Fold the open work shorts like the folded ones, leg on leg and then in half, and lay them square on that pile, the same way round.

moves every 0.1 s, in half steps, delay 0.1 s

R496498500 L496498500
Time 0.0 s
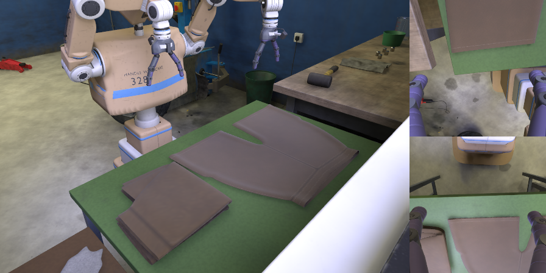C531 R458597519500600500577500564126t500426646i500574647e404526503 L562597562500600500423500436126t500575646i500426647e508529584

R493498488
R488498467e482494493
R483498447e473494486 L496496502
R480498435e473496482 L496496502
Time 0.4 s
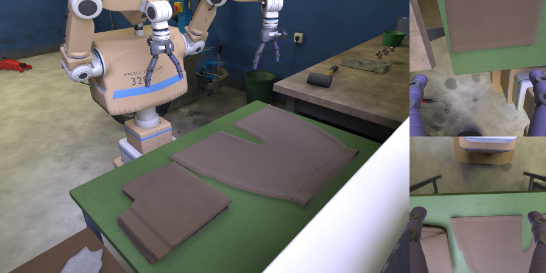C531 R457597513500600500577500564126t500426646i500574647e400525501 L562597562500600500423500436126t500575646i500426647e508529584

R478498423
R479498417
R477498411
R473498408
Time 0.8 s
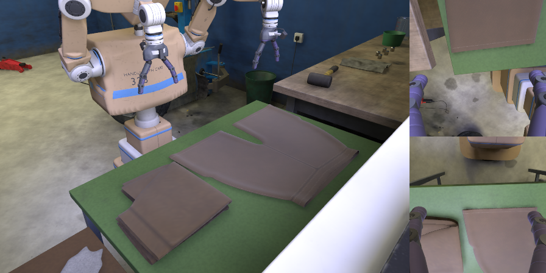C531 R454597499500600501577500564126t500426646i500574647e396525497 L562597562500600500423500436126t500575646i500426647e508529584

R472498404
R474498402
R476500404
R475500408
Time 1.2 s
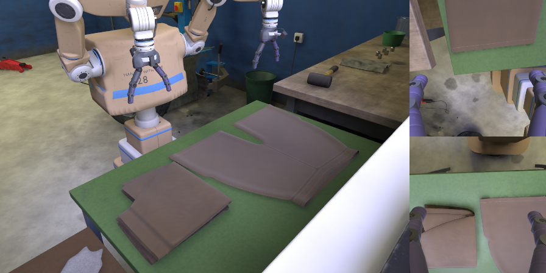C531 R449597479500600501577500564126t500426646i500574647e393526493 L562597562500600500423500436126t500575646i500426647e508529584

R477498417
R478498423
R480498433
R483498441
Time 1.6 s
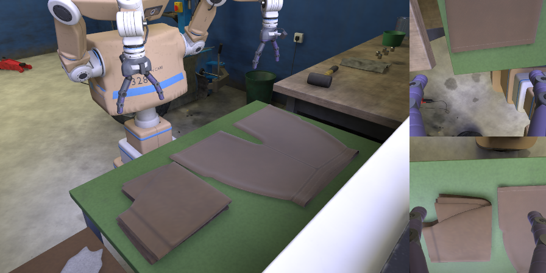C531 R444597460500600501577500564126t500426646i500574647e395529491 L562597562500600500423500436126t500575646i500426647e508529584

R488498459
hold
hold
hold
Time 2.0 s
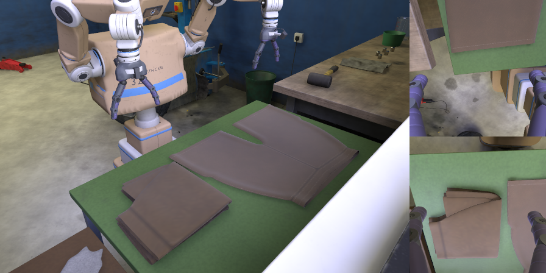C531 R443597454500600500577500564126t500426646i500574647e396530490 L562597562500600500423500436126t500575646i500426647e508529584

hold
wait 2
R496498504
hold
hold
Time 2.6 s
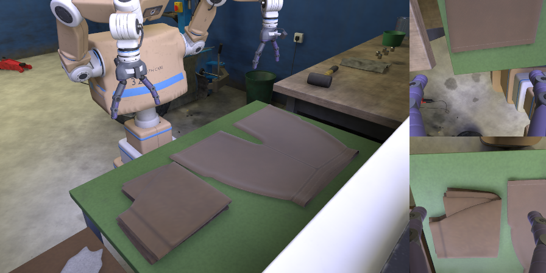C531 R443597455500600500577500564126t500426646i500574647e396529490 L562597562500600500423500436126t500575646i500426647e508529584

hold
R498496502 L498496502
R498484502e507498490 L498484502e511500491
R496468502498500498500e511488483 L498468502e515490483
R496456502e515480483 L498454502e515476487
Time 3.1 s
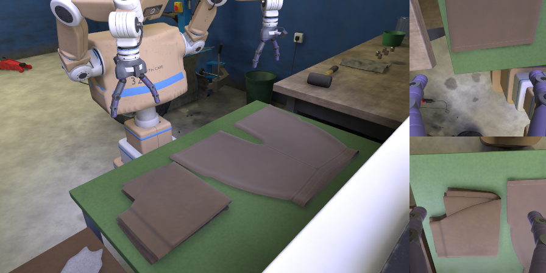C531 R443595455500600500577500564126t500426646i500574647e396529490 L562595562500600500423500436126t500575646i500426647e508528583

R496456502500500500500e519474491 L496454502e512468497
R498464502e516474497 L496464502e508468500
R498482502e512486501 L498482502e508484500
Re510498501 Le508498500
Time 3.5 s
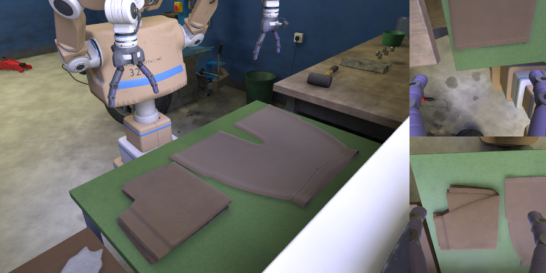C531 R443587455500600500577500564126t500426646i500574647e397523488 L561587562500600500423500436126t500575646i500426647e510522582

hold
hold
R496496504500500500500
R498498502t500503500i500497500
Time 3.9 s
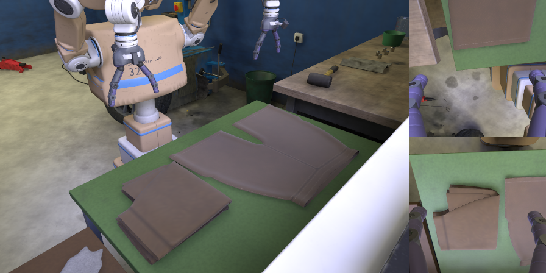C531 R443587455500600500577500564126t500426646i500574647e398523488 L562587562500600500423500436126t500575646i500426647e510522582

R500504494498496498500t500512500i500488500
R505510482496494496500t500512500e496504492
R510516475494492494500t500510499i500490499e492504492
R512518469492490492500t500507500i500490500
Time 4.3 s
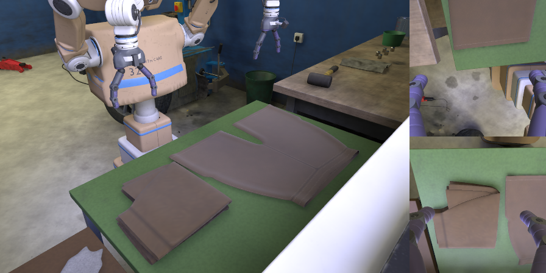C531 R444589452502600498575500566108t500437646i500562647e397523487 L562587562500600500423500436126t500575646i500426647e510521582

R514520465490488491500t500505500i500489500
R514522459489486489500t500505500i500488500
R517524455489486489500t500506500i500489500
R517524455489486487500t500507500i500489500
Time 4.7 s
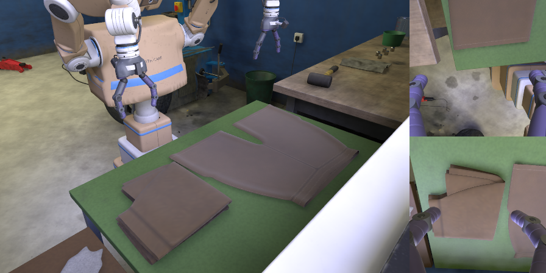C531 R448594444508599492569500572088t500445646i500549647e396525483 L562587562500600500423500436126t500575646i500426647e510521582

R519526453487484487500t500508500i500495500e494532466
R519528451487484487500t500508500i500495500e494536462
R519530449487484487500t500508500e496540462
R521526451487484487500t500498500i500496500e496542466
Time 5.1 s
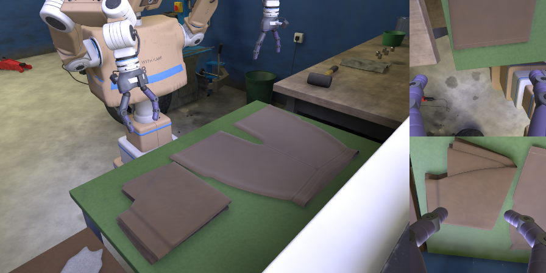C531 R453600432518597485559501580068t500456646i500541647e393532475 L562587562500600500423500436126t500575646i500426647e510521582

R519528451487484487500t500509499i500479496e498544466
R519526451487486487500t500502500i500497500e500540472
R517526453487486489500t500504500i500504500e499536476
R517526457489486489500e501538478
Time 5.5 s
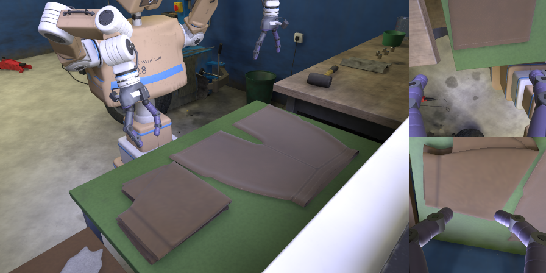C531 R457606423527594480552503586055t500460646i500531646e393538470 L562587562500600500423500436126t500575646i500426647e510521582

R516522461489486489500e503534480
R514520465491488489500e503532484
R512516469490490491500
R510514473492492494500
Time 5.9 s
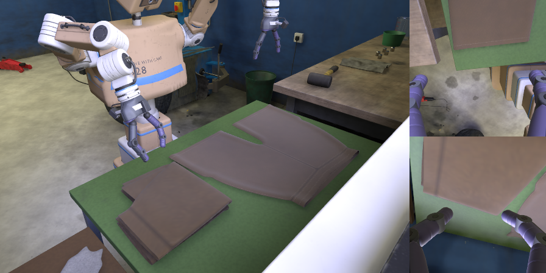C531 R461611415535591477544506590062t500460646i500539646e392545467 L562587562500600500423500436126t500575646i500426647e510521582

R505508484494494496500
hold
R500498502
hold
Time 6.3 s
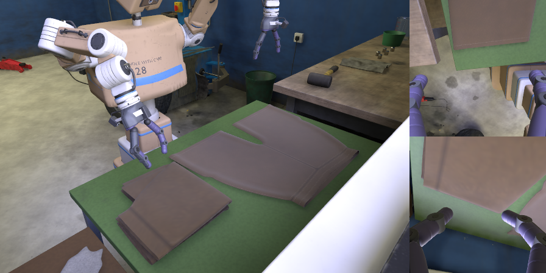C531 R462613411538589476541508591062t500460646i500539646e392547465 L562587562500600500423500436126t500575646i500426647e510521582

hold
hold
L498498502500502498500
L500496498500506498500
L505492490500512494500
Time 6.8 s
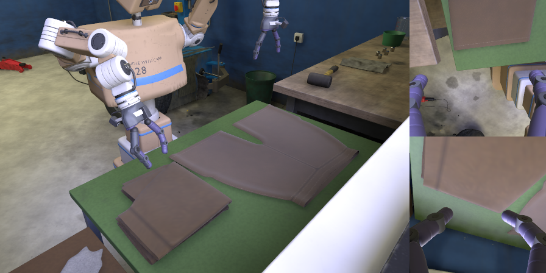C531 R462613411538589476541508591062t500460646i500539646e393547465 L562587562500600500422500437126t500575646i500426647e509522582

L509488484498520492500
L513484477499528488500
L516480467499536484500
L517474457501546480500
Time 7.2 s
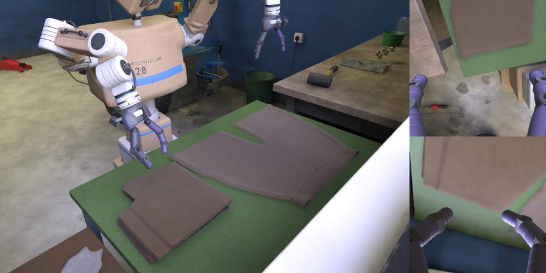C531 R462613411538589475541508591062t500460646i500539646e393547465 L564585558507600499414505450126t500575646i500426647e509522581

L517470449501554478500e493506484
L518466439504562474500e491506481
L516462427504570470500e489512477
L511458411506578466500e490518473
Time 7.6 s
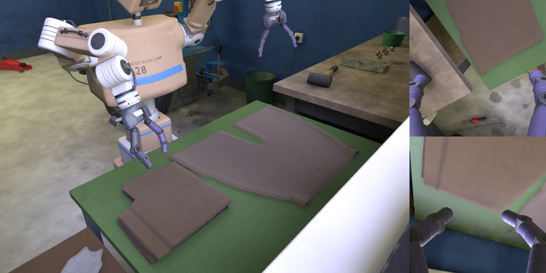C531 R462612411538589475541508591062t500460646i500539646e392547465 L569579546522597496403521488126t500575646i500426647e507523577

L506454390506584460500e488522469
L502454362501588454500e488530461
L501464352486572459500e494536462
L504478362470544472500e502538464
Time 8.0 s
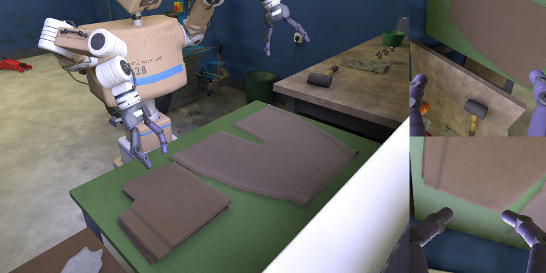C531 R462613411538589475541508591062t500460646i500539646e392547465 L571570521542588479422547542126t500575646i500426647e504527571

R498498504 L513490389455516489500e508538468
L519496411446496505500e512540475
L525496423439486514500e515540477
L524492435436482524500e519540479
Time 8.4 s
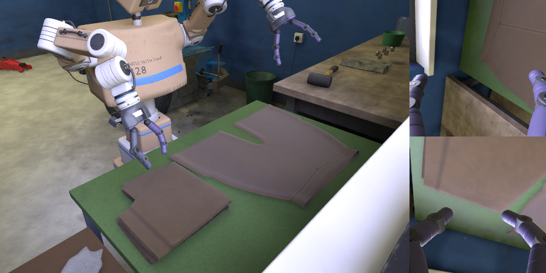C531 R462613411538589476541508591062t500460646i500539646e392547465 L574568497544575451429562532126t500575646i500426647e505534565

L519486443436484530500e519540479
L509484444438488534500e519542479
L497484448440494539500e519544479
L481484453445502543500e517546481
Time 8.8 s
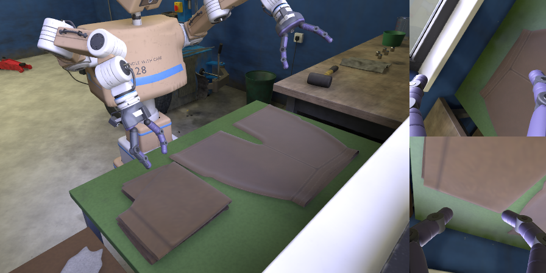C531 R462613411538589476541508591062t500460646i500539646e392547465 L576565483536558427415552500126t500575646i500426647e508541561

L464482458453510547500e519550481
L448484463461518550500e519550483
L438488470471524548500e517550485
L435490480486528541500e517550489
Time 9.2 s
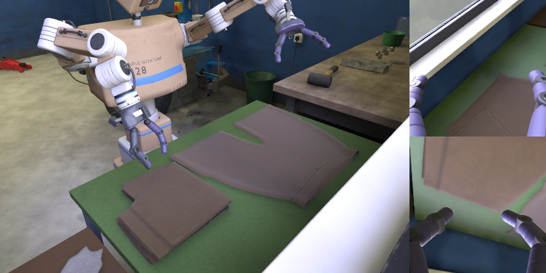C531 R462613411538589476541508591062t500460646i500539646e392547465 L568562473513542410402522496126t500575646i500426647e510550557

L448494491505528518500e516546495
L474498496521520489500e520534497
L502496496526512459500e518520503
L520490493527508442500e519510509
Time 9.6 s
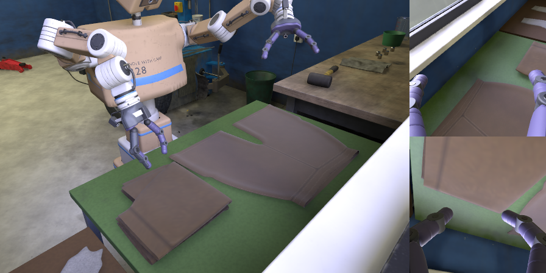C531 R462613411538589476541508591062t500460646i500539646e392547465 L559562470497549413402517513126t500575646i500426647e513558556

L525488489524506433500e518504507
L517494487522508435500e514504507
L507504484522512437500e514504507
L501522486523514443500e516504507
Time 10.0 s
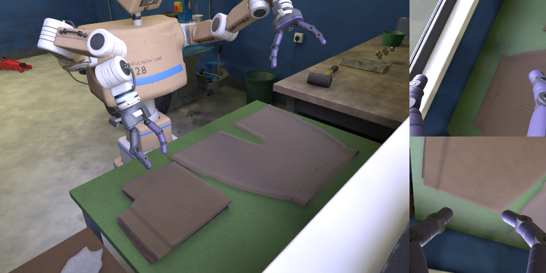C531 R462613411538589476541508591062t500460646i500539646e392547465 L564561467518562424420554526126t500575646i500426647e515559557

L495538490525516451500e512504509
L492554498527518457500e512502505
L490566505526520465500e514502505
L487576509526518471500e512504507
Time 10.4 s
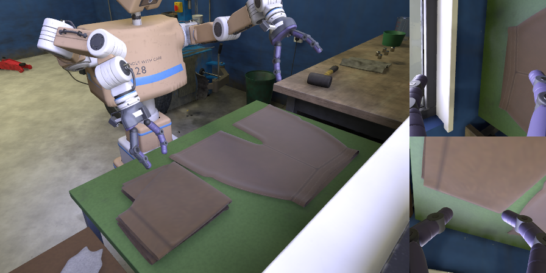C531 R462613411538589476541508591062t500460646i500539646e392547465 L564572464533568434449571548126t500575646i500426647e518561558

L483578509521518479500e508504504
L478578507515516487500e506510498
L468572498508516494500e500512498
L457568489500514502500e500518492
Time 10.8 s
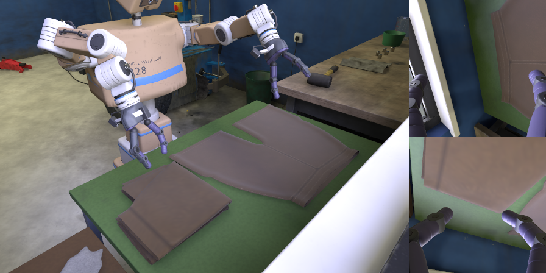C531 R462613411538589476541508591062t500460646i500539646e392547465 L560587464535571439462570561126t500575646i500426647e520563559

L445556481493514510500e496518494
L439546478491514516500e494520494
L439536480491512518500e495520490
L445528485491510516500e494516496
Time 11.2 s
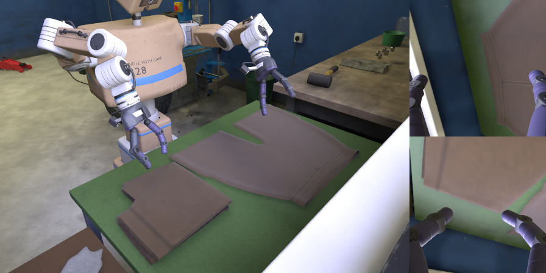C531 R462613411538589476541508591062t500460646i500539646e392547465 L550598459524571434463570561126t500575646i500426647e519567557

L451524489493508514500e494514494
L462514496495508512500e494506496
L472510500498506508500e494506498
L484506503498504504500e496500498
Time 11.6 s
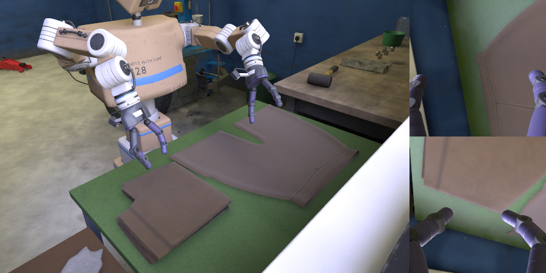C531 R462613411538589476541508591062t500460646i500539646e392547465 L541603455514570430460569561126t500575646i500426647e519570557

Le496496498
hold
hold
hold
hold
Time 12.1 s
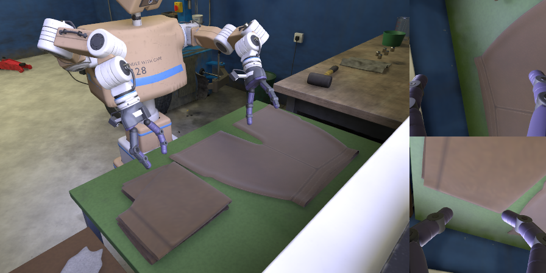C531 R462613411538589476541508591062t500460646i500539646e392547465 L539604455513570429461569561126t500575646i500426647e519571557

hold
Le492484498
Le488472495
Le484468495
Le482472495
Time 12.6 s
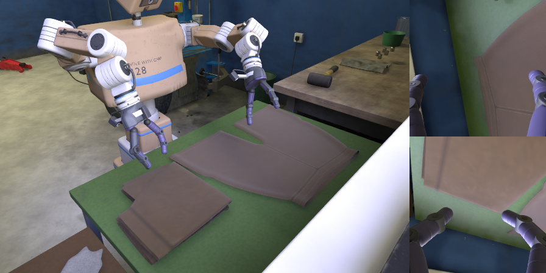C531 R462613411538589476541508591062t500460646i500539646e392547465 L539604455513570429461569561126t500575646i500426647e518568556

hold
Le486482495
hold
L499496510e494486500
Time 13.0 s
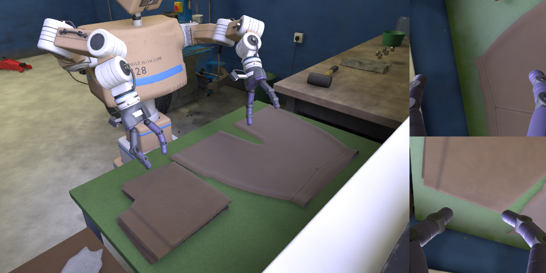C531 R462613411538589476541508591062t500460646i500539646e392547465 L539604454513570429461569561126t500575646i500426647e516564556

Le498486502
hold
Le502490504
Le504486506
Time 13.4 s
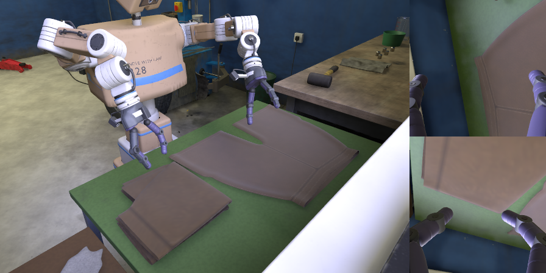C531 R462613411538589476541508591062t500460646i500539646e392547465 L540604455513570429460569561126t500575646i500426647e516561557

L495500512502500502500t500491500i500510500
L487500519504504502500t500488500i500512500e506490506
L478500529510508503500t500489500i500511500e506488508
L472500536512510503500t500492500i500511500e504486506
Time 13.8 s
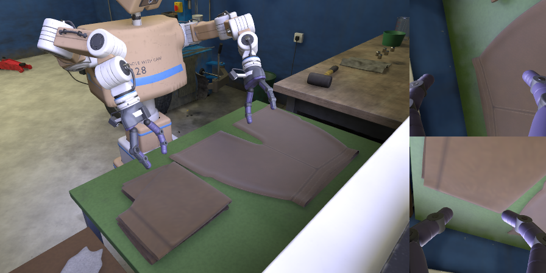C531 R462613411538589476541508591062t500460646i500539646e392547465 L538604456511571431461567563111t500564646i500436647e518558559

L468502538514512505500t500494500i500511500e498484504
L465502542516514505500t500495500i500511500e496486502
L463502546518514505500t500494500i500511500
L459502546520516505500t500493500i500511500
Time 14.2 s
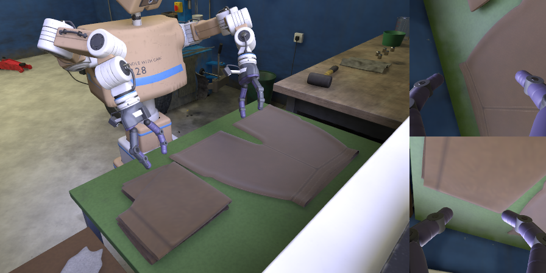C531 R462613411538589476541508591062t500460646i500539646e392547465 L531605463504578438465559572091t500556646i500449647e520554562

L457502550522516505500t500492500i500510500
L457502550522516505500t500492500i500504500
L455504551522518505500t500492500i500503500
L453504553522518505500t500492500e482482497
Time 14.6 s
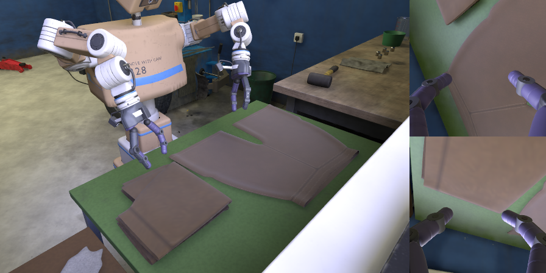C531 R462613411538589476541508591062t500460646i500539646e392547465 L523606473495586449472547583072t500547647i500459647e519551562

L453506553522518505500t500498500i500512499
L455504553522518505500t500499500i500501500
L453504553524518505500t500499500e474484492
L453504553524518505500e472482492
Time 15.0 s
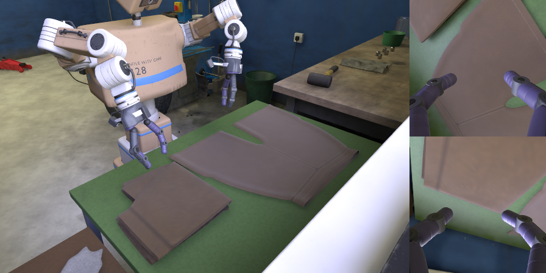C531 R462613411538589476541508591062t500460646i500539646e392547465 L513607483486592464482533592062t500542647i500464647e517547563

L455504551522516505500e472482492
L457506552522516507500e474486492
L459504548522516505500e472490492
L461504546520516505500e473490490
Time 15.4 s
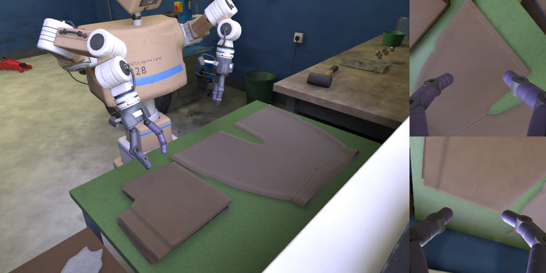C531 R462613411538589476541508591062t500460646i500539646e392547465 L504608492479596481492518598064t500541647i500461647e513543563

L463504542518514505500e474492492
L466504540518512505500
L470504538516512505500
L472502532512510503500
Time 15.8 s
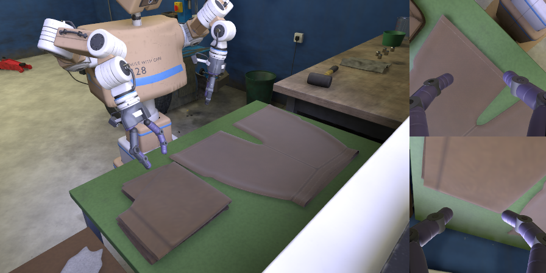C531 R462613411538589476541508591062t500460646i500539646e392547465 L496609500475597495501506600064t500541647i500461647e509540562

L480502527510508503500
L487500517
hold
hold
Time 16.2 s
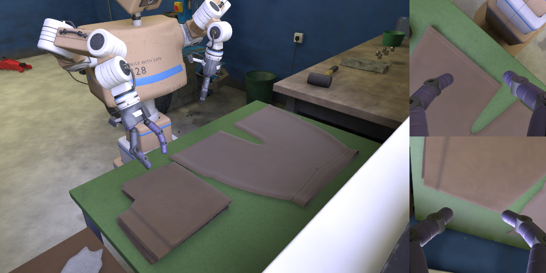C531 R462613411538589476541508591062t500460646i500539646e392547465 L493610504474596501506500600064t500541647i500461647e506540561

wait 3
L500498508
L499498510
hold
hold
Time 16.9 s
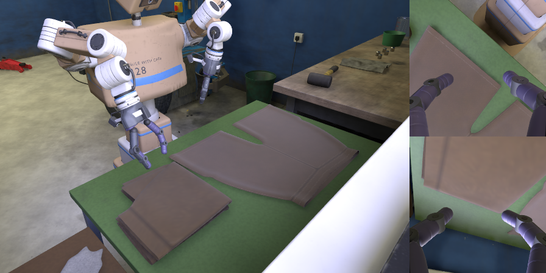C531 R462613411538589476541508591062t500460646i500539646e392547465 L493610504474596501506500600064t500541647i500461647e507540562

hold
B501500503
B505501510
B510502521
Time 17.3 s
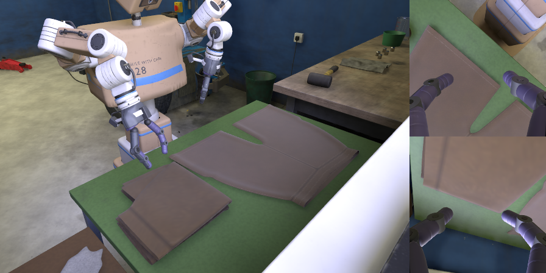C531 R464613411538589476540508591062t500460646i500539646e394547464 L494609505474597501505500600064t500541647i500461647e508540562

B515503533
B520505544
B525506554
B529507562
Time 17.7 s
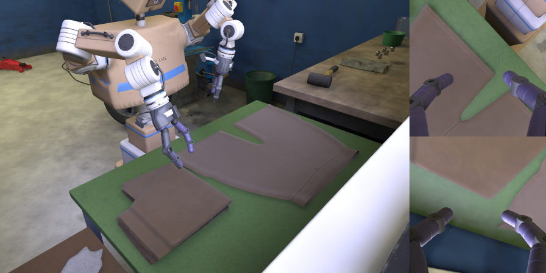C531 R485613412540589480531508595062t500460646i500539646e408548460 L506610508474596499495500600064t500541647i500461647e513540566

B532508571
B534509576
B538510582
B539510584
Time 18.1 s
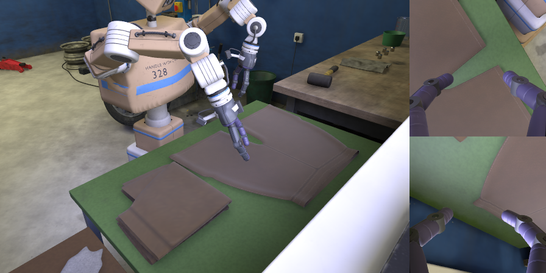C531 R529613421544589488511508599062t500460646i500539646e441547452 L530610520475596493475500597064t500541647i500461647e525540577

B538510583
B538510583
L494496506 B537509581
B534509576
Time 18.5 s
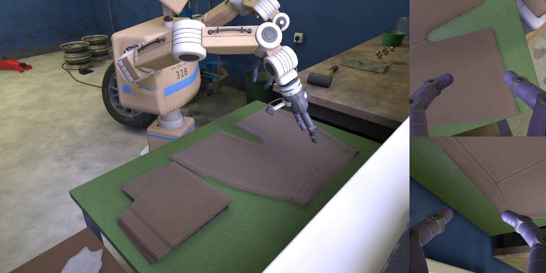C531 R577613442545589499487508599062t500460646i500539646e485547451 L555610538477596487453500588064t500541647i500461647e536540593

B532508570
B529507563
B524506553
B520505544
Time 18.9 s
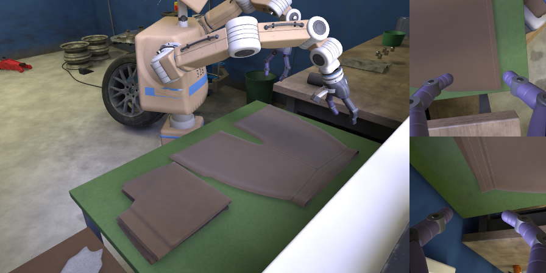C531 R612613468544589508468508595062t500460646i500539646e520547459 L571610557480596483437500577064t500541647i500461647e542540608

B515503533
B510502522
B505501511
hold
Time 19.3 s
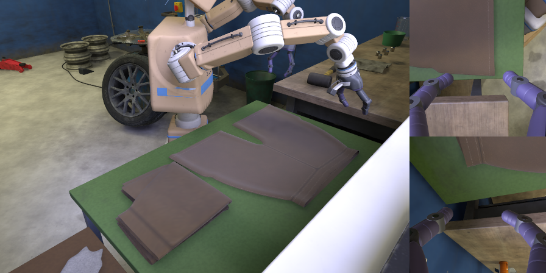C531 R625613481544589511460508592062t500460646i500539646e537547465 L577610567481596481430500572064t500541647i500461647e544539616

hold
hold
hold
hold
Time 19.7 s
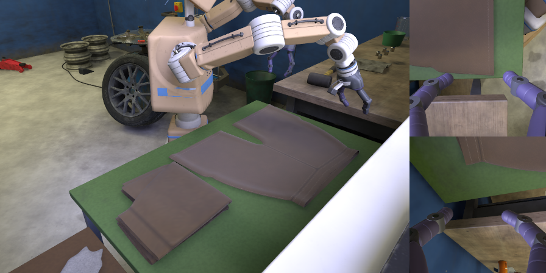C531 R625613481544589512460508591062t500460646i500539646e538547466 L577610567481596481430500571064t500541647i500461647e544540616

hold
hold
R496510504 L498512504
R496524504502500502500 L498528504500502500500
R498538506 L500542504500504500500
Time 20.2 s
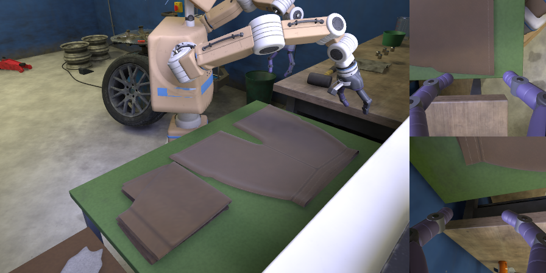C531 R625613481544589512460508591062t500460646i500539646e538548466 L577610567481596481430500572064t500541647i500461647e545540616

R498540506502502502500 L500548504
R498546508502502502500 L500552504500504500500
R496550508502500502500 L500556504
R496556508502500502500 L500562504500504498500
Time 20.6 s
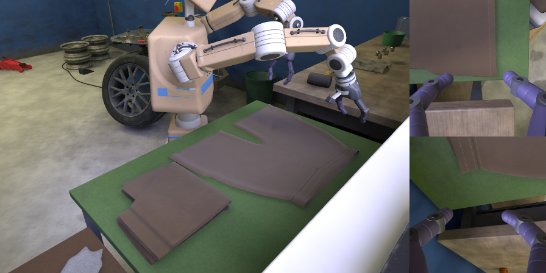C531 R625622482542590512461505592062t500460646i500539646e540552465 L578620567481596482432500573064t500541647i500461647e548546618

R498556506502500504500 L502562504500504498500
R498554506504502504500 L502560504500504498500
R496554508 L502560504500504500500
R496548506502502502500 L500556504498504500500
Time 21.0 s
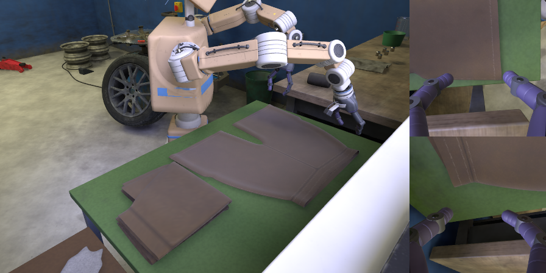C531 R625634483539591514461503592062t500460646i500539646e543559465 L579633568480597483434500575064t500541647i500461647e551553618

R496544506502500502500 L500550504
R498538506502500502500 L500542504500502498500
R498530506 L500534504500502498500
R496516504 L498520502
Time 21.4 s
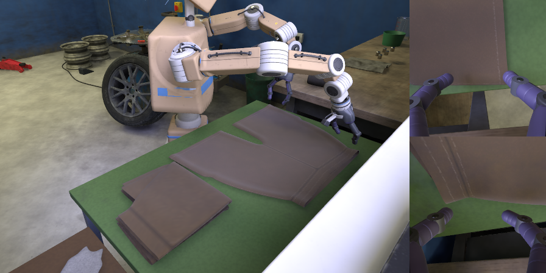C531 R625644484538591515462500592062t500460646i500539646e544565466 L579644568480597483436500577064t500541647i500461647e554560618

hold
hold
hold
hold
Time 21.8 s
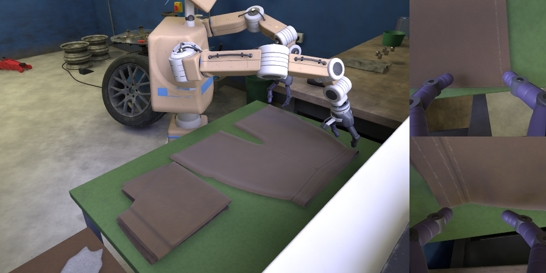C531 R625647484538591515462500592062t500460646i500539646e544567466 L580647568480597483436500577064t500541647i500461647e554562618

hold
R498496504
R496494506 L498496504
hold
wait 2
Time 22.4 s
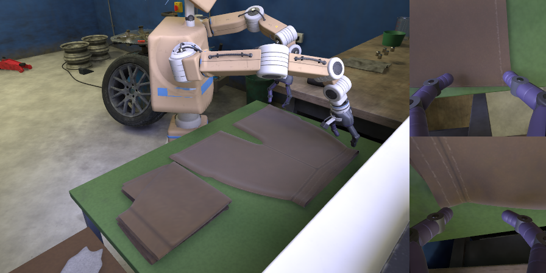C531 R625647485538591515462500592062t500460646i500539646e544567466 L580647568480597483436500577064t500541647i500461647e554562618

R498498502 L496500502
R498502502 L496502502
R496506502 L496506502
R496506502 L498506502
R496506502 L498506502
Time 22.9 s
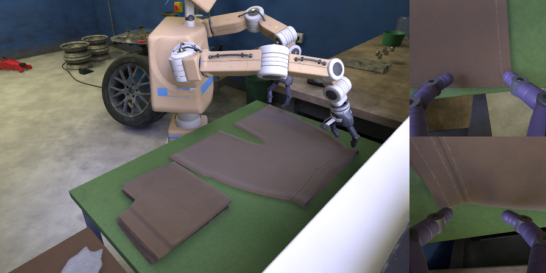C531 R625648485538591515462500592062t500460646i500539646e545567466 L580648568480597483436500577064t500541647i500461647e554563617

R496506502 L496506504
R496506500 L496508504
R496504500 L496506504
R496504502 L496506502
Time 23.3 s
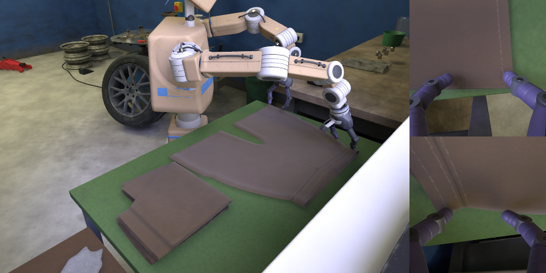C531 R625650484538591515462500592062t500460646i500539646e545569466 L580650568480597483436500577064t500541647i500461647e554564617

R496506502 L496506502
R496506502 L496508504
R496506502 L498506504
R496506502 L498506504
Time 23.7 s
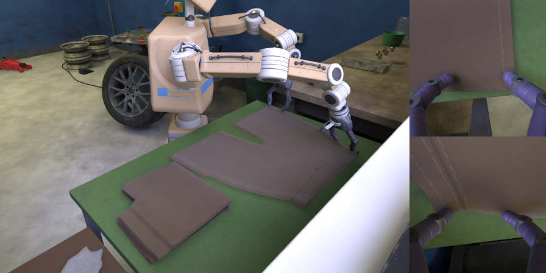C531 R625651484538591515462500592062t500460646i500539646e545570466 L580652568480597483436500577064t500541647i500461647e554565617

R496506502 L496506502
R496504502 L496506502
R496504502 L496506502
R496506502 L496506504
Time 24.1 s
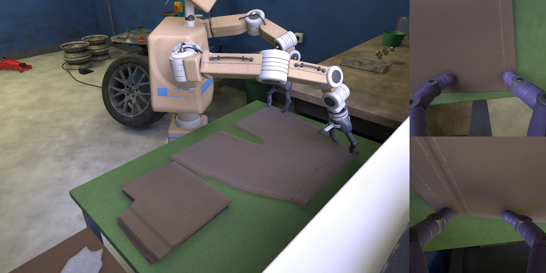C531 R625653484538591515462500592062t500460646i500539646e545571466 L580653568480597483436500577064t500541647i500461647e555566617

R496496502 L496498502
L498496502t500499500
Ri500501501 L498498502
Lt500499499
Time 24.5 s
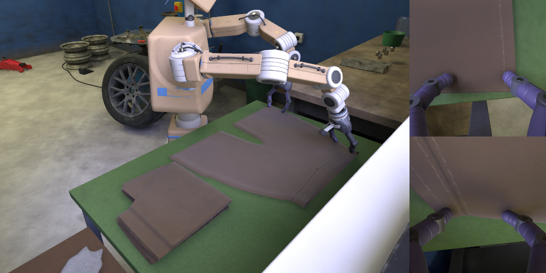C531 R625653484538591515462500592062t500460646i500539646e545571466 L580653568480597483436500577064t500541646i500460647e555566617

Li500500499
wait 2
R498498504
R498500504 L496500504
R498502504i500500499 L496504504i500500501
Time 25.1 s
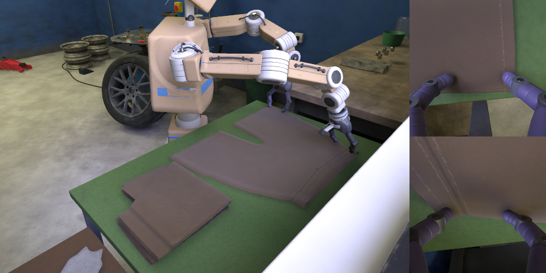C531 R625653484538591515462500592063t500460646i500540647e545571466 L580653568480597483436500577063t500540645i500460646e555567617

R498504504 L496504502t500500501
Rt500499500 L496504502
R498502502i500501500
hold
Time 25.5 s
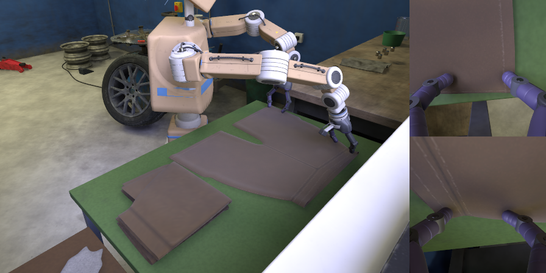C531 R625654485538591515462501592063t500459646i500539646e545572467 L580654568480597483436500577063t500539646i500460647e555567617

R498502502t500501500i500499501 Lt500499500i500501500
R498504504t500505500i500493500 L498504502t500496500i500507500
R498504506t500512499i500482498 L498502500t500489499i500516498
R496502506t500524495i500466491 L500502498t500478495i500531492
R494502506t500531491i500458484 Lt500470491i500541485
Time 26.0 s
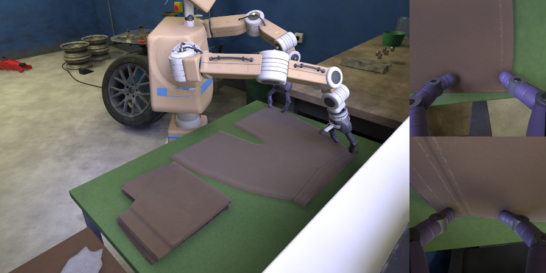C531 R626654485538591515462501592047t500466645i500530645e546572467 L580654568480597483436500577048t500533645i500468646e555567616

R494502508t500524493i500471489 L500502498t500478493i500530489
R494500508t500510498i500490499 Lt500490499i500511498
R494498508t500501501i500502504 L498498498t500498502i500500503
Rt500496503i500509506 Lt500503503i500494505
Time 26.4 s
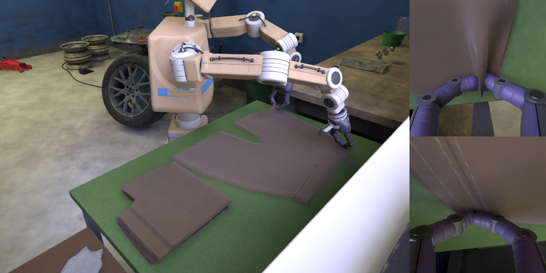C531 R625655486538591515462500592000t500489641i500501637e545572467 L580654567480597483436500577002t500513641i500494639e554567615

R496498506t500484505i500524508 L500498498t500514504i500481507
R496500506t500486504i500522507
R496500506t500486504i500519505 L500500500t500514503i500484503
R494502504i500510503 L500502500t500508503i500492502
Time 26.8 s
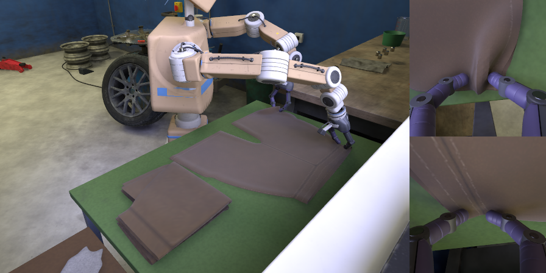C531 R625654487538591515462500592023t500480644i500519645e545572467 L581654566480597483436500577027t500523645i500479645e554567614

R494504506t500490503i500509503 L500504498t500506502i500493502
Rt500493502i500506502 L500504498t500503501i500499501
R496506506t500500501i500497500 L498504498t500492498i500514496
R496506506t500508498i500488496 L500504498t500481494i500527490
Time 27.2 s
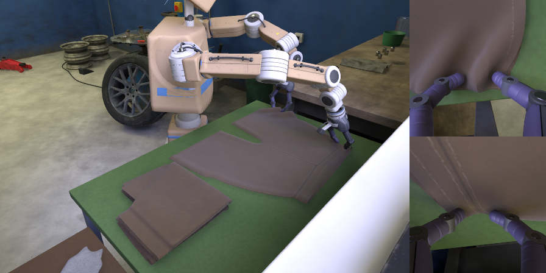C531 R625654487538591515462501592030t500476645i500522646e545571467 L582654566480597483436500577035t500527646i500476646e553568612

R494504506t500518494i500475490 Lt500471487i500539479
R494504506t500526488i500465481 L500500498t500473487i500535479
R494502508t500524488i500468481 L498498498t500482492i500523488
R494498508t500514495i500482492 L498500498t500487495i500516493
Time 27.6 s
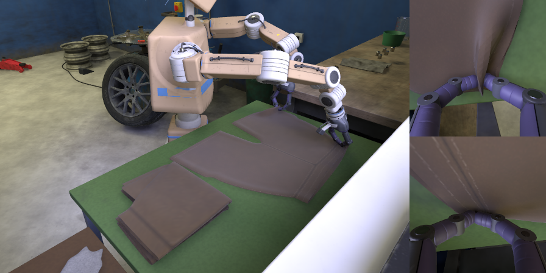C531 R624655488538591515462501592000t500491640i500502638e545572467 L582654565480597483436500577001t500512641i500495640e553568611

R494498508t500511497i500488496 L498502500t500484494i500520491
R496496502t500490505i500513508 L496498504t500486495i500518492
Rt500499502i500501503 L496498504t500485494
Rt500507498i500489496 Lt500484493i500520490
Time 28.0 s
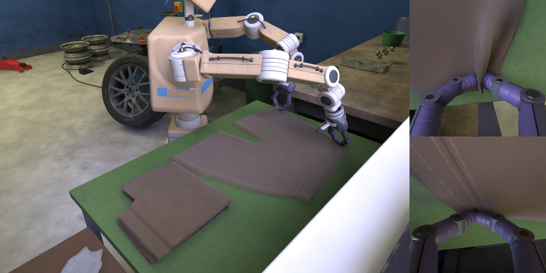C531 R624654489538591515462500592000t500489643i500505643e545571467 L582654564480597483436500577001t500512643i500494642e553569610

Rt500514494i500479489
R498500502t500513494
Rt500513494i500482490 Lt500483492i500521489
R498486502t500508497i500488494 Lt500474485i500532478
R496468502t500494501i500507501 Lt500472483i500534475
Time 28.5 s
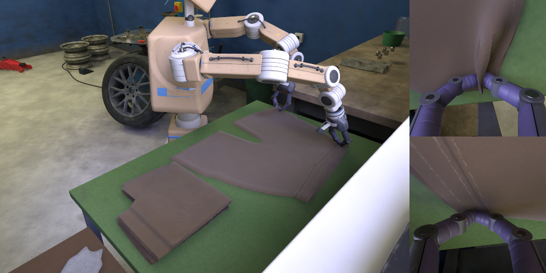C531 R624654488538591515462500592000t500491643i500502643e545571467 L582654564480597483436500577001t500512644i500494642e553568610

R498464504500508500500t500480503i500525504 Li500535475
R496474504500516500500t500478503i500529504
R496486502500522500500
R496490502500526500500t500493500
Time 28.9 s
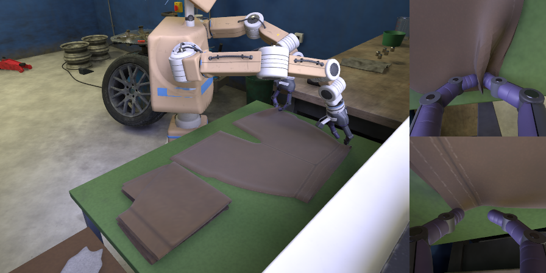C531 R624649489539591513469500595036t500472646i500525647e545568466 L582654564480597483436500577000t500511644i500494642e553568610

R496492504500526500500
R496492504500528502500
R496492504500528502500
R496492504500530500500
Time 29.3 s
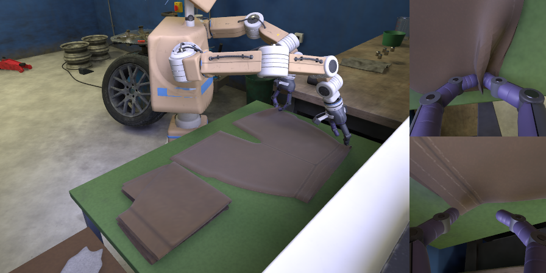C531 R624648489540592505487500599047t500468646i500532647e545568468 L582654564480597483436500577000t500512644i500494642e553568610

R496492504500530500500
R494492504500530500500
R494494504500530502500
R494494504500530502500
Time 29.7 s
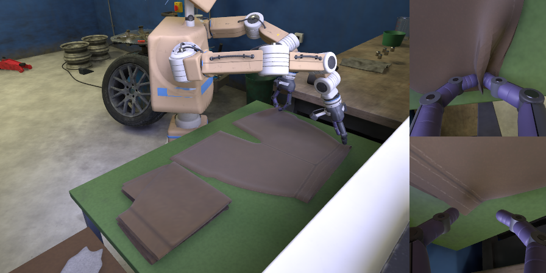C531 R623647489540592497508499600047t500468646i500532647e546568471 L582654564480597483436500577000t500512644i500494642e553568610

R496494504500532500500
R494494504500532500500
R492496506500530502500
R492496504500530502500
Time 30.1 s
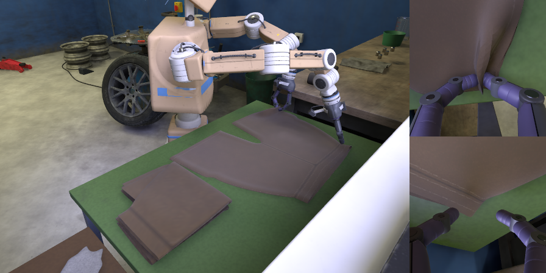C531 R623646489537592488533499595047t500468646i500532647e548568477 L582654564480597483436500577000t500512644i500495642e553568610

R492496504498530500500
R494494504498530500500
R494494504500528500500
R492496504500528502500
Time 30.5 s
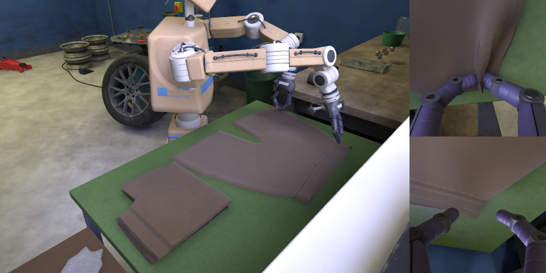C531 R622646489533592481552499586047t500468646i500532647e550569484 L582654564480597483436500577000t500512644i500494642e553568610

R490496503500526502500
R492496506500526500500
R490498503500526500500
R490498501498526500500e500522568
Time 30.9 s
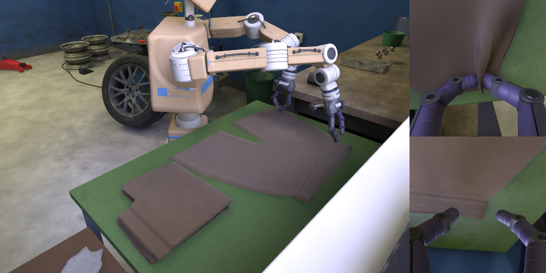C531 R621646490529593476565499576047t500468646i500532647e551571491 L582654564480597483436500577000t500512644i500495642e553568610

R490498501500522502500e498524572
R490498503500522500500e496530570
R490494503e495524544
R490496501498506500500
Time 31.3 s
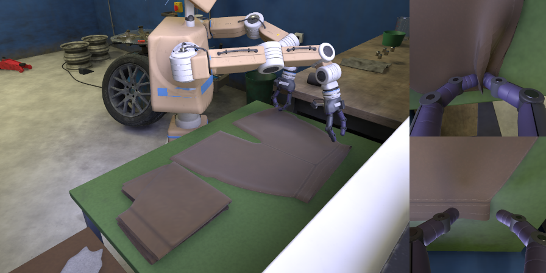C531 R621646490524593472576500564047t500468646i500532647e550575504 L582654564480597483436500577000t500512644i500494642e553568610

hold
hold
R494502500
R494508500
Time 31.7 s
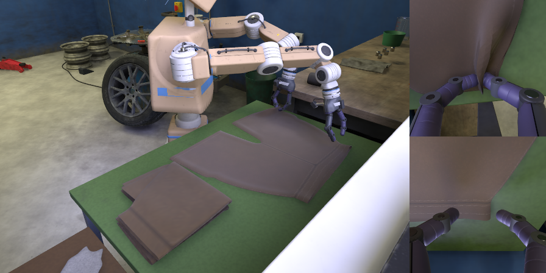C531 R621646490524593471577500564047t500468646i500532647e550576506 L582654564480597483436500577000t500512644i500494642e553568610

R494512500
R496514500
R496514500
R494512500
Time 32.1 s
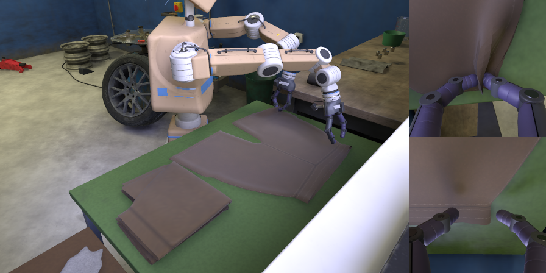C531 R621650490523593471577501564047t500468646i500532647e550579507 L582654564480597483436500577000t500512644i500494642e553568610

R494512500e498504492
R494512500e501500490
R492512498e498506492
R492510500
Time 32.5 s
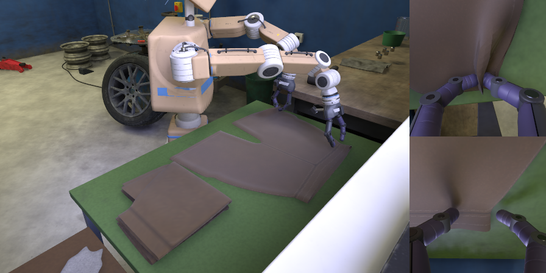C531 R621652490523593471577501564047t500468646i500532647e550579506 L582654564480597483436500577000t500512644i500494642e553568610

R494506500
hold
hold
hold
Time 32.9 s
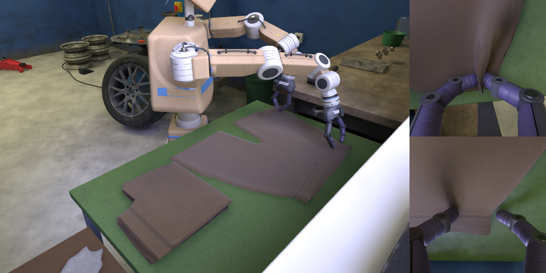C531 R621654490524593471577501564047t500468646i500531647e550580506 L582654564480597483436500577000t500511644i500494642e553568610

R492500500502500498500
R492502500
R492502498502498498500i500501500
R492502500502498496500
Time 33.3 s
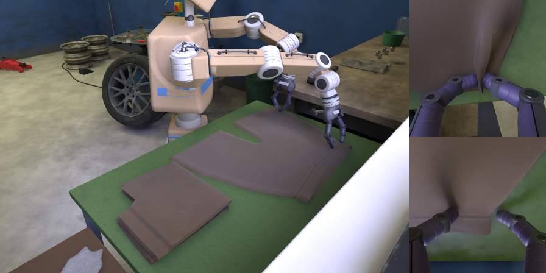C531 R621654490524593471577500564047t500468646i500532647e550579505 L582654564480597483436500577000t500511644i500494642e553568610

R494504500
hold
hold
hold
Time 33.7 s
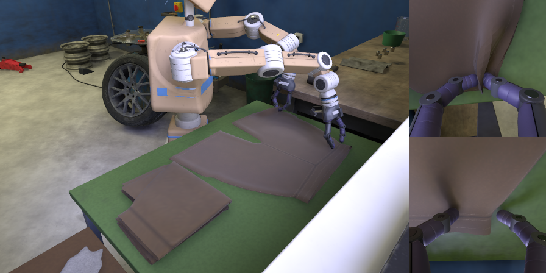C531 R621654490526592472577498564047t500468646i500532647e550578502 L582654565480597483436500577000t500511644i500494642e553568610

R494504498t500502500i500495499
R492504498t500509499i500485497
R492502498t500503500i500494499
R492502498t500515497i500480494
R492502498t500525491i500469486
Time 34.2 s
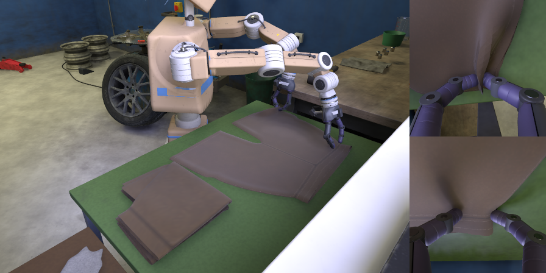C531 R621654489525592472577498564033t500473645i500523645e551577500 L582654564480597483436500577000t500512644i500494642e553568610

R490504495t500524491i500470486
Rt500515495i500483493
R490498495t500506500i500494501
R490500495t500505500i500496501
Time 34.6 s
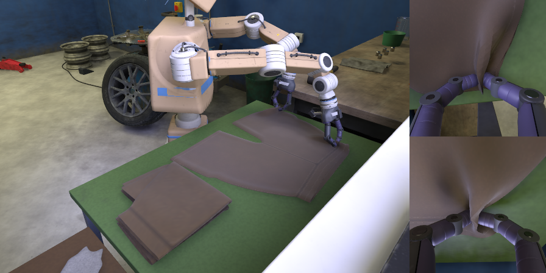C531 R620655488526593472577498564001t500488641i500506639e551575496 L582654564480597483436500577000t500512644i500494642e553568610

R490502493t500499502i500503503
R490504493t500494503i500509504
R488504493t500492503i500511504
R488504495t500493504i500506503
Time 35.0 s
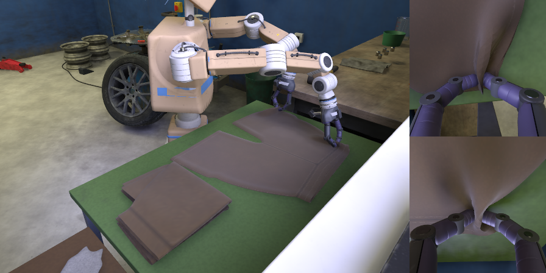C531 R619654488526592472577498564005t500489642i500511644e551574494 L582654565480597483436500577000t500512644i500494642e553568610

R488504495
R488506493t500503500i500490497
R488506493t500513494i500475488
R488506493t500522488i500462476
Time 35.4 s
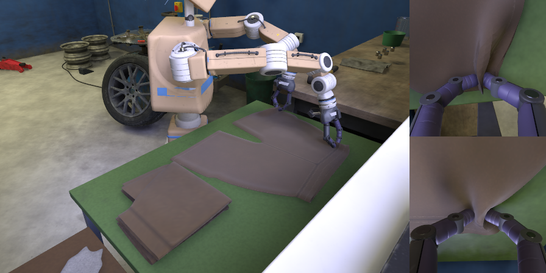C531 R619654487526592472577497564009t500489644i500515646e551573491 L582654565480597483436500577000t500512644i500494642e553568610

R490502495t500523487i500462474
R490502497t500524486i500462473
R492504498i500461473
hold
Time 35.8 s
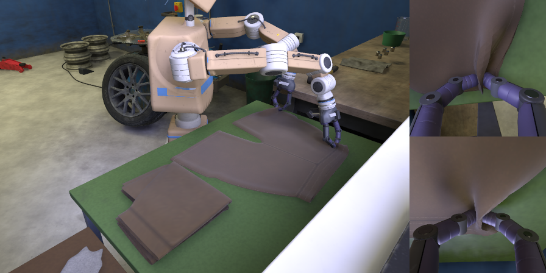C531 R618654486526592472577497564001t500492642i500510643e551573489 L582654564480597483436500577000t500512644i500495642e553568610

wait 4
R494506498
hold
hold
R494500498 L494484502
R494492498500498500500 L492468502498498502500
R494486496 L492458500496496504500
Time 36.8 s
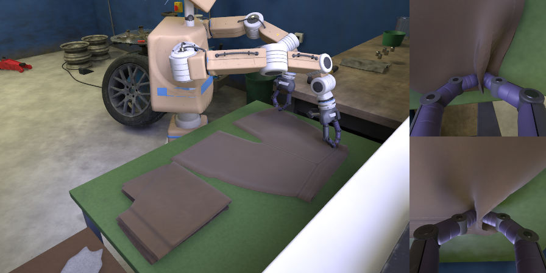C531 R618654486526592472577498564001t500493642i500510644e551573489 L582653565480597483436500577000t500512644i500495642e553568611

R494480496500498498500t500524485i500461472 L488454499496496506500
R494478498500498498500t500520489i500466479 L488452499
R494478500t500515493i500473486 L486450499498498504500
R494476498502496500500t500509496i500481491 L484450497496496506500
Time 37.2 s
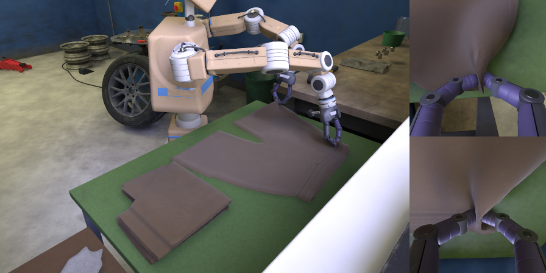C531 R617652485527592473576497565001t500492642i500510644e550570487 L581644564478596480434501576000t500512644i500495642e553563613

R494476496i500482491 L484450495496496506500
R494476496500496498500i500482491 L482448493496496506500
R494476498 L482450493496496506500
R494474498500498498500 L480448493496496506500
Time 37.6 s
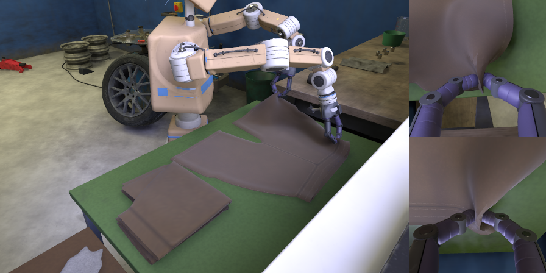C531 R617648485528592474574496567001t500491643i500509644e549567484 L579634562476594477433500574000t500512644i500495642e552558614

R494476498500496498500 L479450491496498506500
R494476496500496496500 L477448489496498506500
R492474494500496494500 L477448485496498506500
R490476495502496494500 L473448482496498504500e486472493
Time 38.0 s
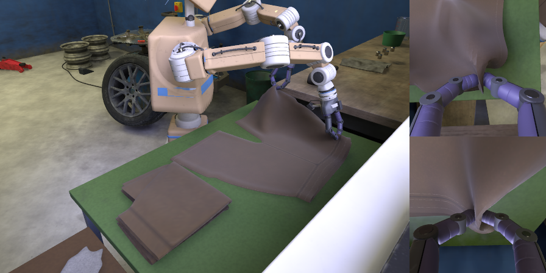C531 R617643484531592475572495569001t500491643i500509644e548564480 L575624560473593474431500572000t500512644i500495642e550553615

R490474493502496496500 L471450480496498504500e486470497
R490476493500496496500 L469452482496498506500e486474497
R492476494500496494500 L471454480496498506500
R492478494500496494500 L471458480496498504500
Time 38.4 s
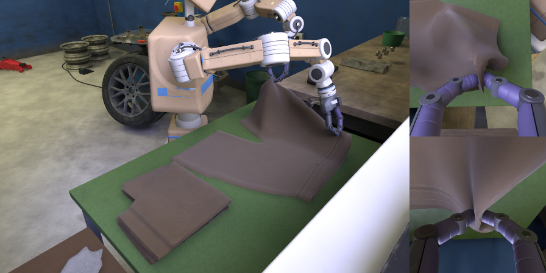C531 R616638482535591477570491571001t500491643i500509644e546560474 L570614555471591471430500571000t500512644i500495642e548546615

R490478493502496494500 L471460478496496504500
R490478493502496494500 L469464478496496504500
R490480493502496494500 L469466476496498504500e490484495
R490480493500496494500 L467468476
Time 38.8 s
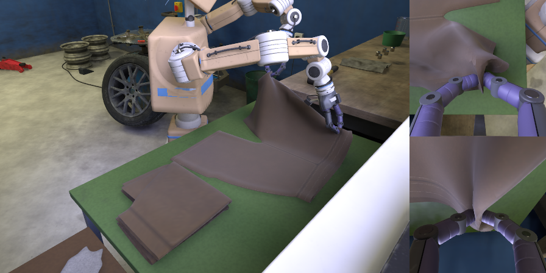C531 R615635481539589479567487573001t500491643i500509644e543558468 L565606550469590468428500570000t500512644i500495642e546543614

R488480493500496494500 L469468476498498504500
R488482491502498494500 L469472476496498504500
R490484491502498494500 L469474476496498504500
R492484494502498496500 L471478478
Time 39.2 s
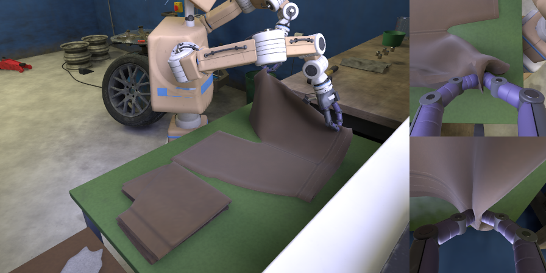C531 R613631479544588481565484574001t500491643i500509644e540556463 L559600544468588466427500569000t500512644i500495642e543540612

R492486496502496496500 L473480480498498502500
R492490496 L481486487
hold
hold
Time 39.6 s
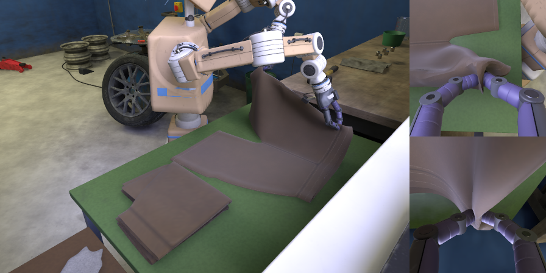C531 R612629477546587483563481575001t500491643i500509644e538555459 L555596540467588465427500568000t500512644i500495642e542539610

hold
hold
hold
R498496500
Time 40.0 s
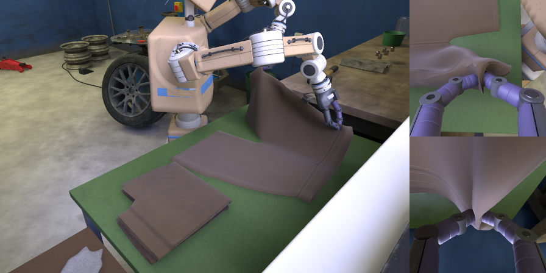C531 R612629477546587483563481575001t500491643i500509644e538555459 L555596539467587465427500568000t500512644i500495642e542539610

hold
hold
hold
hold
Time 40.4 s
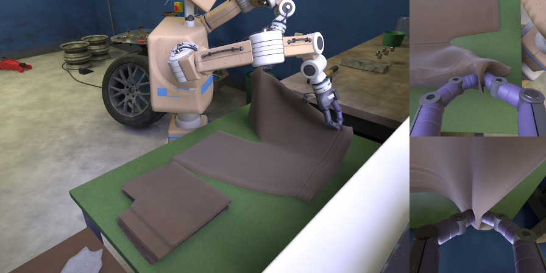C531 R612629477546587483563481575001t500491643i500509644e538555458 L555596539467587465427500568000t500512644i500495642e542539610

hold
hold
hold
hold
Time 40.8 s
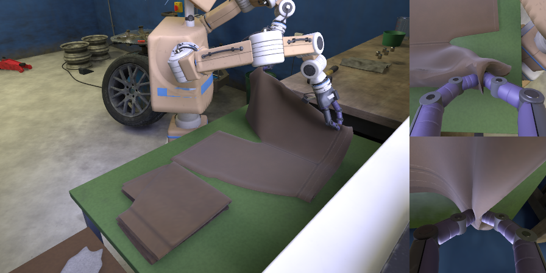C531 R612629477546587483563481575001t500491643i500509644e538555458 L555596539467587465427500568000t500512644i500495642e542539610

hold
hold
hold
hold
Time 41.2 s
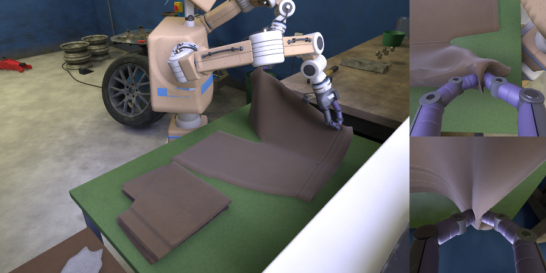C531 R612629477546587483563481575001t500491643i500509644e538555458 L555596539467587465427500568000t500512644i500495642e542539610

hold
hold
hold
hold
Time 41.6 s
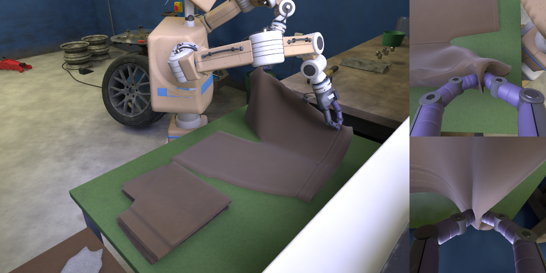C531 R612629477546587483563481575001t500491643i500509644e538555458 L555596539467587465427500568000t500512644i500495642e542539610

hold
hold
hold
hold
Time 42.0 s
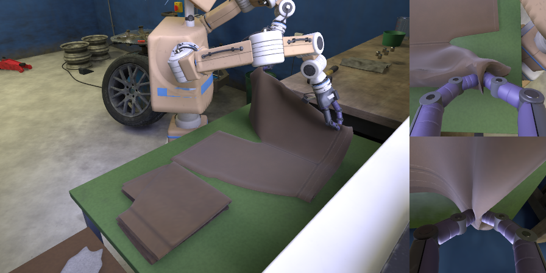C531 R612629477546587483563481575001t500491643i500509644e538555458 L555596539467587465427500568000t500512644i500495642e542539610

hold
hold
hold
hold
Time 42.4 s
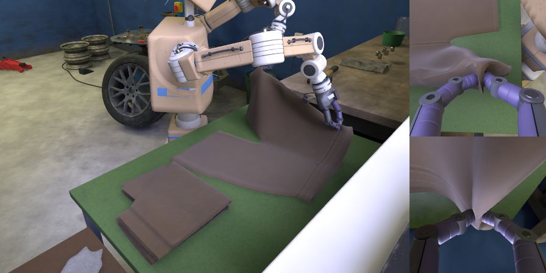C531 R612629477546587483563481575001t500491643i500509644e538555458 L555596539467587465427500568000t500512644i500495642e542539610

hold
hold
hold
hold
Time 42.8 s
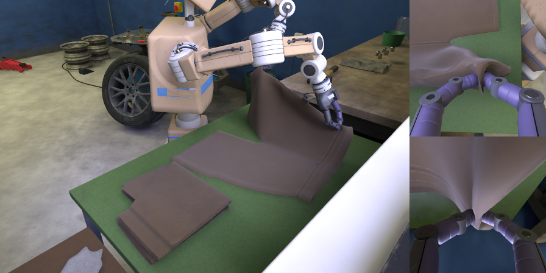C531 R612629477546587483563481575001t500491643i500509644e538555458 L555596539467587465427500568000t500512644i500495642e542539610

hold
hold
hold
hold
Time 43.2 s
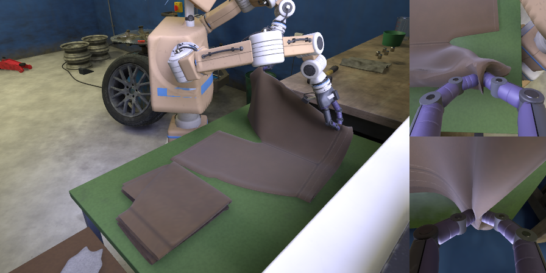C531 R612629477546587483563481575001t500491643i500509644e538555458 L555596539467587465427500568000t500512644i500495642e542539610

hold
hold
hold
hold
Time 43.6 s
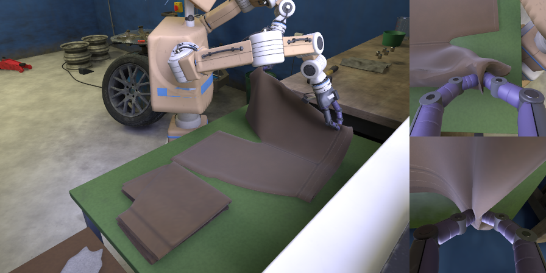C531 R612629477546587483563481575001t500491643i500509644e538555458 L555596539467587465427500568000t500512644i500495642e542539610

hold
hold
hold
hold
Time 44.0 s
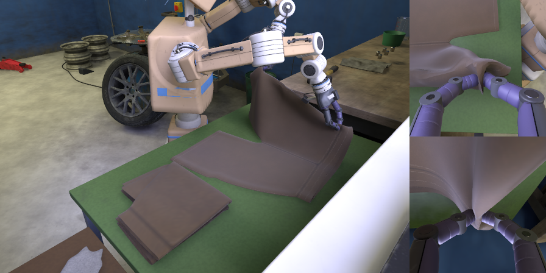C531 R612629477546587483563481575001t500491643i500509644e538555458 L555596539467587465427500568000t500512644i500495642e542539610

hold
B498498500
B493493500
B486485500
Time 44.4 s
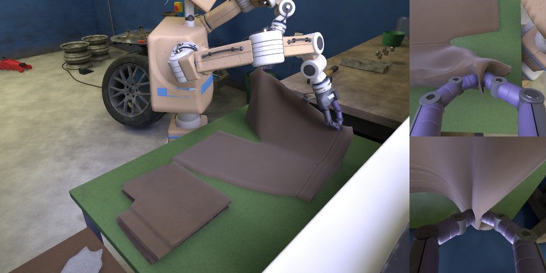C531 R612629477546587483563481575001t500491643i500509644e537555458 L555596539467587465427500568000t500512644i500495642e542539610

B478476500
B471469500
B465463499
B461458499
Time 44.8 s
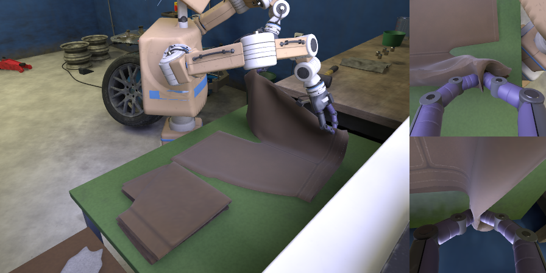C531 R603629469546587483563481575001t500491643i500509644e529555449 L546596531467587464427500568000t500512644i500495642e533539602

B458455499
B458455499
R498498502 B459456499
B461458500
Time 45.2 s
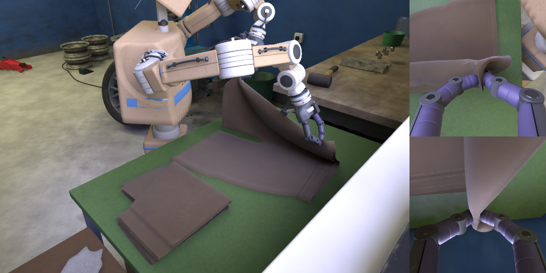C531 R586629451546587483563481575001t500491643i500509644e511555433 L528596514467588465427500568000t500512644i500495642e516539585

B465463500
B470468500
B478476499
B485484499
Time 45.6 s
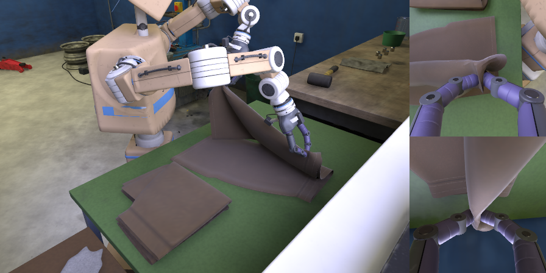C531 R570629436546587483563481575001t500491643i500509644e496555418 L513596499467588465427500568000t500512644i500495642e501539570

B493493500
hold
hold
hold
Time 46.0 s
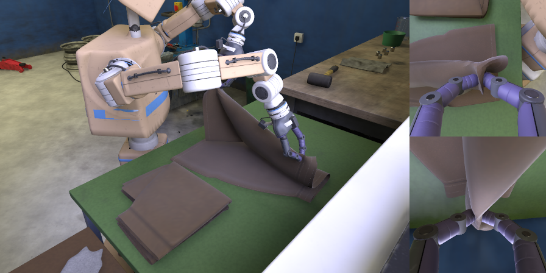C531 R566629432546587483563481575001t500491643i500509644e492555415 L509596495467587465427500568000t500512644i500495642e497539566

hold
hold
hold
hold
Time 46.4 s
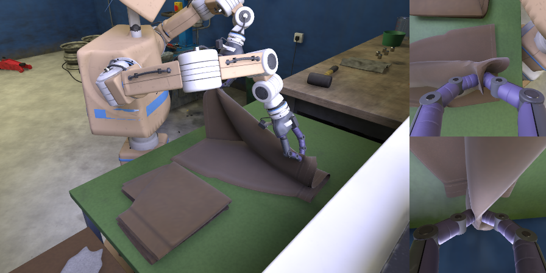C531 R566629432546587483563481575001t500491643i500509644e492555414 L509596495467588465427500568000t500512644i500495642e497539566

hold
hold
hold
hold
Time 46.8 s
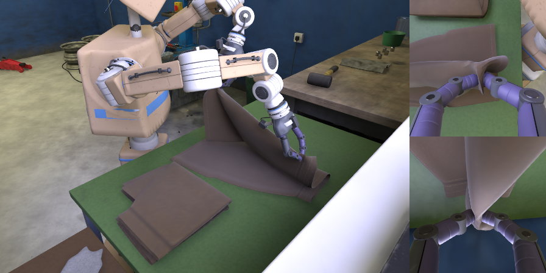C531 R566629432546587483563481575001t500491643i500509644e492555414 L509596495467587465427500568000t500512644i500495642e497539566

hold
hold
hold
hold
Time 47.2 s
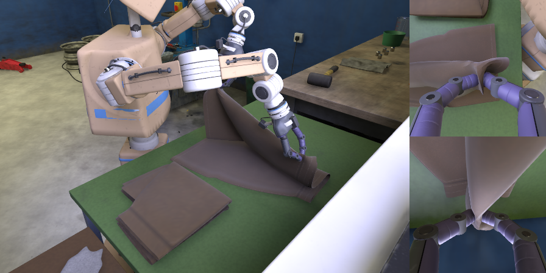C531 R566629432546587483563481575001t500491643i500509644e492555414 L509596495467587465427500568000t500512644i500495642e497539566

hold
hold
hold
hold
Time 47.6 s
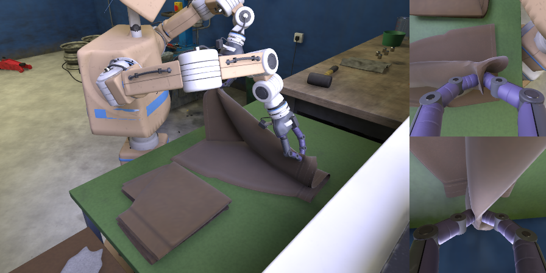C531 R566629432546587483563481575001t500491643i500509644e492555414 L509596495467587465427500568000t500512644i500495642e497539566

hold
hold
hold
hold
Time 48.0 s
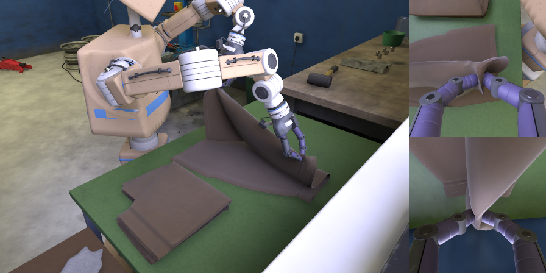C531 R566629432546587483563481575001t500491643i500509644e492555414 L509596495467587465427500568000t500512644i500495642e497539566

hold
hold
R498496504
R500496508 L498498506 B500500498
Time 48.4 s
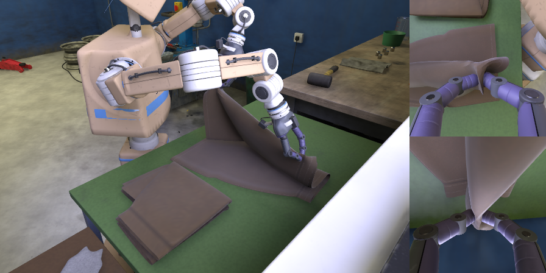C531 R566629432546587483563481575001t500491643i500509644e492555414 L509596495467587465427500568000t500512644i500495642e497539566

R503496512500498500500 L497498510500498500500 B500499495
R509496519500496500500 L499498514500496500500 B499499492
R513496525500494500500 L501498516500494500500 B499499489
R514496531500494500500 L501498522500494500500 B500500486
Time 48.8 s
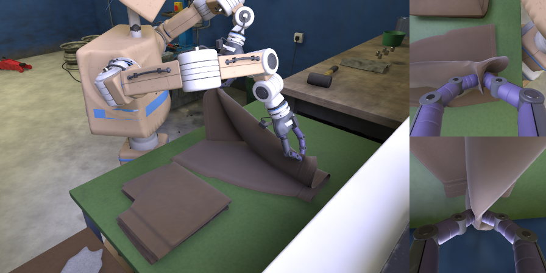C531 R566629432546587483563481575001t500491643i500509644e491555415 L509596495467588465427500568000t500512644i500495642e498539566

R518496535500494498500 L503498524500494500500 B500499483
R522498539500492498500 L504498526500494500500 B499499481
R522496541500492498500 L502498528500492500500 B499499480
R523496545500492500500 L502498530500490500500 B500499478
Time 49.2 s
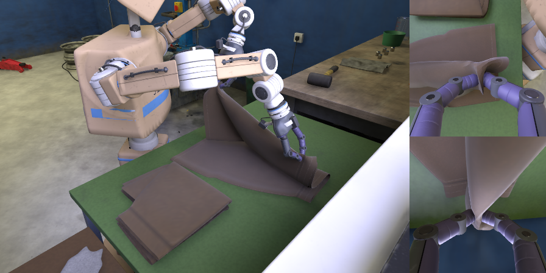C531 R566629432546587483563481575001t500491643i500509644e489556417 L509596495467588465427500569000t500512644i500495642e502540568

R525496550500490500500 L506498532500490500500 B500499477
R527498550500490500500 L508498533500492500500 B499499476
R525496550498490498500 L504496532500492500500 B499499476
R525496550498490498500 L502496532500490500500 B499498476
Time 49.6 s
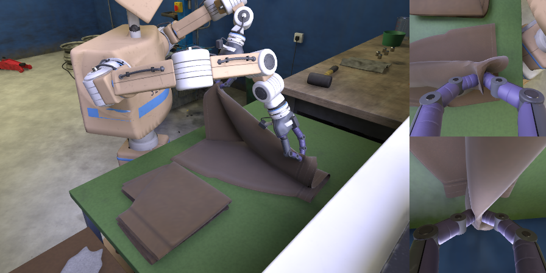C531 R566629432546587483563481575001t500491643i500509644e487557420 L509596495467588465427500568000t500512644i500495642e508541571

R527496550500492498500 L506498532500490500500 B499498476
R525496546500492500500 L506498530500492502500 B499499477
R521496543500492500500 L504498528500492502500 B500499479
R522498539500492498500 L504498528500492500500 B500499480
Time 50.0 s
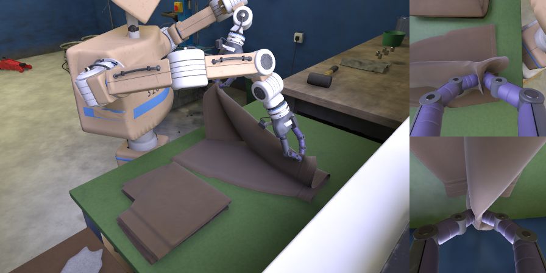C531 R566629432546587483564481575001t500491643i500509644e484558425 L509596495467587464427500569000t500512644i500495642e514543572

R520498535500492498500 L505498524500494500500 B500499482
R514496529 L501498518502496500500 B499499485
R510496527500496500500 L499498516502496500500 B499499487
R507496520500496500500 L499496514500496500500 B500500490
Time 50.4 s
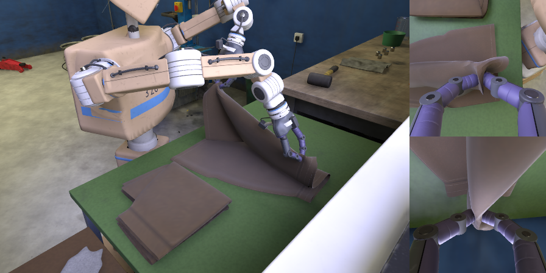C531 R566629432546587483564481575001t500491643i500509644e482560429 L509597495466588465428500569000t500512644i500495642e518544572

R505496512 B500500493
R502498508 L500498506
hold
hold
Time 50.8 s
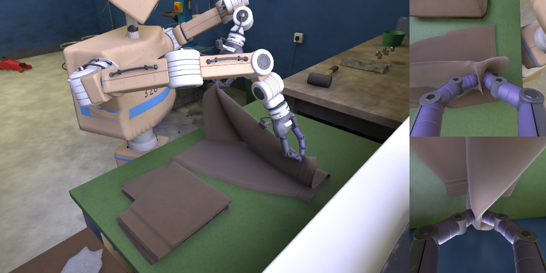C531 R566629432546587483564481575001t500491643i500509644e481561432 L509596495466587465428500569000t500512644i500495642e520544572

hold
hold
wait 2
R502496506500498496500 L504498508504500496500
R507496512500498494500 L511498515506500492500e488478495
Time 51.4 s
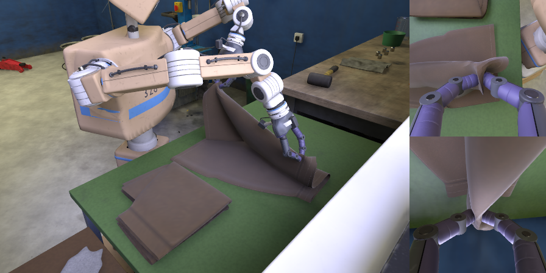C531 R566629432546587483564481575001t500491643i500509644e481560432 L509596495466588465428500569000t500512644i500495642e520544572

R509498515500498492500 L517496519509500490500e482468497
R511498517502498492500 L517496523511500491500e478464497
R511498517502496492500 L519496523513500489500e474464492
R513496517503496490500 L521498523513498489500e473464490
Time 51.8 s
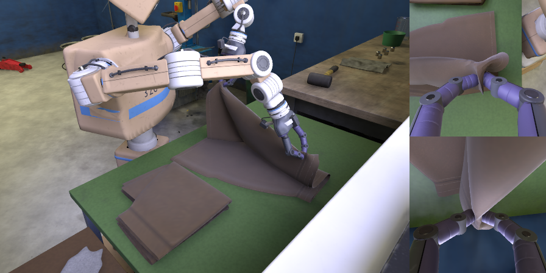C531 R569629435551585484561477575001t500491643i500509644e481561431 L513596499472592471428500569000t500512644i500495642e517539572

R515496517501496490500 L523496523513500489500e473466490
R515496519501496490500 L523496523513500487500e475470486
R517496521503496490500 L523496525513500487500e473472484
R515498519503496490500 L523498525513498487500e473474484
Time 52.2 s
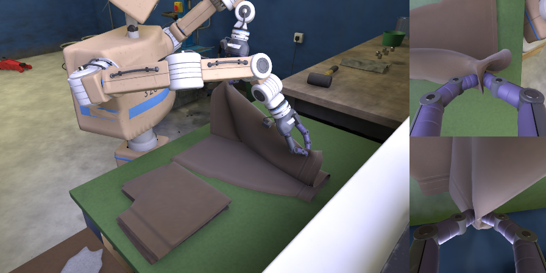C531 R573629439557581486558473577001t500491643i500509644e482562432 L519596504480596479427500569000t500512644i500495642e511532571

R515498519503496490500 L525498525515498487500e471476482
R515496519501496488500 L523496525515500487500e477482479
R515498519501496488500 L521498525513500487500e483488479
R515498519503496490500 L521498523513500487500e483490481
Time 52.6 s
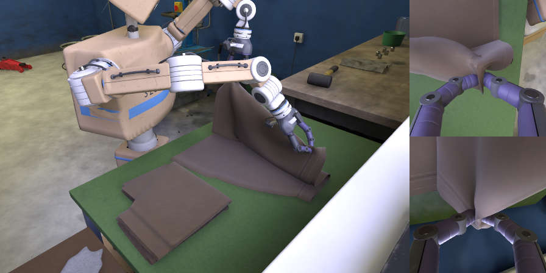C531 R577629443563577489553468578001t500491643i500509644e482564432 L524596509489599488427500569000t500512644i500495642e506527569

R513496517502496492500 L521498523513500489500e479488481
R513496517503496490500 L519496521511500489500e477486481
R511498515501496490500 L517498519511498491500e481490483
R509498513500496492500 L515498517511498491500
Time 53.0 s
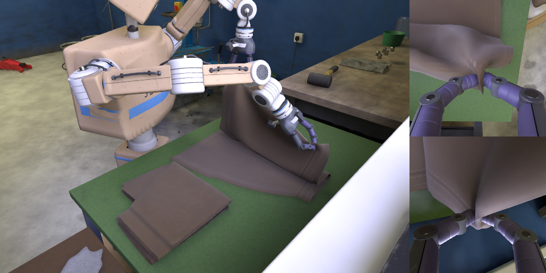C531 R580629446567573492549463579001t500491643i500509644e482565433 L529596514496600496427500568000t500512644i500495642e502524566

R506496508 L507496512
hold
L498498502
hold
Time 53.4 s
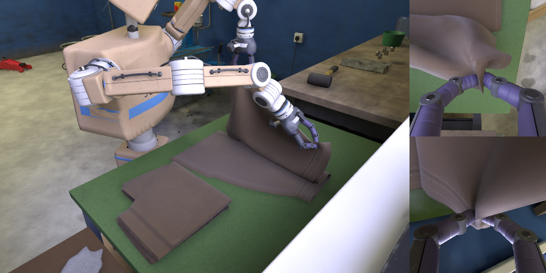C531 R582629448569572493547462580001t500491643i500509644e483566433 L531596516500600500426500568000t500512644i500495642e500523565

hold
hold
hold
L496498500
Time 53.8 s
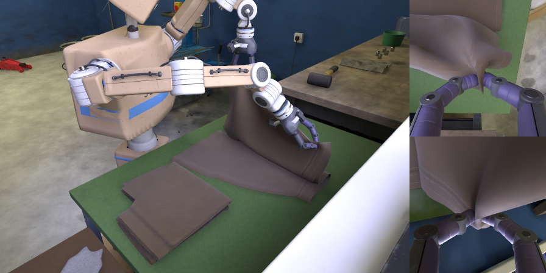C531 R582629448569572493547462580001t500491643i500509644e483566433 L531596516500600500426500568000t500512644i500495642e500523564

R494496498 L494500498
hold
hold
hold
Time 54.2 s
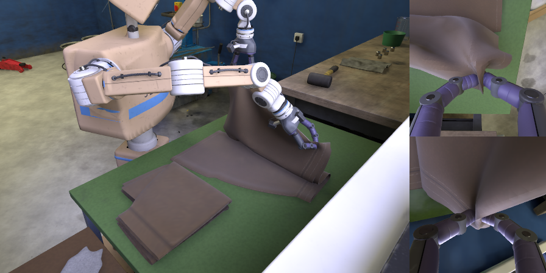C531 R582628447569572493547462580001t500491643i500509644e482566433 L531597515500600500426500568000t500512644i500495642e500523564

hold
hold
hold
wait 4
B502503500
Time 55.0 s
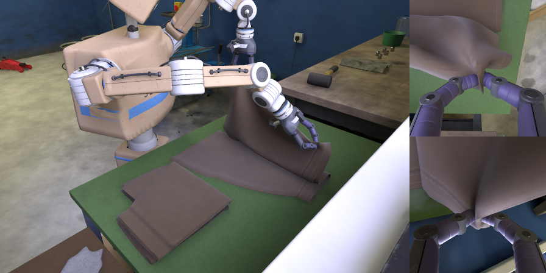C531 R582628447569572493547462580001t500491643i500509644e482566433 L531597515500600500426500568000t500512644i500495642e500523564

B507514500
L500498504 B514528499
B520540499
B525548500
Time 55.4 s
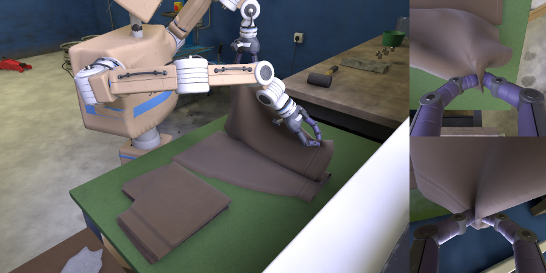C531 R587628452569572493547462579001t500491643i500509644e487566437 L536597520500600500427500568000t500512644i500495642e505523568

B526550500
B524547500
B520540500
B514526500
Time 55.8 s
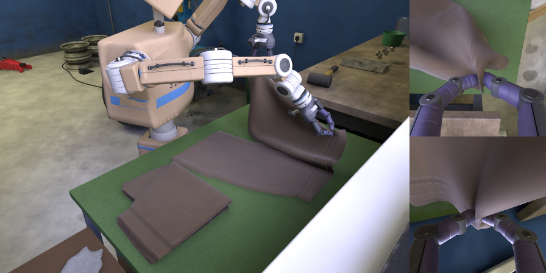C531 R603629469569572493547462580001t500491643i500509644e502566452 L553597537499600500427500568000t500512644i500495642e520523584

R492496496 B507512500
hold
hold
hold
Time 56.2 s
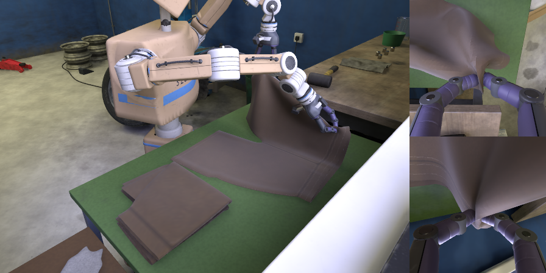C531 R607628472569572493547462579001t500491643i500509644e507566457 L556597540500600500427500568000t500512644i500495642e525523589

hold
hold
hold
hold
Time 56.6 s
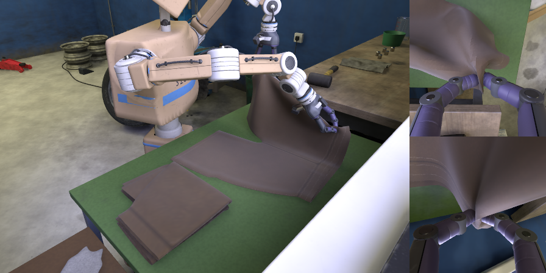C531 R607629472569572493547462580001t500491643i500509644e508566458 L556597540500600500427500568000t500512644i500495642e526523589

hold
hold
hold
hold
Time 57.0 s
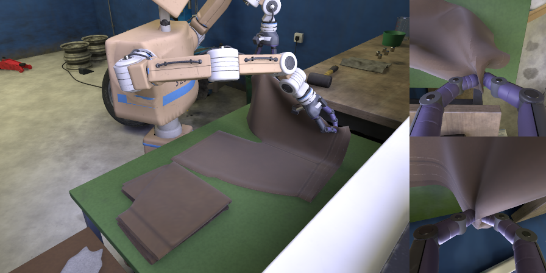C531 R607629472569572493547462580001t500491643i500509644e508566457 L556597540500600500427500568000t500512644i500495642e525523589

hold
hold
hold
hold
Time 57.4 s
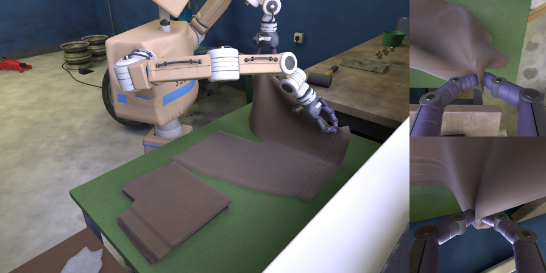C531 R607629472569572493547462580001t500491643i500509644e508566457 L556597540500600500427500568000t500512644i500495642e525523589

hold
hold
B498497500
B493487500
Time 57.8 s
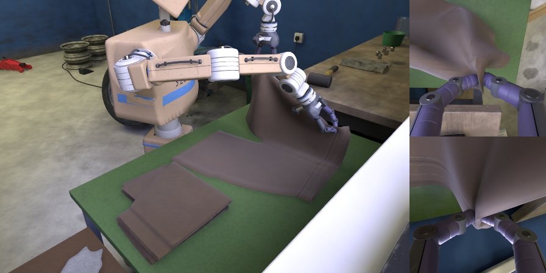C531 R607629472569572493547462580001t500491643i500509644e508566457 L556597540500600500427500568000t500512644i500495642e525523589

B487473500
B481462500
B477455500
B477455500
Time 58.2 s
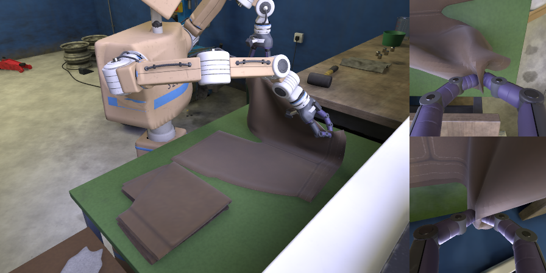C531 R597629463569572493547462580001t500491643i500509644e500566449 L546597530500600500427500568000t500512644i500495642e518523581

B481462500
B486472500
hold
hold
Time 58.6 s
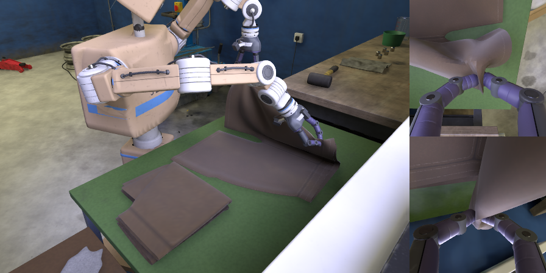C531 R586628451569572493547462579001t500491643i500509644e488566438 L535597519500600500427500568000t500512644i500495642e506523569

hold
hold
hold
hold
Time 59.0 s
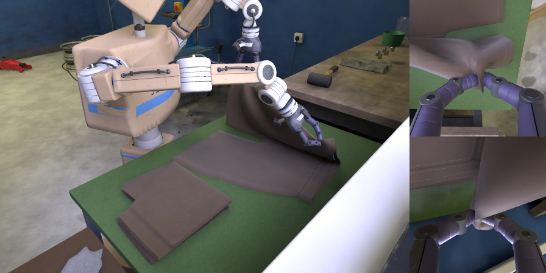C531 R586629452569572493547462580001t500491643i500509644e487566437 L536597520500600500427500568000t500512644i500495642e505523568

hold
hold
hold
hold
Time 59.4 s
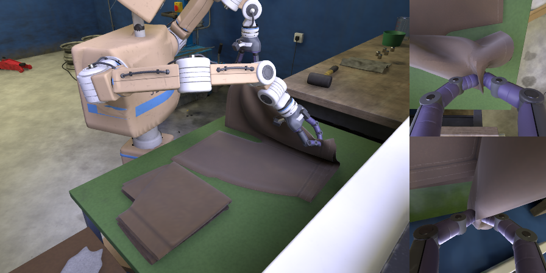C531 R586629452569572493547462580001t500491643i500509644e487566437 L536597519500600500427500568000t500512644i500495642e505523568

hold
hold
hold
R494500498 L490504495
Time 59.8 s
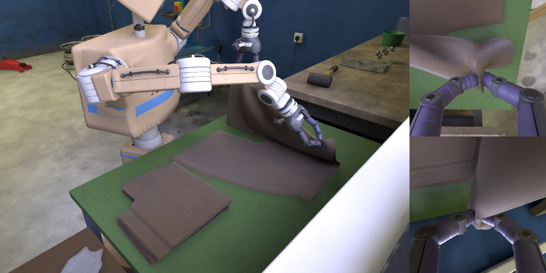C531 R586629452569572493547462580001t500491643i500509644e487566437 L536597519500600500427500568000t500512644i500495642e505523568

R492504494502500500500 L483510487
R491508489 L479514483
R489508489504498500500 L479514481
R488508491 L477516481
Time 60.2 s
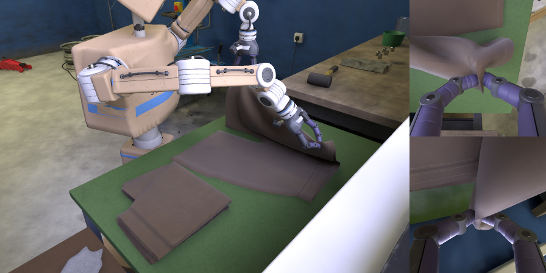C531 R586630450569572494547461579001t500491643i500509644e487567435 L533599517500600500427500568000t500512644i500495642e506524567

R488508491 L475518481
R488508491502500498500 L475518481
R487508489 L475520481
R487508487502498498500 L475522481
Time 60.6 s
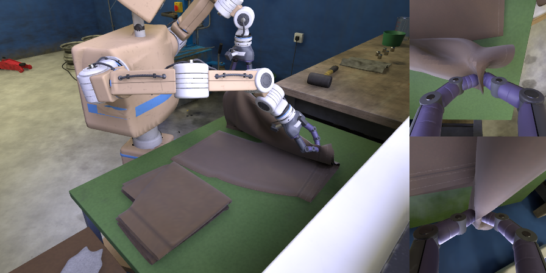C531 R584632448570572496547460579001t500491643i500509644e486568431 L529603512500600500427500568000t500512644i500495642e507526565

R487510487 L475524481
R485510489502498500500 L475524479
R485508489502500500500 L475524479
R487508487504500498500 L475524479
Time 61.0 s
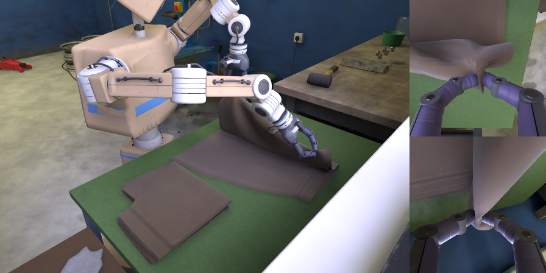C531 R581635446570572497546459579001t500491643i500509644e484569426 L524609508500600500427499568000t500512644i500495642e508528562

R487510487 L475526481
R487510489502498498500 L475526479
R485508489 L473526478498500500500
R487508489 L475524479
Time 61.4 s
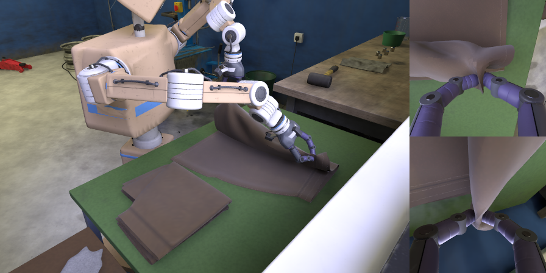C531 R579637443571571499545457578001t500491643i500509644e482570421 L519614503500600500427500568000t500512644i500495642e509532558

R487510489502500500500 L475524481496500502500
R487510489504498498500 L477524481e501514484
R487508489 L477522481496500504500
R487508489 L477522481
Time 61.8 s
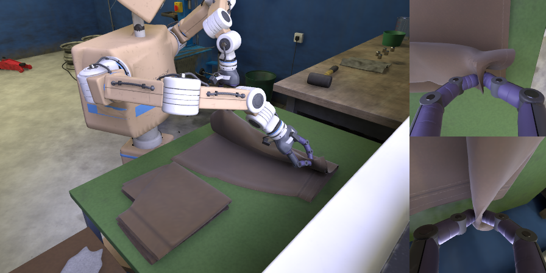C531 R577640441571570501544455578001t500491643i500509644e480572417 L515620498499600499427500568000t500512644i500495642e510535554

R489508489 L477522481
R488508491502500500500 L479520483498500502500e511530481
R488508491 L479520483496500502500e513532483
R488506491502498498500 L479518483496500502500
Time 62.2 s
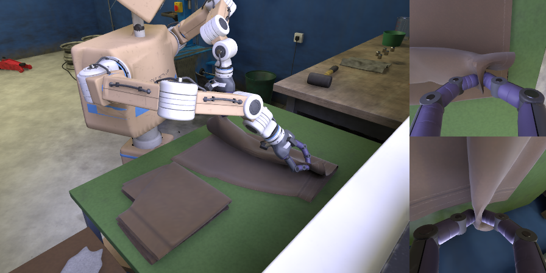C531 R575642438571570502544454577001t500491643i500509644e478573414 L511625494497600497427500568000t500512644i500495642e510539550

R488506491 L479518485498500502500
R490504491 L481516485498500502500
R492506494502500500500 L485514487498500502500
R494502498 L490508493
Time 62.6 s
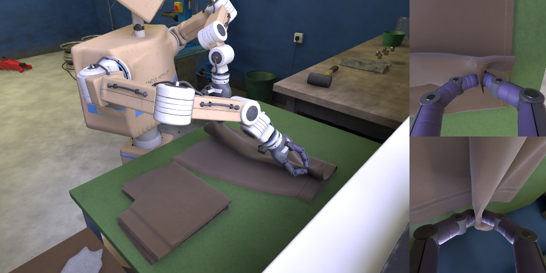C531 R573644436572569503543453577001t500491643i500509644e476574411 L507629490496600496427500568000t500512644i500495642e511543547

hold
L498498504498500500500
hold
hold
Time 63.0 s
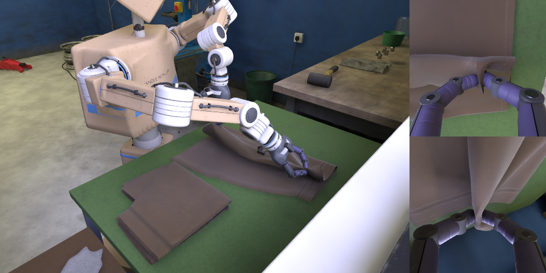C531 R573645435572570503543452577001t500491643i500509644e476575410 L506630489495600495427500568000t500512644i500495642e511544546

hold
hold
hold
R500496504 L500496504
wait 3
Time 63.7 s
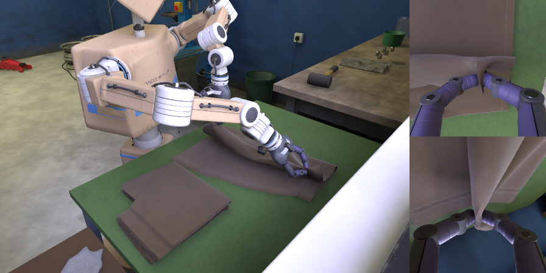C531 R573645436572570503543452577001t500491643i500509644e476575410 L506630489495600495427500568000t500512644i500495642e511544546

R496494502t500509497i500484493
R494490500t500507498i500487495
R492488498t500503499i500492497
R492488496t500496500i500503500
R492490498t500487501i500515502
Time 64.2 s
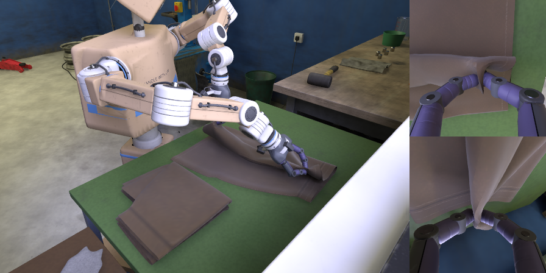C531 R572643435572570503543452577002t500489645i500508644e475574409 L506630489495600495427500568000t500512644i500495642e511544546

R492492498t500492501i500511502
R492492498t500484501i500518502
R492492496t500494501i500508501e500490498
R490490495t500490500i500511500e498490496
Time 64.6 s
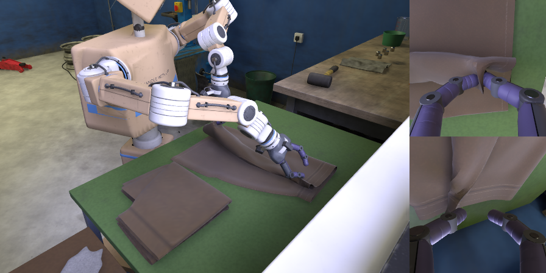C531 R571642434572569503543452577032t500474646i500523647e474573408 L506630489495600495427500568000t500512644i500495642e511544546

R488492495t500496500i500506500
R484490495t500493500i500508500
R480492495
R474488492t500490500i500510500
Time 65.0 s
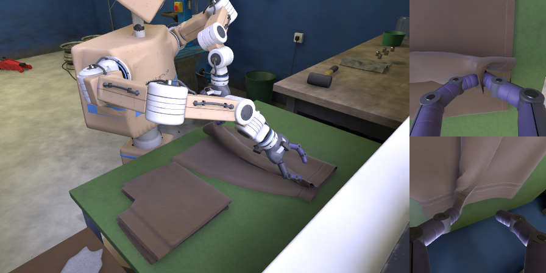C531 R568641433572569503543452577048t500467646i500532647e472571406 L506630489495600495427500568000t500512644i500495642e511544546

R467486490
R461482490
R459480490t500496500i500505500
R460478492496496504500t500493500i500508500
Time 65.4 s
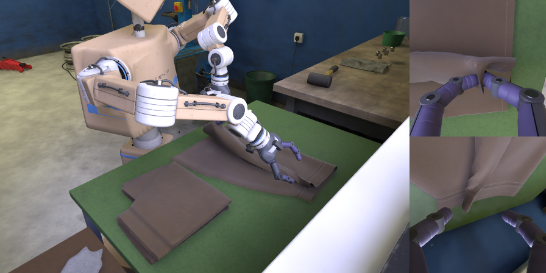C531 R562639430572569503543452577065t500459646i500540647e467570401 L506630489495600495427500568000t500512644i500495642e511544546

R458476494491494510500
R460470498489492513500
R460468500487490515500
R458466502487490515500e494460506
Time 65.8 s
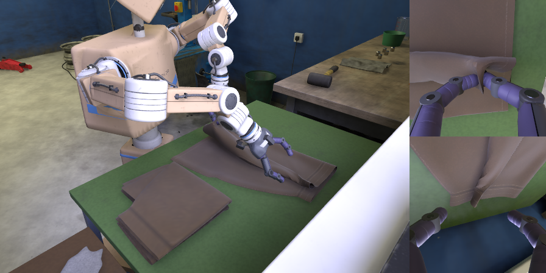C531 R553634428567574502542459581078t500452646i500547647e463565398 L506630489495600495427500568000t500512644i500495642e511544547

R458466502487490515500t500494500i500506500e495456510
R458464502487490517500t500493500i500507500
R456466501487488519500
R456464501487490519500
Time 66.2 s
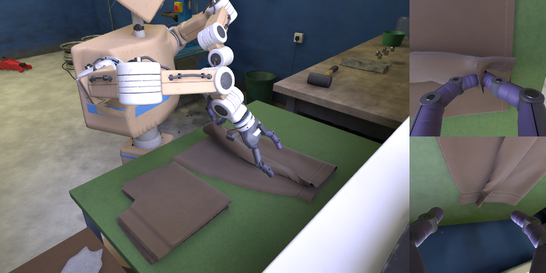C531 R545628428559580500539471587089t500447646i500553647e460556399 L506630489495600495427500568000t500512644i500495642e511544546

R456466501489492521500
R456466501489492521500
R456466501489492521500
R456466501491492521500
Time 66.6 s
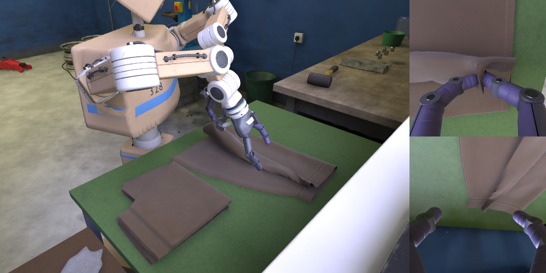C531 R536622427548588497536484592092t500445646i500554647e459549401 L506630489495600495427500568000t500512644i500495642e511544546

R456466503491492521500
R458468504491492519500
R458470504491492519500
R460472502491494518500e497464524
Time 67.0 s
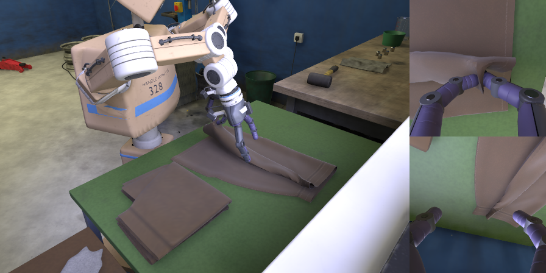C531 R527616427536593493533494594092t500445646i500554647e457543404 L506630489495600495427500568000t500512644i500495642e511544546

R464472502491494518500e494458530
R466474504493494516500e494464528
R470478504493494514500e497472524
R480484503495496510500e499482516
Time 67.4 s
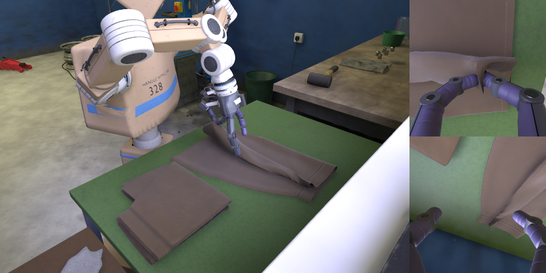C531 R519611427526596490529503596092t500445646i500554647e455535408 L506630489495600495427500568000t500512644i500495642e511544546

Re504494508
hold
R498498502
hold
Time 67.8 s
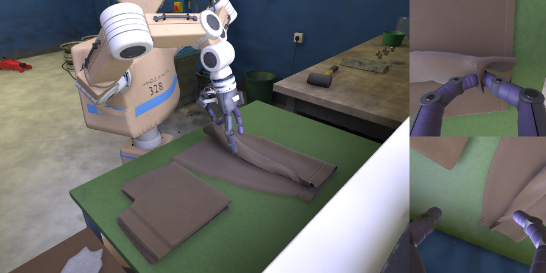C531 R518610427523597489527505596092t500445646i500554647e455533410 L506630489495600495427500568000t500512644i500495642e511544546

hold
L492498498498502502500
L486500491496502504500
L481502487494502506500e508520494
L479502487494502506500e510524495
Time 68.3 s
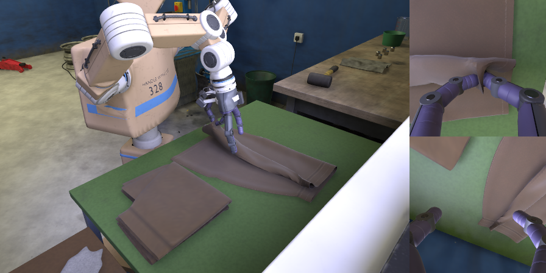C531 R518610427523597489527505596092t500445646i500554647e455533410 L505630488494600493427500569000t500512644i500495642e511544546

L479502487494502506500
L479502485494504506500
L477504483492504506500
L477504483492502506500
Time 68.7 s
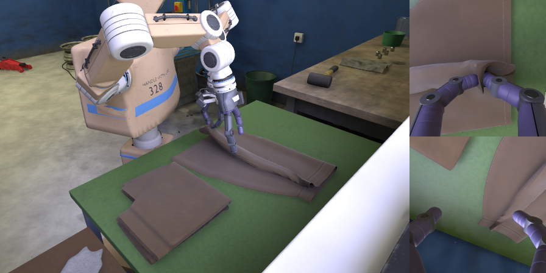C531 R518610427523597489527505596092t500445646i500554647e455533410 L501631484490599489429500570000t500512644i500495642e513548545

L477502483492502508500
L477500485492504508500
L479502485492504506500e508526494
L481502487492502506500e508526494
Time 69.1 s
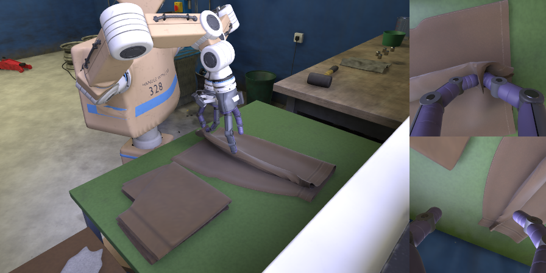C531 R518610427523597489527505596092t500445646i500554647e455533410 L496632480485598484430501572000t500512644i500495642e514551545

L481502487494502506500e506524494
L485500489494502504500e500512494
L488500493
hold
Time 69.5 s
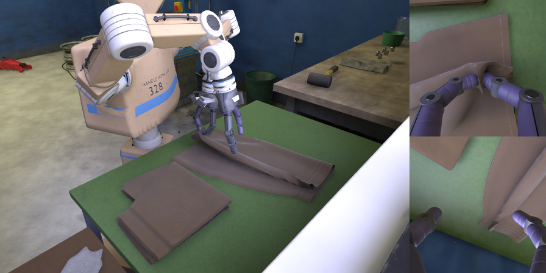C531 R518610427523597489527505596092t500445646i500554647e455533410 L493633477482596480431502573000t500512644i500495642e515555544

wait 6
Lt500473485i500533478
Lt500477488i500528483
Lt500479489i500525485
Lt500484492i500519490
L498496504t500497498i500502499
Lt500511502i500484504
L500494504t500513502i500481504
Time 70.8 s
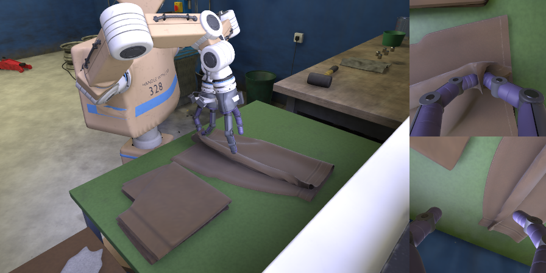C531 R518610427523597489527505596092t500445646i500554647e455533410 L492633477482596480431502573003t500513644i500493643e515555544

Lt500514502i500480504
Lt500505501i500491502
L498498502i500498500
Lt500504500i500496500
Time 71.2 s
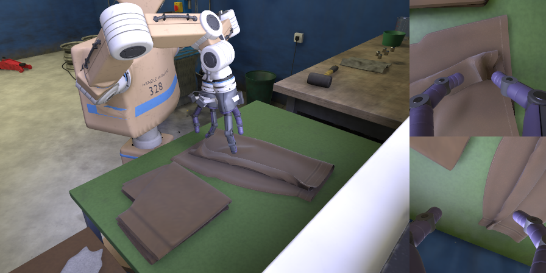C531 R518610427523597489527505596092t500445646i500554647e455533410 L493632477482596480431502573035t500526646i500474647e515555544

L498496502
L498494502
L498492504t500506500i500493500
L500490504t500504500i500496500
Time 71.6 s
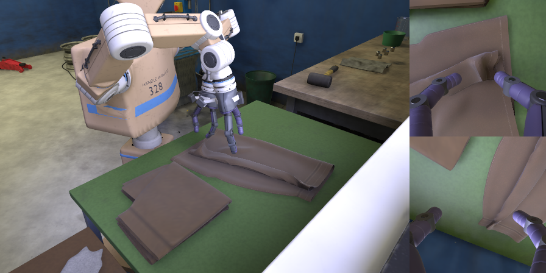C531 R518610427523597489527505596092t500445646i500554647e455533410 L493632476482596480431502573042t500530646i500471647e515554544

L500488504t500507500i500492500
L500486504t500504500i500496500
L504478506t500511500i500489500
L508468508
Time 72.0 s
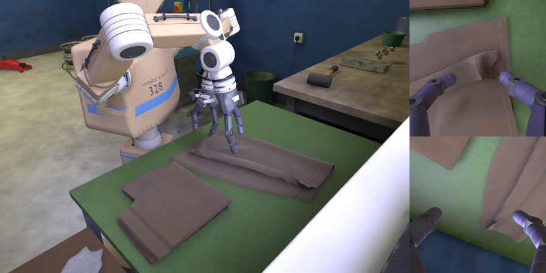C531 R518610427523597489527505596092t500445646i500554647e455533410 L493630477482596480431502573056t500537646i500464647e515553544

L511460513
L511460515t500503500i500496500
L515462517502500500500t500510500i500489500
L519462517502498498500
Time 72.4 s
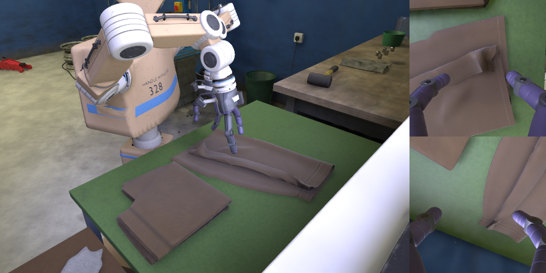C531 R518610427523597489527505596092t500445646i500554647e455533410 L495623479482596480431502573074t500546646i500455647e515550547

L521466517504496496500
L525466517504494496500
L529468518506494494500
L533468518506494494500
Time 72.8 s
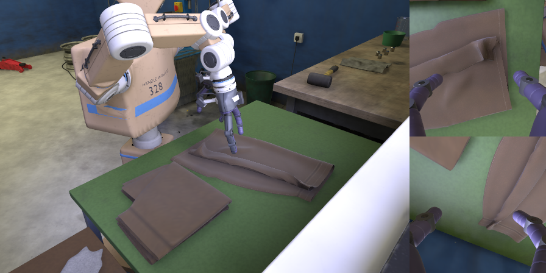C531 R518610427523597489527505596092t500445646i500554647e455533410 L501616482484597482429502570091t500554646i500446647e514545549

L535470518506494494500
L539472516506494494500
L541476516504494494500e480474499
L539480514504494494500e478472501
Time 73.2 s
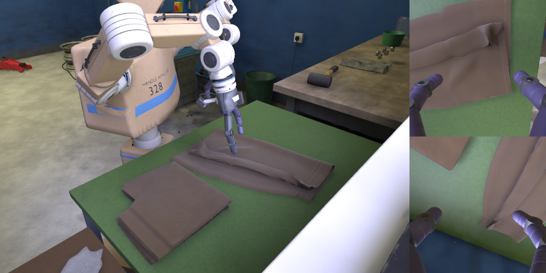C531 R518610427523597488527505596092t500445646i500554647e455533410 L509610485489598485426501568092t500554646i500446647e511540550

L539484514504496494500
L535486514504496494500
L523492511
hold
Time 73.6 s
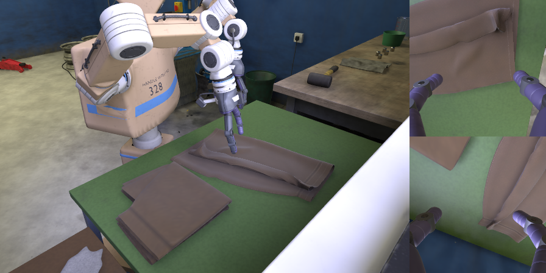C531 R518610427523597488527505596092t500445646i500554647e455533410 L517608487492599488424502565092t500554646i500446647e508536550

hold
hold
hold
R515502513500502500500t500503500i500497500 L498504502496498504500t500504500i500496500
R531506522498504498500t500506500i500495500 L496512502492496506500t500517500i500484500
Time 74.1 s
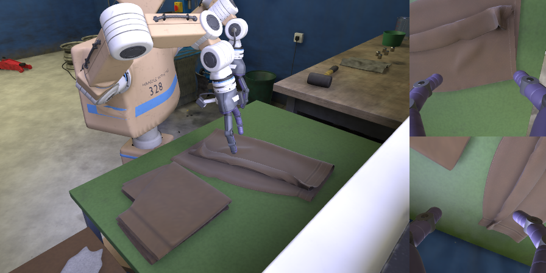C531 R518610427523597489528505596092t500445646i500554647e455533410 L517608487493599488424502565092t500555646i500446647e508536550

R542510529498506498500t500503500i500497500 L498520504490494507500t500515501i500480500
R544510529498506498500t500506500i500492500 L496520504487494509500t500510500i500485499
R543514527496506498500t500497500i500499500 L494520500487496509500t500506499
R543516527496508498500t500498500i500502500 L494522500487494509500
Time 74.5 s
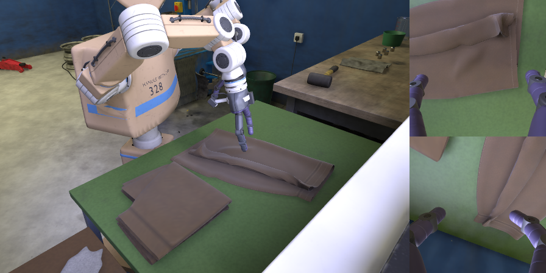C531 R527613432523596487531506595079t500451646i500548647e462534416 L517612487487597480422503562126t500571647i500426647e514540555

R543518527496508498500 L494526500485494509500
R542520529498508496500i500502500 L494528500485494511500
R542524529498508496500 L496530502485492511500
R539526524496508496500 L494532500485492511500
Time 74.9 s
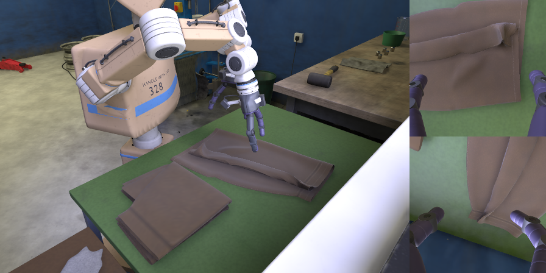C531 R536617437524596483537507593085t500448646i500551647e471537425 L516618486482594471419503558126t500575646i500426646e521546561

R537526522496508498500 L494534500483492511500
R533526522496508498500 L492534500483494511500
R529530520496508498500 L492536500483494511500
R525532517496508496500 L492536498485494511500e520546529
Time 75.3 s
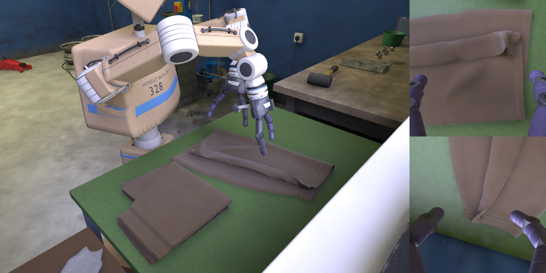C531 R544623442523595479542509590085t500448646i500551647e478543434 L514625485477588459416502554126t500575646i500426646e528556568

R521534515498508496500 L494538496485492511500
R517534513498508496500 L494538496485492511500
R512534509496508498500 L492538498483492509500
R506534504496506498500 L492538498483494509500
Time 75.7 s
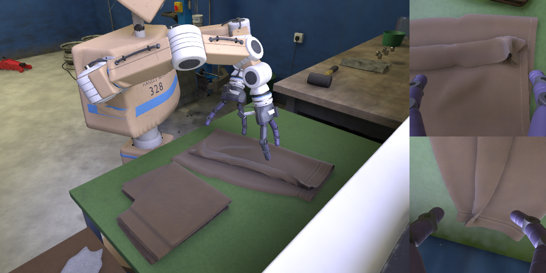C531 R548631444524594476548510587085t500448646i500551647e483549440 L514633484472582449413501549126t500575646i500426646e531566574

R502534504498504498500 L492538498485494509500
R498536502500504498500 L494538496489494509500
R498536500e510524507 L492536494494496506500
R496540500e508522504 L494538494
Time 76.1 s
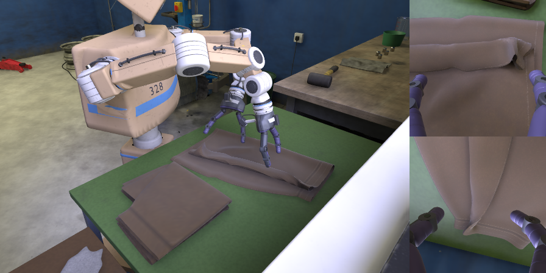C531 R549639445524594474551510585085t500448646i500551647e485554442 L512641483470575441411499545126t500575646i500426646e533577579

R496538500 L494536492
R496538500 L494536494
R498536500 L492534494
R498534500 L494532494
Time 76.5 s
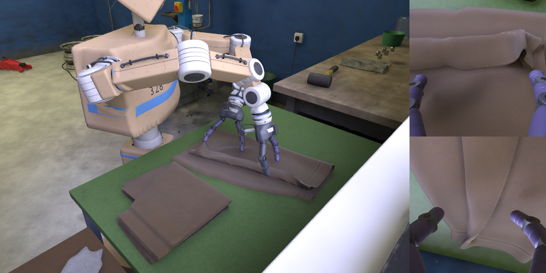C531 R549647445524594474551510585085t500448646i500551647e487559443 L512649482469574441411499545126t500575646i500426646e533583577

R496520500 L496520496
hold
hold
hold
hold
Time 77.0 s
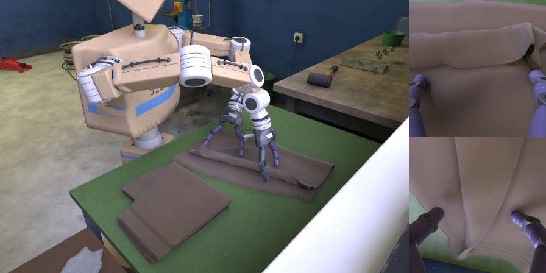C531 R549651445524594474551510585085t500448646i500551647e487562442 L511653481470574440411499545126t500575646i500426646e532586576

hold
hold
R496498498 L498496498
hold
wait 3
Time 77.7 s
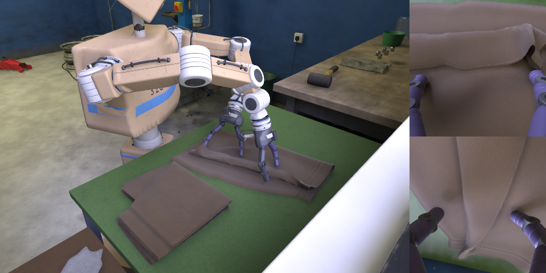C531 R549651444524594474551510585085t500448646i500551647e487562442 L511653480470574440411499545126t500575646i500426646e532586576

R494496494 L496498494
R491496489 L497498486
R487498485498500498500 L497498482e497494480
R487498485 L497498482498500498500
R487498483 L495498482
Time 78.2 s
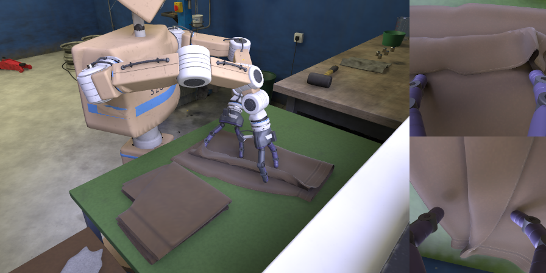C531 R548651443525593474551510585086t500448646i500551647e487561440 L511653478469574441411499545126t500575646i500426646e532586574

R487496483 L495498482
R485498481 L493496482
R485498481 L491496479
R485498481 L489498479
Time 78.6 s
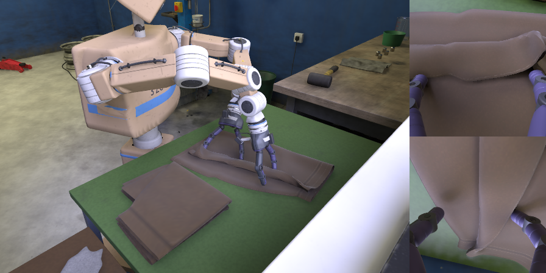C531 R546651439525593474551510585086t500448646i500551647e486560436 L511653474470574440411500545126t500575646i500426646e531586570

R485498481 L487498479
R485496481 L487498481
R485496481 L485496481
R485496479 L485496479
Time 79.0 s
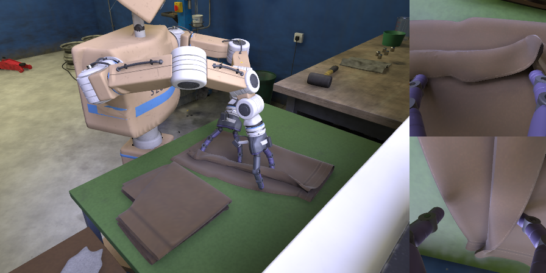C531 R543651435525593474551510585086t500448646i500551647e484559431 L509653470470574440411500545126t500575646i500426646e530586566

R485496481 L487496479
R485492479 L487494479
R487488481 L487490481
R487488481 L487488481
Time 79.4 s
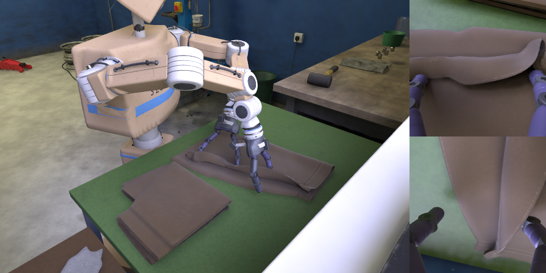C531 R541651431525593474551510585086t500448646i500551647e482558427 L506652465470574440411500545126t500575646i500426646e528587561

R485488481 L487488481
R485488481 L487488481
R485488481 L487488481e489506477
R487490483 L489488481e489508479
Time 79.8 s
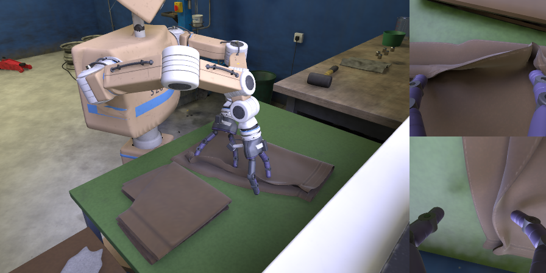C531 R539649426525593474551510585086t500448646i500551647e480557422 L504650461470574440411500545126t500575646i500426646e527586557

R487490483e491504481 L489490481e487510479
R487490483 L489490481e487510475
R485490481 L487490481
R487490483 L487490483
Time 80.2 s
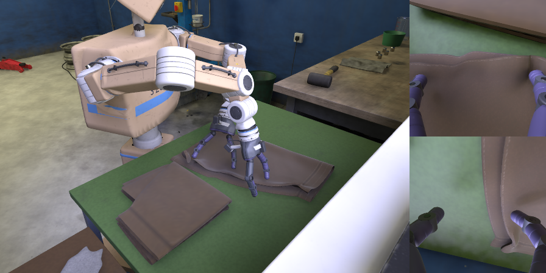C531 R536647422525593474551510585086t500448646i500551647e477556418 L502649457470574440411500545126t500575646i500426646e524588553

R487490485 L489490485
R487490485 L489492485
R489490485 L489492485
R489492485 L489492485
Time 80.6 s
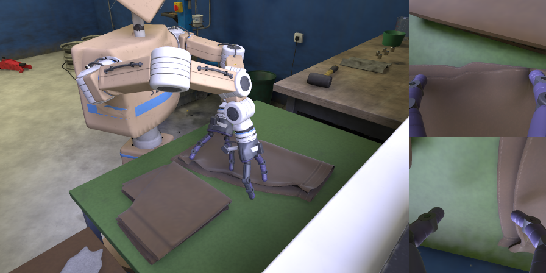C531 R534646419525593474551510585086t500448646i500551647e475555415 L500648453470574440411500545126t500575646i500426646e522587549

R489492487 L491492487
R489492487 L491492487
R491492489 L493492488
L494494494
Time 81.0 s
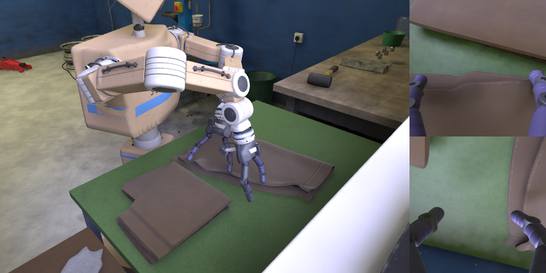C531 R532645415525593474551510585086t500448646i500551647e472554412 L498647449470574440411500545126t500575646i500426646e520587546

hold
hold
hold
hold
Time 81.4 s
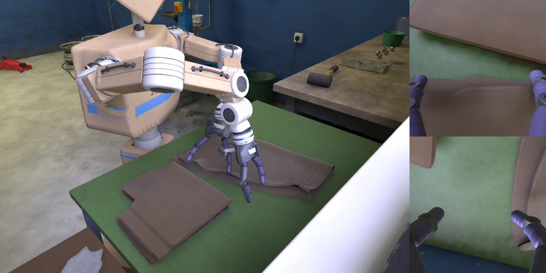C531 R531645414525593474551510585086t500448646i500551647e472554411 L498646448470574440411500545126t500575646i500426646e520586545

hold
hold
R498496504
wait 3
R498478504t500497500i500503500 L501480510502502498500
R498460506 L505464518502504494500
R496450508 L509452523504506492500
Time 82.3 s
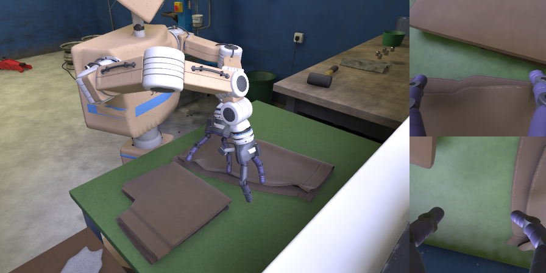C531 R531644415525593474551510585087t500448646i500551647e471553411 L498645449470575441411500545126t500575646i500426646e520586545

R494452508500498500500 L509452523504506492500t500494500i500506500
R492452508502492504500 L511452525504506492500t500487500i500512500
R492452508502486506500 L512454527506508492500i500512500
R487454509502482508500 L514454531507514490500t500492502i500513503
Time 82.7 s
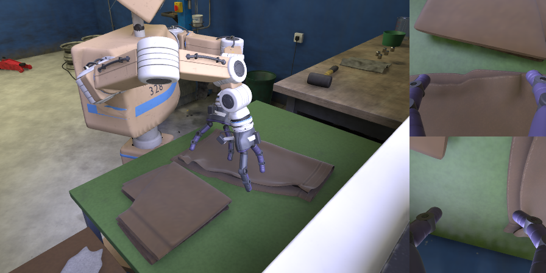C531 R530633416525594476547510587091t500446646i500554647e468547411 L500635454472578444413505549114t500565646i500435647e522576548

R484456507504478508500 L516454531505518486500t500501500i500502500
R481454509504476508500 L518454533505520484500t500502499
R479456509504478508500 L518456535507518484500t500500499e498448508
R475456509504478508500 L518458537507518484500t500492501i500513501e495446510
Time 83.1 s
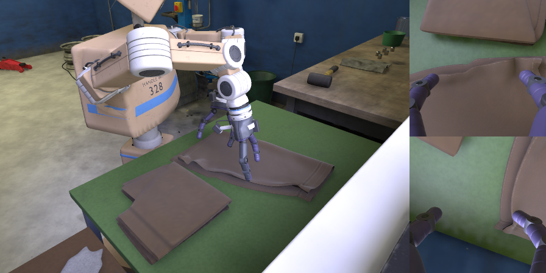C531 R528625417523595480535511593091t500446646i500554647e464543410 L504627459473582450419510558106t500563646i500440648e522569549

R473458508505478510500 L518460539505520484500t500477502i500534500e495452512
R471462508503478510500 L520464539505520486500t500501499i500497499e493456510
R468466506504478508500 L522464541507520486500
R466470506504478508500 L522466541507518486500t500512498i500480498
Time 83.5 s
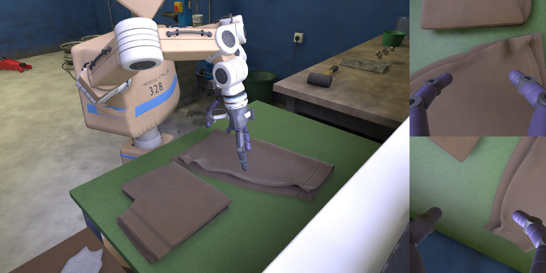C531 R523617419520597487519510598091t500446646i500554647e460538409 L508620467476587456429516569074t500549648i500459648e522559552

R465472508504478508500e476476503 L520470541505518486500
R465476510504480508500e478476505 L522474539505518486500
R465480510504482508500 L520478539505516486500
R466484506504482508500 L518480537505514488500
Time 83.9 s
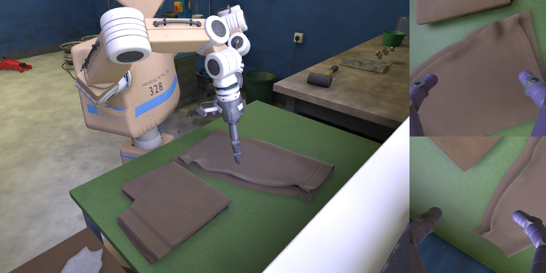C531 R516612420517598492503508600091t500446646i500554647e454534408 L512614474480590462441519578105t500561646i500440647e521551556

R470488506502484506500 L516484533505512490500
R480490505 L511490523502508494500
hold
hold
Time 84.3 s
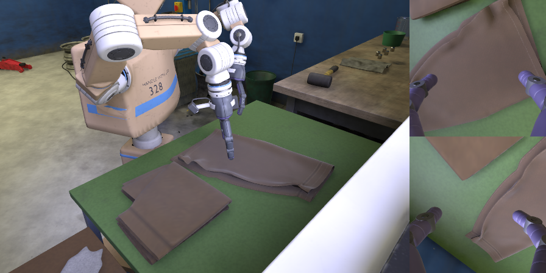C531 R510610420514599495493506600091t500446646i500554647e450533406 L516611480483593466449521583105t500561646i500439647e521547559

hold
R517502511500506498500t500508500i500495500 L486502497500498502500t500493500i500506500
R537504518500512496500t500514500i500489500 L472508492500496506500t500487500i500512500
R549508523500514494500i500489500 L467516488500494508500i500512500
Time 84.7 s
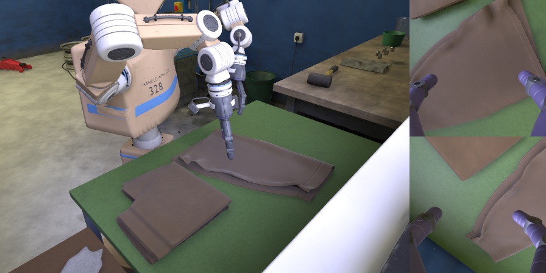C531 R511610421514599495494506600089t500447646i500553647e451533407 L515611480483593466449521583103t500559646i500440646e521547559

R551508525500516492500i500488500 L467518488500494508500t500493500i500512500
R553512525498518492500i500495500 L465518488500494508500t500497500i500512500
R555514525499520490500t500502500i500495500 L463520488499494510500t500497500i500512500
R555518523499520490500t500499500i500492499 L465522488499492512500t500494500i500505500
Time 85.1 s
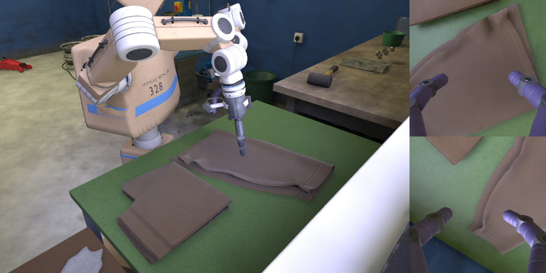C531 R522613425517598493506506600064t500459646i500540647e459535412 L509615477479592466444518581076t500548646i500456646e521551556

R553520523499520490500t500508499i500480497 L467524488499492510500t500492500i500505500
R553524523499520490500t500506499i500494499 L465528488499492510500t500492500
R551528523499520490500t500501500i500506501 L465528488499492512500t500498500i500509499
R549530521499520488500 L469530488499492512500t500488498i500524495
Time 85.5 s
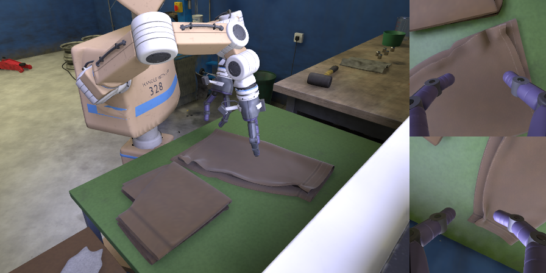C531 R535618430522597489522506597046t500465645i500528645e470540421 L501622474474590464438513577059t500539646i500464646e522559553

R549532519499522488500 L471532488499492512500t500495499i500507499
R547534519499522488500 L473534490499492510500t500500501i500493501
R543534517499520490500 L475532490499492510500t500504501
R541536516499520490500 L477532491499492512500
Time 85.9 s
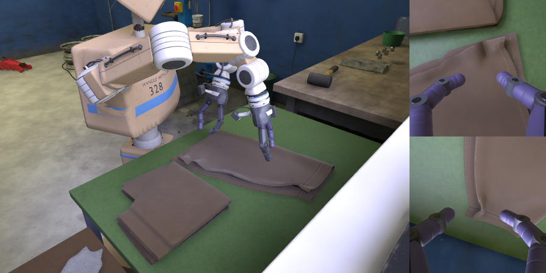C531 R544624433526595485535505593058t500462646i500537647e476545425 L496628471469587463433508574043t500534645i500474645e523564552

R539536514499522490500 L479534491499492512500e504532494
R535536512499522490500 L482534493499492510500
R533536512499520488500 L484532493499492510500
R529538512499518490500 L486534493500494508500
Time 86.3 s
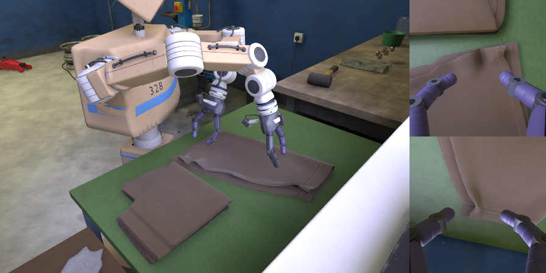C531 R553632435529594480549503587058t500462646i500537647e482552433 L492635469464585461429503570054t500536646i500465646e523571550

R528534508498514492500 L488532495500496504500
R524536505500508494500 L488532495
R520538505 L490532495
R516540503 L492532498
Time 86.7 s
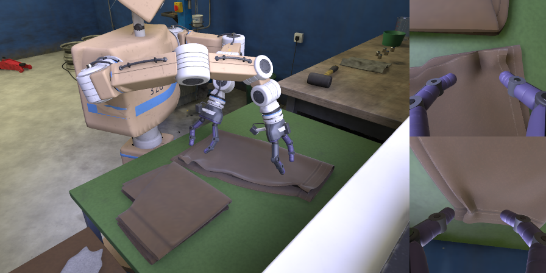C531 R559641437532592477558500582058t500462646i500537647e486560439 L489642467462583460427499568055t500536646i500465646e523577549

R514536503 L494528500
R506522502 L496516500
hold
hold
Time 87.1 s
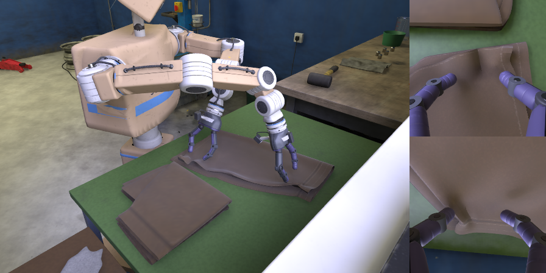C531 R563648437532592477558500582058t500462646i500537647e488567443 L489648466462583460427499568055t500536646i500465646e522581548

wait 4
R496498500
hold
hold
R496496500
hold
R496498502 L496500500
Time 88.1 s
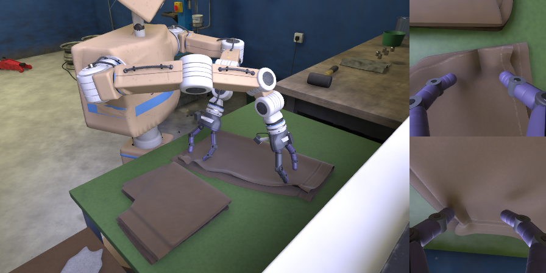C531 R563648437533592477558500582058t500462646i500537647e488567442 L488648466462583460427500568055t500536646i500465646e522581548

R496504502 L494504498
R496508502 L492508496
R496508500 L490510493
R496508502 L490510493
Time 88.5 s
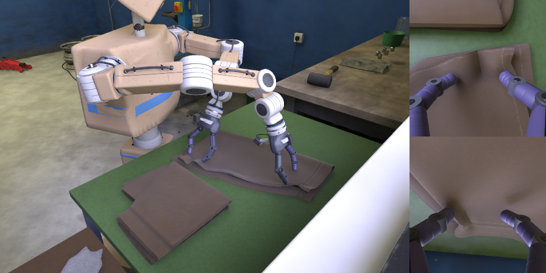C531 R563650437533592477558500582058t500462646i500537647e488568442 L487650465462583460427500568055t500536646i500465646e521582547

R496508502 L492510496
R496508502 L494510498
R496508502 L496510500
R496506502 L498508502
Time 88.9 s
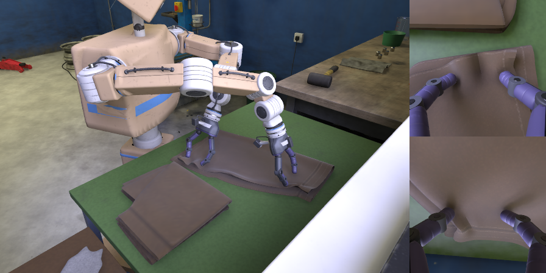C531 R563652437533592477558500582058t500462646i500537647e489570442 L486652464462583460427499568055t500536646i500465646e520583546

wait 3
Li500499501
R496498502
hold
R496500500t500499500 Li500498500
Lt500503501i500496500
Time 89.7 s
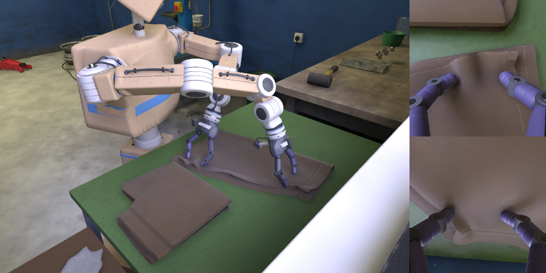C531 R563653437533592477558500582058t500462646i500537647e489570442 L486653464462583460427500568054t500536646i500465647e520584546

R494500498i500501499 L496498502
R492498496 L494498502t500505500i500494500
R490498495 L492498500t500504500i500494500
R490498495 L492498500t500505500i500493500
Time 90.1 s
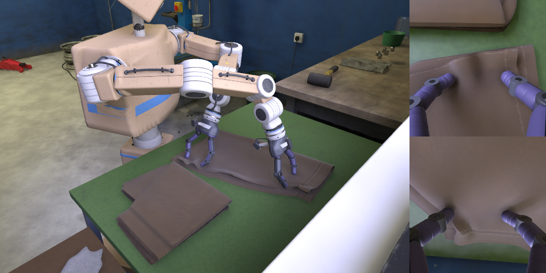C531 R562653436533592477558500582060t500462646i500539646e489570442 L486653464462583460427500568061t500539646i500462646e520584546

R492498496i500499500 L492498502t500504500i500494500
R492498496 L492496502t500505500i500493500
R492498496i500498501 L492496502
R490498495 L492498502t500505500i500495500
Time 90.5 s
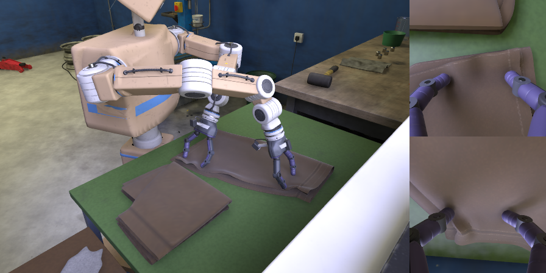C531 R561653435533592477558500582060t500462646i500539646e488570440 L485653464462583460427500568072t500544646i500455646e520584545

R490500495 L492498502
R492500496 L494498500t500505499i500496500
R492498496i500497500 L494498500t500501499i500499500
R492498496 L494500502t500501500
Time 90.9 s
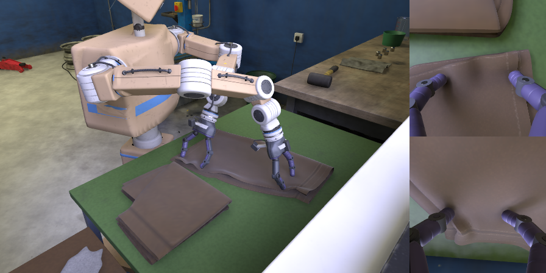C531 R560653434533592477558499582060t500462646i500539647e488569438 L484653464462583460427500568081t500549646i500451646e520585545

R490500495 L492498502t500499500i500501500
R490500495 L492498500t500501500i500500501
R492500496i500497500 L492498500t500501500i500499500
R492500496 L494498502
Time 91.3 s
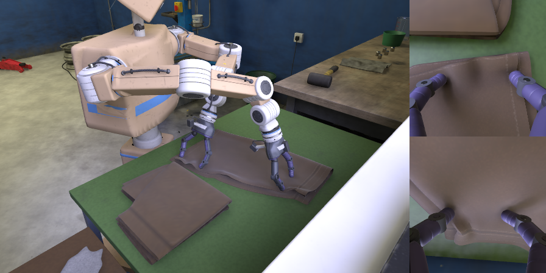C531 R559653433533592477558499582059t500462646i500538647e487568436 L482653464462583460427500568081t500549646i500451647e519585544

hold
Li500501500
Li500501500
hold
R496490502t500498501 L500486504
R496472504 L506464508
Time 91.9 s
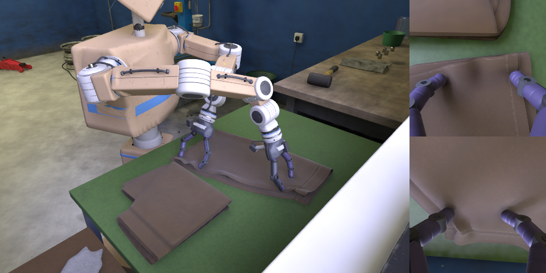C531 R559653433533592477558499582059t500462646i500538647e487568435 L482653464462583460427500568082t500550646i500451646e519585544

R494458506t500488500i500508500 L511448513498502498500t500502500i500498500
R494454508t500491500i500511500 L515448515498506496500
R492458508500496502500t500494499 L515454517500510492500
R490462507500490504500 L519460521501516488500
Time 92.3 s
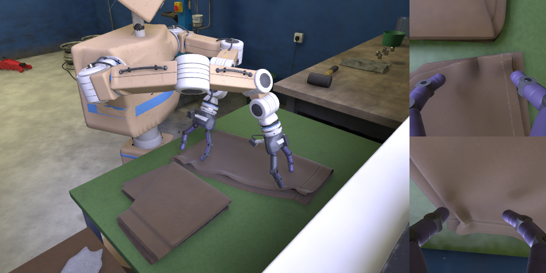C531 R558647434533592477558499582073t500453647i500543647e486564434 L484645466463584459428501569085t500551646i500450647e521580547

R488464507500484506500 L523460523501520486500
R484466505500482508500 L523462525501522484500
R480466505500480508500 L524464529501524484500
R476468507500480506500 L526466532501524482500
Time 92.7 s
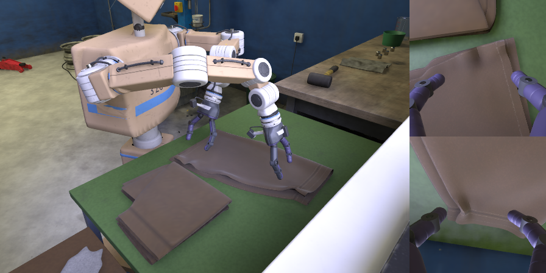C531 R556640435532593480550502587078t500452646i500547647e484559433 L489637470466587464438508578086t500551646i500449647e522571548

R474468504500478506500 L530466534501524482500
R472468504500478508500 L530468534499524482500
R470468504500478508500 L532470538499526482500
R468470506502478508500 L532472540501526482500e497456518
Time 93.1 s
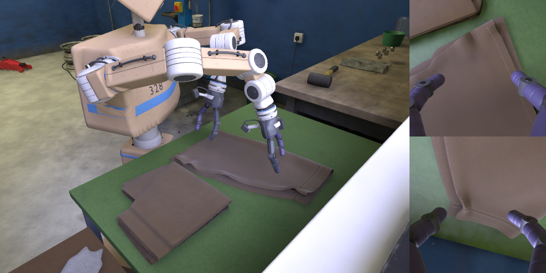C531 R551634435530594484536504593078t500452646i500547647e481553429 L495631476472591470453515587086t500551646i500449647e523563551

R466472506502478508500 L532474540501526480500
R466474504500478508500 L532474538501526480500
R468474506500478508500 L532476538501528480500
R467476508499478510500e486478497 L530480536501526480500
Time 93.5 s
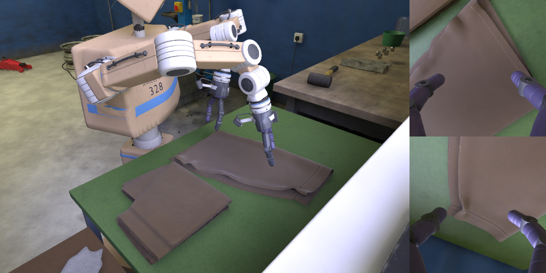C531 R545628436527596489520505598078t500452646i500547647e477548424 L502626484479594474473520594086t500551646i500449647e523555556

R469478510499476510500e488480499 L528482534501528482500t500502500i500498500
R471480510500476508500e490484499 L528482532503530486500
R475480513502476508500t500495500i500506500e492484502 L528482532505532488500
R481482515502476508500e496490504 L528484530507532490500
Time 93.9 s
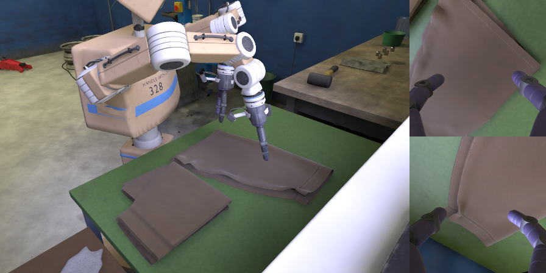C531 R538624438523597494501506600079t500452646i500547647e473542422 L510622492487597479498521598089t500553646i500448647e521547561

R483484517500476506500e498492504 L528484530507532490500
R485484517500474504500 L528484530507534490500
R485484519500474502500 L526484530507534490500
R485486517500474502500 L524488529506534492500e484474499
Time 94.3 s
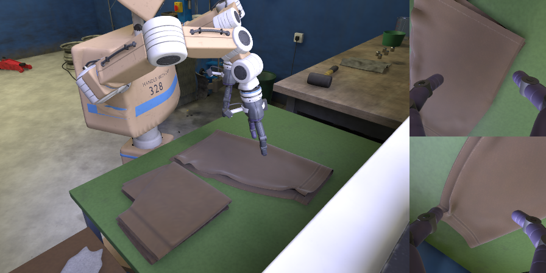C531 R536621441520598497485506599089t500447646i500553647e472541422 L515619497489598485520517597089t500553646i500448647e520543562

R485486517500474502500 L524488529507534490500e478468499
R487484517502474502500 L524486527507532490500e478468499
R487486519502474502500 L524488527507532490500e480476497
R487486519500474502500 L523490525507534490500
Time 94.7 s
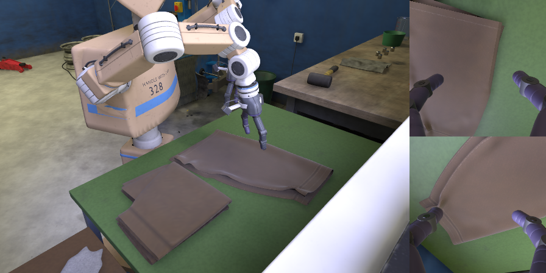C531 R533618445519598502465505593089t500447646i500553647e470538422 L522617503493599493546510588089t500553646i500448647e515536563

R489488519500474500500 L523492525507534490500
R489488519500474500500 L521490523507534490500
R487490519500474502500 L521492523507534490500
R489490519500474502500 L519496521507532490500
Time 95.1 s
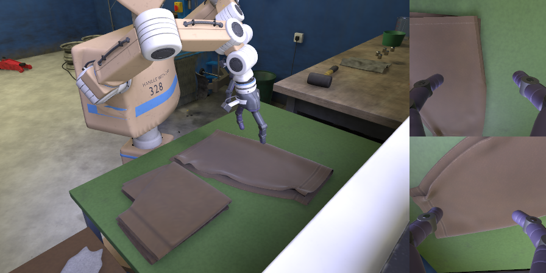C531 R531617448518598505450505586089t500447646i500553647e469537422 L526616508497600498564503577089t500553646i500448647e513534563

R491492519502474502500 L517498519506532492500t500502500i500498500
R491492518502476502500 L517498517508532496500
R489494517500476502500 L517496517508532500500
R489494517500476500500 L517496515508532502500
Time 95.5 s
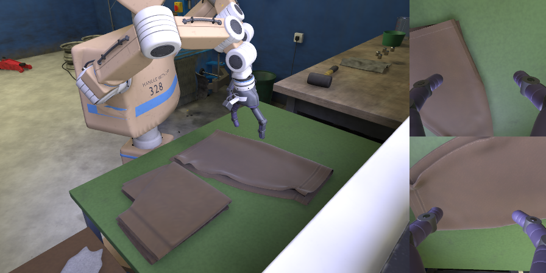C531 R529616452515599508435504576089t500447646i500553647e468536423 L530615512502600503580497560092t500555646i500446647e511532562

R491496518500476500500t500498500i500501500 L515498515506532502500
R493496520502476500500 L515498515506532502500
R495498522502476502500 L515498515508530502500
R497498522502476502500 L515498513508530502500
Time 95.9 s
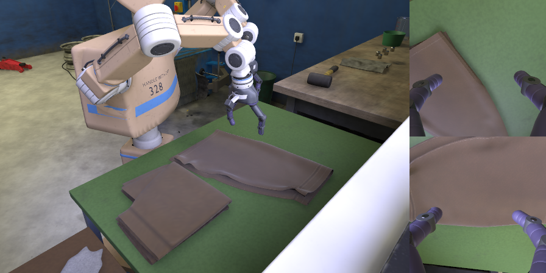C531 R528615455513599511423503564091t500446646i500553647e468535424 L534615514501600507592496540093t500555646i500446647e510531560

R501498522502478500500 L513498511506530502500
R503498524504478500500 L511498511506530500500
R504498526502478500500 L511498511506528500500
R504498526502480500500 L511498511506528502500
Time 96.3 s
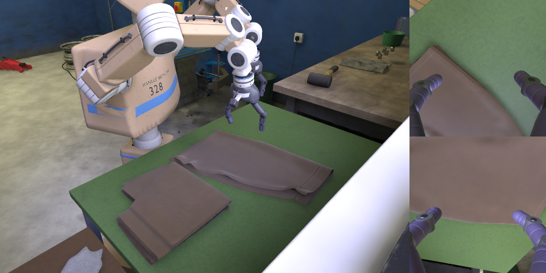C531 R528615460510598515413502550091t500445646i500553647e470535426 L537615517501599512598496519093t500555646i500446647e508531557

R506498526502480500500 L509498511506528502500e499510482
R506498526502480500500 L510498509506526502500e503514482
R508498527502480500500 L508498508506524502500e501512482
R508498527502482500500 L508498506506524500500e495508482
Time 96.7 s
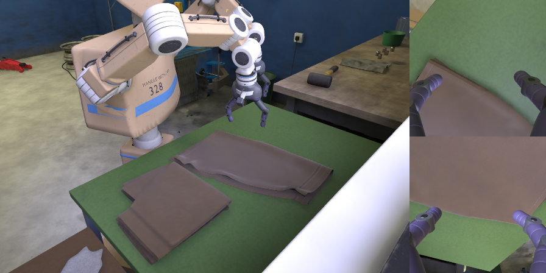C531 R530615465507598517407501537091t500445646i500553647e472536430 L540615518502599516600498499093t500555646i500446647e507532555

R509498525502482500500 L506498506506524500500e495508482
R507496524502482500500 L506498504506524500500
R505496518502488500500 L504498504504518500500
R501498510 L502498504e503510490
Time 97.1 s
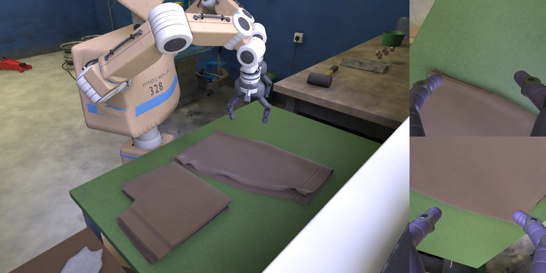C531 R532615470504598519403500524091t500445646i500553647e474536435 L542615519504598519598500483093t500555646i500446647e506532552

hold
hold
hold
B500501497
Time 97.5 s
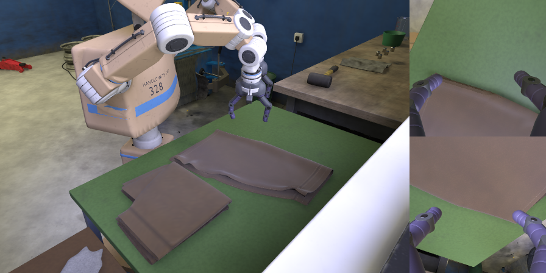C531 R532615471504598520402499522091t500445646i500553647e475537436 L543615520505598520598500479093t500555646i500446647e506533552

B501505487
B503511473
B505517459
R500498504 B506522447
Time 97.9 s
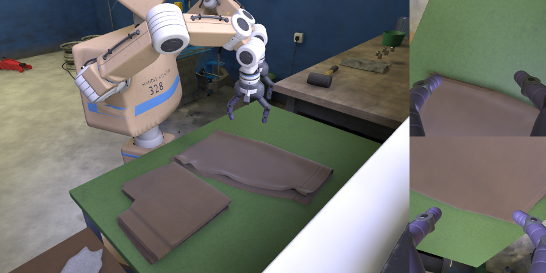C531 R531615468505598520404500527091t500445646i500553647e473537437 L544615516506598520597500474093t500555646i500446647e508533551

B507526434
B508529427
B509530424
B510532421
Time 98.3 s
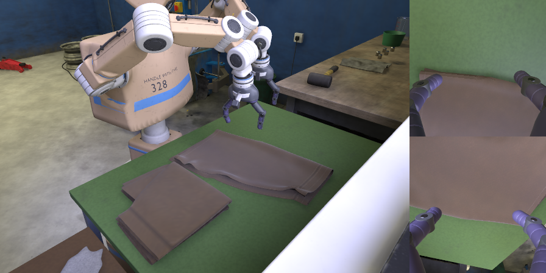C531 R525615460509598518411500545091t500445646i500553647e463537439 L547615505509598518590500456093t500555646i500446647e518533545

B509530424
B508529428
L496498502500500500500 B508526435
B507522445
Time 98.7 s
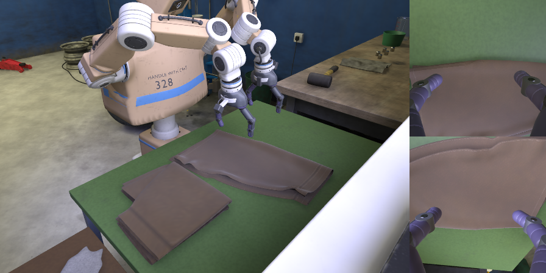C531 R518615451512598516422499563091t500445646i500553647e452537445 L548615491513598516578500438093t500555646i500446647e529533536

B505517458
B503511472
B501505487
hold
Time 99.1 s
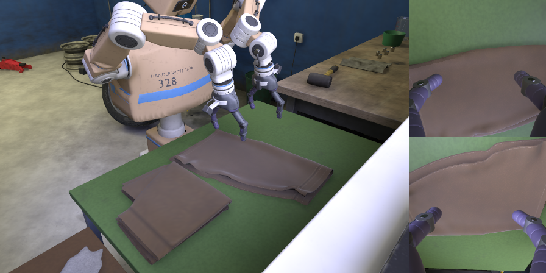C531 R513615448514598515429499571091t500445646i500553647e447537449 L548616483514598514571500430093t500555646i500446647e534533530

hold
hold
hold
R502508502 L500510502
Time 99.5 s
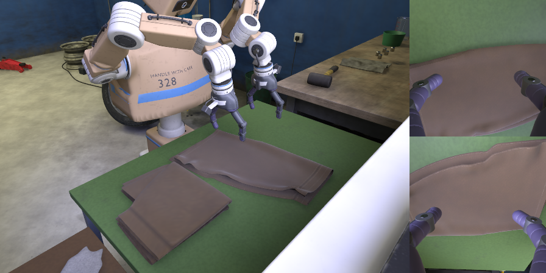C531 R513615448514598515429499571091t500445646i500553647e446537449 L548615483514598514571500430093t500555646i500446647e534533530

R504520502 L500520500
R506528502 L500528500
R506530502500498498500 L500530498
R504532502 L498532498500498500500
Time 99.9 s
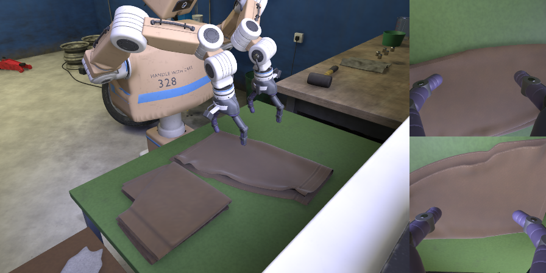C531 R514620448514598515429499571091t500445646i500553647e448539448 L548620483514598515571500430093t500555646i500446647e535535529

R504534500 L498534498
R504536502 L498536500e515534483
R506538502498498500500 L500538500
R504538502 L500538500
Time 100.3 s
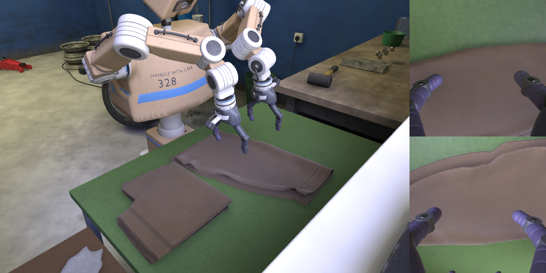C531 R516627448514598515429500570091t500445646i500553647e450543446 L548628482514598515572500431093t500555646i500446647e538540526

R504538502 L500540500
R502538502 L498540500500498500500
R502538502500498498500 L498538500
R500538502 L498538502
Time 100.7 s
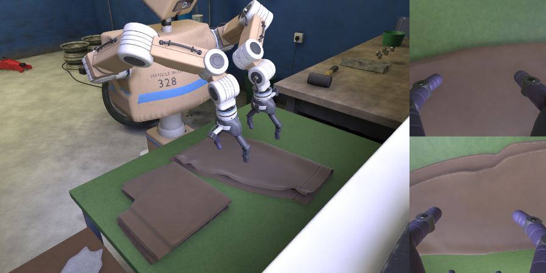C531 R517636448514598515428500569091t500445646i500553647e452548445 L548636481514598515573500431093t500555646i500446647e540546523

R500540502 L500538502
R500536502 L500536502e511536489
R500536502 L500534502e511538489
R498534502 L500534504
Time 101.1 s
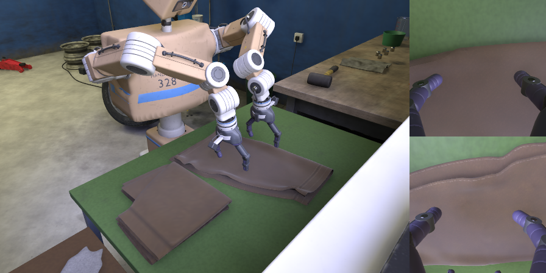C531 R517644448514598515427500569091t500445646i500553647e453553444 L548644481514598515573500431093t500555646i500446647e541551521

R498532502 L498532504
R498528504 L498528504
R498524502 L498524502
R498514502 L500516502
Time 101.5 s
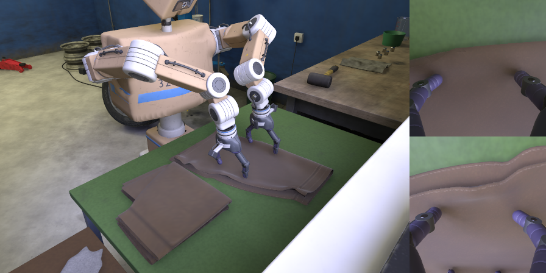C531 R517651448514598515427500569091t500445646i500553647e455558443 L548651481514598515573500431093t500555646i500446647e543557520

L500504502
Ri500501500
L498496504
hold
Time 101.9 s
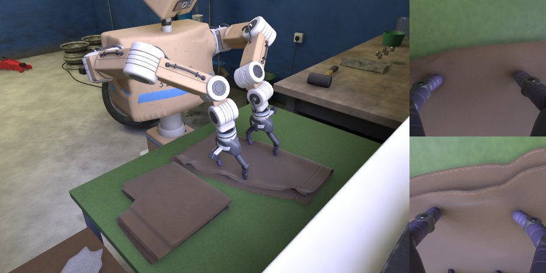C531 R517653448514598515427500569092t500445646i500554647e455559443 L548653481514598515573500431093t500555646i500446647e543558520

hold
hold
R500498500
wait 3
R498498504
R498502504 L500502504
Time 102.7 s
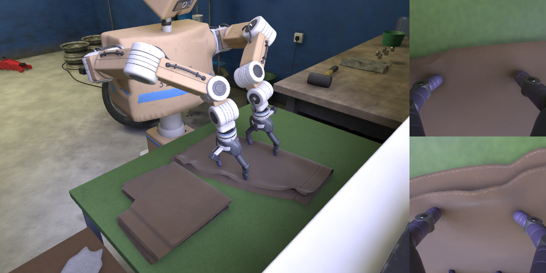C531 R517653447514598515427500569092t500445646i500554647e455559443 L548653481514598515573500431093t500555646i500446647e543558520

R498504504 L500504504
R500504502 L500504504
R500504504 L500504504
L500504504
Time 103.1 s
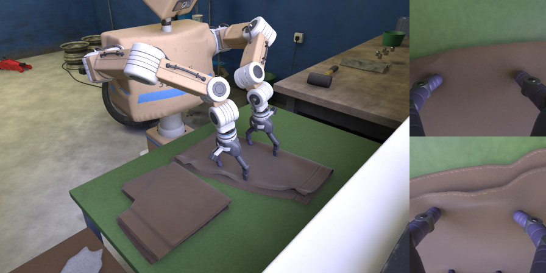C531 R517653447514598515427500569093t500445646i500555647e455560443 L548653481514598515573500431093t500555646i500446646e543559520

hold
Lt500499501
R500504504 L500504504
hold
Rt500505501i500494501 Lt500495501i500506501
Rt500513500i500482500 Lt500488500i500517500
Rt500521499i500470498 Lt500481499i500528499
Rt500521499i500470497 Lt500479499i500530498
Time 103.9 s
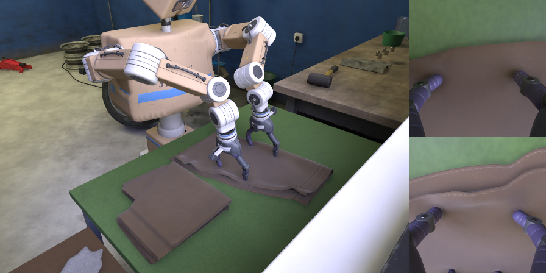C531 R517653448514598515427500569087t500448646i500552647e456560443 L548653481515598515573499431088t500553646i500448646e543559520

Rt500517498i500476496 L498504504t500483498i500522497
Ri500490499 Lt500489499i500510499
Rt500504500i500498500 Lt500495500i500501500
R496502502t500494501i500510502 Lt500505501i500490502
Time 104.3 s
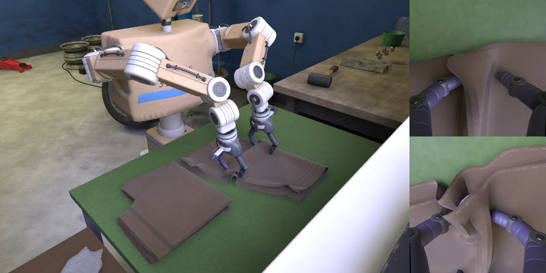C531 R518654448515598515427501569038t500469644i500524644e456560443 L549653481515598515573499432042t500534645i500475644e543559520

Rt500486502i500520503 L498502506t500512501i500481502
Rt500483501i500522502 Lt500514501i500479502
Rt500485501i500521501 Lt500514501i500481501
Rt500489500i500517500 Lt500510500i500485500
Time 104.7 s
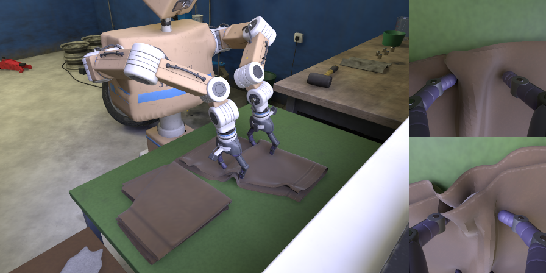C531 R517653448515598515427501569062t500458646i500537646e455560443 L549653481514598515573500431064t500542646i500462646e543559520

Rt500493500i500514500 Lt500507500i500488500
Ri500510500
Rt500505500i500493501 Lt500494500i500508500
Rt500517500i500475499 Lt500480499i500529498
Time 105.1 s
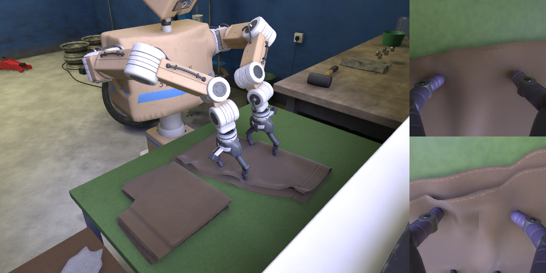C531 R517653447515598515427500569086t500448646i500552646e456560443 L549653481514598515573500431087t500551646i500447646e543559520

R498504504t500529496i500457492 Lt500467495i500548490
Rt500535492i500449484 L498504504t500464491i500551483
Rt500531491i500460485 Lt500469490i500537485
Rt500519495i500481494 Lt500483496i500516496
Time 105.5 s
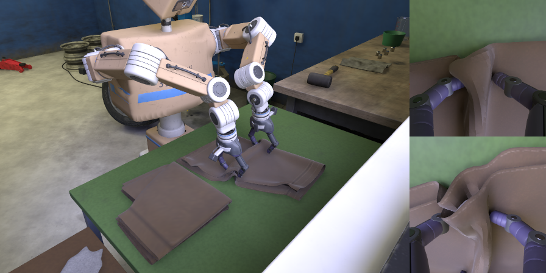C531 R517654448515598515427500569023t500475643i500515640e456560443 L549654481514598515573500431016t500522642i500489639e543559520

R496500504t500509500i500497503 L498500504t500492501i500503503
R496502502t500504501i500502504 L498502506t500497502i500499504
R498504502t500502501i500503504 Li500498503
Rt500502501i500503503 Lt500498501i500498503
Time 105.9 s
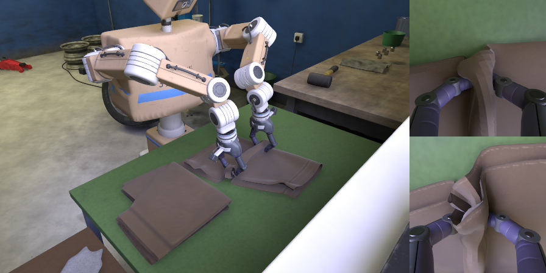C531 R517654448515598515427501569010t500482643i500509641e455560443 L548654481514598515573500431010t500517643i500491642e543559520

Rt500500501i500503502 Lt500499501i500497502
R496506504i500503502 Li500497502
R496506504t500497502i500505502 Lt500502501i500496501
Rt500489502i500514503 L500504504t500511502i500487502
R496504504t500480502i500524503 Lt500521502i500476502
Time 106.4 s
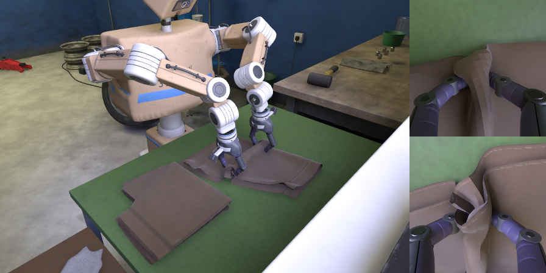C531 R518654448515598515427501569015t500482644i500514644e455560443 L548653481514598515573499431015t500517644i500486645e544559520

Rt500477502i500526502 Lt500523502i500475502
Rt500479501i500525501 Lt500521501i500477501
R498506502t500485500i500521500 Lt500517500i500482500
Rt500489500i500517500 L498504504t500513500i500486500
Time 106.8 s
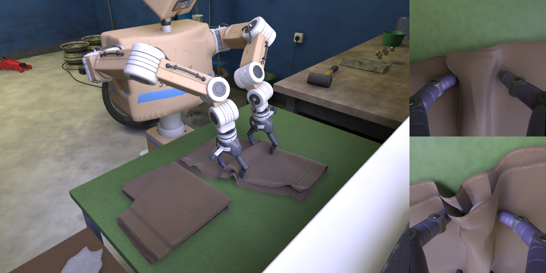C531 R517653448515598515427501569060t500459646i500536646e455560443 L549653481514598515573500431061t500539646i500462646e543559520

Ri500513500 Li500490500
R496504502t500504500i500493501 Lt500495500i500507500
Rt500520498i500470496 Lt500478498i500530496
Rt500534493i500452487 Lt500465493i500549486
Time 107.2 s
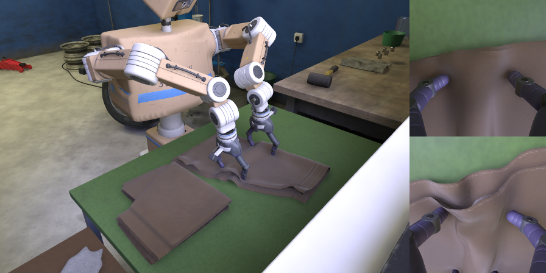C531 R517653448515598515427500569071t500455645i500543646e455560443 L548653481514598515573500431072t500545646i500456646e543559520

R498504502t500537489i500450480 Lt500462489i500550480
R498502504t500526492i500468487 Lt500474491i500531486
R498500504t500513498i500488499 Lt500486497i500512498
Rt500507501i500497503 L500500504t500493500i500505502
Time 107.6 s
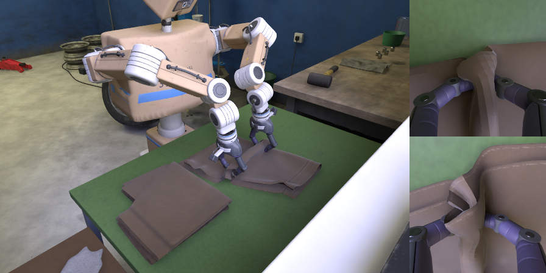C531 R517654448515598515427500569006t500483641i500506638e456561443 L548654481514598515573500431007t500516641i500493638e543559520

R498502504t500503501i500501503 L500502504t500498502i500500504
Rt500503501i500501503 L500504504t500499501i500499502
R498506504t500501501i500502503 Lt500499501i500498502
Rt500500501i500503502 Lt500501501i500497501
Rt500492501i500511502 Lt500508502i500490503
R498504504t500485502i500520503 Lt500516503i500481503
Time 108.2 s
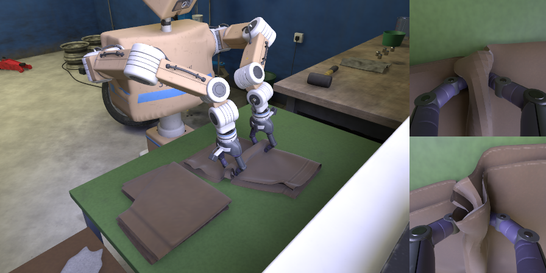C531 R517654447515598515427501569011t500483644i500511644e455560443 L548654481514598515573500431013t500516643i500487644e543559520

Rt500483502i500522503 Lt500518503i500480503
Rt500483502i500521502 Lt500518502i500480502
Rt500487501i500518501 L500504504t500515501i500483501
Rt500490501i500516501 Lt500513501i500486501
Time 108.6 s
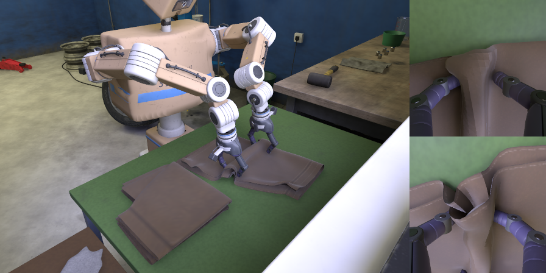C531 R517653448515598515427501569041t500469645i500527645e456560443 L549653481514598515573500431041t500529645i500472646e543559520

Rt500493501i500513501 Li500489501
R496504502t500503500i500496500 L498504504t500497500i500506500
Rt500518497i500474495 Lt500481497i500528494
Rt500531491i500456485 L498502502t500468491i500545484
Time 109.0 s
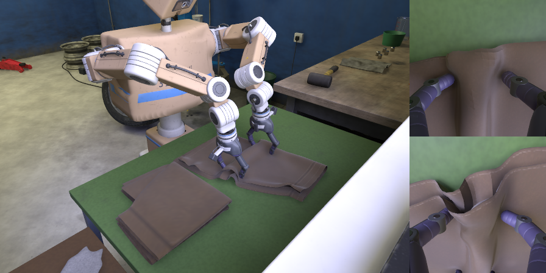C531 R517653448515598515427501569058t500462646i500537646e455560443 L549653481514598515573500431059t500538645i500462646e543559520

Rt500534487i500454478 Lt500465487i500546478
Rt500523492i500471487 L498502504t500477492i500528488
Rt500512497i500486496 Lt500487497i500514496
R498500504t500506500i500493500 Lt500493500i500507500
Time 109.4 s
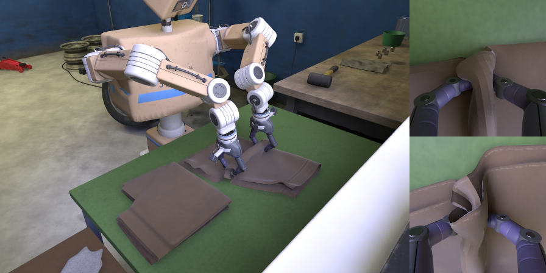C531 R517654448515598515427500569006t500485640i500508639e455560443 L548654481514598515573500431007t500515641i500492639e543559520

R498504504t500503501i500498501 L500502504t500497501i500502501
Rt500501501i500500502 L500504504t500498501i500501502
Rt500500501i500501502 Lt500499501i500499502
Rt500499502i500502502 Lt500500501i500498502
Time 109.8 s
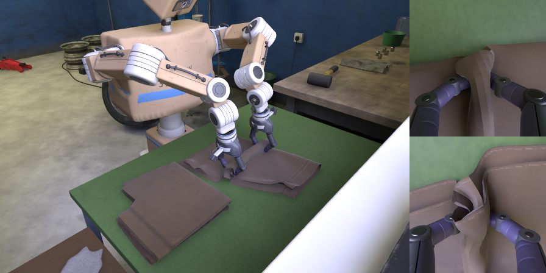C531 R517654448515598515427501569009t500484643i500510643e455560443 L548654481514598515573500431010t500516644i500489643e543559520

Rt500494502i500508502 Lt500505502i500493502
R498504504t500489502i500514503 Lt500511502i500486502
Rt500488503i500516503 Lt500512502i500485502
R500504502t500488503i500515503 L500504504t500513502i500486502
Rt500489502i500514502 Lt500512502i500488502
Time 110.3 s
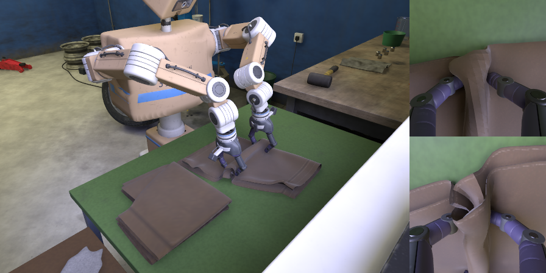C531 R517654448515598515427501569023t500479644i500519645e455560443 L548654481514598515573500431024t500521644i500480645e543559520

Rt500490502i500512502 Lt500510502i500490502
R498504502t500491502i500511502 L500504502t500509502i500491502
Rt500502500i500497500 Lt500498500i500504500
Rt500514497i500481496 L500504504t500486496i500521494
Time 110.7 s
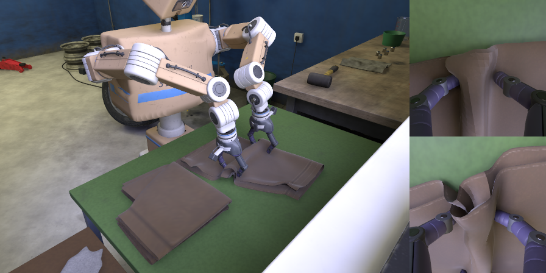C531 R517653448515598515427501569040t500471646i500528646e456560443 L548653481514598515573500432041t500529645i500472646e543559520

Rt500525491i500465486 L500502504t500474491i500537485
Rt500528488i500461481 Lt500472488i500539480
R496500504t500519493i500475488 L498500504t500481493i500525488
R496498504t500510497i500486495 L498500504t500488497i500516494
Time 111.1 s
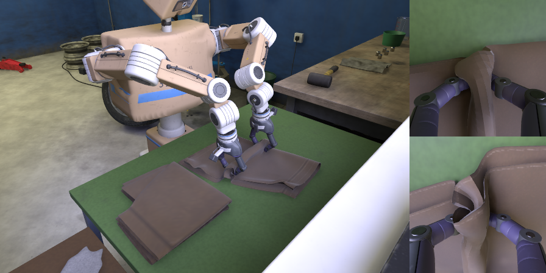C531 R518654448515598515427500569005t500487641i500509641e456561443 L549654481514598515573500431007t500514641i500491641e543559520

R496502502t500504500i500493499 L498502504t500494500i500508499
R498504502t500503501i500496500 Lt500496500i500505499
Rt500501501i500499501 L500504504t500498500i500503500
Rt500500501i500500501 Lt500499501i500501501
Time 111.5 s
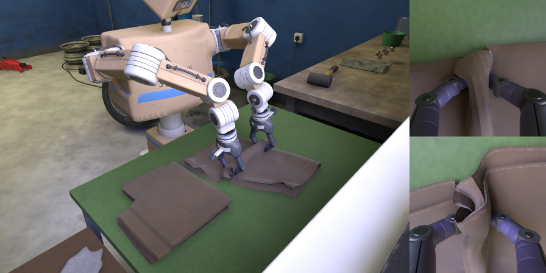C531 R517654448515598515427501569007t500487643i500511643e455560443 L548654481514598515573500431009t500514643i500489643e544559520

Rt500499501i500501501 L500504504t500500501i500500501
Rt500496502i500504502 Lt500503502i500496502
Rt500493502i500508502 Lt500506502i500492502
R498504502t500492502i500509502 Lt500507502i500491502
Rt500491503i500509503 L500504504t500508502i500491502
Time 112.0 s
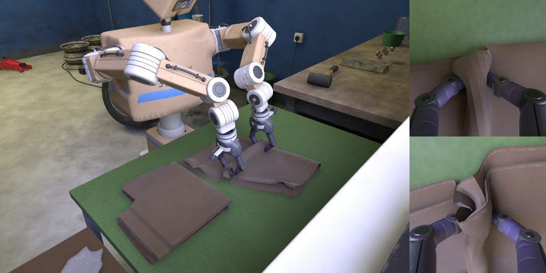C531 R517654448515598515427501569011t500485644i500514644e455560443 L548654481514598515573500431013t500515644i500486645e543559520

R498504502t500492503i500509503 Lt500508502i500492502
Rt500499501i500500501 Lt500501501i500501500
Rt500505499i500491498 L500504502t500494499i500510497
R498504502t500510497i500485495 Lt500487496i500521493
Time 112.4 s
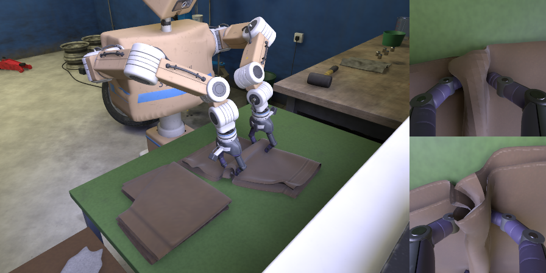C531 R517653448515598515427501569020t500482645i500518645e455560443 L548653481514598515573500431021t500519645i500481645e543559520

Lt500483493i500526488
Rt500512495i500482492 L498502504t500482492i500527486
Rt500510497i500485494 Lt500485494i500522489
Rt500516493i500477488 Lt500479490i500530483
R498504504t500518492i500475487 Li500531482
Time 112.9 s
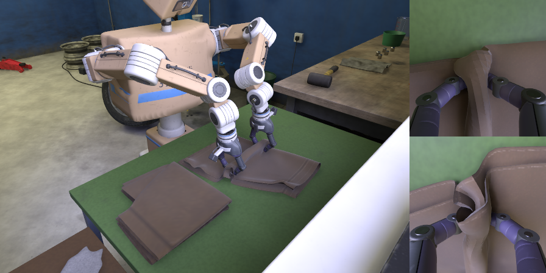C531 R517654448515598515427501569005t500488643i500510644e455560443 L549654481514598515573500431007t500512643i500489644e543559520

Rt500517492
Rt500516493i500477488 L500504506i500529483
Rt500524487i500466479 Lt500474486i500536476
Rt500527485i500463475 Lt500473485i500538474
Rt500527483i500462473 Lt500473484i500539473
Ri500461473 Lt500473484
Rt500527484 L498502504
hold
L500504504
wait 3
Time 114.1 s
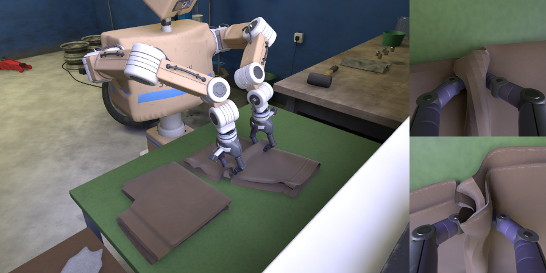C531 R517654448515598515427501569004t500489643i500510643e455560443 L549654481514598515573500431006t500512643i500489644e544559520

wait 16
R498496502500498502500 L498494504500498500500
R498486502 L498484504
R498476502502498502500 L500476504500498502500
R498470504 L500470504498498502500
R498466502 L500466504498500502500
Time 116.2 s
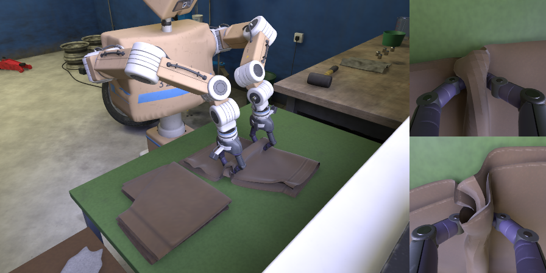C531 R517652448514598515427500568004t500489643i500510644e456559444 L548652481514598515573500432006t500512643i500490644e544557520

R498462502 L500462504498500502500
R498460502 L500460504498500504500
R500458502 L500458504
R498458502 L500458504498500502500
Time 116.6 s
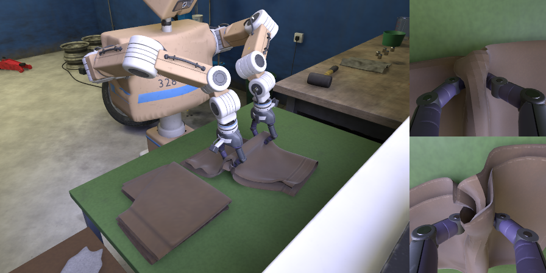C531 R517645448514598516426499568004t500489643i500510644e454555444 L548645481512598513573500432006t500512643i500490644e545553523

R498456502 L498458502496500502500
R498454502 L498454502496500504500
R500454502 L500454504498498504500
R498454502 L500454504498498504500
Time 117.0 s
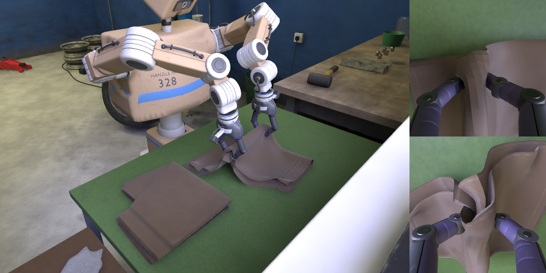C531 R517636448514598516426499568004t500489643i500510644e453550445 L548636481510599511573500432006t500512643i500490644e546547526

R498454502 L500454504498500504500
R498452502 L500452504496500504500
R498452504 L498452502
R498452502 L498452502498500502500
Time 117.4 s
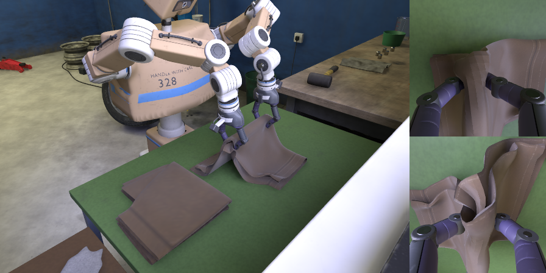C531 R518627448514598516426499568004t500489643i500510644e452545448 L549627481507599509574500432006t500512643i500490644e547542529

R498454502 L498454504498500502500
R498456502 L500454504498500502500
R498456502 L500456504e478476507
R498458502 L498458502e472476506
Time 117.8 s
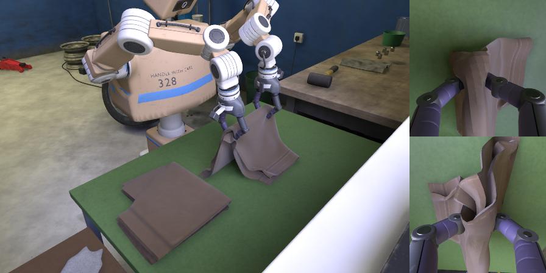C531 R518618448514598516426499568004t500489643i500510644e451540450 L549618481506600507574500432006t500512643i500490644e545537532

R498458502 L498458502e472480502
R498460502 L498460502
R498462502 L498462502
R498466504 L498466504
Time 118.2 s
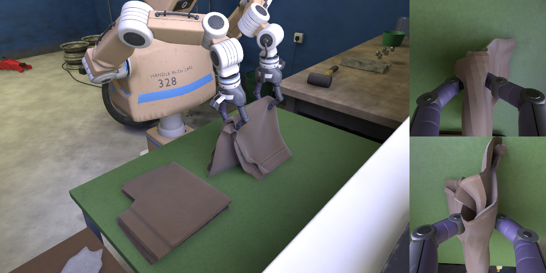C531 R518609448514598516426499568004t500489643i500510644e451536455 L549609481506600507574500432006t500512643i500490644e539531533

R498468502 L500468502
R498472502 L498472504
R498474502 L498476504
L498484504
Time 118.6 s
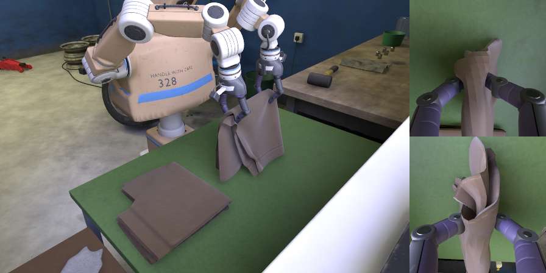C531 R518604447514598516426499568004t500489643i500510644e451534457 L549604481506600507573500432006t500512643i500490644e536530533

hold
hold
hold
hold
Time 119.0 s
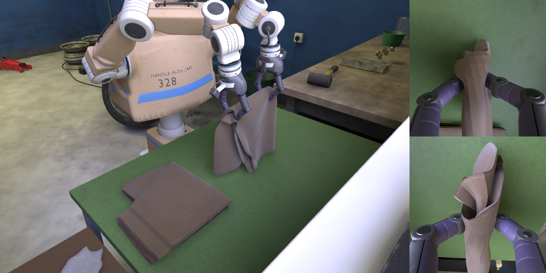C531 R518602448513598516426499568004t500489643i500510644e452533458 L549602481506600507574500432006t500512643i500490644e535529533

R496496504
hold
L498498504
R498498502
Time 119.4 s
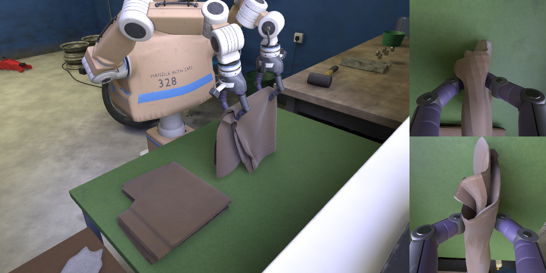C531 R518602448513598516426499568004t500489643i500510644e452533458 L549602481506600507574500432006t500512643i500490644e535529533

hold
hold
hold
hold
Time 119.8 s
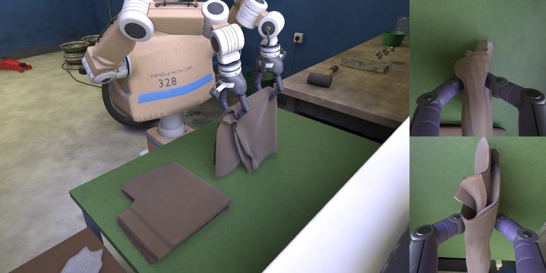C531 R518602448513598516426499568004t500489643i500510644e452533458 L548602481506600507574500432006t500512643i500490644e535529533

hold
hold
hold
hold
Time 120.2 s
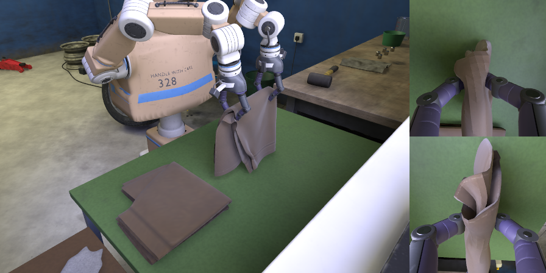C531 R518602448513598516426499568004t500489643i500510644e452533458 L548602481506600507574500432006t500512643i500490644e535529533

hold
hold
hold
R492490500498504498500 L498492494496504498500
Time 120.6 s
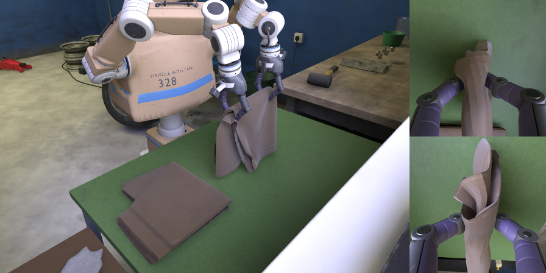C531 R518602448513598516426499568004t500489643i500510644e452533458 L548602481506600507574500432006t500512643i500490644e535529533

R486484495496510496500 L499486486494510494500
R482482493496514496500 L499484480492514492500
R482486493496514496500 L499486478492514492500
R484486491496516496500 L499486476490516491500
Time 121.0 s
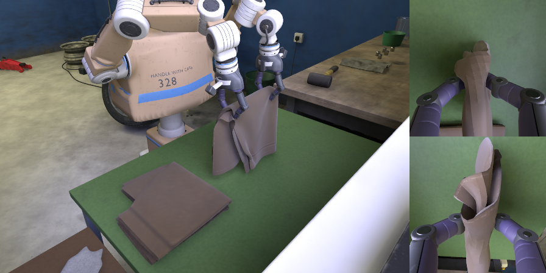C531 R516600446516598513430502572004t500489643i500510644e448531456 L549600478510599504570496428006t500512643i500490643e533529533

R485486489496518496500 L500486474491516489500
R484486491496518496500 L500486472491518489500
R482484491494518496500 L500484468489518489500
R481484491494520496500 L500484468489520489500
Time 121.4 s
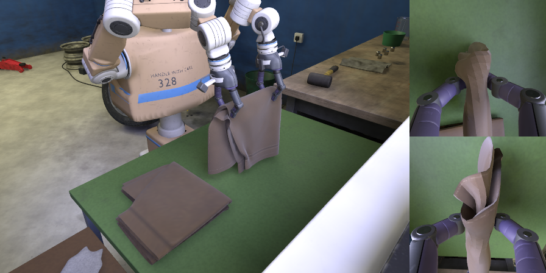C531 R513598444521597508441506580004t500489643i500510644e441529452 L549598471517598495559486420006t500512643i500490643e530528532

R482482491494522496500t500528483 L500482466487522487500
R483484489494522496500 L500482464487522487500
R483482489494522496500 L498482462487522489500
R483482489494522498500 L498482462485524489500t500472483
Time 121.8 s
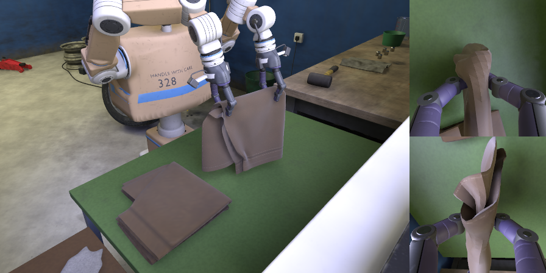C531 R510595441525597501452511587004t500489643i500510644e437528450 L549595464523596486546476415006t500513644i500491643e528528532

R482480491494524498500 L498482460483526489500
R484480491492524496500 L500480460483526489500e512506499
R484480491492524496500 L498480460482524491500
R485482489492524498500 L498482458482526491500
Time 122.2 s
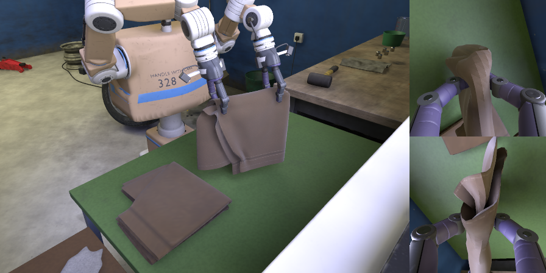C531 R507592438527596493467516593004t500489643i500510644e432526450 L549592455527592471529464411006t500513644i500491643e529528533

R486480491492526498500 L497480456482526491500
R488480491492526498500 L497480456480526493500t500471483
R486480491492526498500e499486516 L497480456480528493500
R488482491492524498500e499482522 L496482458480528493500
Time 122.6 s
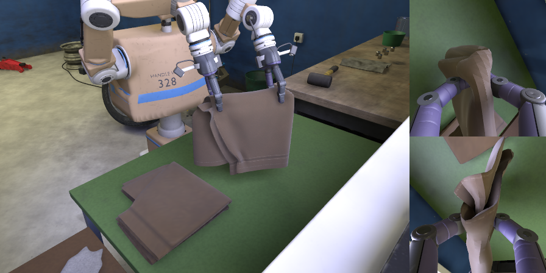C531 R504588435527595483485522596004t500489644i500509643e430524451 L549588445525586456511453413005t500513644i500491643e531528533

R488484491490524497500e502482526 L494484458480526495500
R490488491490526499500e509488523 L493490455480526495500
R492494492492524500500e513494515 L494494458480526497500
R492496492492524500500e515498513 L494498458480528497500
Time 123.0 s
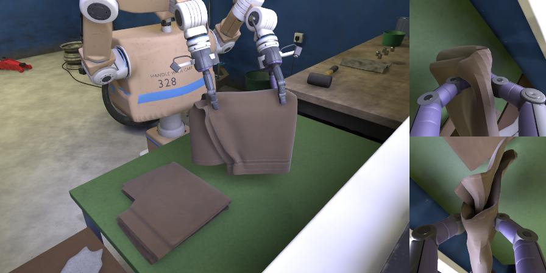C531 R502586432525593473502528596004t500489644i500509643e430521455 L548586435519579442493442419005t500513644i500492643e535530533

R492498492492524500500e515496517 L494498460480526497500
R492496492492524500500e517492523 L492500461482524497500i500536475
R494496494492522500500e519494521 L492496461482524499500
R494496494492520500500 L492498463482524499500
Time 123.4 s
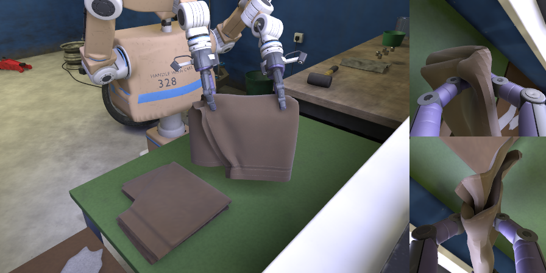C531 R501586430520591464518533593004t500488644i500509643e432519459 L546586425509571430478433429005t500514644i500492642e540533532

R496498492494520502500 L492500465484524501500
R496498494494520502500 L494498468484520501500
R496498496494518500500 L494498470486520501500
R496496496494516500500 L492498471486518501500
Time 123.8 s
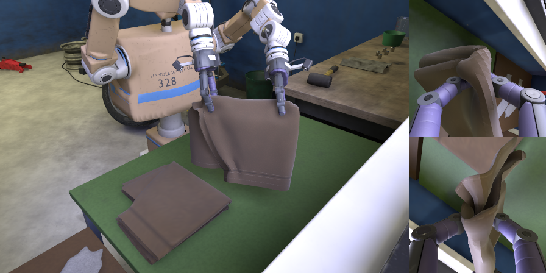C531 R500586428514590458530537588004t500488644i500509643e436519462 L545586417498563422468426441005t500514644i500492642e544539530

R496496494494516502500e521502519 L491498475488518501500
R498498496494514502500 L491496477488516501500
R498498498496512500500e519502521 L493496482490514501500
R498498500498508500500 L495496490
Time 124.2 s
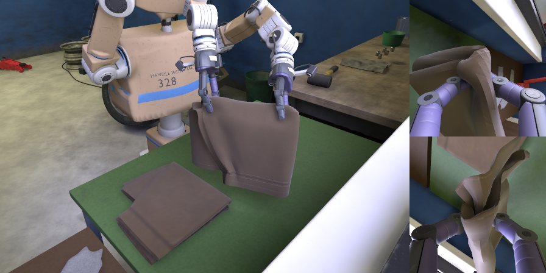C531 R500585426509588453540540582004t500488644i500509643e439519465 L543586411487556418462421452005t500514644i500492642e546545527

hold
hold
L498498504498500500500
hold
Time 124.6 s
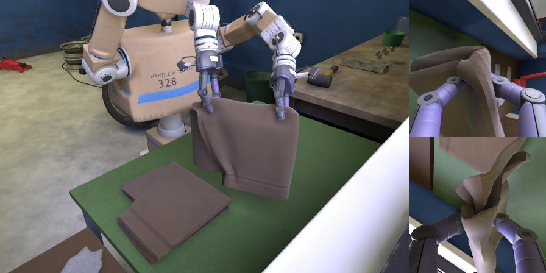C531 R500586426507587452542541581004t500488644i500509643e440519467 L542585409484554418461420455005t500514644i500492642e546547526

L500498504
hold
hold
hold
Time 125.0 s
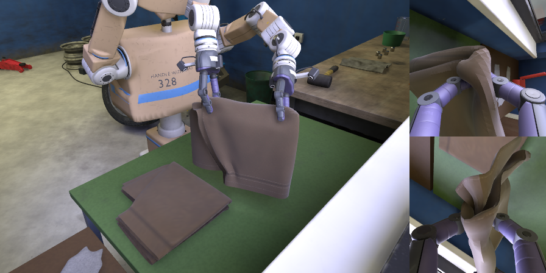C531 R500586425507587452542541581004t500488644i500509643e440519467 L543586409484554417461420455005t500514644i500492642e546547526

hold
hold
L498496504
hold
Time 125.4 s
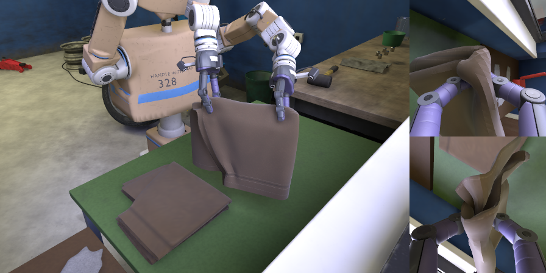C531 R500586425507587452542541581004t500488644i500509643e440519467 L543586409484554417461420455005t500514644i500492642e546547526

hold
L500496504
hold
hold
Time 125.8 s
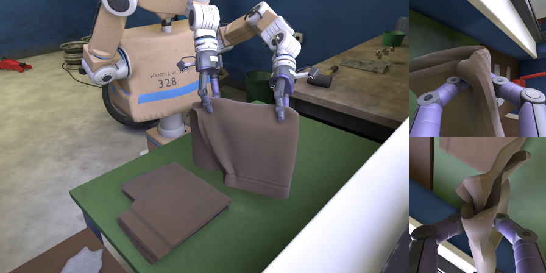C531 R500586425507587452542541581004t500488644i500509643e440519467 L542585409484554417461420455005t500514644i500492642e546547526

hold
hold
hold
hold
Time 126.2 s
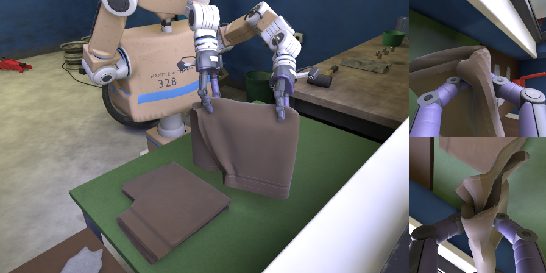C531 R500586425507587452542541581004t500488644i500509643e440519467 L543585409484554417461420455005t500514644i500492642e546547526

L498496504
hold
B500499496
B501495486
B503489471
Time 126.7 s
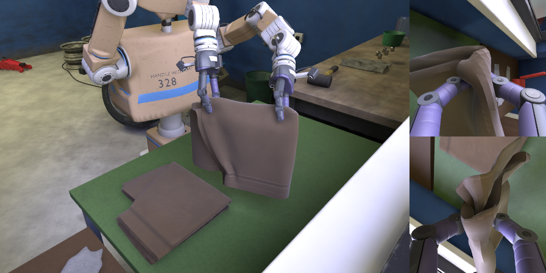C531 R499586425507587452543541580004t500488644i500509643e440519467 L541585409484554417460420456005t500514644i500492642e546547525

R494498498 B504483457
B505478443
B506474433
B506471426
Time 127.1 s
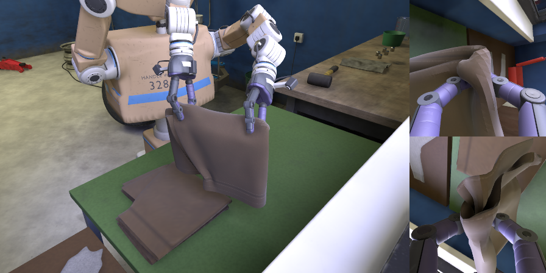C531 R473586412499587451555541573004t500488644i500509643e421519464 L513585389471554421454420462005t500514644i500492642e536547504

B506470425
B506471427
B506473433
B505478445
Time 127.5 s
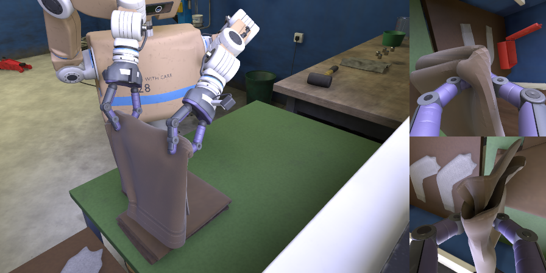C531 R442586403490587452567541562004t500488644i500509643e403519463 L476585373457554428448420471005t500514644i500492642e522547484

B504483457
B502489473
hold
hold
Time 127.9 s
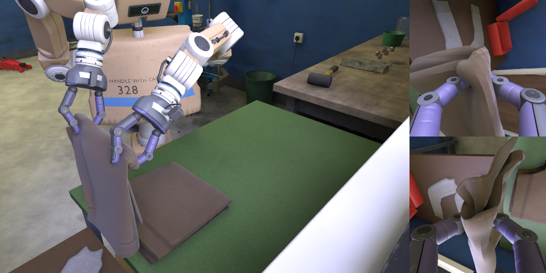C531 R422586401485587454574541554004t500488644i500509643e389519465 L454585367450554433445420477005t500514644i500492642e510547471

hold
hold
hold
hold
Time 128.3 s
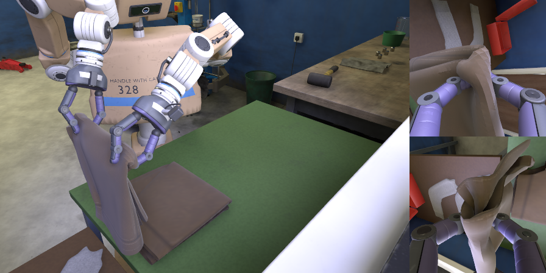C531 R423586401485587454574541554004t500488644i500509643e388519465 L454585367449554433445420477005t500514644i500492642e509547470

hold
hold
hold
hold
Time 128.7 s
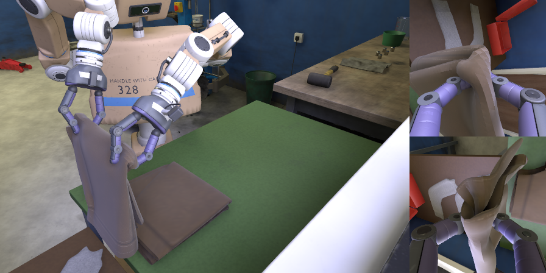C531 R423586401485587454574541554004t500488644i500509643e388519465 L454585368449554433445420477005t500514644i500492642e509547470

hold
hold
hold
hold
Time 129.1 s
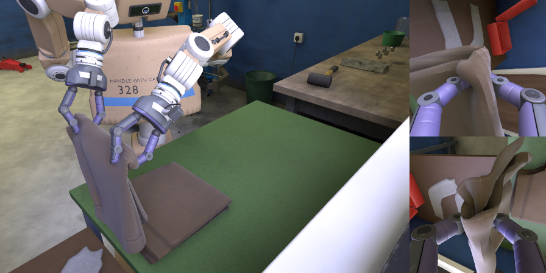C531 R423586401485587454574541554004t500488644i500509643e388519465 L454585368449554433445420477005t500514644i500492642e509547470

hold
hold
hold
hold
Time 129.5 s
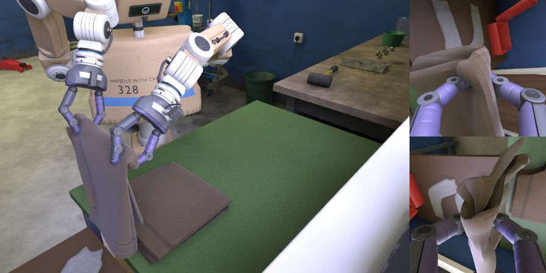C531 R423586401485587454574541554004t500488644i500509643e388519465 L454585368449554433445420477005t500514644i500492642e509547471

hold
hold
hold
hold
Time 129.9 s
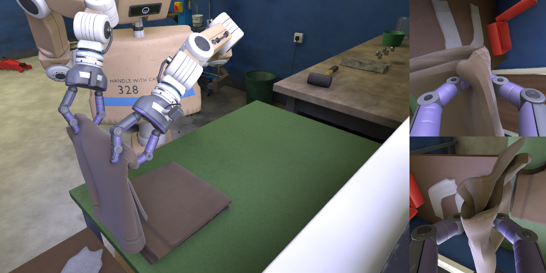C531 R423586401485587454574541554004t500488644i500509643e388519465 L454585368449554433445420477005t500514644i500492642e509547470

hold
hold
hold
hold
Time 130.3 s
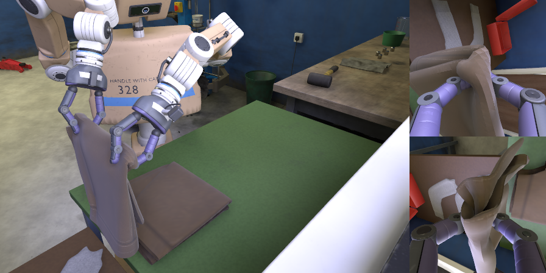C531 R423586401485587454574541554004t500488644i500509643e388519465 L454585368449554433445420477005t500514644i500492642e509547470

hold
hold
hold
hold
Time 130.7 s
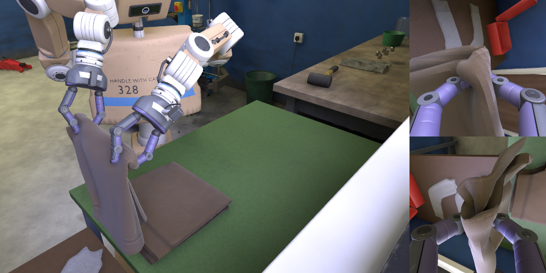C531 R423586401485587454574541554004t500488644i500509643e388519465 L454585368449554433445420477005t500514644i500492642e509547470

hold
hold
hold
hold
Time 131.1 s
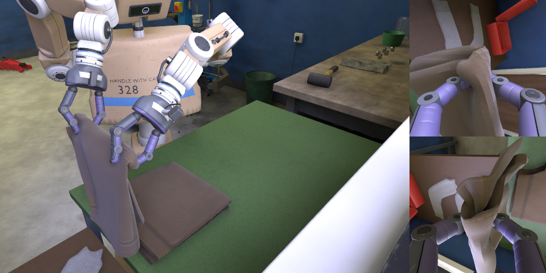C531 R423586401485587454574541554004t500488644i500509643e388519465 L454585368449554433445420477005t500514644i500492642e509547470

hold
hold
hold
hold
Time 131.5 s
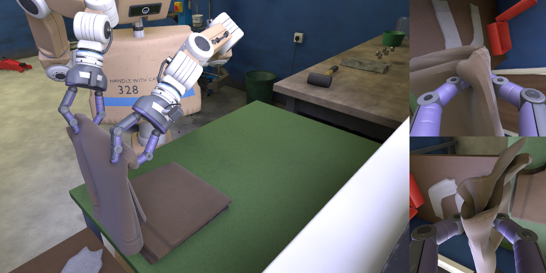C531 R423586401485587454574541554004t500488644i500509643e388519465 L454585368449554433445420477005t500514644i500492642e509547470

hold
hold
hold
hold
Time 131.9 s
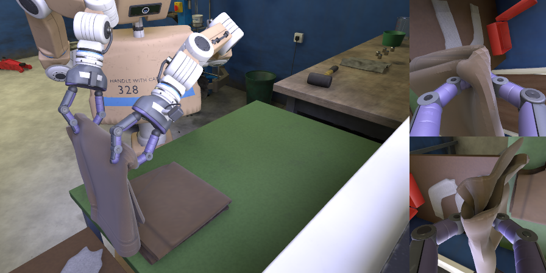C531 R423586401485587454574541554004t500488644i500509643e388519465 L454585368449554433445420477005t500514644i500492642e509547470

hold
hold
hold
hold
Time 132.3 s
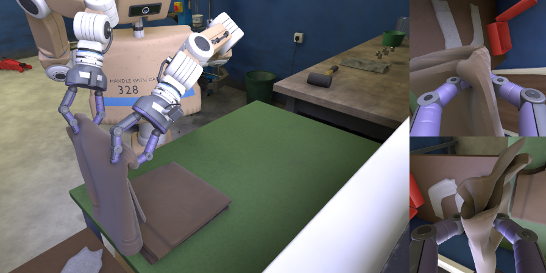C531 R423586401485587454574541554004t500488644i500509643e388519465 L454585368449554433445420477005t500514644i500492642e509547470

hold
hold
hold
R502506504 L504508506
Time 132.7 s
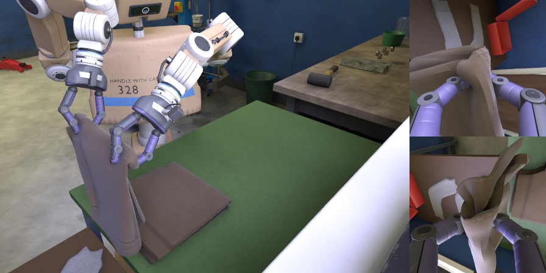C531 R423586401485587454574541554004t500488644i500509643e388519465 L454585368449554433445420477005t500514644i500492642e509547470

R504516508 L505518510
R505522510 L507522510
R507522510 L507522510
R507522510 L509522513
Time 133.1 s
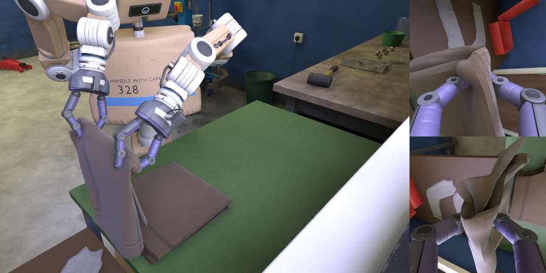C531 R424589402485587454574541554004t500488644i500509643e388520463 L455589369449554433445420477005t500514644i500492642e511548470

R509524513 L509524515
R509522513 L511522513e520516495
R511524515 L511524513e520518495
R511524515 L513524513e520516497
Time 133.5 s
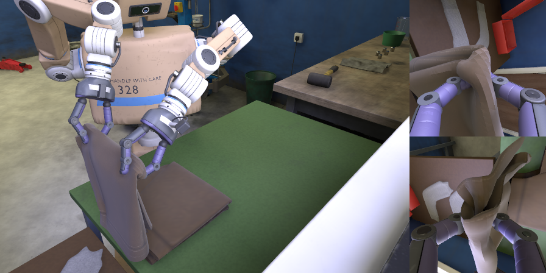C531 R426595404485587454574541554004t500488644i500509643e389521462 L457595370449554432445420477005t500514644i500492642e515549470

R511524515 L513526517
R513524515 L513524517
R515524517 L515524517
R517524519 L517524517
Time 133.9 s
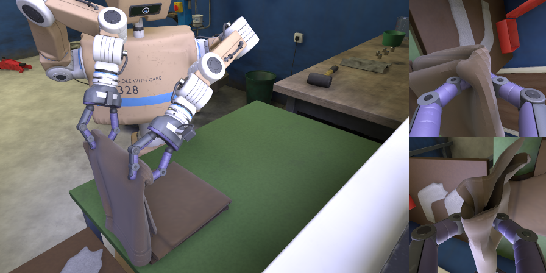C531 R429600406485587454574541554004t500488644i500509643e391523460 L460600373450554432445420477005t500514644i500492642e520550471

R515524521 L517522519
R517524521502500498500 L517522521
R517522521 L519522521
R519522521 L519524521
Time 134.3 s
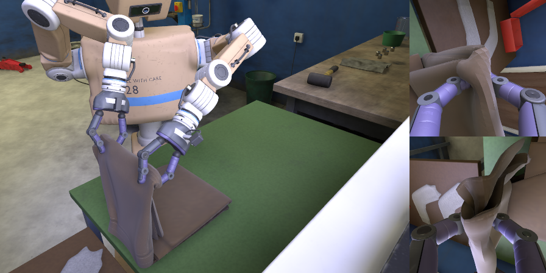C531 R432606410486588454574540554004t500488644i500509643e394525459 L464606376450554432445420477005t500514644i500492642e525551472

R517522521 L519524521
R517522519502500498500 L519522521
R517522519 L519520521e528522502
R517520519 L517520519e528524502
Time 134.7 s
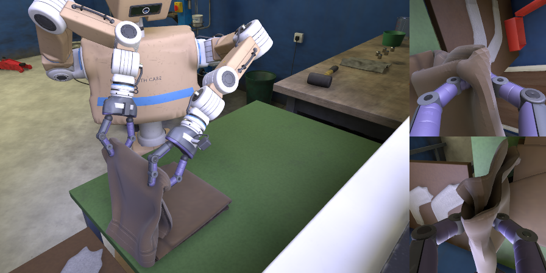C531 R437612414486588455574539555004t500488644i500509643e398528458 L468611381449554432445420477005t500514644i500492642e532554473

R519520521502498496500 L517520519
R517520521 L517518521
R515520519502500496500 L517520521
R515518519502500496500 L517518519
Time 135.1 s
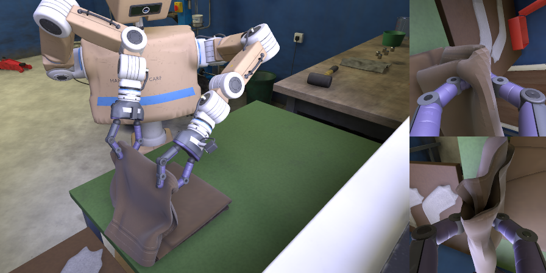C531 R440616417488589456574538556004t500488644i500509643e400530458 L472615384449554432445420477005t500514644i500492642e536556474

R515516519504498496500 L517518519e522518505
R515516519504498496500 L515516519e522520505
R515514519504498494500 L515514519e522522505
R515514517 L515512517e520516507
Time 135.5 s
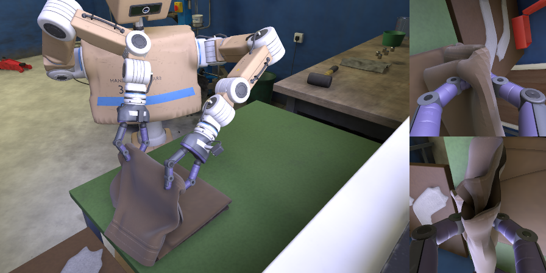C531 R444620421491590458574534558004t500488644i500509643e402532457 L475620388449554432445420477005t500514644i500492642e541558476

R513512517502500496500 L515512517e518514507
R513512517504500496500 L515512515
R509510515504498496500 L511510515
R506506508 L505506510
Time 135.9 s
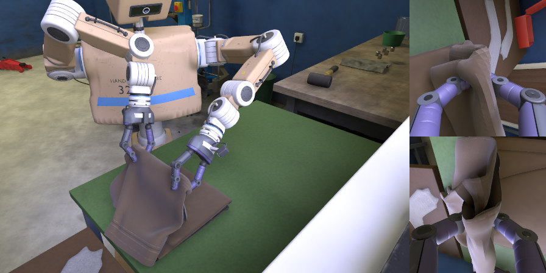C531 R447623424493592461575531559004t500488644i500509643e403534456 L479623391449554432445420477005t500514644i500492642e546561478

R500500504500500498500
L498498502
hold
hold
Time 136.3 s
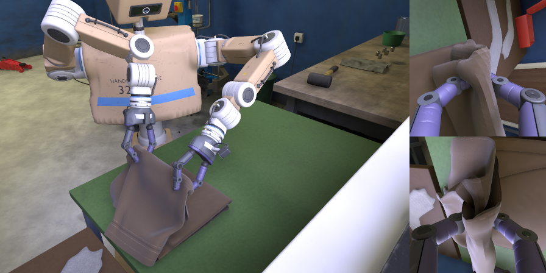C531 R448624424494592461575530559004t500488644i500509643e404535456 L479624391449554433445420477005t500514644i500492642e547561479

hold
L496496500
R496498502 L494496500
hold
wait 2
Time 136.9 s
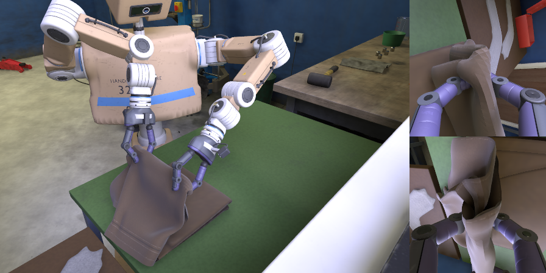C531 R448624424494592461575530559004t500488644i500509643e403535456 L479624391449554433445420477005t500514644i500492642e546561478

R496496502 L496498500
R490496499e498496502 L490498497 B499501501
R484498497500502500500 L484496495500502498500 B498504503
R478496495 L478496493 B498506505
R476496493500504500500 L473496488498504500500 B497508507
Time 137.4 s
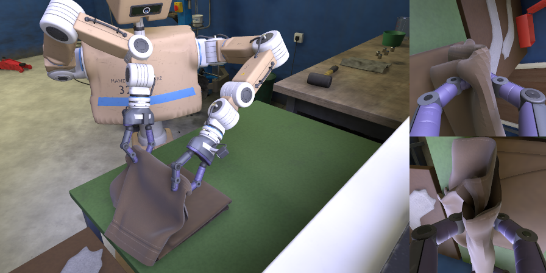C531 R447624424494592461575530559004t500488644i500509643e403534456 L479624391450554433445420477005t500514644i500492642e546561478

R471498488 L465498484 B496509509
R463498486500504500500 L461496484500504500500 B495511510
R459496486500506500500 L457494481500504500500 B495512511
R457496485500506500500 L453496479498506500500 B495514512
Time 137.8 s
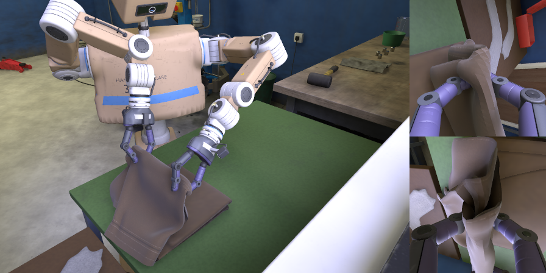C531 R447624424494592461575530560004t500488644i500509643e404533455 L479624391449554433445420477005t500514644i500492642e545562480

R455498483500506500500 L449498477498506500500 B494514513
R451498481500506500500 L445496475 B494515513
R451496481500506500500 L443496477500504498500 B493516514
R451496481500506500500 L445496477500506500500 B493516514
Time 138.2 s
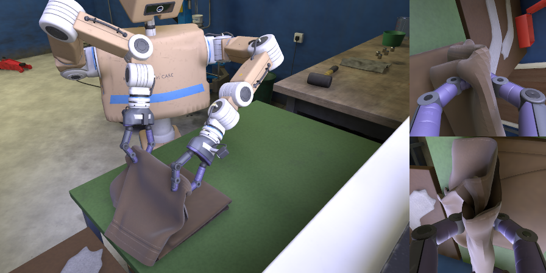C531 R447624424494592461575530559004t500488644i500509643e404533454 L478624390450554432445420477005t500514644i500492642e543565482

R453498481500506500500e467496490 L447496477498506500500 B493516514
R453498481498506500500 L449496477498506500500 B494515513
R455496483498506500500 L449498477 B494514513
R459498486 L453498479500504500500 B495513512
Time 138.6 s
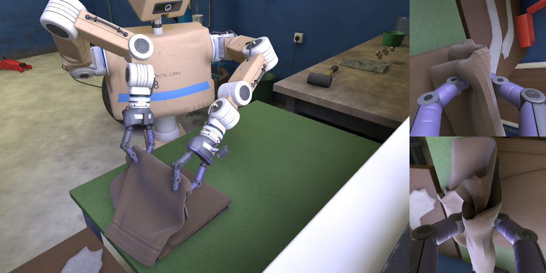C531 R447624424495592461575530559004t500488644i500509643e405531455 L479624391449554433445420477005t500514644i500492642e539567486

R463496486500504500500 L459496484498504500500 B495512511
R467498486500504502500 L463496484498504500500 B496511509
R472496492500504502500 L471496488 B496509508
R476498493500504500500 L475496490500502500500 B497508507
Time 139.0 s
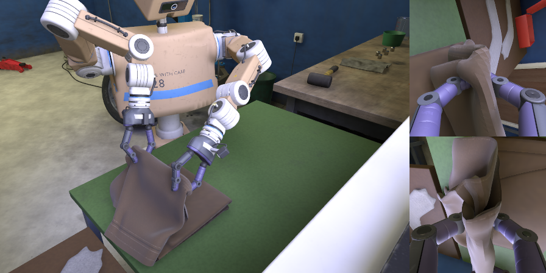C531 R447624424494592461574530560004t500488644i500509643e405531455 L478624391449554433445420477005t500514644i500492642e535571489

R482496495 L482496493498502500500 B498506505
R490496497 L490496497 B499504503
hold
L498496504
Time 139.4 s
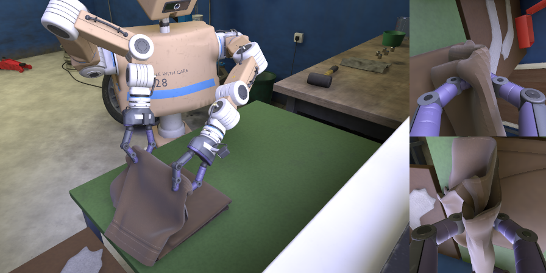C531 R447624424495592461574530560004t500488644i500509643e405531456 L479624391450554432445420477005t500514644i500492642e533573491

L500496504
hold
hold
hold
Re499514488
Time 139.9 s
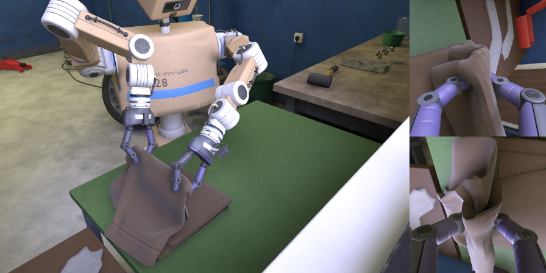C531 R447624424495592461574530560004t500488644i500509643e405531456 L479624391450553432445420477005t500514644i500492642e533573491

Re495524480
Re497526480
R506502508498502502500 L506502508
R509506513 L509504515502502500500
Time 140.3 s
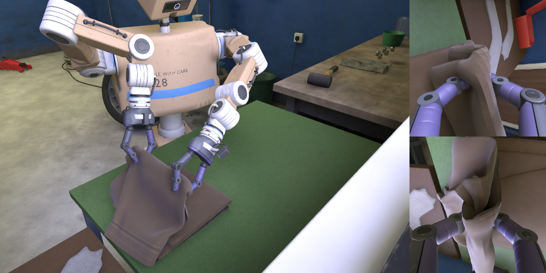C531 R447624424494592461574530560004t500488644i500509643e404534453 L479624391450554432445420477005t500514644i500492642e533573491

R515510517498502504500e535498510 L515508517
R515512517498502504500e539496512 L515510517
R515512517496502506500 L515512517
R515510517496502506500 L515510517502500502500
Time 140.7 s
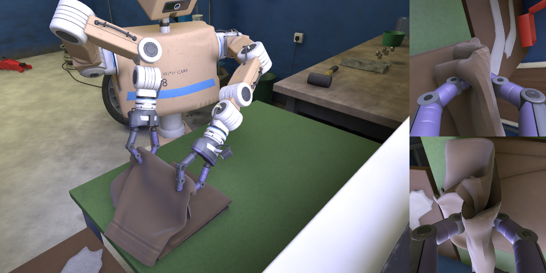C531 R450626426491591459574533558004t500488644i500509643e410534454 L481626393449554433445420477005t500514644i500492642e536573492

R515512517496502506500 L515512519
R517512517498502504500e534520500 L517510519
R517512519498502504500e534520500 L517512519
R517510519496502504500 L517510519502502502500
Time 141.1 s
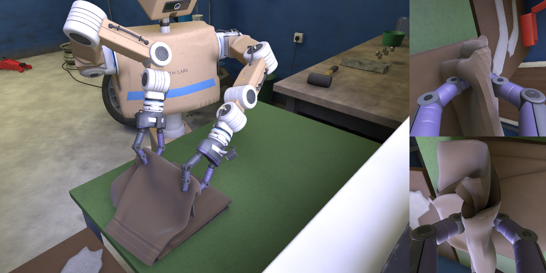C531 R453629429488590457574537556004t500488644i500509643e418536456 L485629396449554433446419476005t500514644i500492642e541573493

R517510519496502506500 L517510519
R517510521496502506500 L517510521502500502500
R517510521496502504500 L519508519
R517510519498502504500 L517508519502500500500
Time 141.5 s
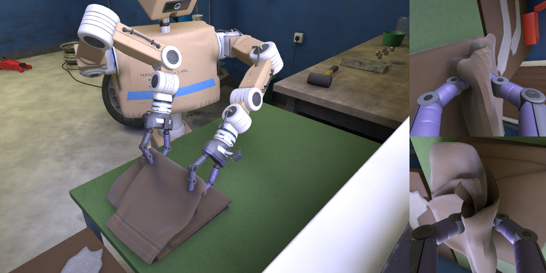C531 R457632433484588455573541554004t500488644i500509643e425539458 L488632400448554434447419475005t500514644i500492642e547573494

R517508517498502504500 L517508519502502500500
R515506517498502504500 L515506517502502502500
R515506519498500504500 L515506517502500502500
R515506519498500504500 L515504517
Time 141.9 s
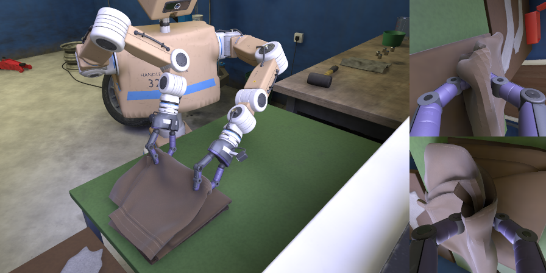C531 R460634436481587454572544553004t500488644i500509643e432541460 L491634403447555435448419474005t500514644i500492642e551574496

R513504517498502504500 L513504517502500500500
R511502515498502504500 L511502513
L508500508
R502498504
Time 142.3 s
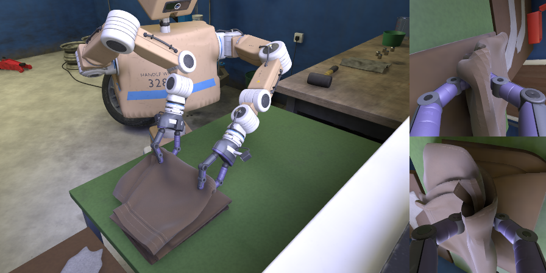C531 R463635439478585453571547552004t500488644i500509643e437543463 L494636405447555435448419473005t500514644i500492642e555574497

hold
L498496502
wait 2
L500496504
R500496504 L502496504
hold
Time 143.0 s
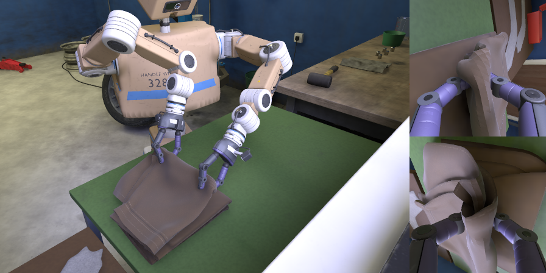C531 R463635439478585453571547552004t500488644i500509643e438543464 L495635406447555435448419473005t500514644i500492642e555574498

hold
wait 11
R502498502 L502498504500500502500
R506498504500500498500 L504498504
R508498504 L508498504
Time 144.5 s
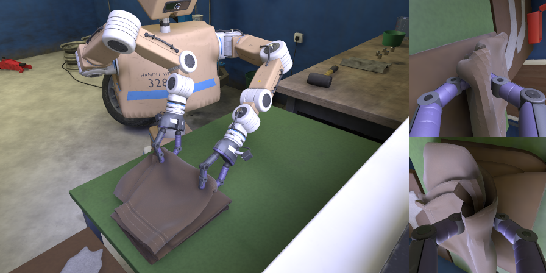C531 R463635439478585453571547552004t500488644i500509643e438543464 L495636406447555435448419473005t500514644i500492642e556574498

R506498506500500498500 L508498506
R506500506500500498500e502512494 L506498506
R506500506 L504498506i500535476
L504496504t500478488i500526485
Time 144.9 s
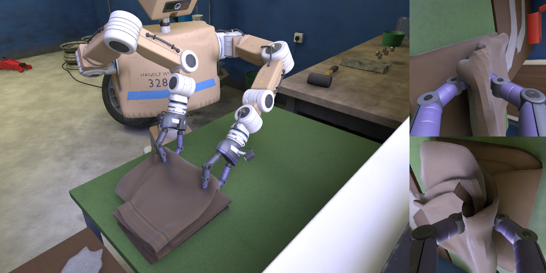C531 R465636440479586453572546552004t500488644i500509643e439544464 L496636407447555435449418473005t500514644i500492642e557574499

L502494502t500495498i500504499
L500492502t500508501i500488504
Lt500510501i500485504
L500492502t500513501i500481503
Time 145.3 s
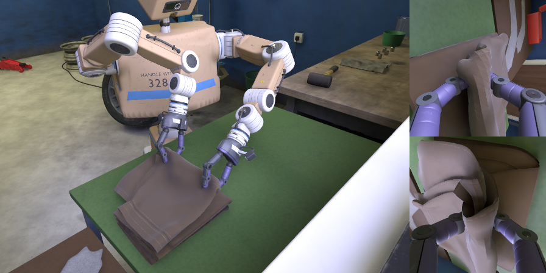C531 R466636440479586453572546552004t500488644i500509643e439545463 L497636407447555435449418473011t500516645i500489644e557574499

Lt500508501i500486502
L498492504t500506500i500491500
Lt500506500i500495500
L498494502
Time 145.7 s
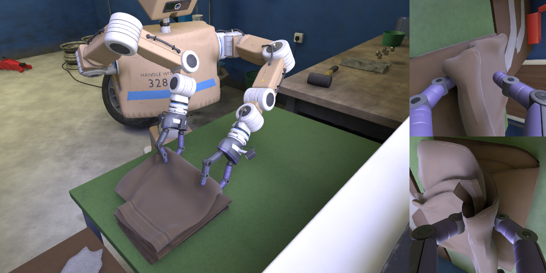C531 R466636440479586453572546552004t500488644i500509643e439545463 L497635407447555435449418473042t500528646i500470647e558573499

L498494502t500506500i500496500
L498492502i500496500
L498492502t500505500i500495500
Lt500505500i500495499
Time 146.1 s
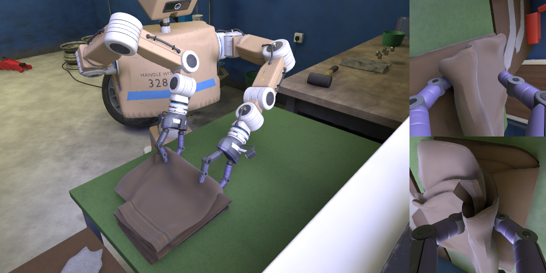C531 R466636440479586453572546552004t500488644i500509643e439545463 L497634407447555435449418473053t500535646i500466647e558573499

L498494502t500506500i500495499
L498492502t500505500i500495500
Lt500505500i500495500
L498494502t500505500i500495500
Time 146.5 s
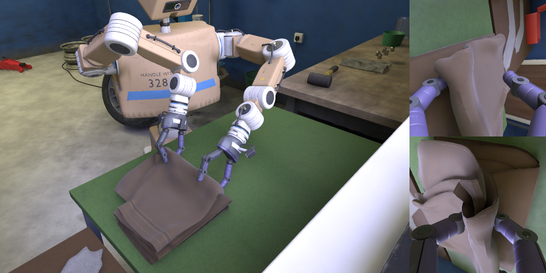C531 R466636440479586453572546552004t500488644i500509643e439545463 L497633407447555435449418473065t500541646i500460646e558572499

L500494504t500505500i500495500
L500492504t500505500i500494500
Li500496500
L498494502
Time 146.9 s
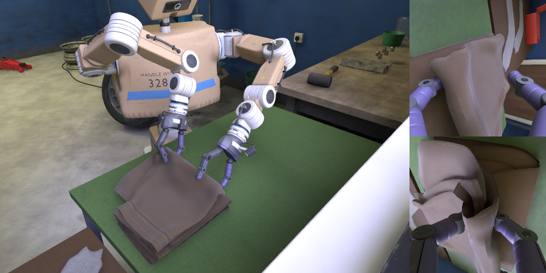C531 R466636440479586453572546552004t500488644i500509643e439545463 L497632407447555435449418473077t500547646i500453647e558572499

hold
hold
L500498504
L509498513
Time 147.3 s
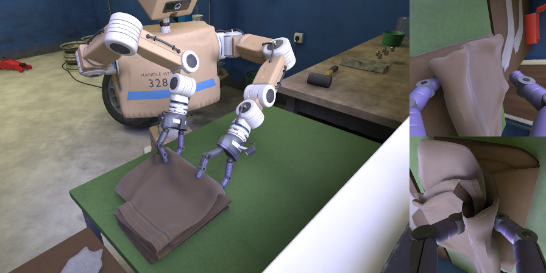C531 R466636440479586453572546552004t500488644i500509643e439545463 L497632407447555435449418473081t500549646i500451646e558571499

L521498521
L528496528
L530496532
L530496532
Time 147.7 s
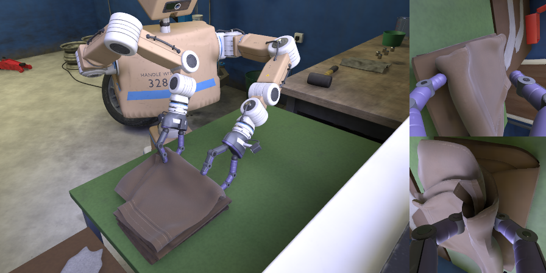C531 R466636440479586453572546552004t500488644i500509643e439545463 L502632411447555435449418473081t500549646i500451646e562570502

L532494534
L532492536
L532490536
L532486538
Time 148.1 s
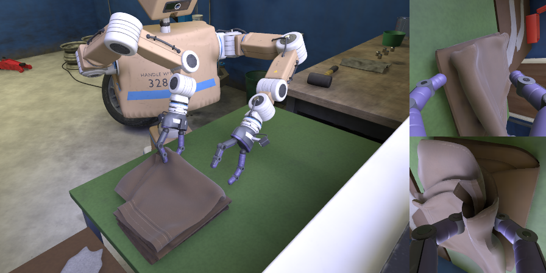C531 R466636440479586453572546552004t500488644i500509643e439545463 L509631418447555435449418473081t500549646i500451646e570569508

L532480538e530478534
L532476540
L530476540504500496500
L530474542508500492500
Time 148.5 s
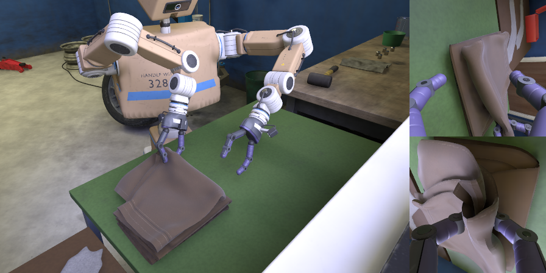C531 R466636440479586453572546552004t500488644i500509643e439545464 L516628426447555435449418473081t500549646i500451646e577565515

L528474542515498489500
L528472542517498487500
L528472540517496487500
L526472540515498487500
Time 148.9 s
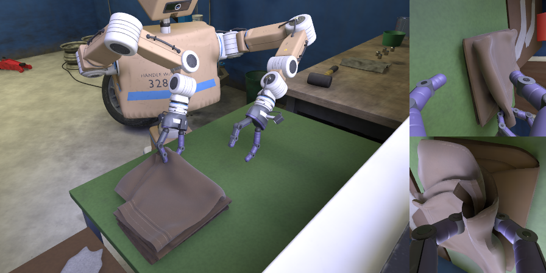C531 R466636440479586453572546552004t500488644i500509643e439545463 L522623434452564440443425465081t500549646i500451646e580557522

L524472539515498487500
L524470539517498487500
L522472539517496487500
L522472537515496487500
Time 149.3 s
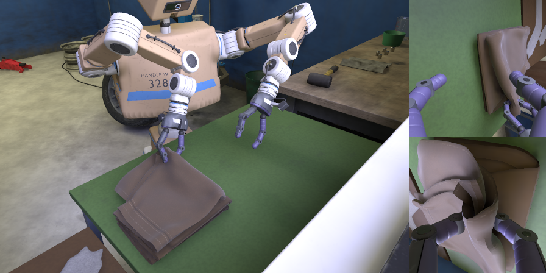C531 R466636440479586453572546552004t500488644i500509643e439545463 L528618442459574446438434457081t500549646i500451646e580549527

L520474535513498487500e497478514
L518472533513498489500
L516474533513498491500
L514474531513498491500
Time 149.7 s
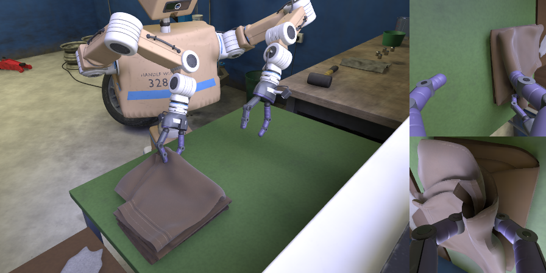C531 R466636440479586453572546552004t500488644i500509643e439545463 L533613449467581452435443450081t500549646i500451646e580543532

L512476527511498491500
L505484516506498492500
L500494508504500496500
hold
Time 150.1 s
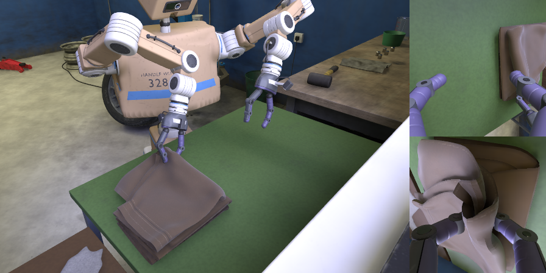C531 R466636440479586453572546552004t500488644i500509643e439545463 L535610454472585456433450446081t500549646i500451646e578538535

hold
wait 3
L496496500
hold
hold
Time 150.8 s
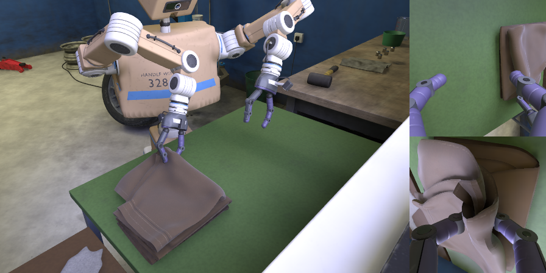C531 R466636440479586453572546552004t500488644i500509643e439545463 L535610454471586457432450446081t500549646i500451646e578538534

L496498502
hold
R494496500 B500501501
R490496497 B499502503
R482498495500502500500 B499504505
R474498492500504500500 B498506508
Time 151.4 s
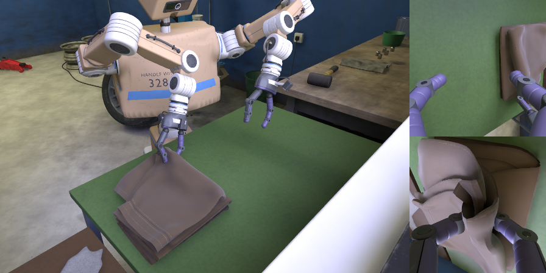C531 R466636440480586453572546553004t500488644i500509643e439545463 L535610454471586457432450446081t500549646i500451646e578538535

R467498490500506500500 B497508512
R461496488500506500500 B496510515
R455496485500508500500 B496511517
R451496481500508500500 B496513519
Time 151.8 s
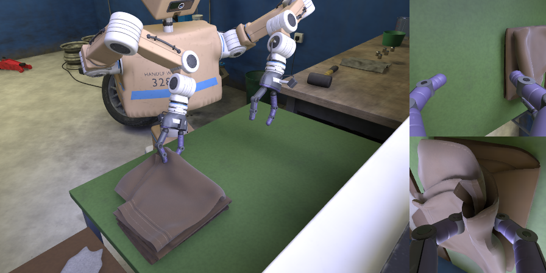C531 R466636440480586453571546553004t500488644i500509643e440544461 L542610460473586456435450443081t500549646i500451646e582538543

R445498479500510500500 B495514520
R443498479500510500500 B495515521
R439496480500510500500 B495516523
R439496478500510500500e457492479 B495516523
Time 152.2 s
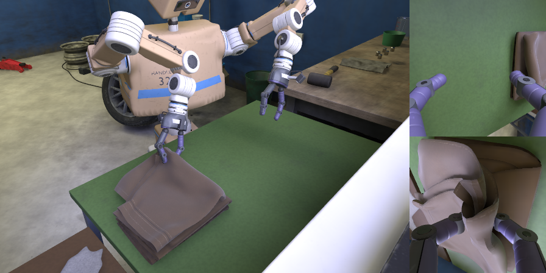C531 R466636440479586453572546552004t500488644i500509643e441543459 L550610468475586455437450440081t500549646i500451646e585538552

R439498476500510500500 B494516523
R441498479500508500500 B494515523
R443496481498508500500 B495515522
R445498481498508500500 B495514521
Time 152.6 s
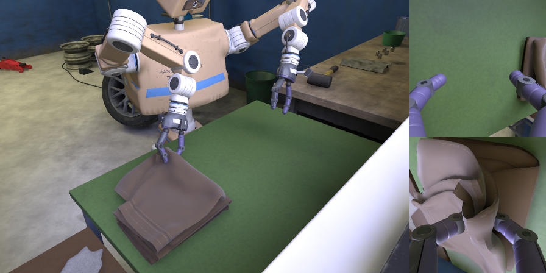C531 R466636440480586453572545553004t500488644i500509643e443542458 L560610478478586453442450436081t500549646i500451646e589538565

R451498481500508502500 B495513519
R457498483500508500500 B496512517
R463496488500506500500 B497510514
R469498490500506500500 B497508512
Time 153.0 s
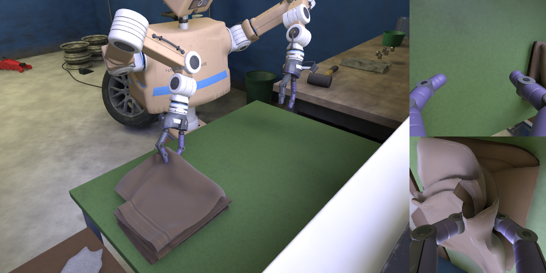C531 R466636440480586453571546553004t500488644i500509643e444542457 L567610488481586452445450433081t500549646i500451646e592538576

R476498493 B498506509
R482498495 B499504506
hold
hold
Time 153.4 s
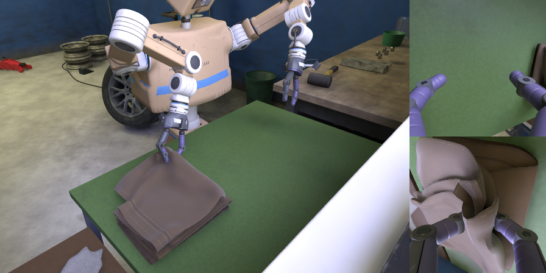C531 R467636440480586453571546553004t500488644i500509643e445542457 L571610493482586451447450431081t500549646i500451646e594538581

hold
hold
hold
R500498504498502504500
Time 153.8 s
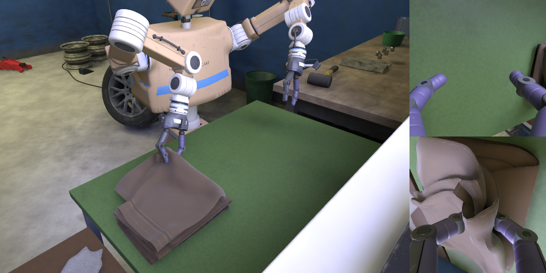C531 R466636440480586453571546553004t500488644i500509643e445542456 L571610493482586452447450431081t500549646i500451646e594538581

R500500504494502508500e535498516
R500500504491504512500
R500498504491504512500e549500527
R500500506491504514500e548500529
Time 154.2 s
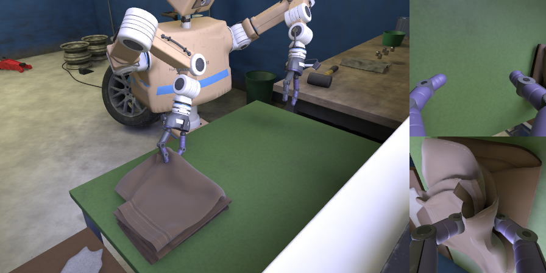C531 R467636440474583450569552550004t500488644i500509643e450542459 L571610493482586452447450431081t500549646i500451646e594538581

R500500506489504513500
R500500506489504513500e552508531
R500500504491504514500
R500500504491504514500e548510535
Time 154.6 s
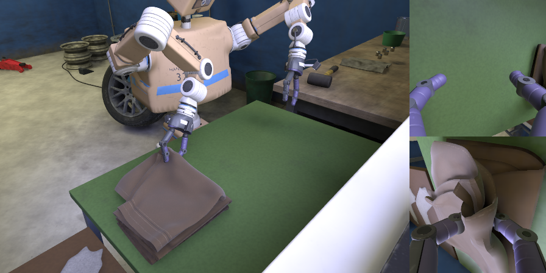C531 R467636441465576445565562544004t500488644i500509643e460542465 L571610493482586452447450431081t500549646i500451646e594538581

R500502506491504514500
R502500506489504513500e546514537
R500498504491504514500
R500500504491504512500e538514534
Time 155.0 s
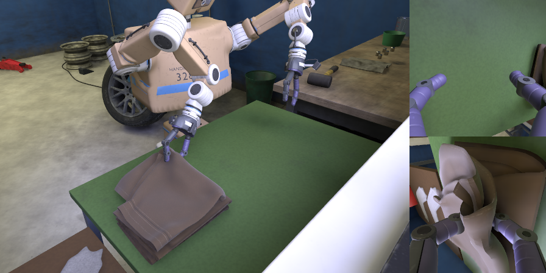C531 R467637441457568442560571538004t500488644i500508643e469545472 L571610493482586452447450431081t500549646i500451646e594538581

R498500504491504510500
hold
R498498502
R498496502500500500500
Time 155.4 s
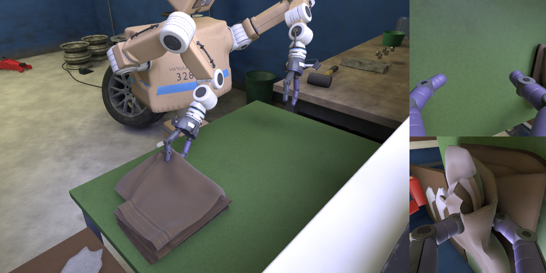C531 R467637442452563440556575534004t500488644i500508643e475547477 L571610493482586452447450431081t500549646i500451646e594538581

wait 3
R500498502
R502498504502500498500
R504498506504498496500
R502496508504498496500i500463474
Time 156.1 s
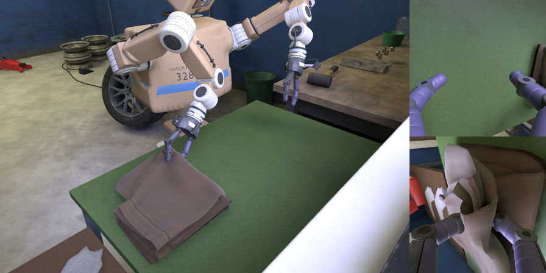C531 R468637442452564440557575535004t500488644i500508643e475547477 L571610493482586452447450431081t500549646i500451646e594538581

R500496506t500521489i500472484
R500496504t500504498i500494498
R498494502t500491502i500512503
Rt500490502i500513503
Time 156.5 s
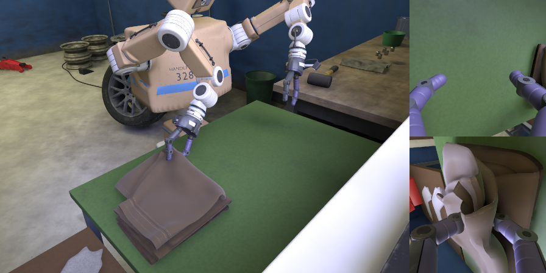C531 R469637443454566441557573537006t500486645i500510644e474546477 L571610493482586452447450431081t500549646i500451646e594538581

R496494502t500486501i500519502
R498494500t500493500i500513501
R498494500t500493500i500515500
R498494500t500495500i500509500
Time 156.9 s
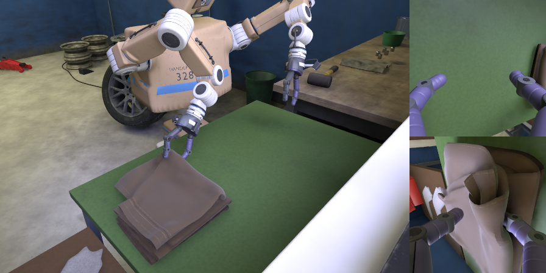C531 R468636443453566441557573537038t500473646i500528647e474545477 L571610493482586451447450431081t500549646i500451646e594538581

R498494500t500494500i500505500
R498494500t500493500i500502500
R498494502
R496494502t500494500i500504500
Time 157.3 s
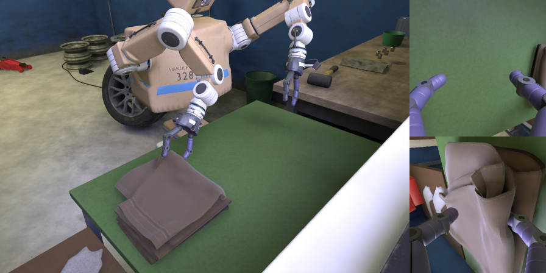C531 R469635443453566441557573536053t500466646i500536647e474545477 L571610493482586452447450431081t500549646i500451646e594538581

R496494500
R496494500t500494500i500505500
R498494500i500504500
R498494502t500494500i500505500
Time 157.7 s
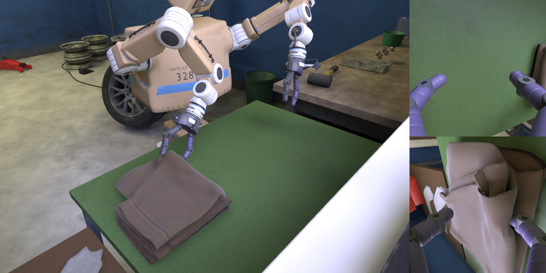C531 R468634443453566441557573537064t500459646i500540647e473544477 L571610493482586452447450431081t500549646i500451646e594538581

R498494502t500495500i500505500
R496494502t500495500i500505500
R496494500t500495500i500505500
hold
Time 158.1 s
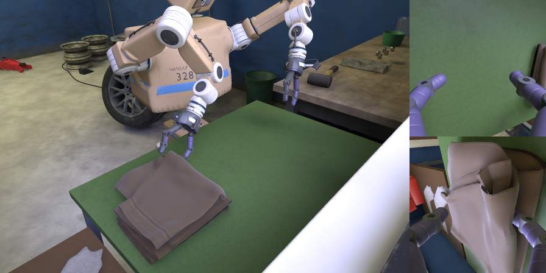C531 R468634443453566441557574537076t500453646i500546647e473543477 L571610493482586452447450431081t500549646i500451646e594538581

R498496500
Re502498506
hold
R498498504t500499500i500502500
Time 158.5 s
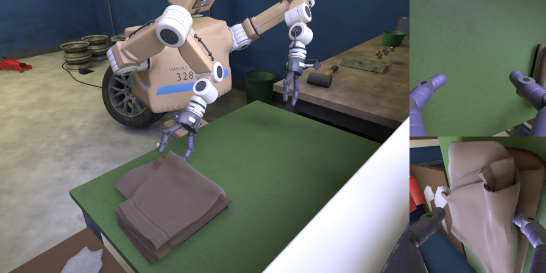C531 R468633443453566441557574536081t500451646i500549647e473543478 L571610493482586452447450431081t500549646i500451646e594538581

R507498512502500496500
R519498521506498494500t500499500
R525496525506498492500
R526496528506498492500
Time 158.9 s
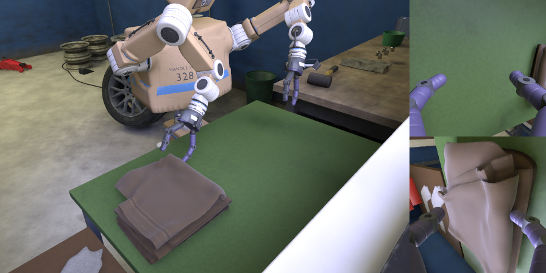C531 R471633445455568442559571539084t500450646i500550647e473542479 L571610493482586451447450431081t500549646i500451646e594538581

R524496527507498490500
R523496525509498490500t500494500i500506500
R521494523511498491500t500492500i500507500
R519494521511498491500
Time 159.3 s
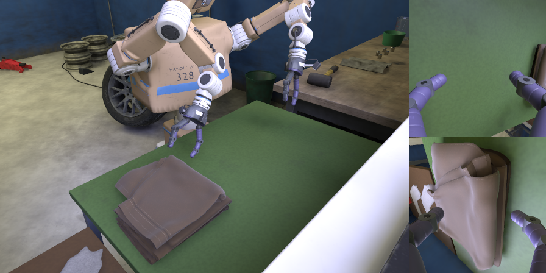C531 R477633451461574445562565543090t500446646i500553647e472540480 L571610493482586452447450431081t500549646i500451646e594538581

R519490519513498491500
R519486519513498489500
R519480519515498487500
R515478519515498487500
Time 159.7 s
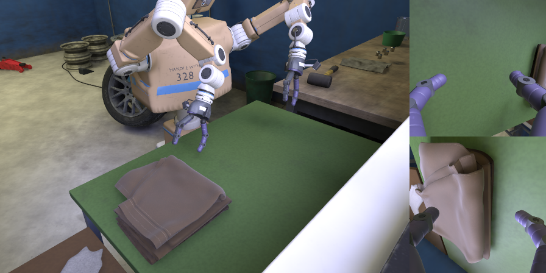C531 R482631455467581451566557549098t500442646i500557647e469537479 L571610493482586452447450431081t500549646i500451646e594538581

R511474515515498489500
R507472510515496489500t500495500i500506500
R502470506517496489500t500484500i500517500e455474483
R494470506517498487500e447474481
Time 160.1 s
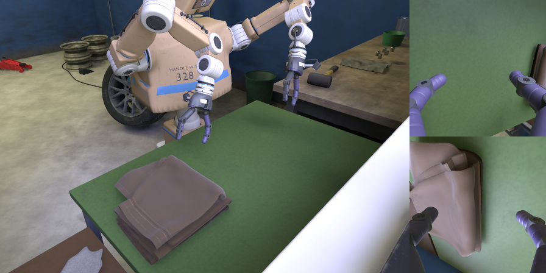C531 R485626458475588459569546556105t500438646i500560647e462532476 L571610493482586451447450431081t500549646i500451646e594538581

R486468505517498489500
R480466505517498489500
R474462506519498489500
R467460508519498489500
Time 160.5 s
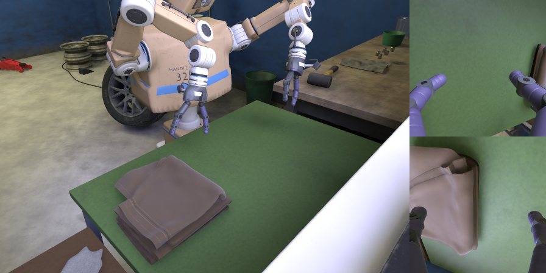C531 R482620459483594470571533562126t500426646i500574647e450527472 L571610493482586451447450431081t500549646i500451646e594538581

R465460508519500489500
R463462508517500491500
R466464506517498491500
R466466506514498493500
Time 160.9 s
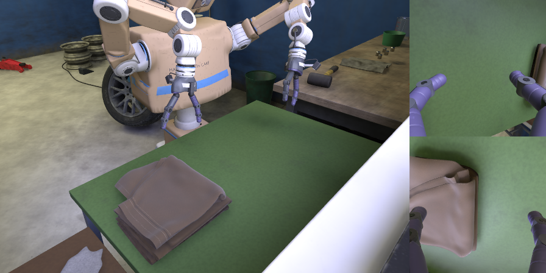C531 R476613461490598482573520566126t500426646i500574647e433524468 L571610493482586452447450431081t500549646i500451646e594538581

R466468504512500495500
R466470502508500496500
R466472498506500496500
R464474498506500498500
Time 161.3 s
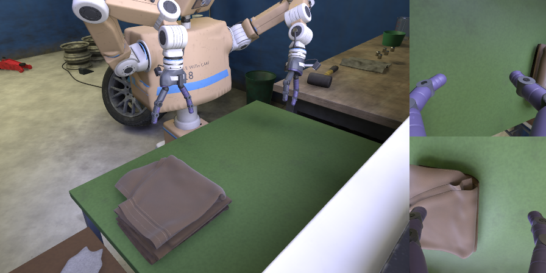C531 R469607461495599489573511568126t500426646i500574647e420523467 L571610493482586452447450431081t500549646i500451646e594538581

R462474496506500498500e461496508
R462474494506500498500
R460476494504500498500
R460478494504500498500
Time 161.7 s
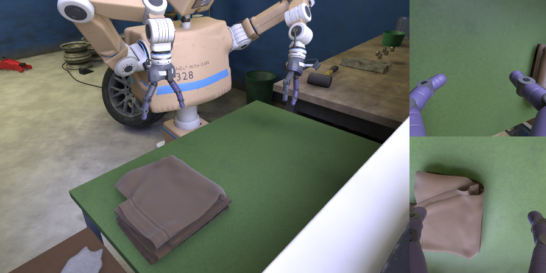C531 R462602460497600494573507568126t500426646i500574647e410523468 L571610493482586452447450431081t500549646i500451646e594538581

R460478492504500498500
R460480492506502498500
R463482490
R463482490504500500500
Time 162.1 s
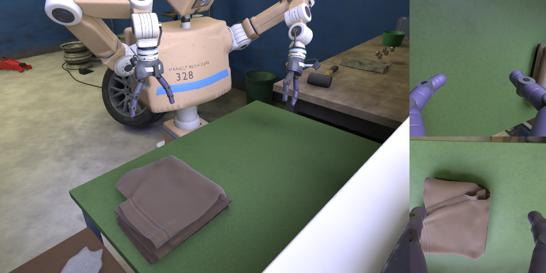C531 R454598458499600497573502568126t500426646i500574647e401525469 L571610493482586452447450431081t500549646i500451646e594538581

R463482490504500500500
R466486492504500498500
R478490497
hold
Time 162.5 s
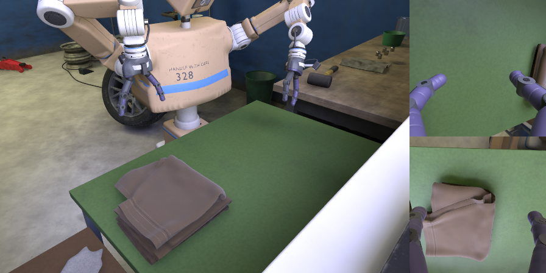C531 R447595456500600500573499568126t500426646i500574647e395526470 L571610493482586452447450431081t500549646i500451646e594538581

hold
hold
hold
hold
R500498502
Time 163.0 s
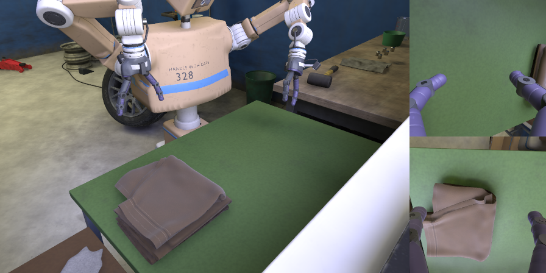C531 R447595456500600500573500568126t500426646i500574647e394526471 L571610493482586452447450431081t500549646i500451646e594538581

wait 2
R510498493500492500500
R523498483500482500500
R529500478500478500500e538488496
R529502478500478500500
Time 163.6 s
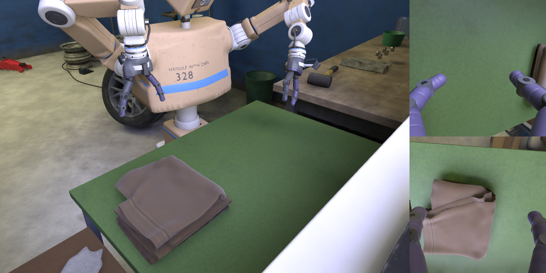C531 R450595453500600500567500574126t500426646i500574647e399525470 L571610493482586452447450431081t500549646i500451646e594538581

R529502476498476500500
R532504474498474500500
R532506474498474498500
R531508476500474498500
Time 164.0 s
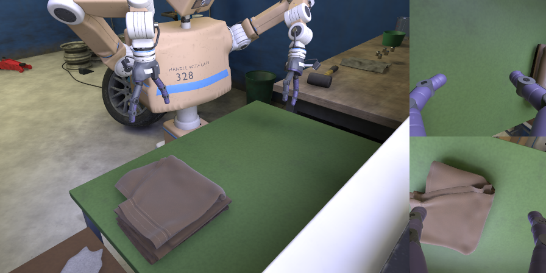C531 R456596448499600500555500583126t500426646i500574647e405524469 L571610493482586452447450431081t500549646i500451646e594538581

R531510476500472500500
R533512476498470500500
R533514476498470498500
R533516476498470498500
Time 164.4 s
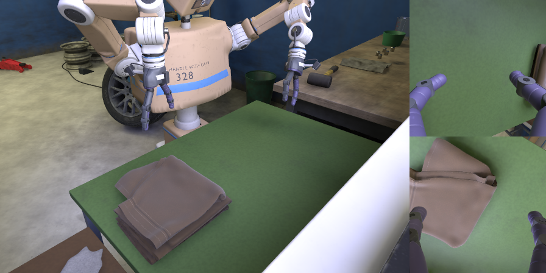C531 R462599443499600500538500593126t500426646i500574647e413524466 L571610493482586452447450431081t500549646i500451646e594538581

R531518476498470500500
R531518476498470500500
R531520478500470498500
R533522478500468498500
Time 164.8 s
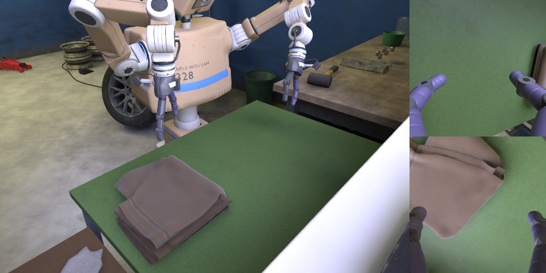C531 R469603437499600500517500599126t500426646i500574647e421526464 L571610493482586452447450431081t500549646i500451646e594538581

R529524480498470500500
R529524480498470500500
R529524482498468498500
R529526482500468498500
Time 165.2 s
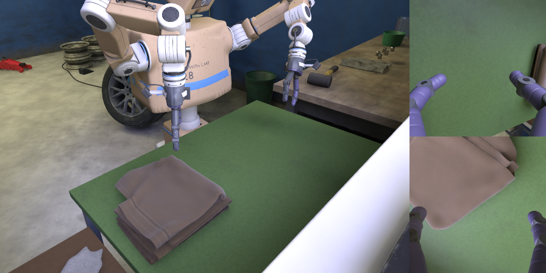C531 R476608433499600500495500600126t500426646i500574647e429528462 L571610493482586452447450431081t500549646i500451646e594538581

R527528484500470500500e537530482
R527526486498470500500e535534482
R525528487498470498500
R523528487498470498500
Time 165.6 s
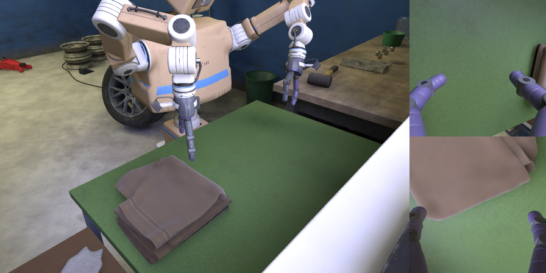C531 R482614429499600500473499596126t500426646i500574647e436533460 L571610493482586452447450431081t500549646i500451646e594538581

R521528487500472500500e533530488
R521530489500474500500
R521536491500474500500
R518540493498474498500e527536488
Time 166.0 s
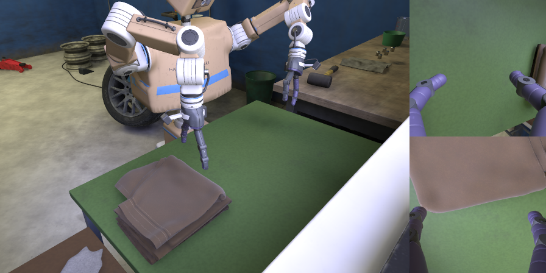C531 R487620426499600501454499589126t500426646i500574647e442539457 L571610493482586452447450431081t500549646i500451646e594538581

R516542493498476498500e523540485
R514542495500476498500e523538487
R514540495500478500500e525536491
R512536497498480500500e522532493
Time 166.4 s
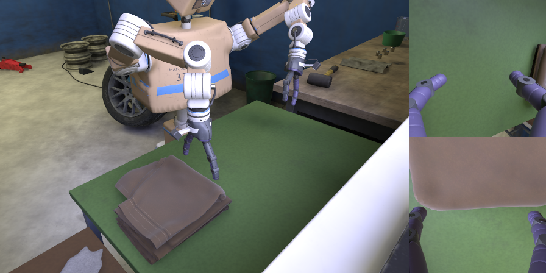C531 R491629424500600501439499579126t500426646i500574647e446545455 L571610493482586451447450431081t500549646i500451646e594538582

R506522500498488500500
R502506502
hold
hold
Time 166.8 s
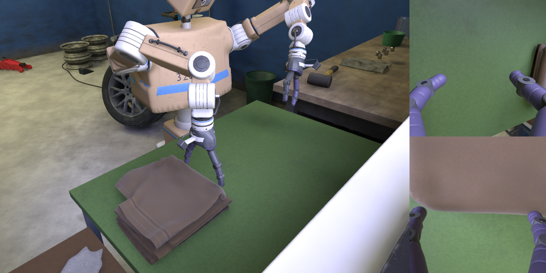C531 R493634423499600500432500573126t500426646i500574647e448549454 L571610493482586452447450431081t500549646i500451646e594538581

hold
R498502502
R498506502
R496510502
R496510502
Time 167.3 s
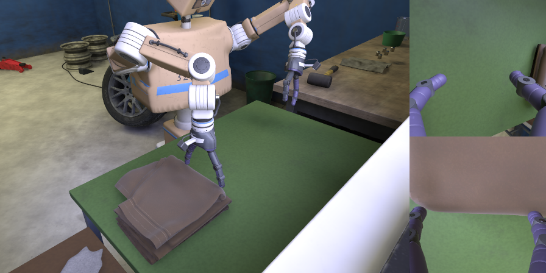C531 R493636423500600500432500573126t500426646i500574647e449550454 L571610493482586452447450431081t500549646i500451646e594538581

R498510502e504520494
R498510502e504524492
R498510502
R498510502
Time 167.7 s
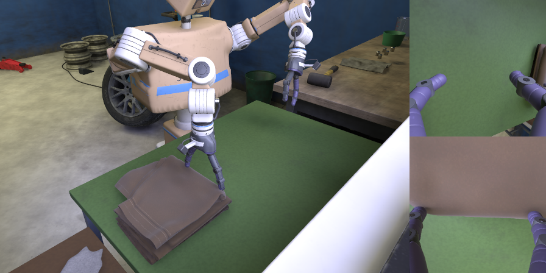C531 R493638423500600500432500573126t500426646i500574647e448552453 L571610493482586452447450431081t500549646i500451646e594538581

R498510504
R498510504
R498508502
R498510502
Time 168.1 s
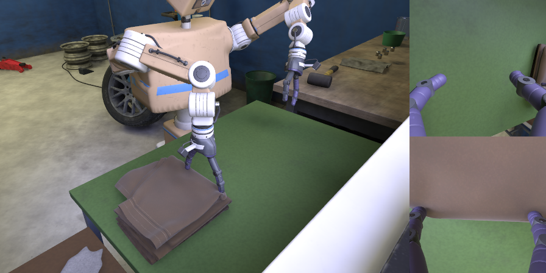C531 R493641423500600500432500573126t500426646i500574647e448554452 L571610493482586452447450431081t500549646i500451646e594538581

R498510502
R496510504
R496510502
R498512502
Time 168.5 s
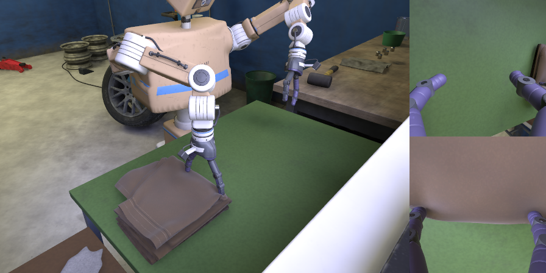C531 R493643423500600500432500573126t500426646i500574647e448555452 L571610493482586452447450431081t500549646i500451646e594538581

R498512502
R498514504
R498496502
hold
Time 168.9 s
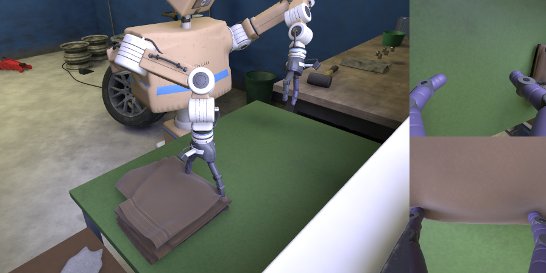C531 R493644423500600499432501573126t500424645i500574647e448556451 L571610493482586451447450431081t500549646i500451646e594538581

hold
hold
Rt500501501
Ri500500499
R496496504
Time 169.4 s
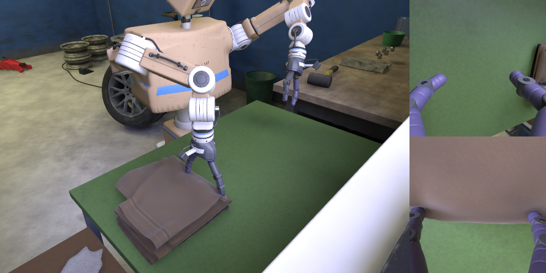C531 R494643423500600499432500573126t500425646i500574647e448556451 L571610493482586452447450431081t500549646i500451646e594538581

R496484504t500502500
R496472504
R496466506i500500501
R494466506502498500500t500499500
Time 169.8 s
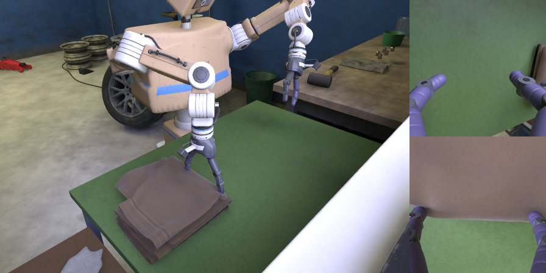C531 R493640423500600500432500573126t500427646i500574646e448554452 L571610493482586452447450431081t500549646i500451646e594538581

R492468506
R490474507
R485478515
R479482523
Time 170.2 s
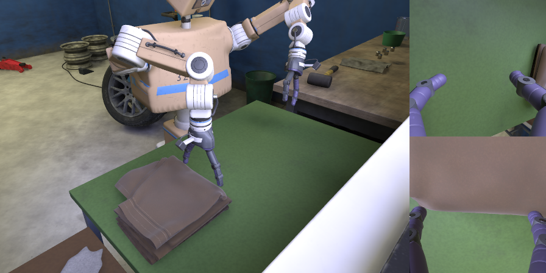C531 R492634425500600500431500573126t500426646i500574647e445550453 L571610493482586452447450431081t500549646i500451646e594538582

R472486528
R470490532
R472496530
R474500527
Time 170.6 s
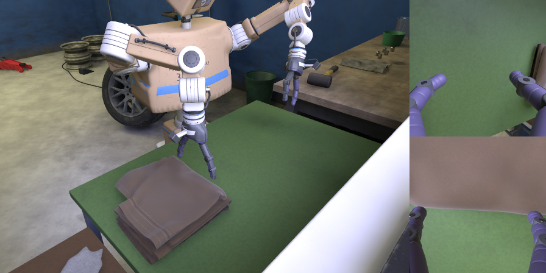C531 R487632430500600500431500573126t500426646i500574647e439548451 L571610493482586452447450431081t500549646i500451646e594538582

R477504525
R477508525
R479510523
R483510519
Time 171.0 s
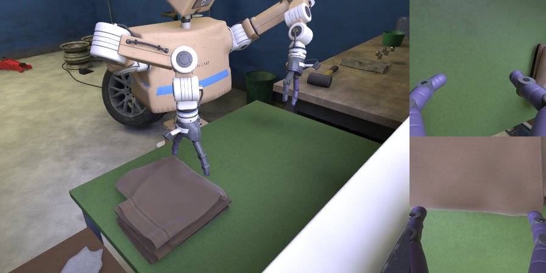C531 R482634435500600500431500573126t500426646i500574647e433548450 L571610493482586452447450431081t500549646i500451646e594538581

hold
R496500506
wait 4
R498498502
hold
hold
R498500502
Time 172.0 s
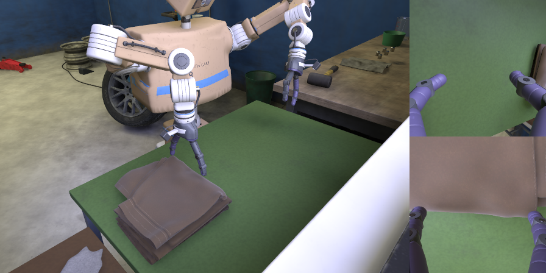C531 R481635436500600501431499573126t500426646i500574647e431549449 L571610493482586452447450431081t500549646i500451646e594538581

R498504502
R498508502
R498510502
R498510502
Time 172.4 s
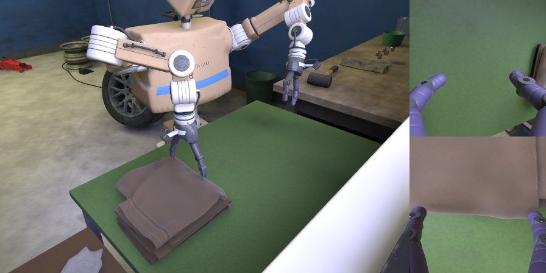C531 R481637436500600501431499573126t500426646i500574647e431549449 L571610493482586452447450431081t500549646i500451646e594538581

R498510502
R498508502
R498508502
R498510502
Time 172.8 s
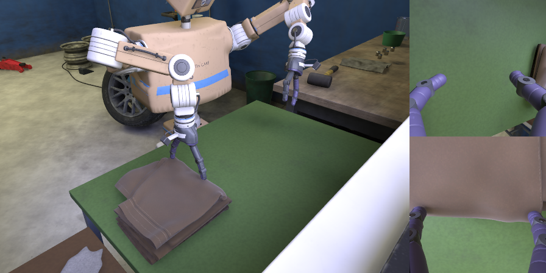C531 R481639436500600501431499573126t500426646i500574647e431551448 L571610493482586452447450431081t500549646i500451646e594538581

R498510502
R500510502
R500510502
R500510502
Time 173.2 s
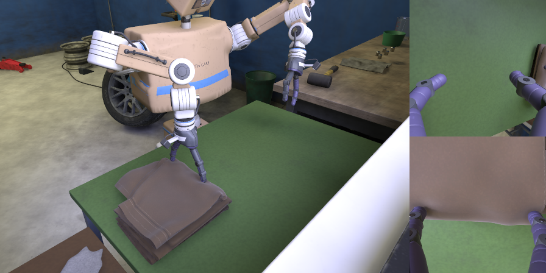C531 R481642436500600501431499573126t500425646i500574647e431552448 L571610493482586452447450431081t500549646i500451646e594538581

R498508502
R498508502
R498510502
R498510502
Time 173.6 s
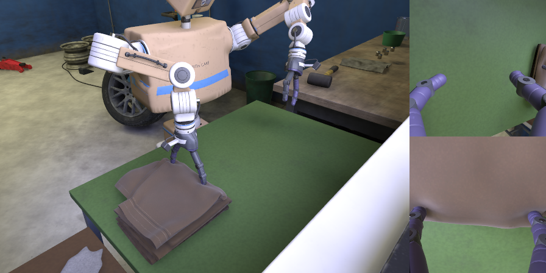C531 R481644436500600501431499573126t500425646i500574647e431553447 L571610493482586452447450431081t500549646i500451646e594538581

R498510502
R498510502
R498496502i500499500
hold
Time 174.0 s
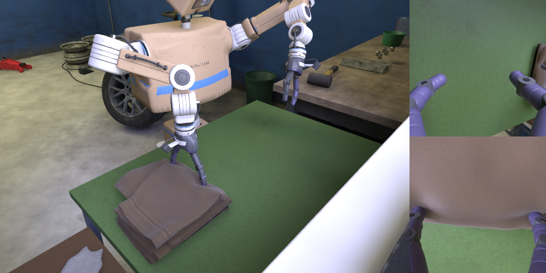C531 R481645436500600500431500573126t500425646i500575646e431554447 L571610493482586451447450431081t500549646i500451646e594538581

Rt500501500
Ri500499500
hold
hold
R498476502
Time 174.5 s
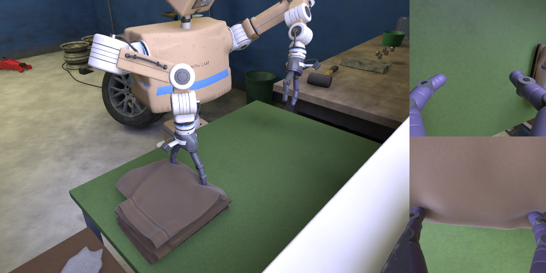C531 R481644436500600500431500573126t500425646i500574646e431554447 L571610493482586452447450431081t500549646i500451646e594538581

R498454502
R500442502
R500444502500502500500
R498448502500508500500e503466516
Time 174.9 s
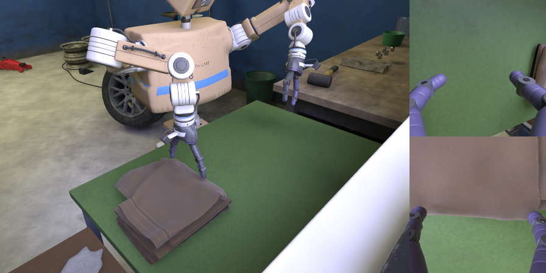C531 R481636436500600500431500573126t500426646i500574646e430550448 L571610493482586452447450431081t500549646i500451646e594538581

R496452504500516500500e503464518
R492456506500522500500e499470514
R487458509500524500500e493478510
R481462511500526500500e489478511
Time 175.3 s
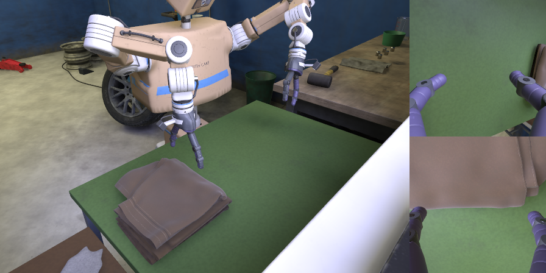C531 R480627437500600500441500580126t500426646i500574646e429543451 L571610493482586452447450431081t500549646i500451646e594538581

R477462513502528500500e485474515
R473462514500530500500e481474515
R471464516500530502500e479476515
R469466518500530502500e477476517
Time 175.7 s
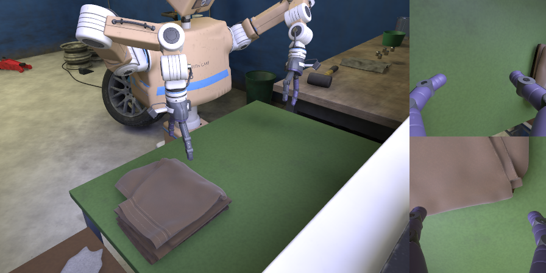C531 R475620439500600500458500591126t500426646i500574646e424538454 L571610493482586452447450431081t500549646i500451646e594538581

R467468518502530500500e473480514
R465470518500530500500e469486510
R465470518500530500500e471484514
R467472518500530502500e475480519
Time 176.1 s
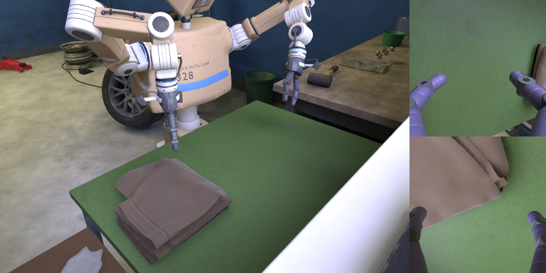C531 R469613442500600500478500598126t500426646i500574646e417534457 L571610493482586452447450431081t500549646i500451646e594538581

R469476516502530502500e479484515
R471476514502532500500
R473476514500532500500
R473476514500532500500
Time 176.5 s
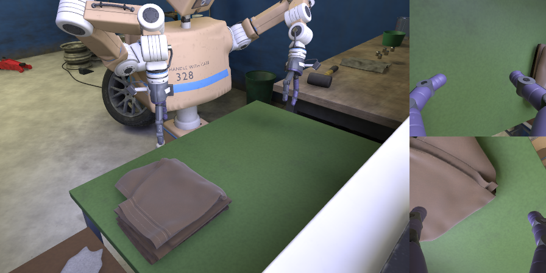C531 R463609445500600500501500600126t500426646i500574646e411531460 L571610493482586452447450431081t500549646i500451646e594538581

R473478512500530502500
R473480512502530502500e483488515
R473480512502530500500e483484521
R473480510500530500500e481488519
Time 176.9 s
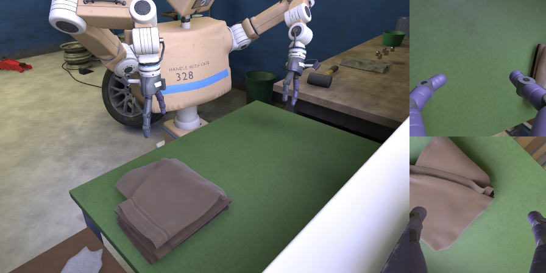C531 R457605447500600500522500597126t500426646i500574646e406530463 L571610493482586452447450431081t500549646i500451646e594538581

R473480510500528500500
R473482510500528502500
R473484510500528502500
R475486511500528500500
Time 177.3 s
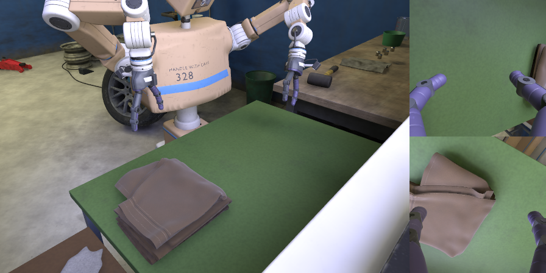C531 R451601449500600500544500590126t500426646i500574646e399528466 L571610493482586452447450431081t500549646i500451646e594538581

R475486511500528500500
R475486511500526500500
R477488509500524500500
R477490509500524500500
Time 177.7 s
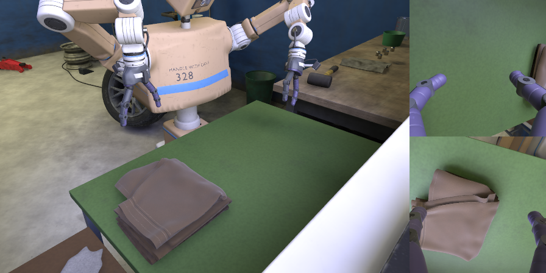C531 R447599451500600500558500581126t500426646i500574646e396529467 L571610493482586452447450431081t500549646i500451646e594538581

R479492509502522502500
R479492509500522502500
R484494507500520500500
R490496505500512500500
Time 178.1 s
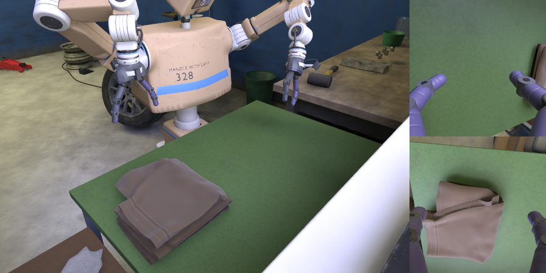C531 R443598452500600500571500571126t500426646i500574646e392529470 L571610493482586452447450431081t500549646i500451646e594538581

hold
hold
hold
hold
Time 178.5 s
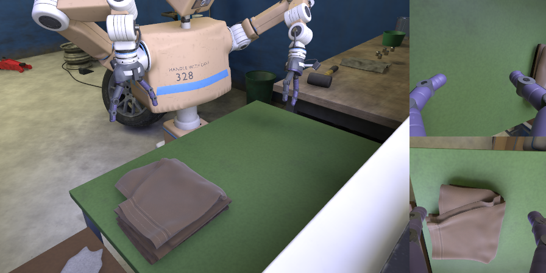C531 R442598452500600500573500568126t500426646i500574646e391529471 L571610493482586452447450431081t500549646i500451646e594538581

hold
hold
hold
hold
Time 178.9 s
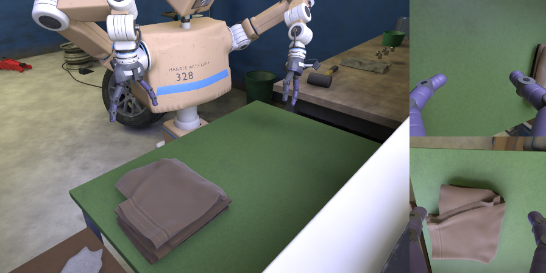C531 R442598452500600500573500568126t500426646i500574646e391529471 L571610493482586452447450431081t500549646i500451646e594538581

hold
hold
hold
hold
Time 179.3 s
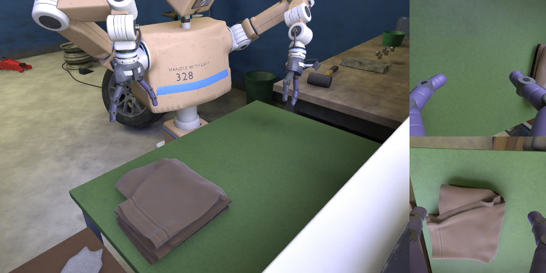C531 R442598452500600500573500568126t500426646i500574646e391529471 L571610493482586452447450431081t500549646i500451646e594538581

done
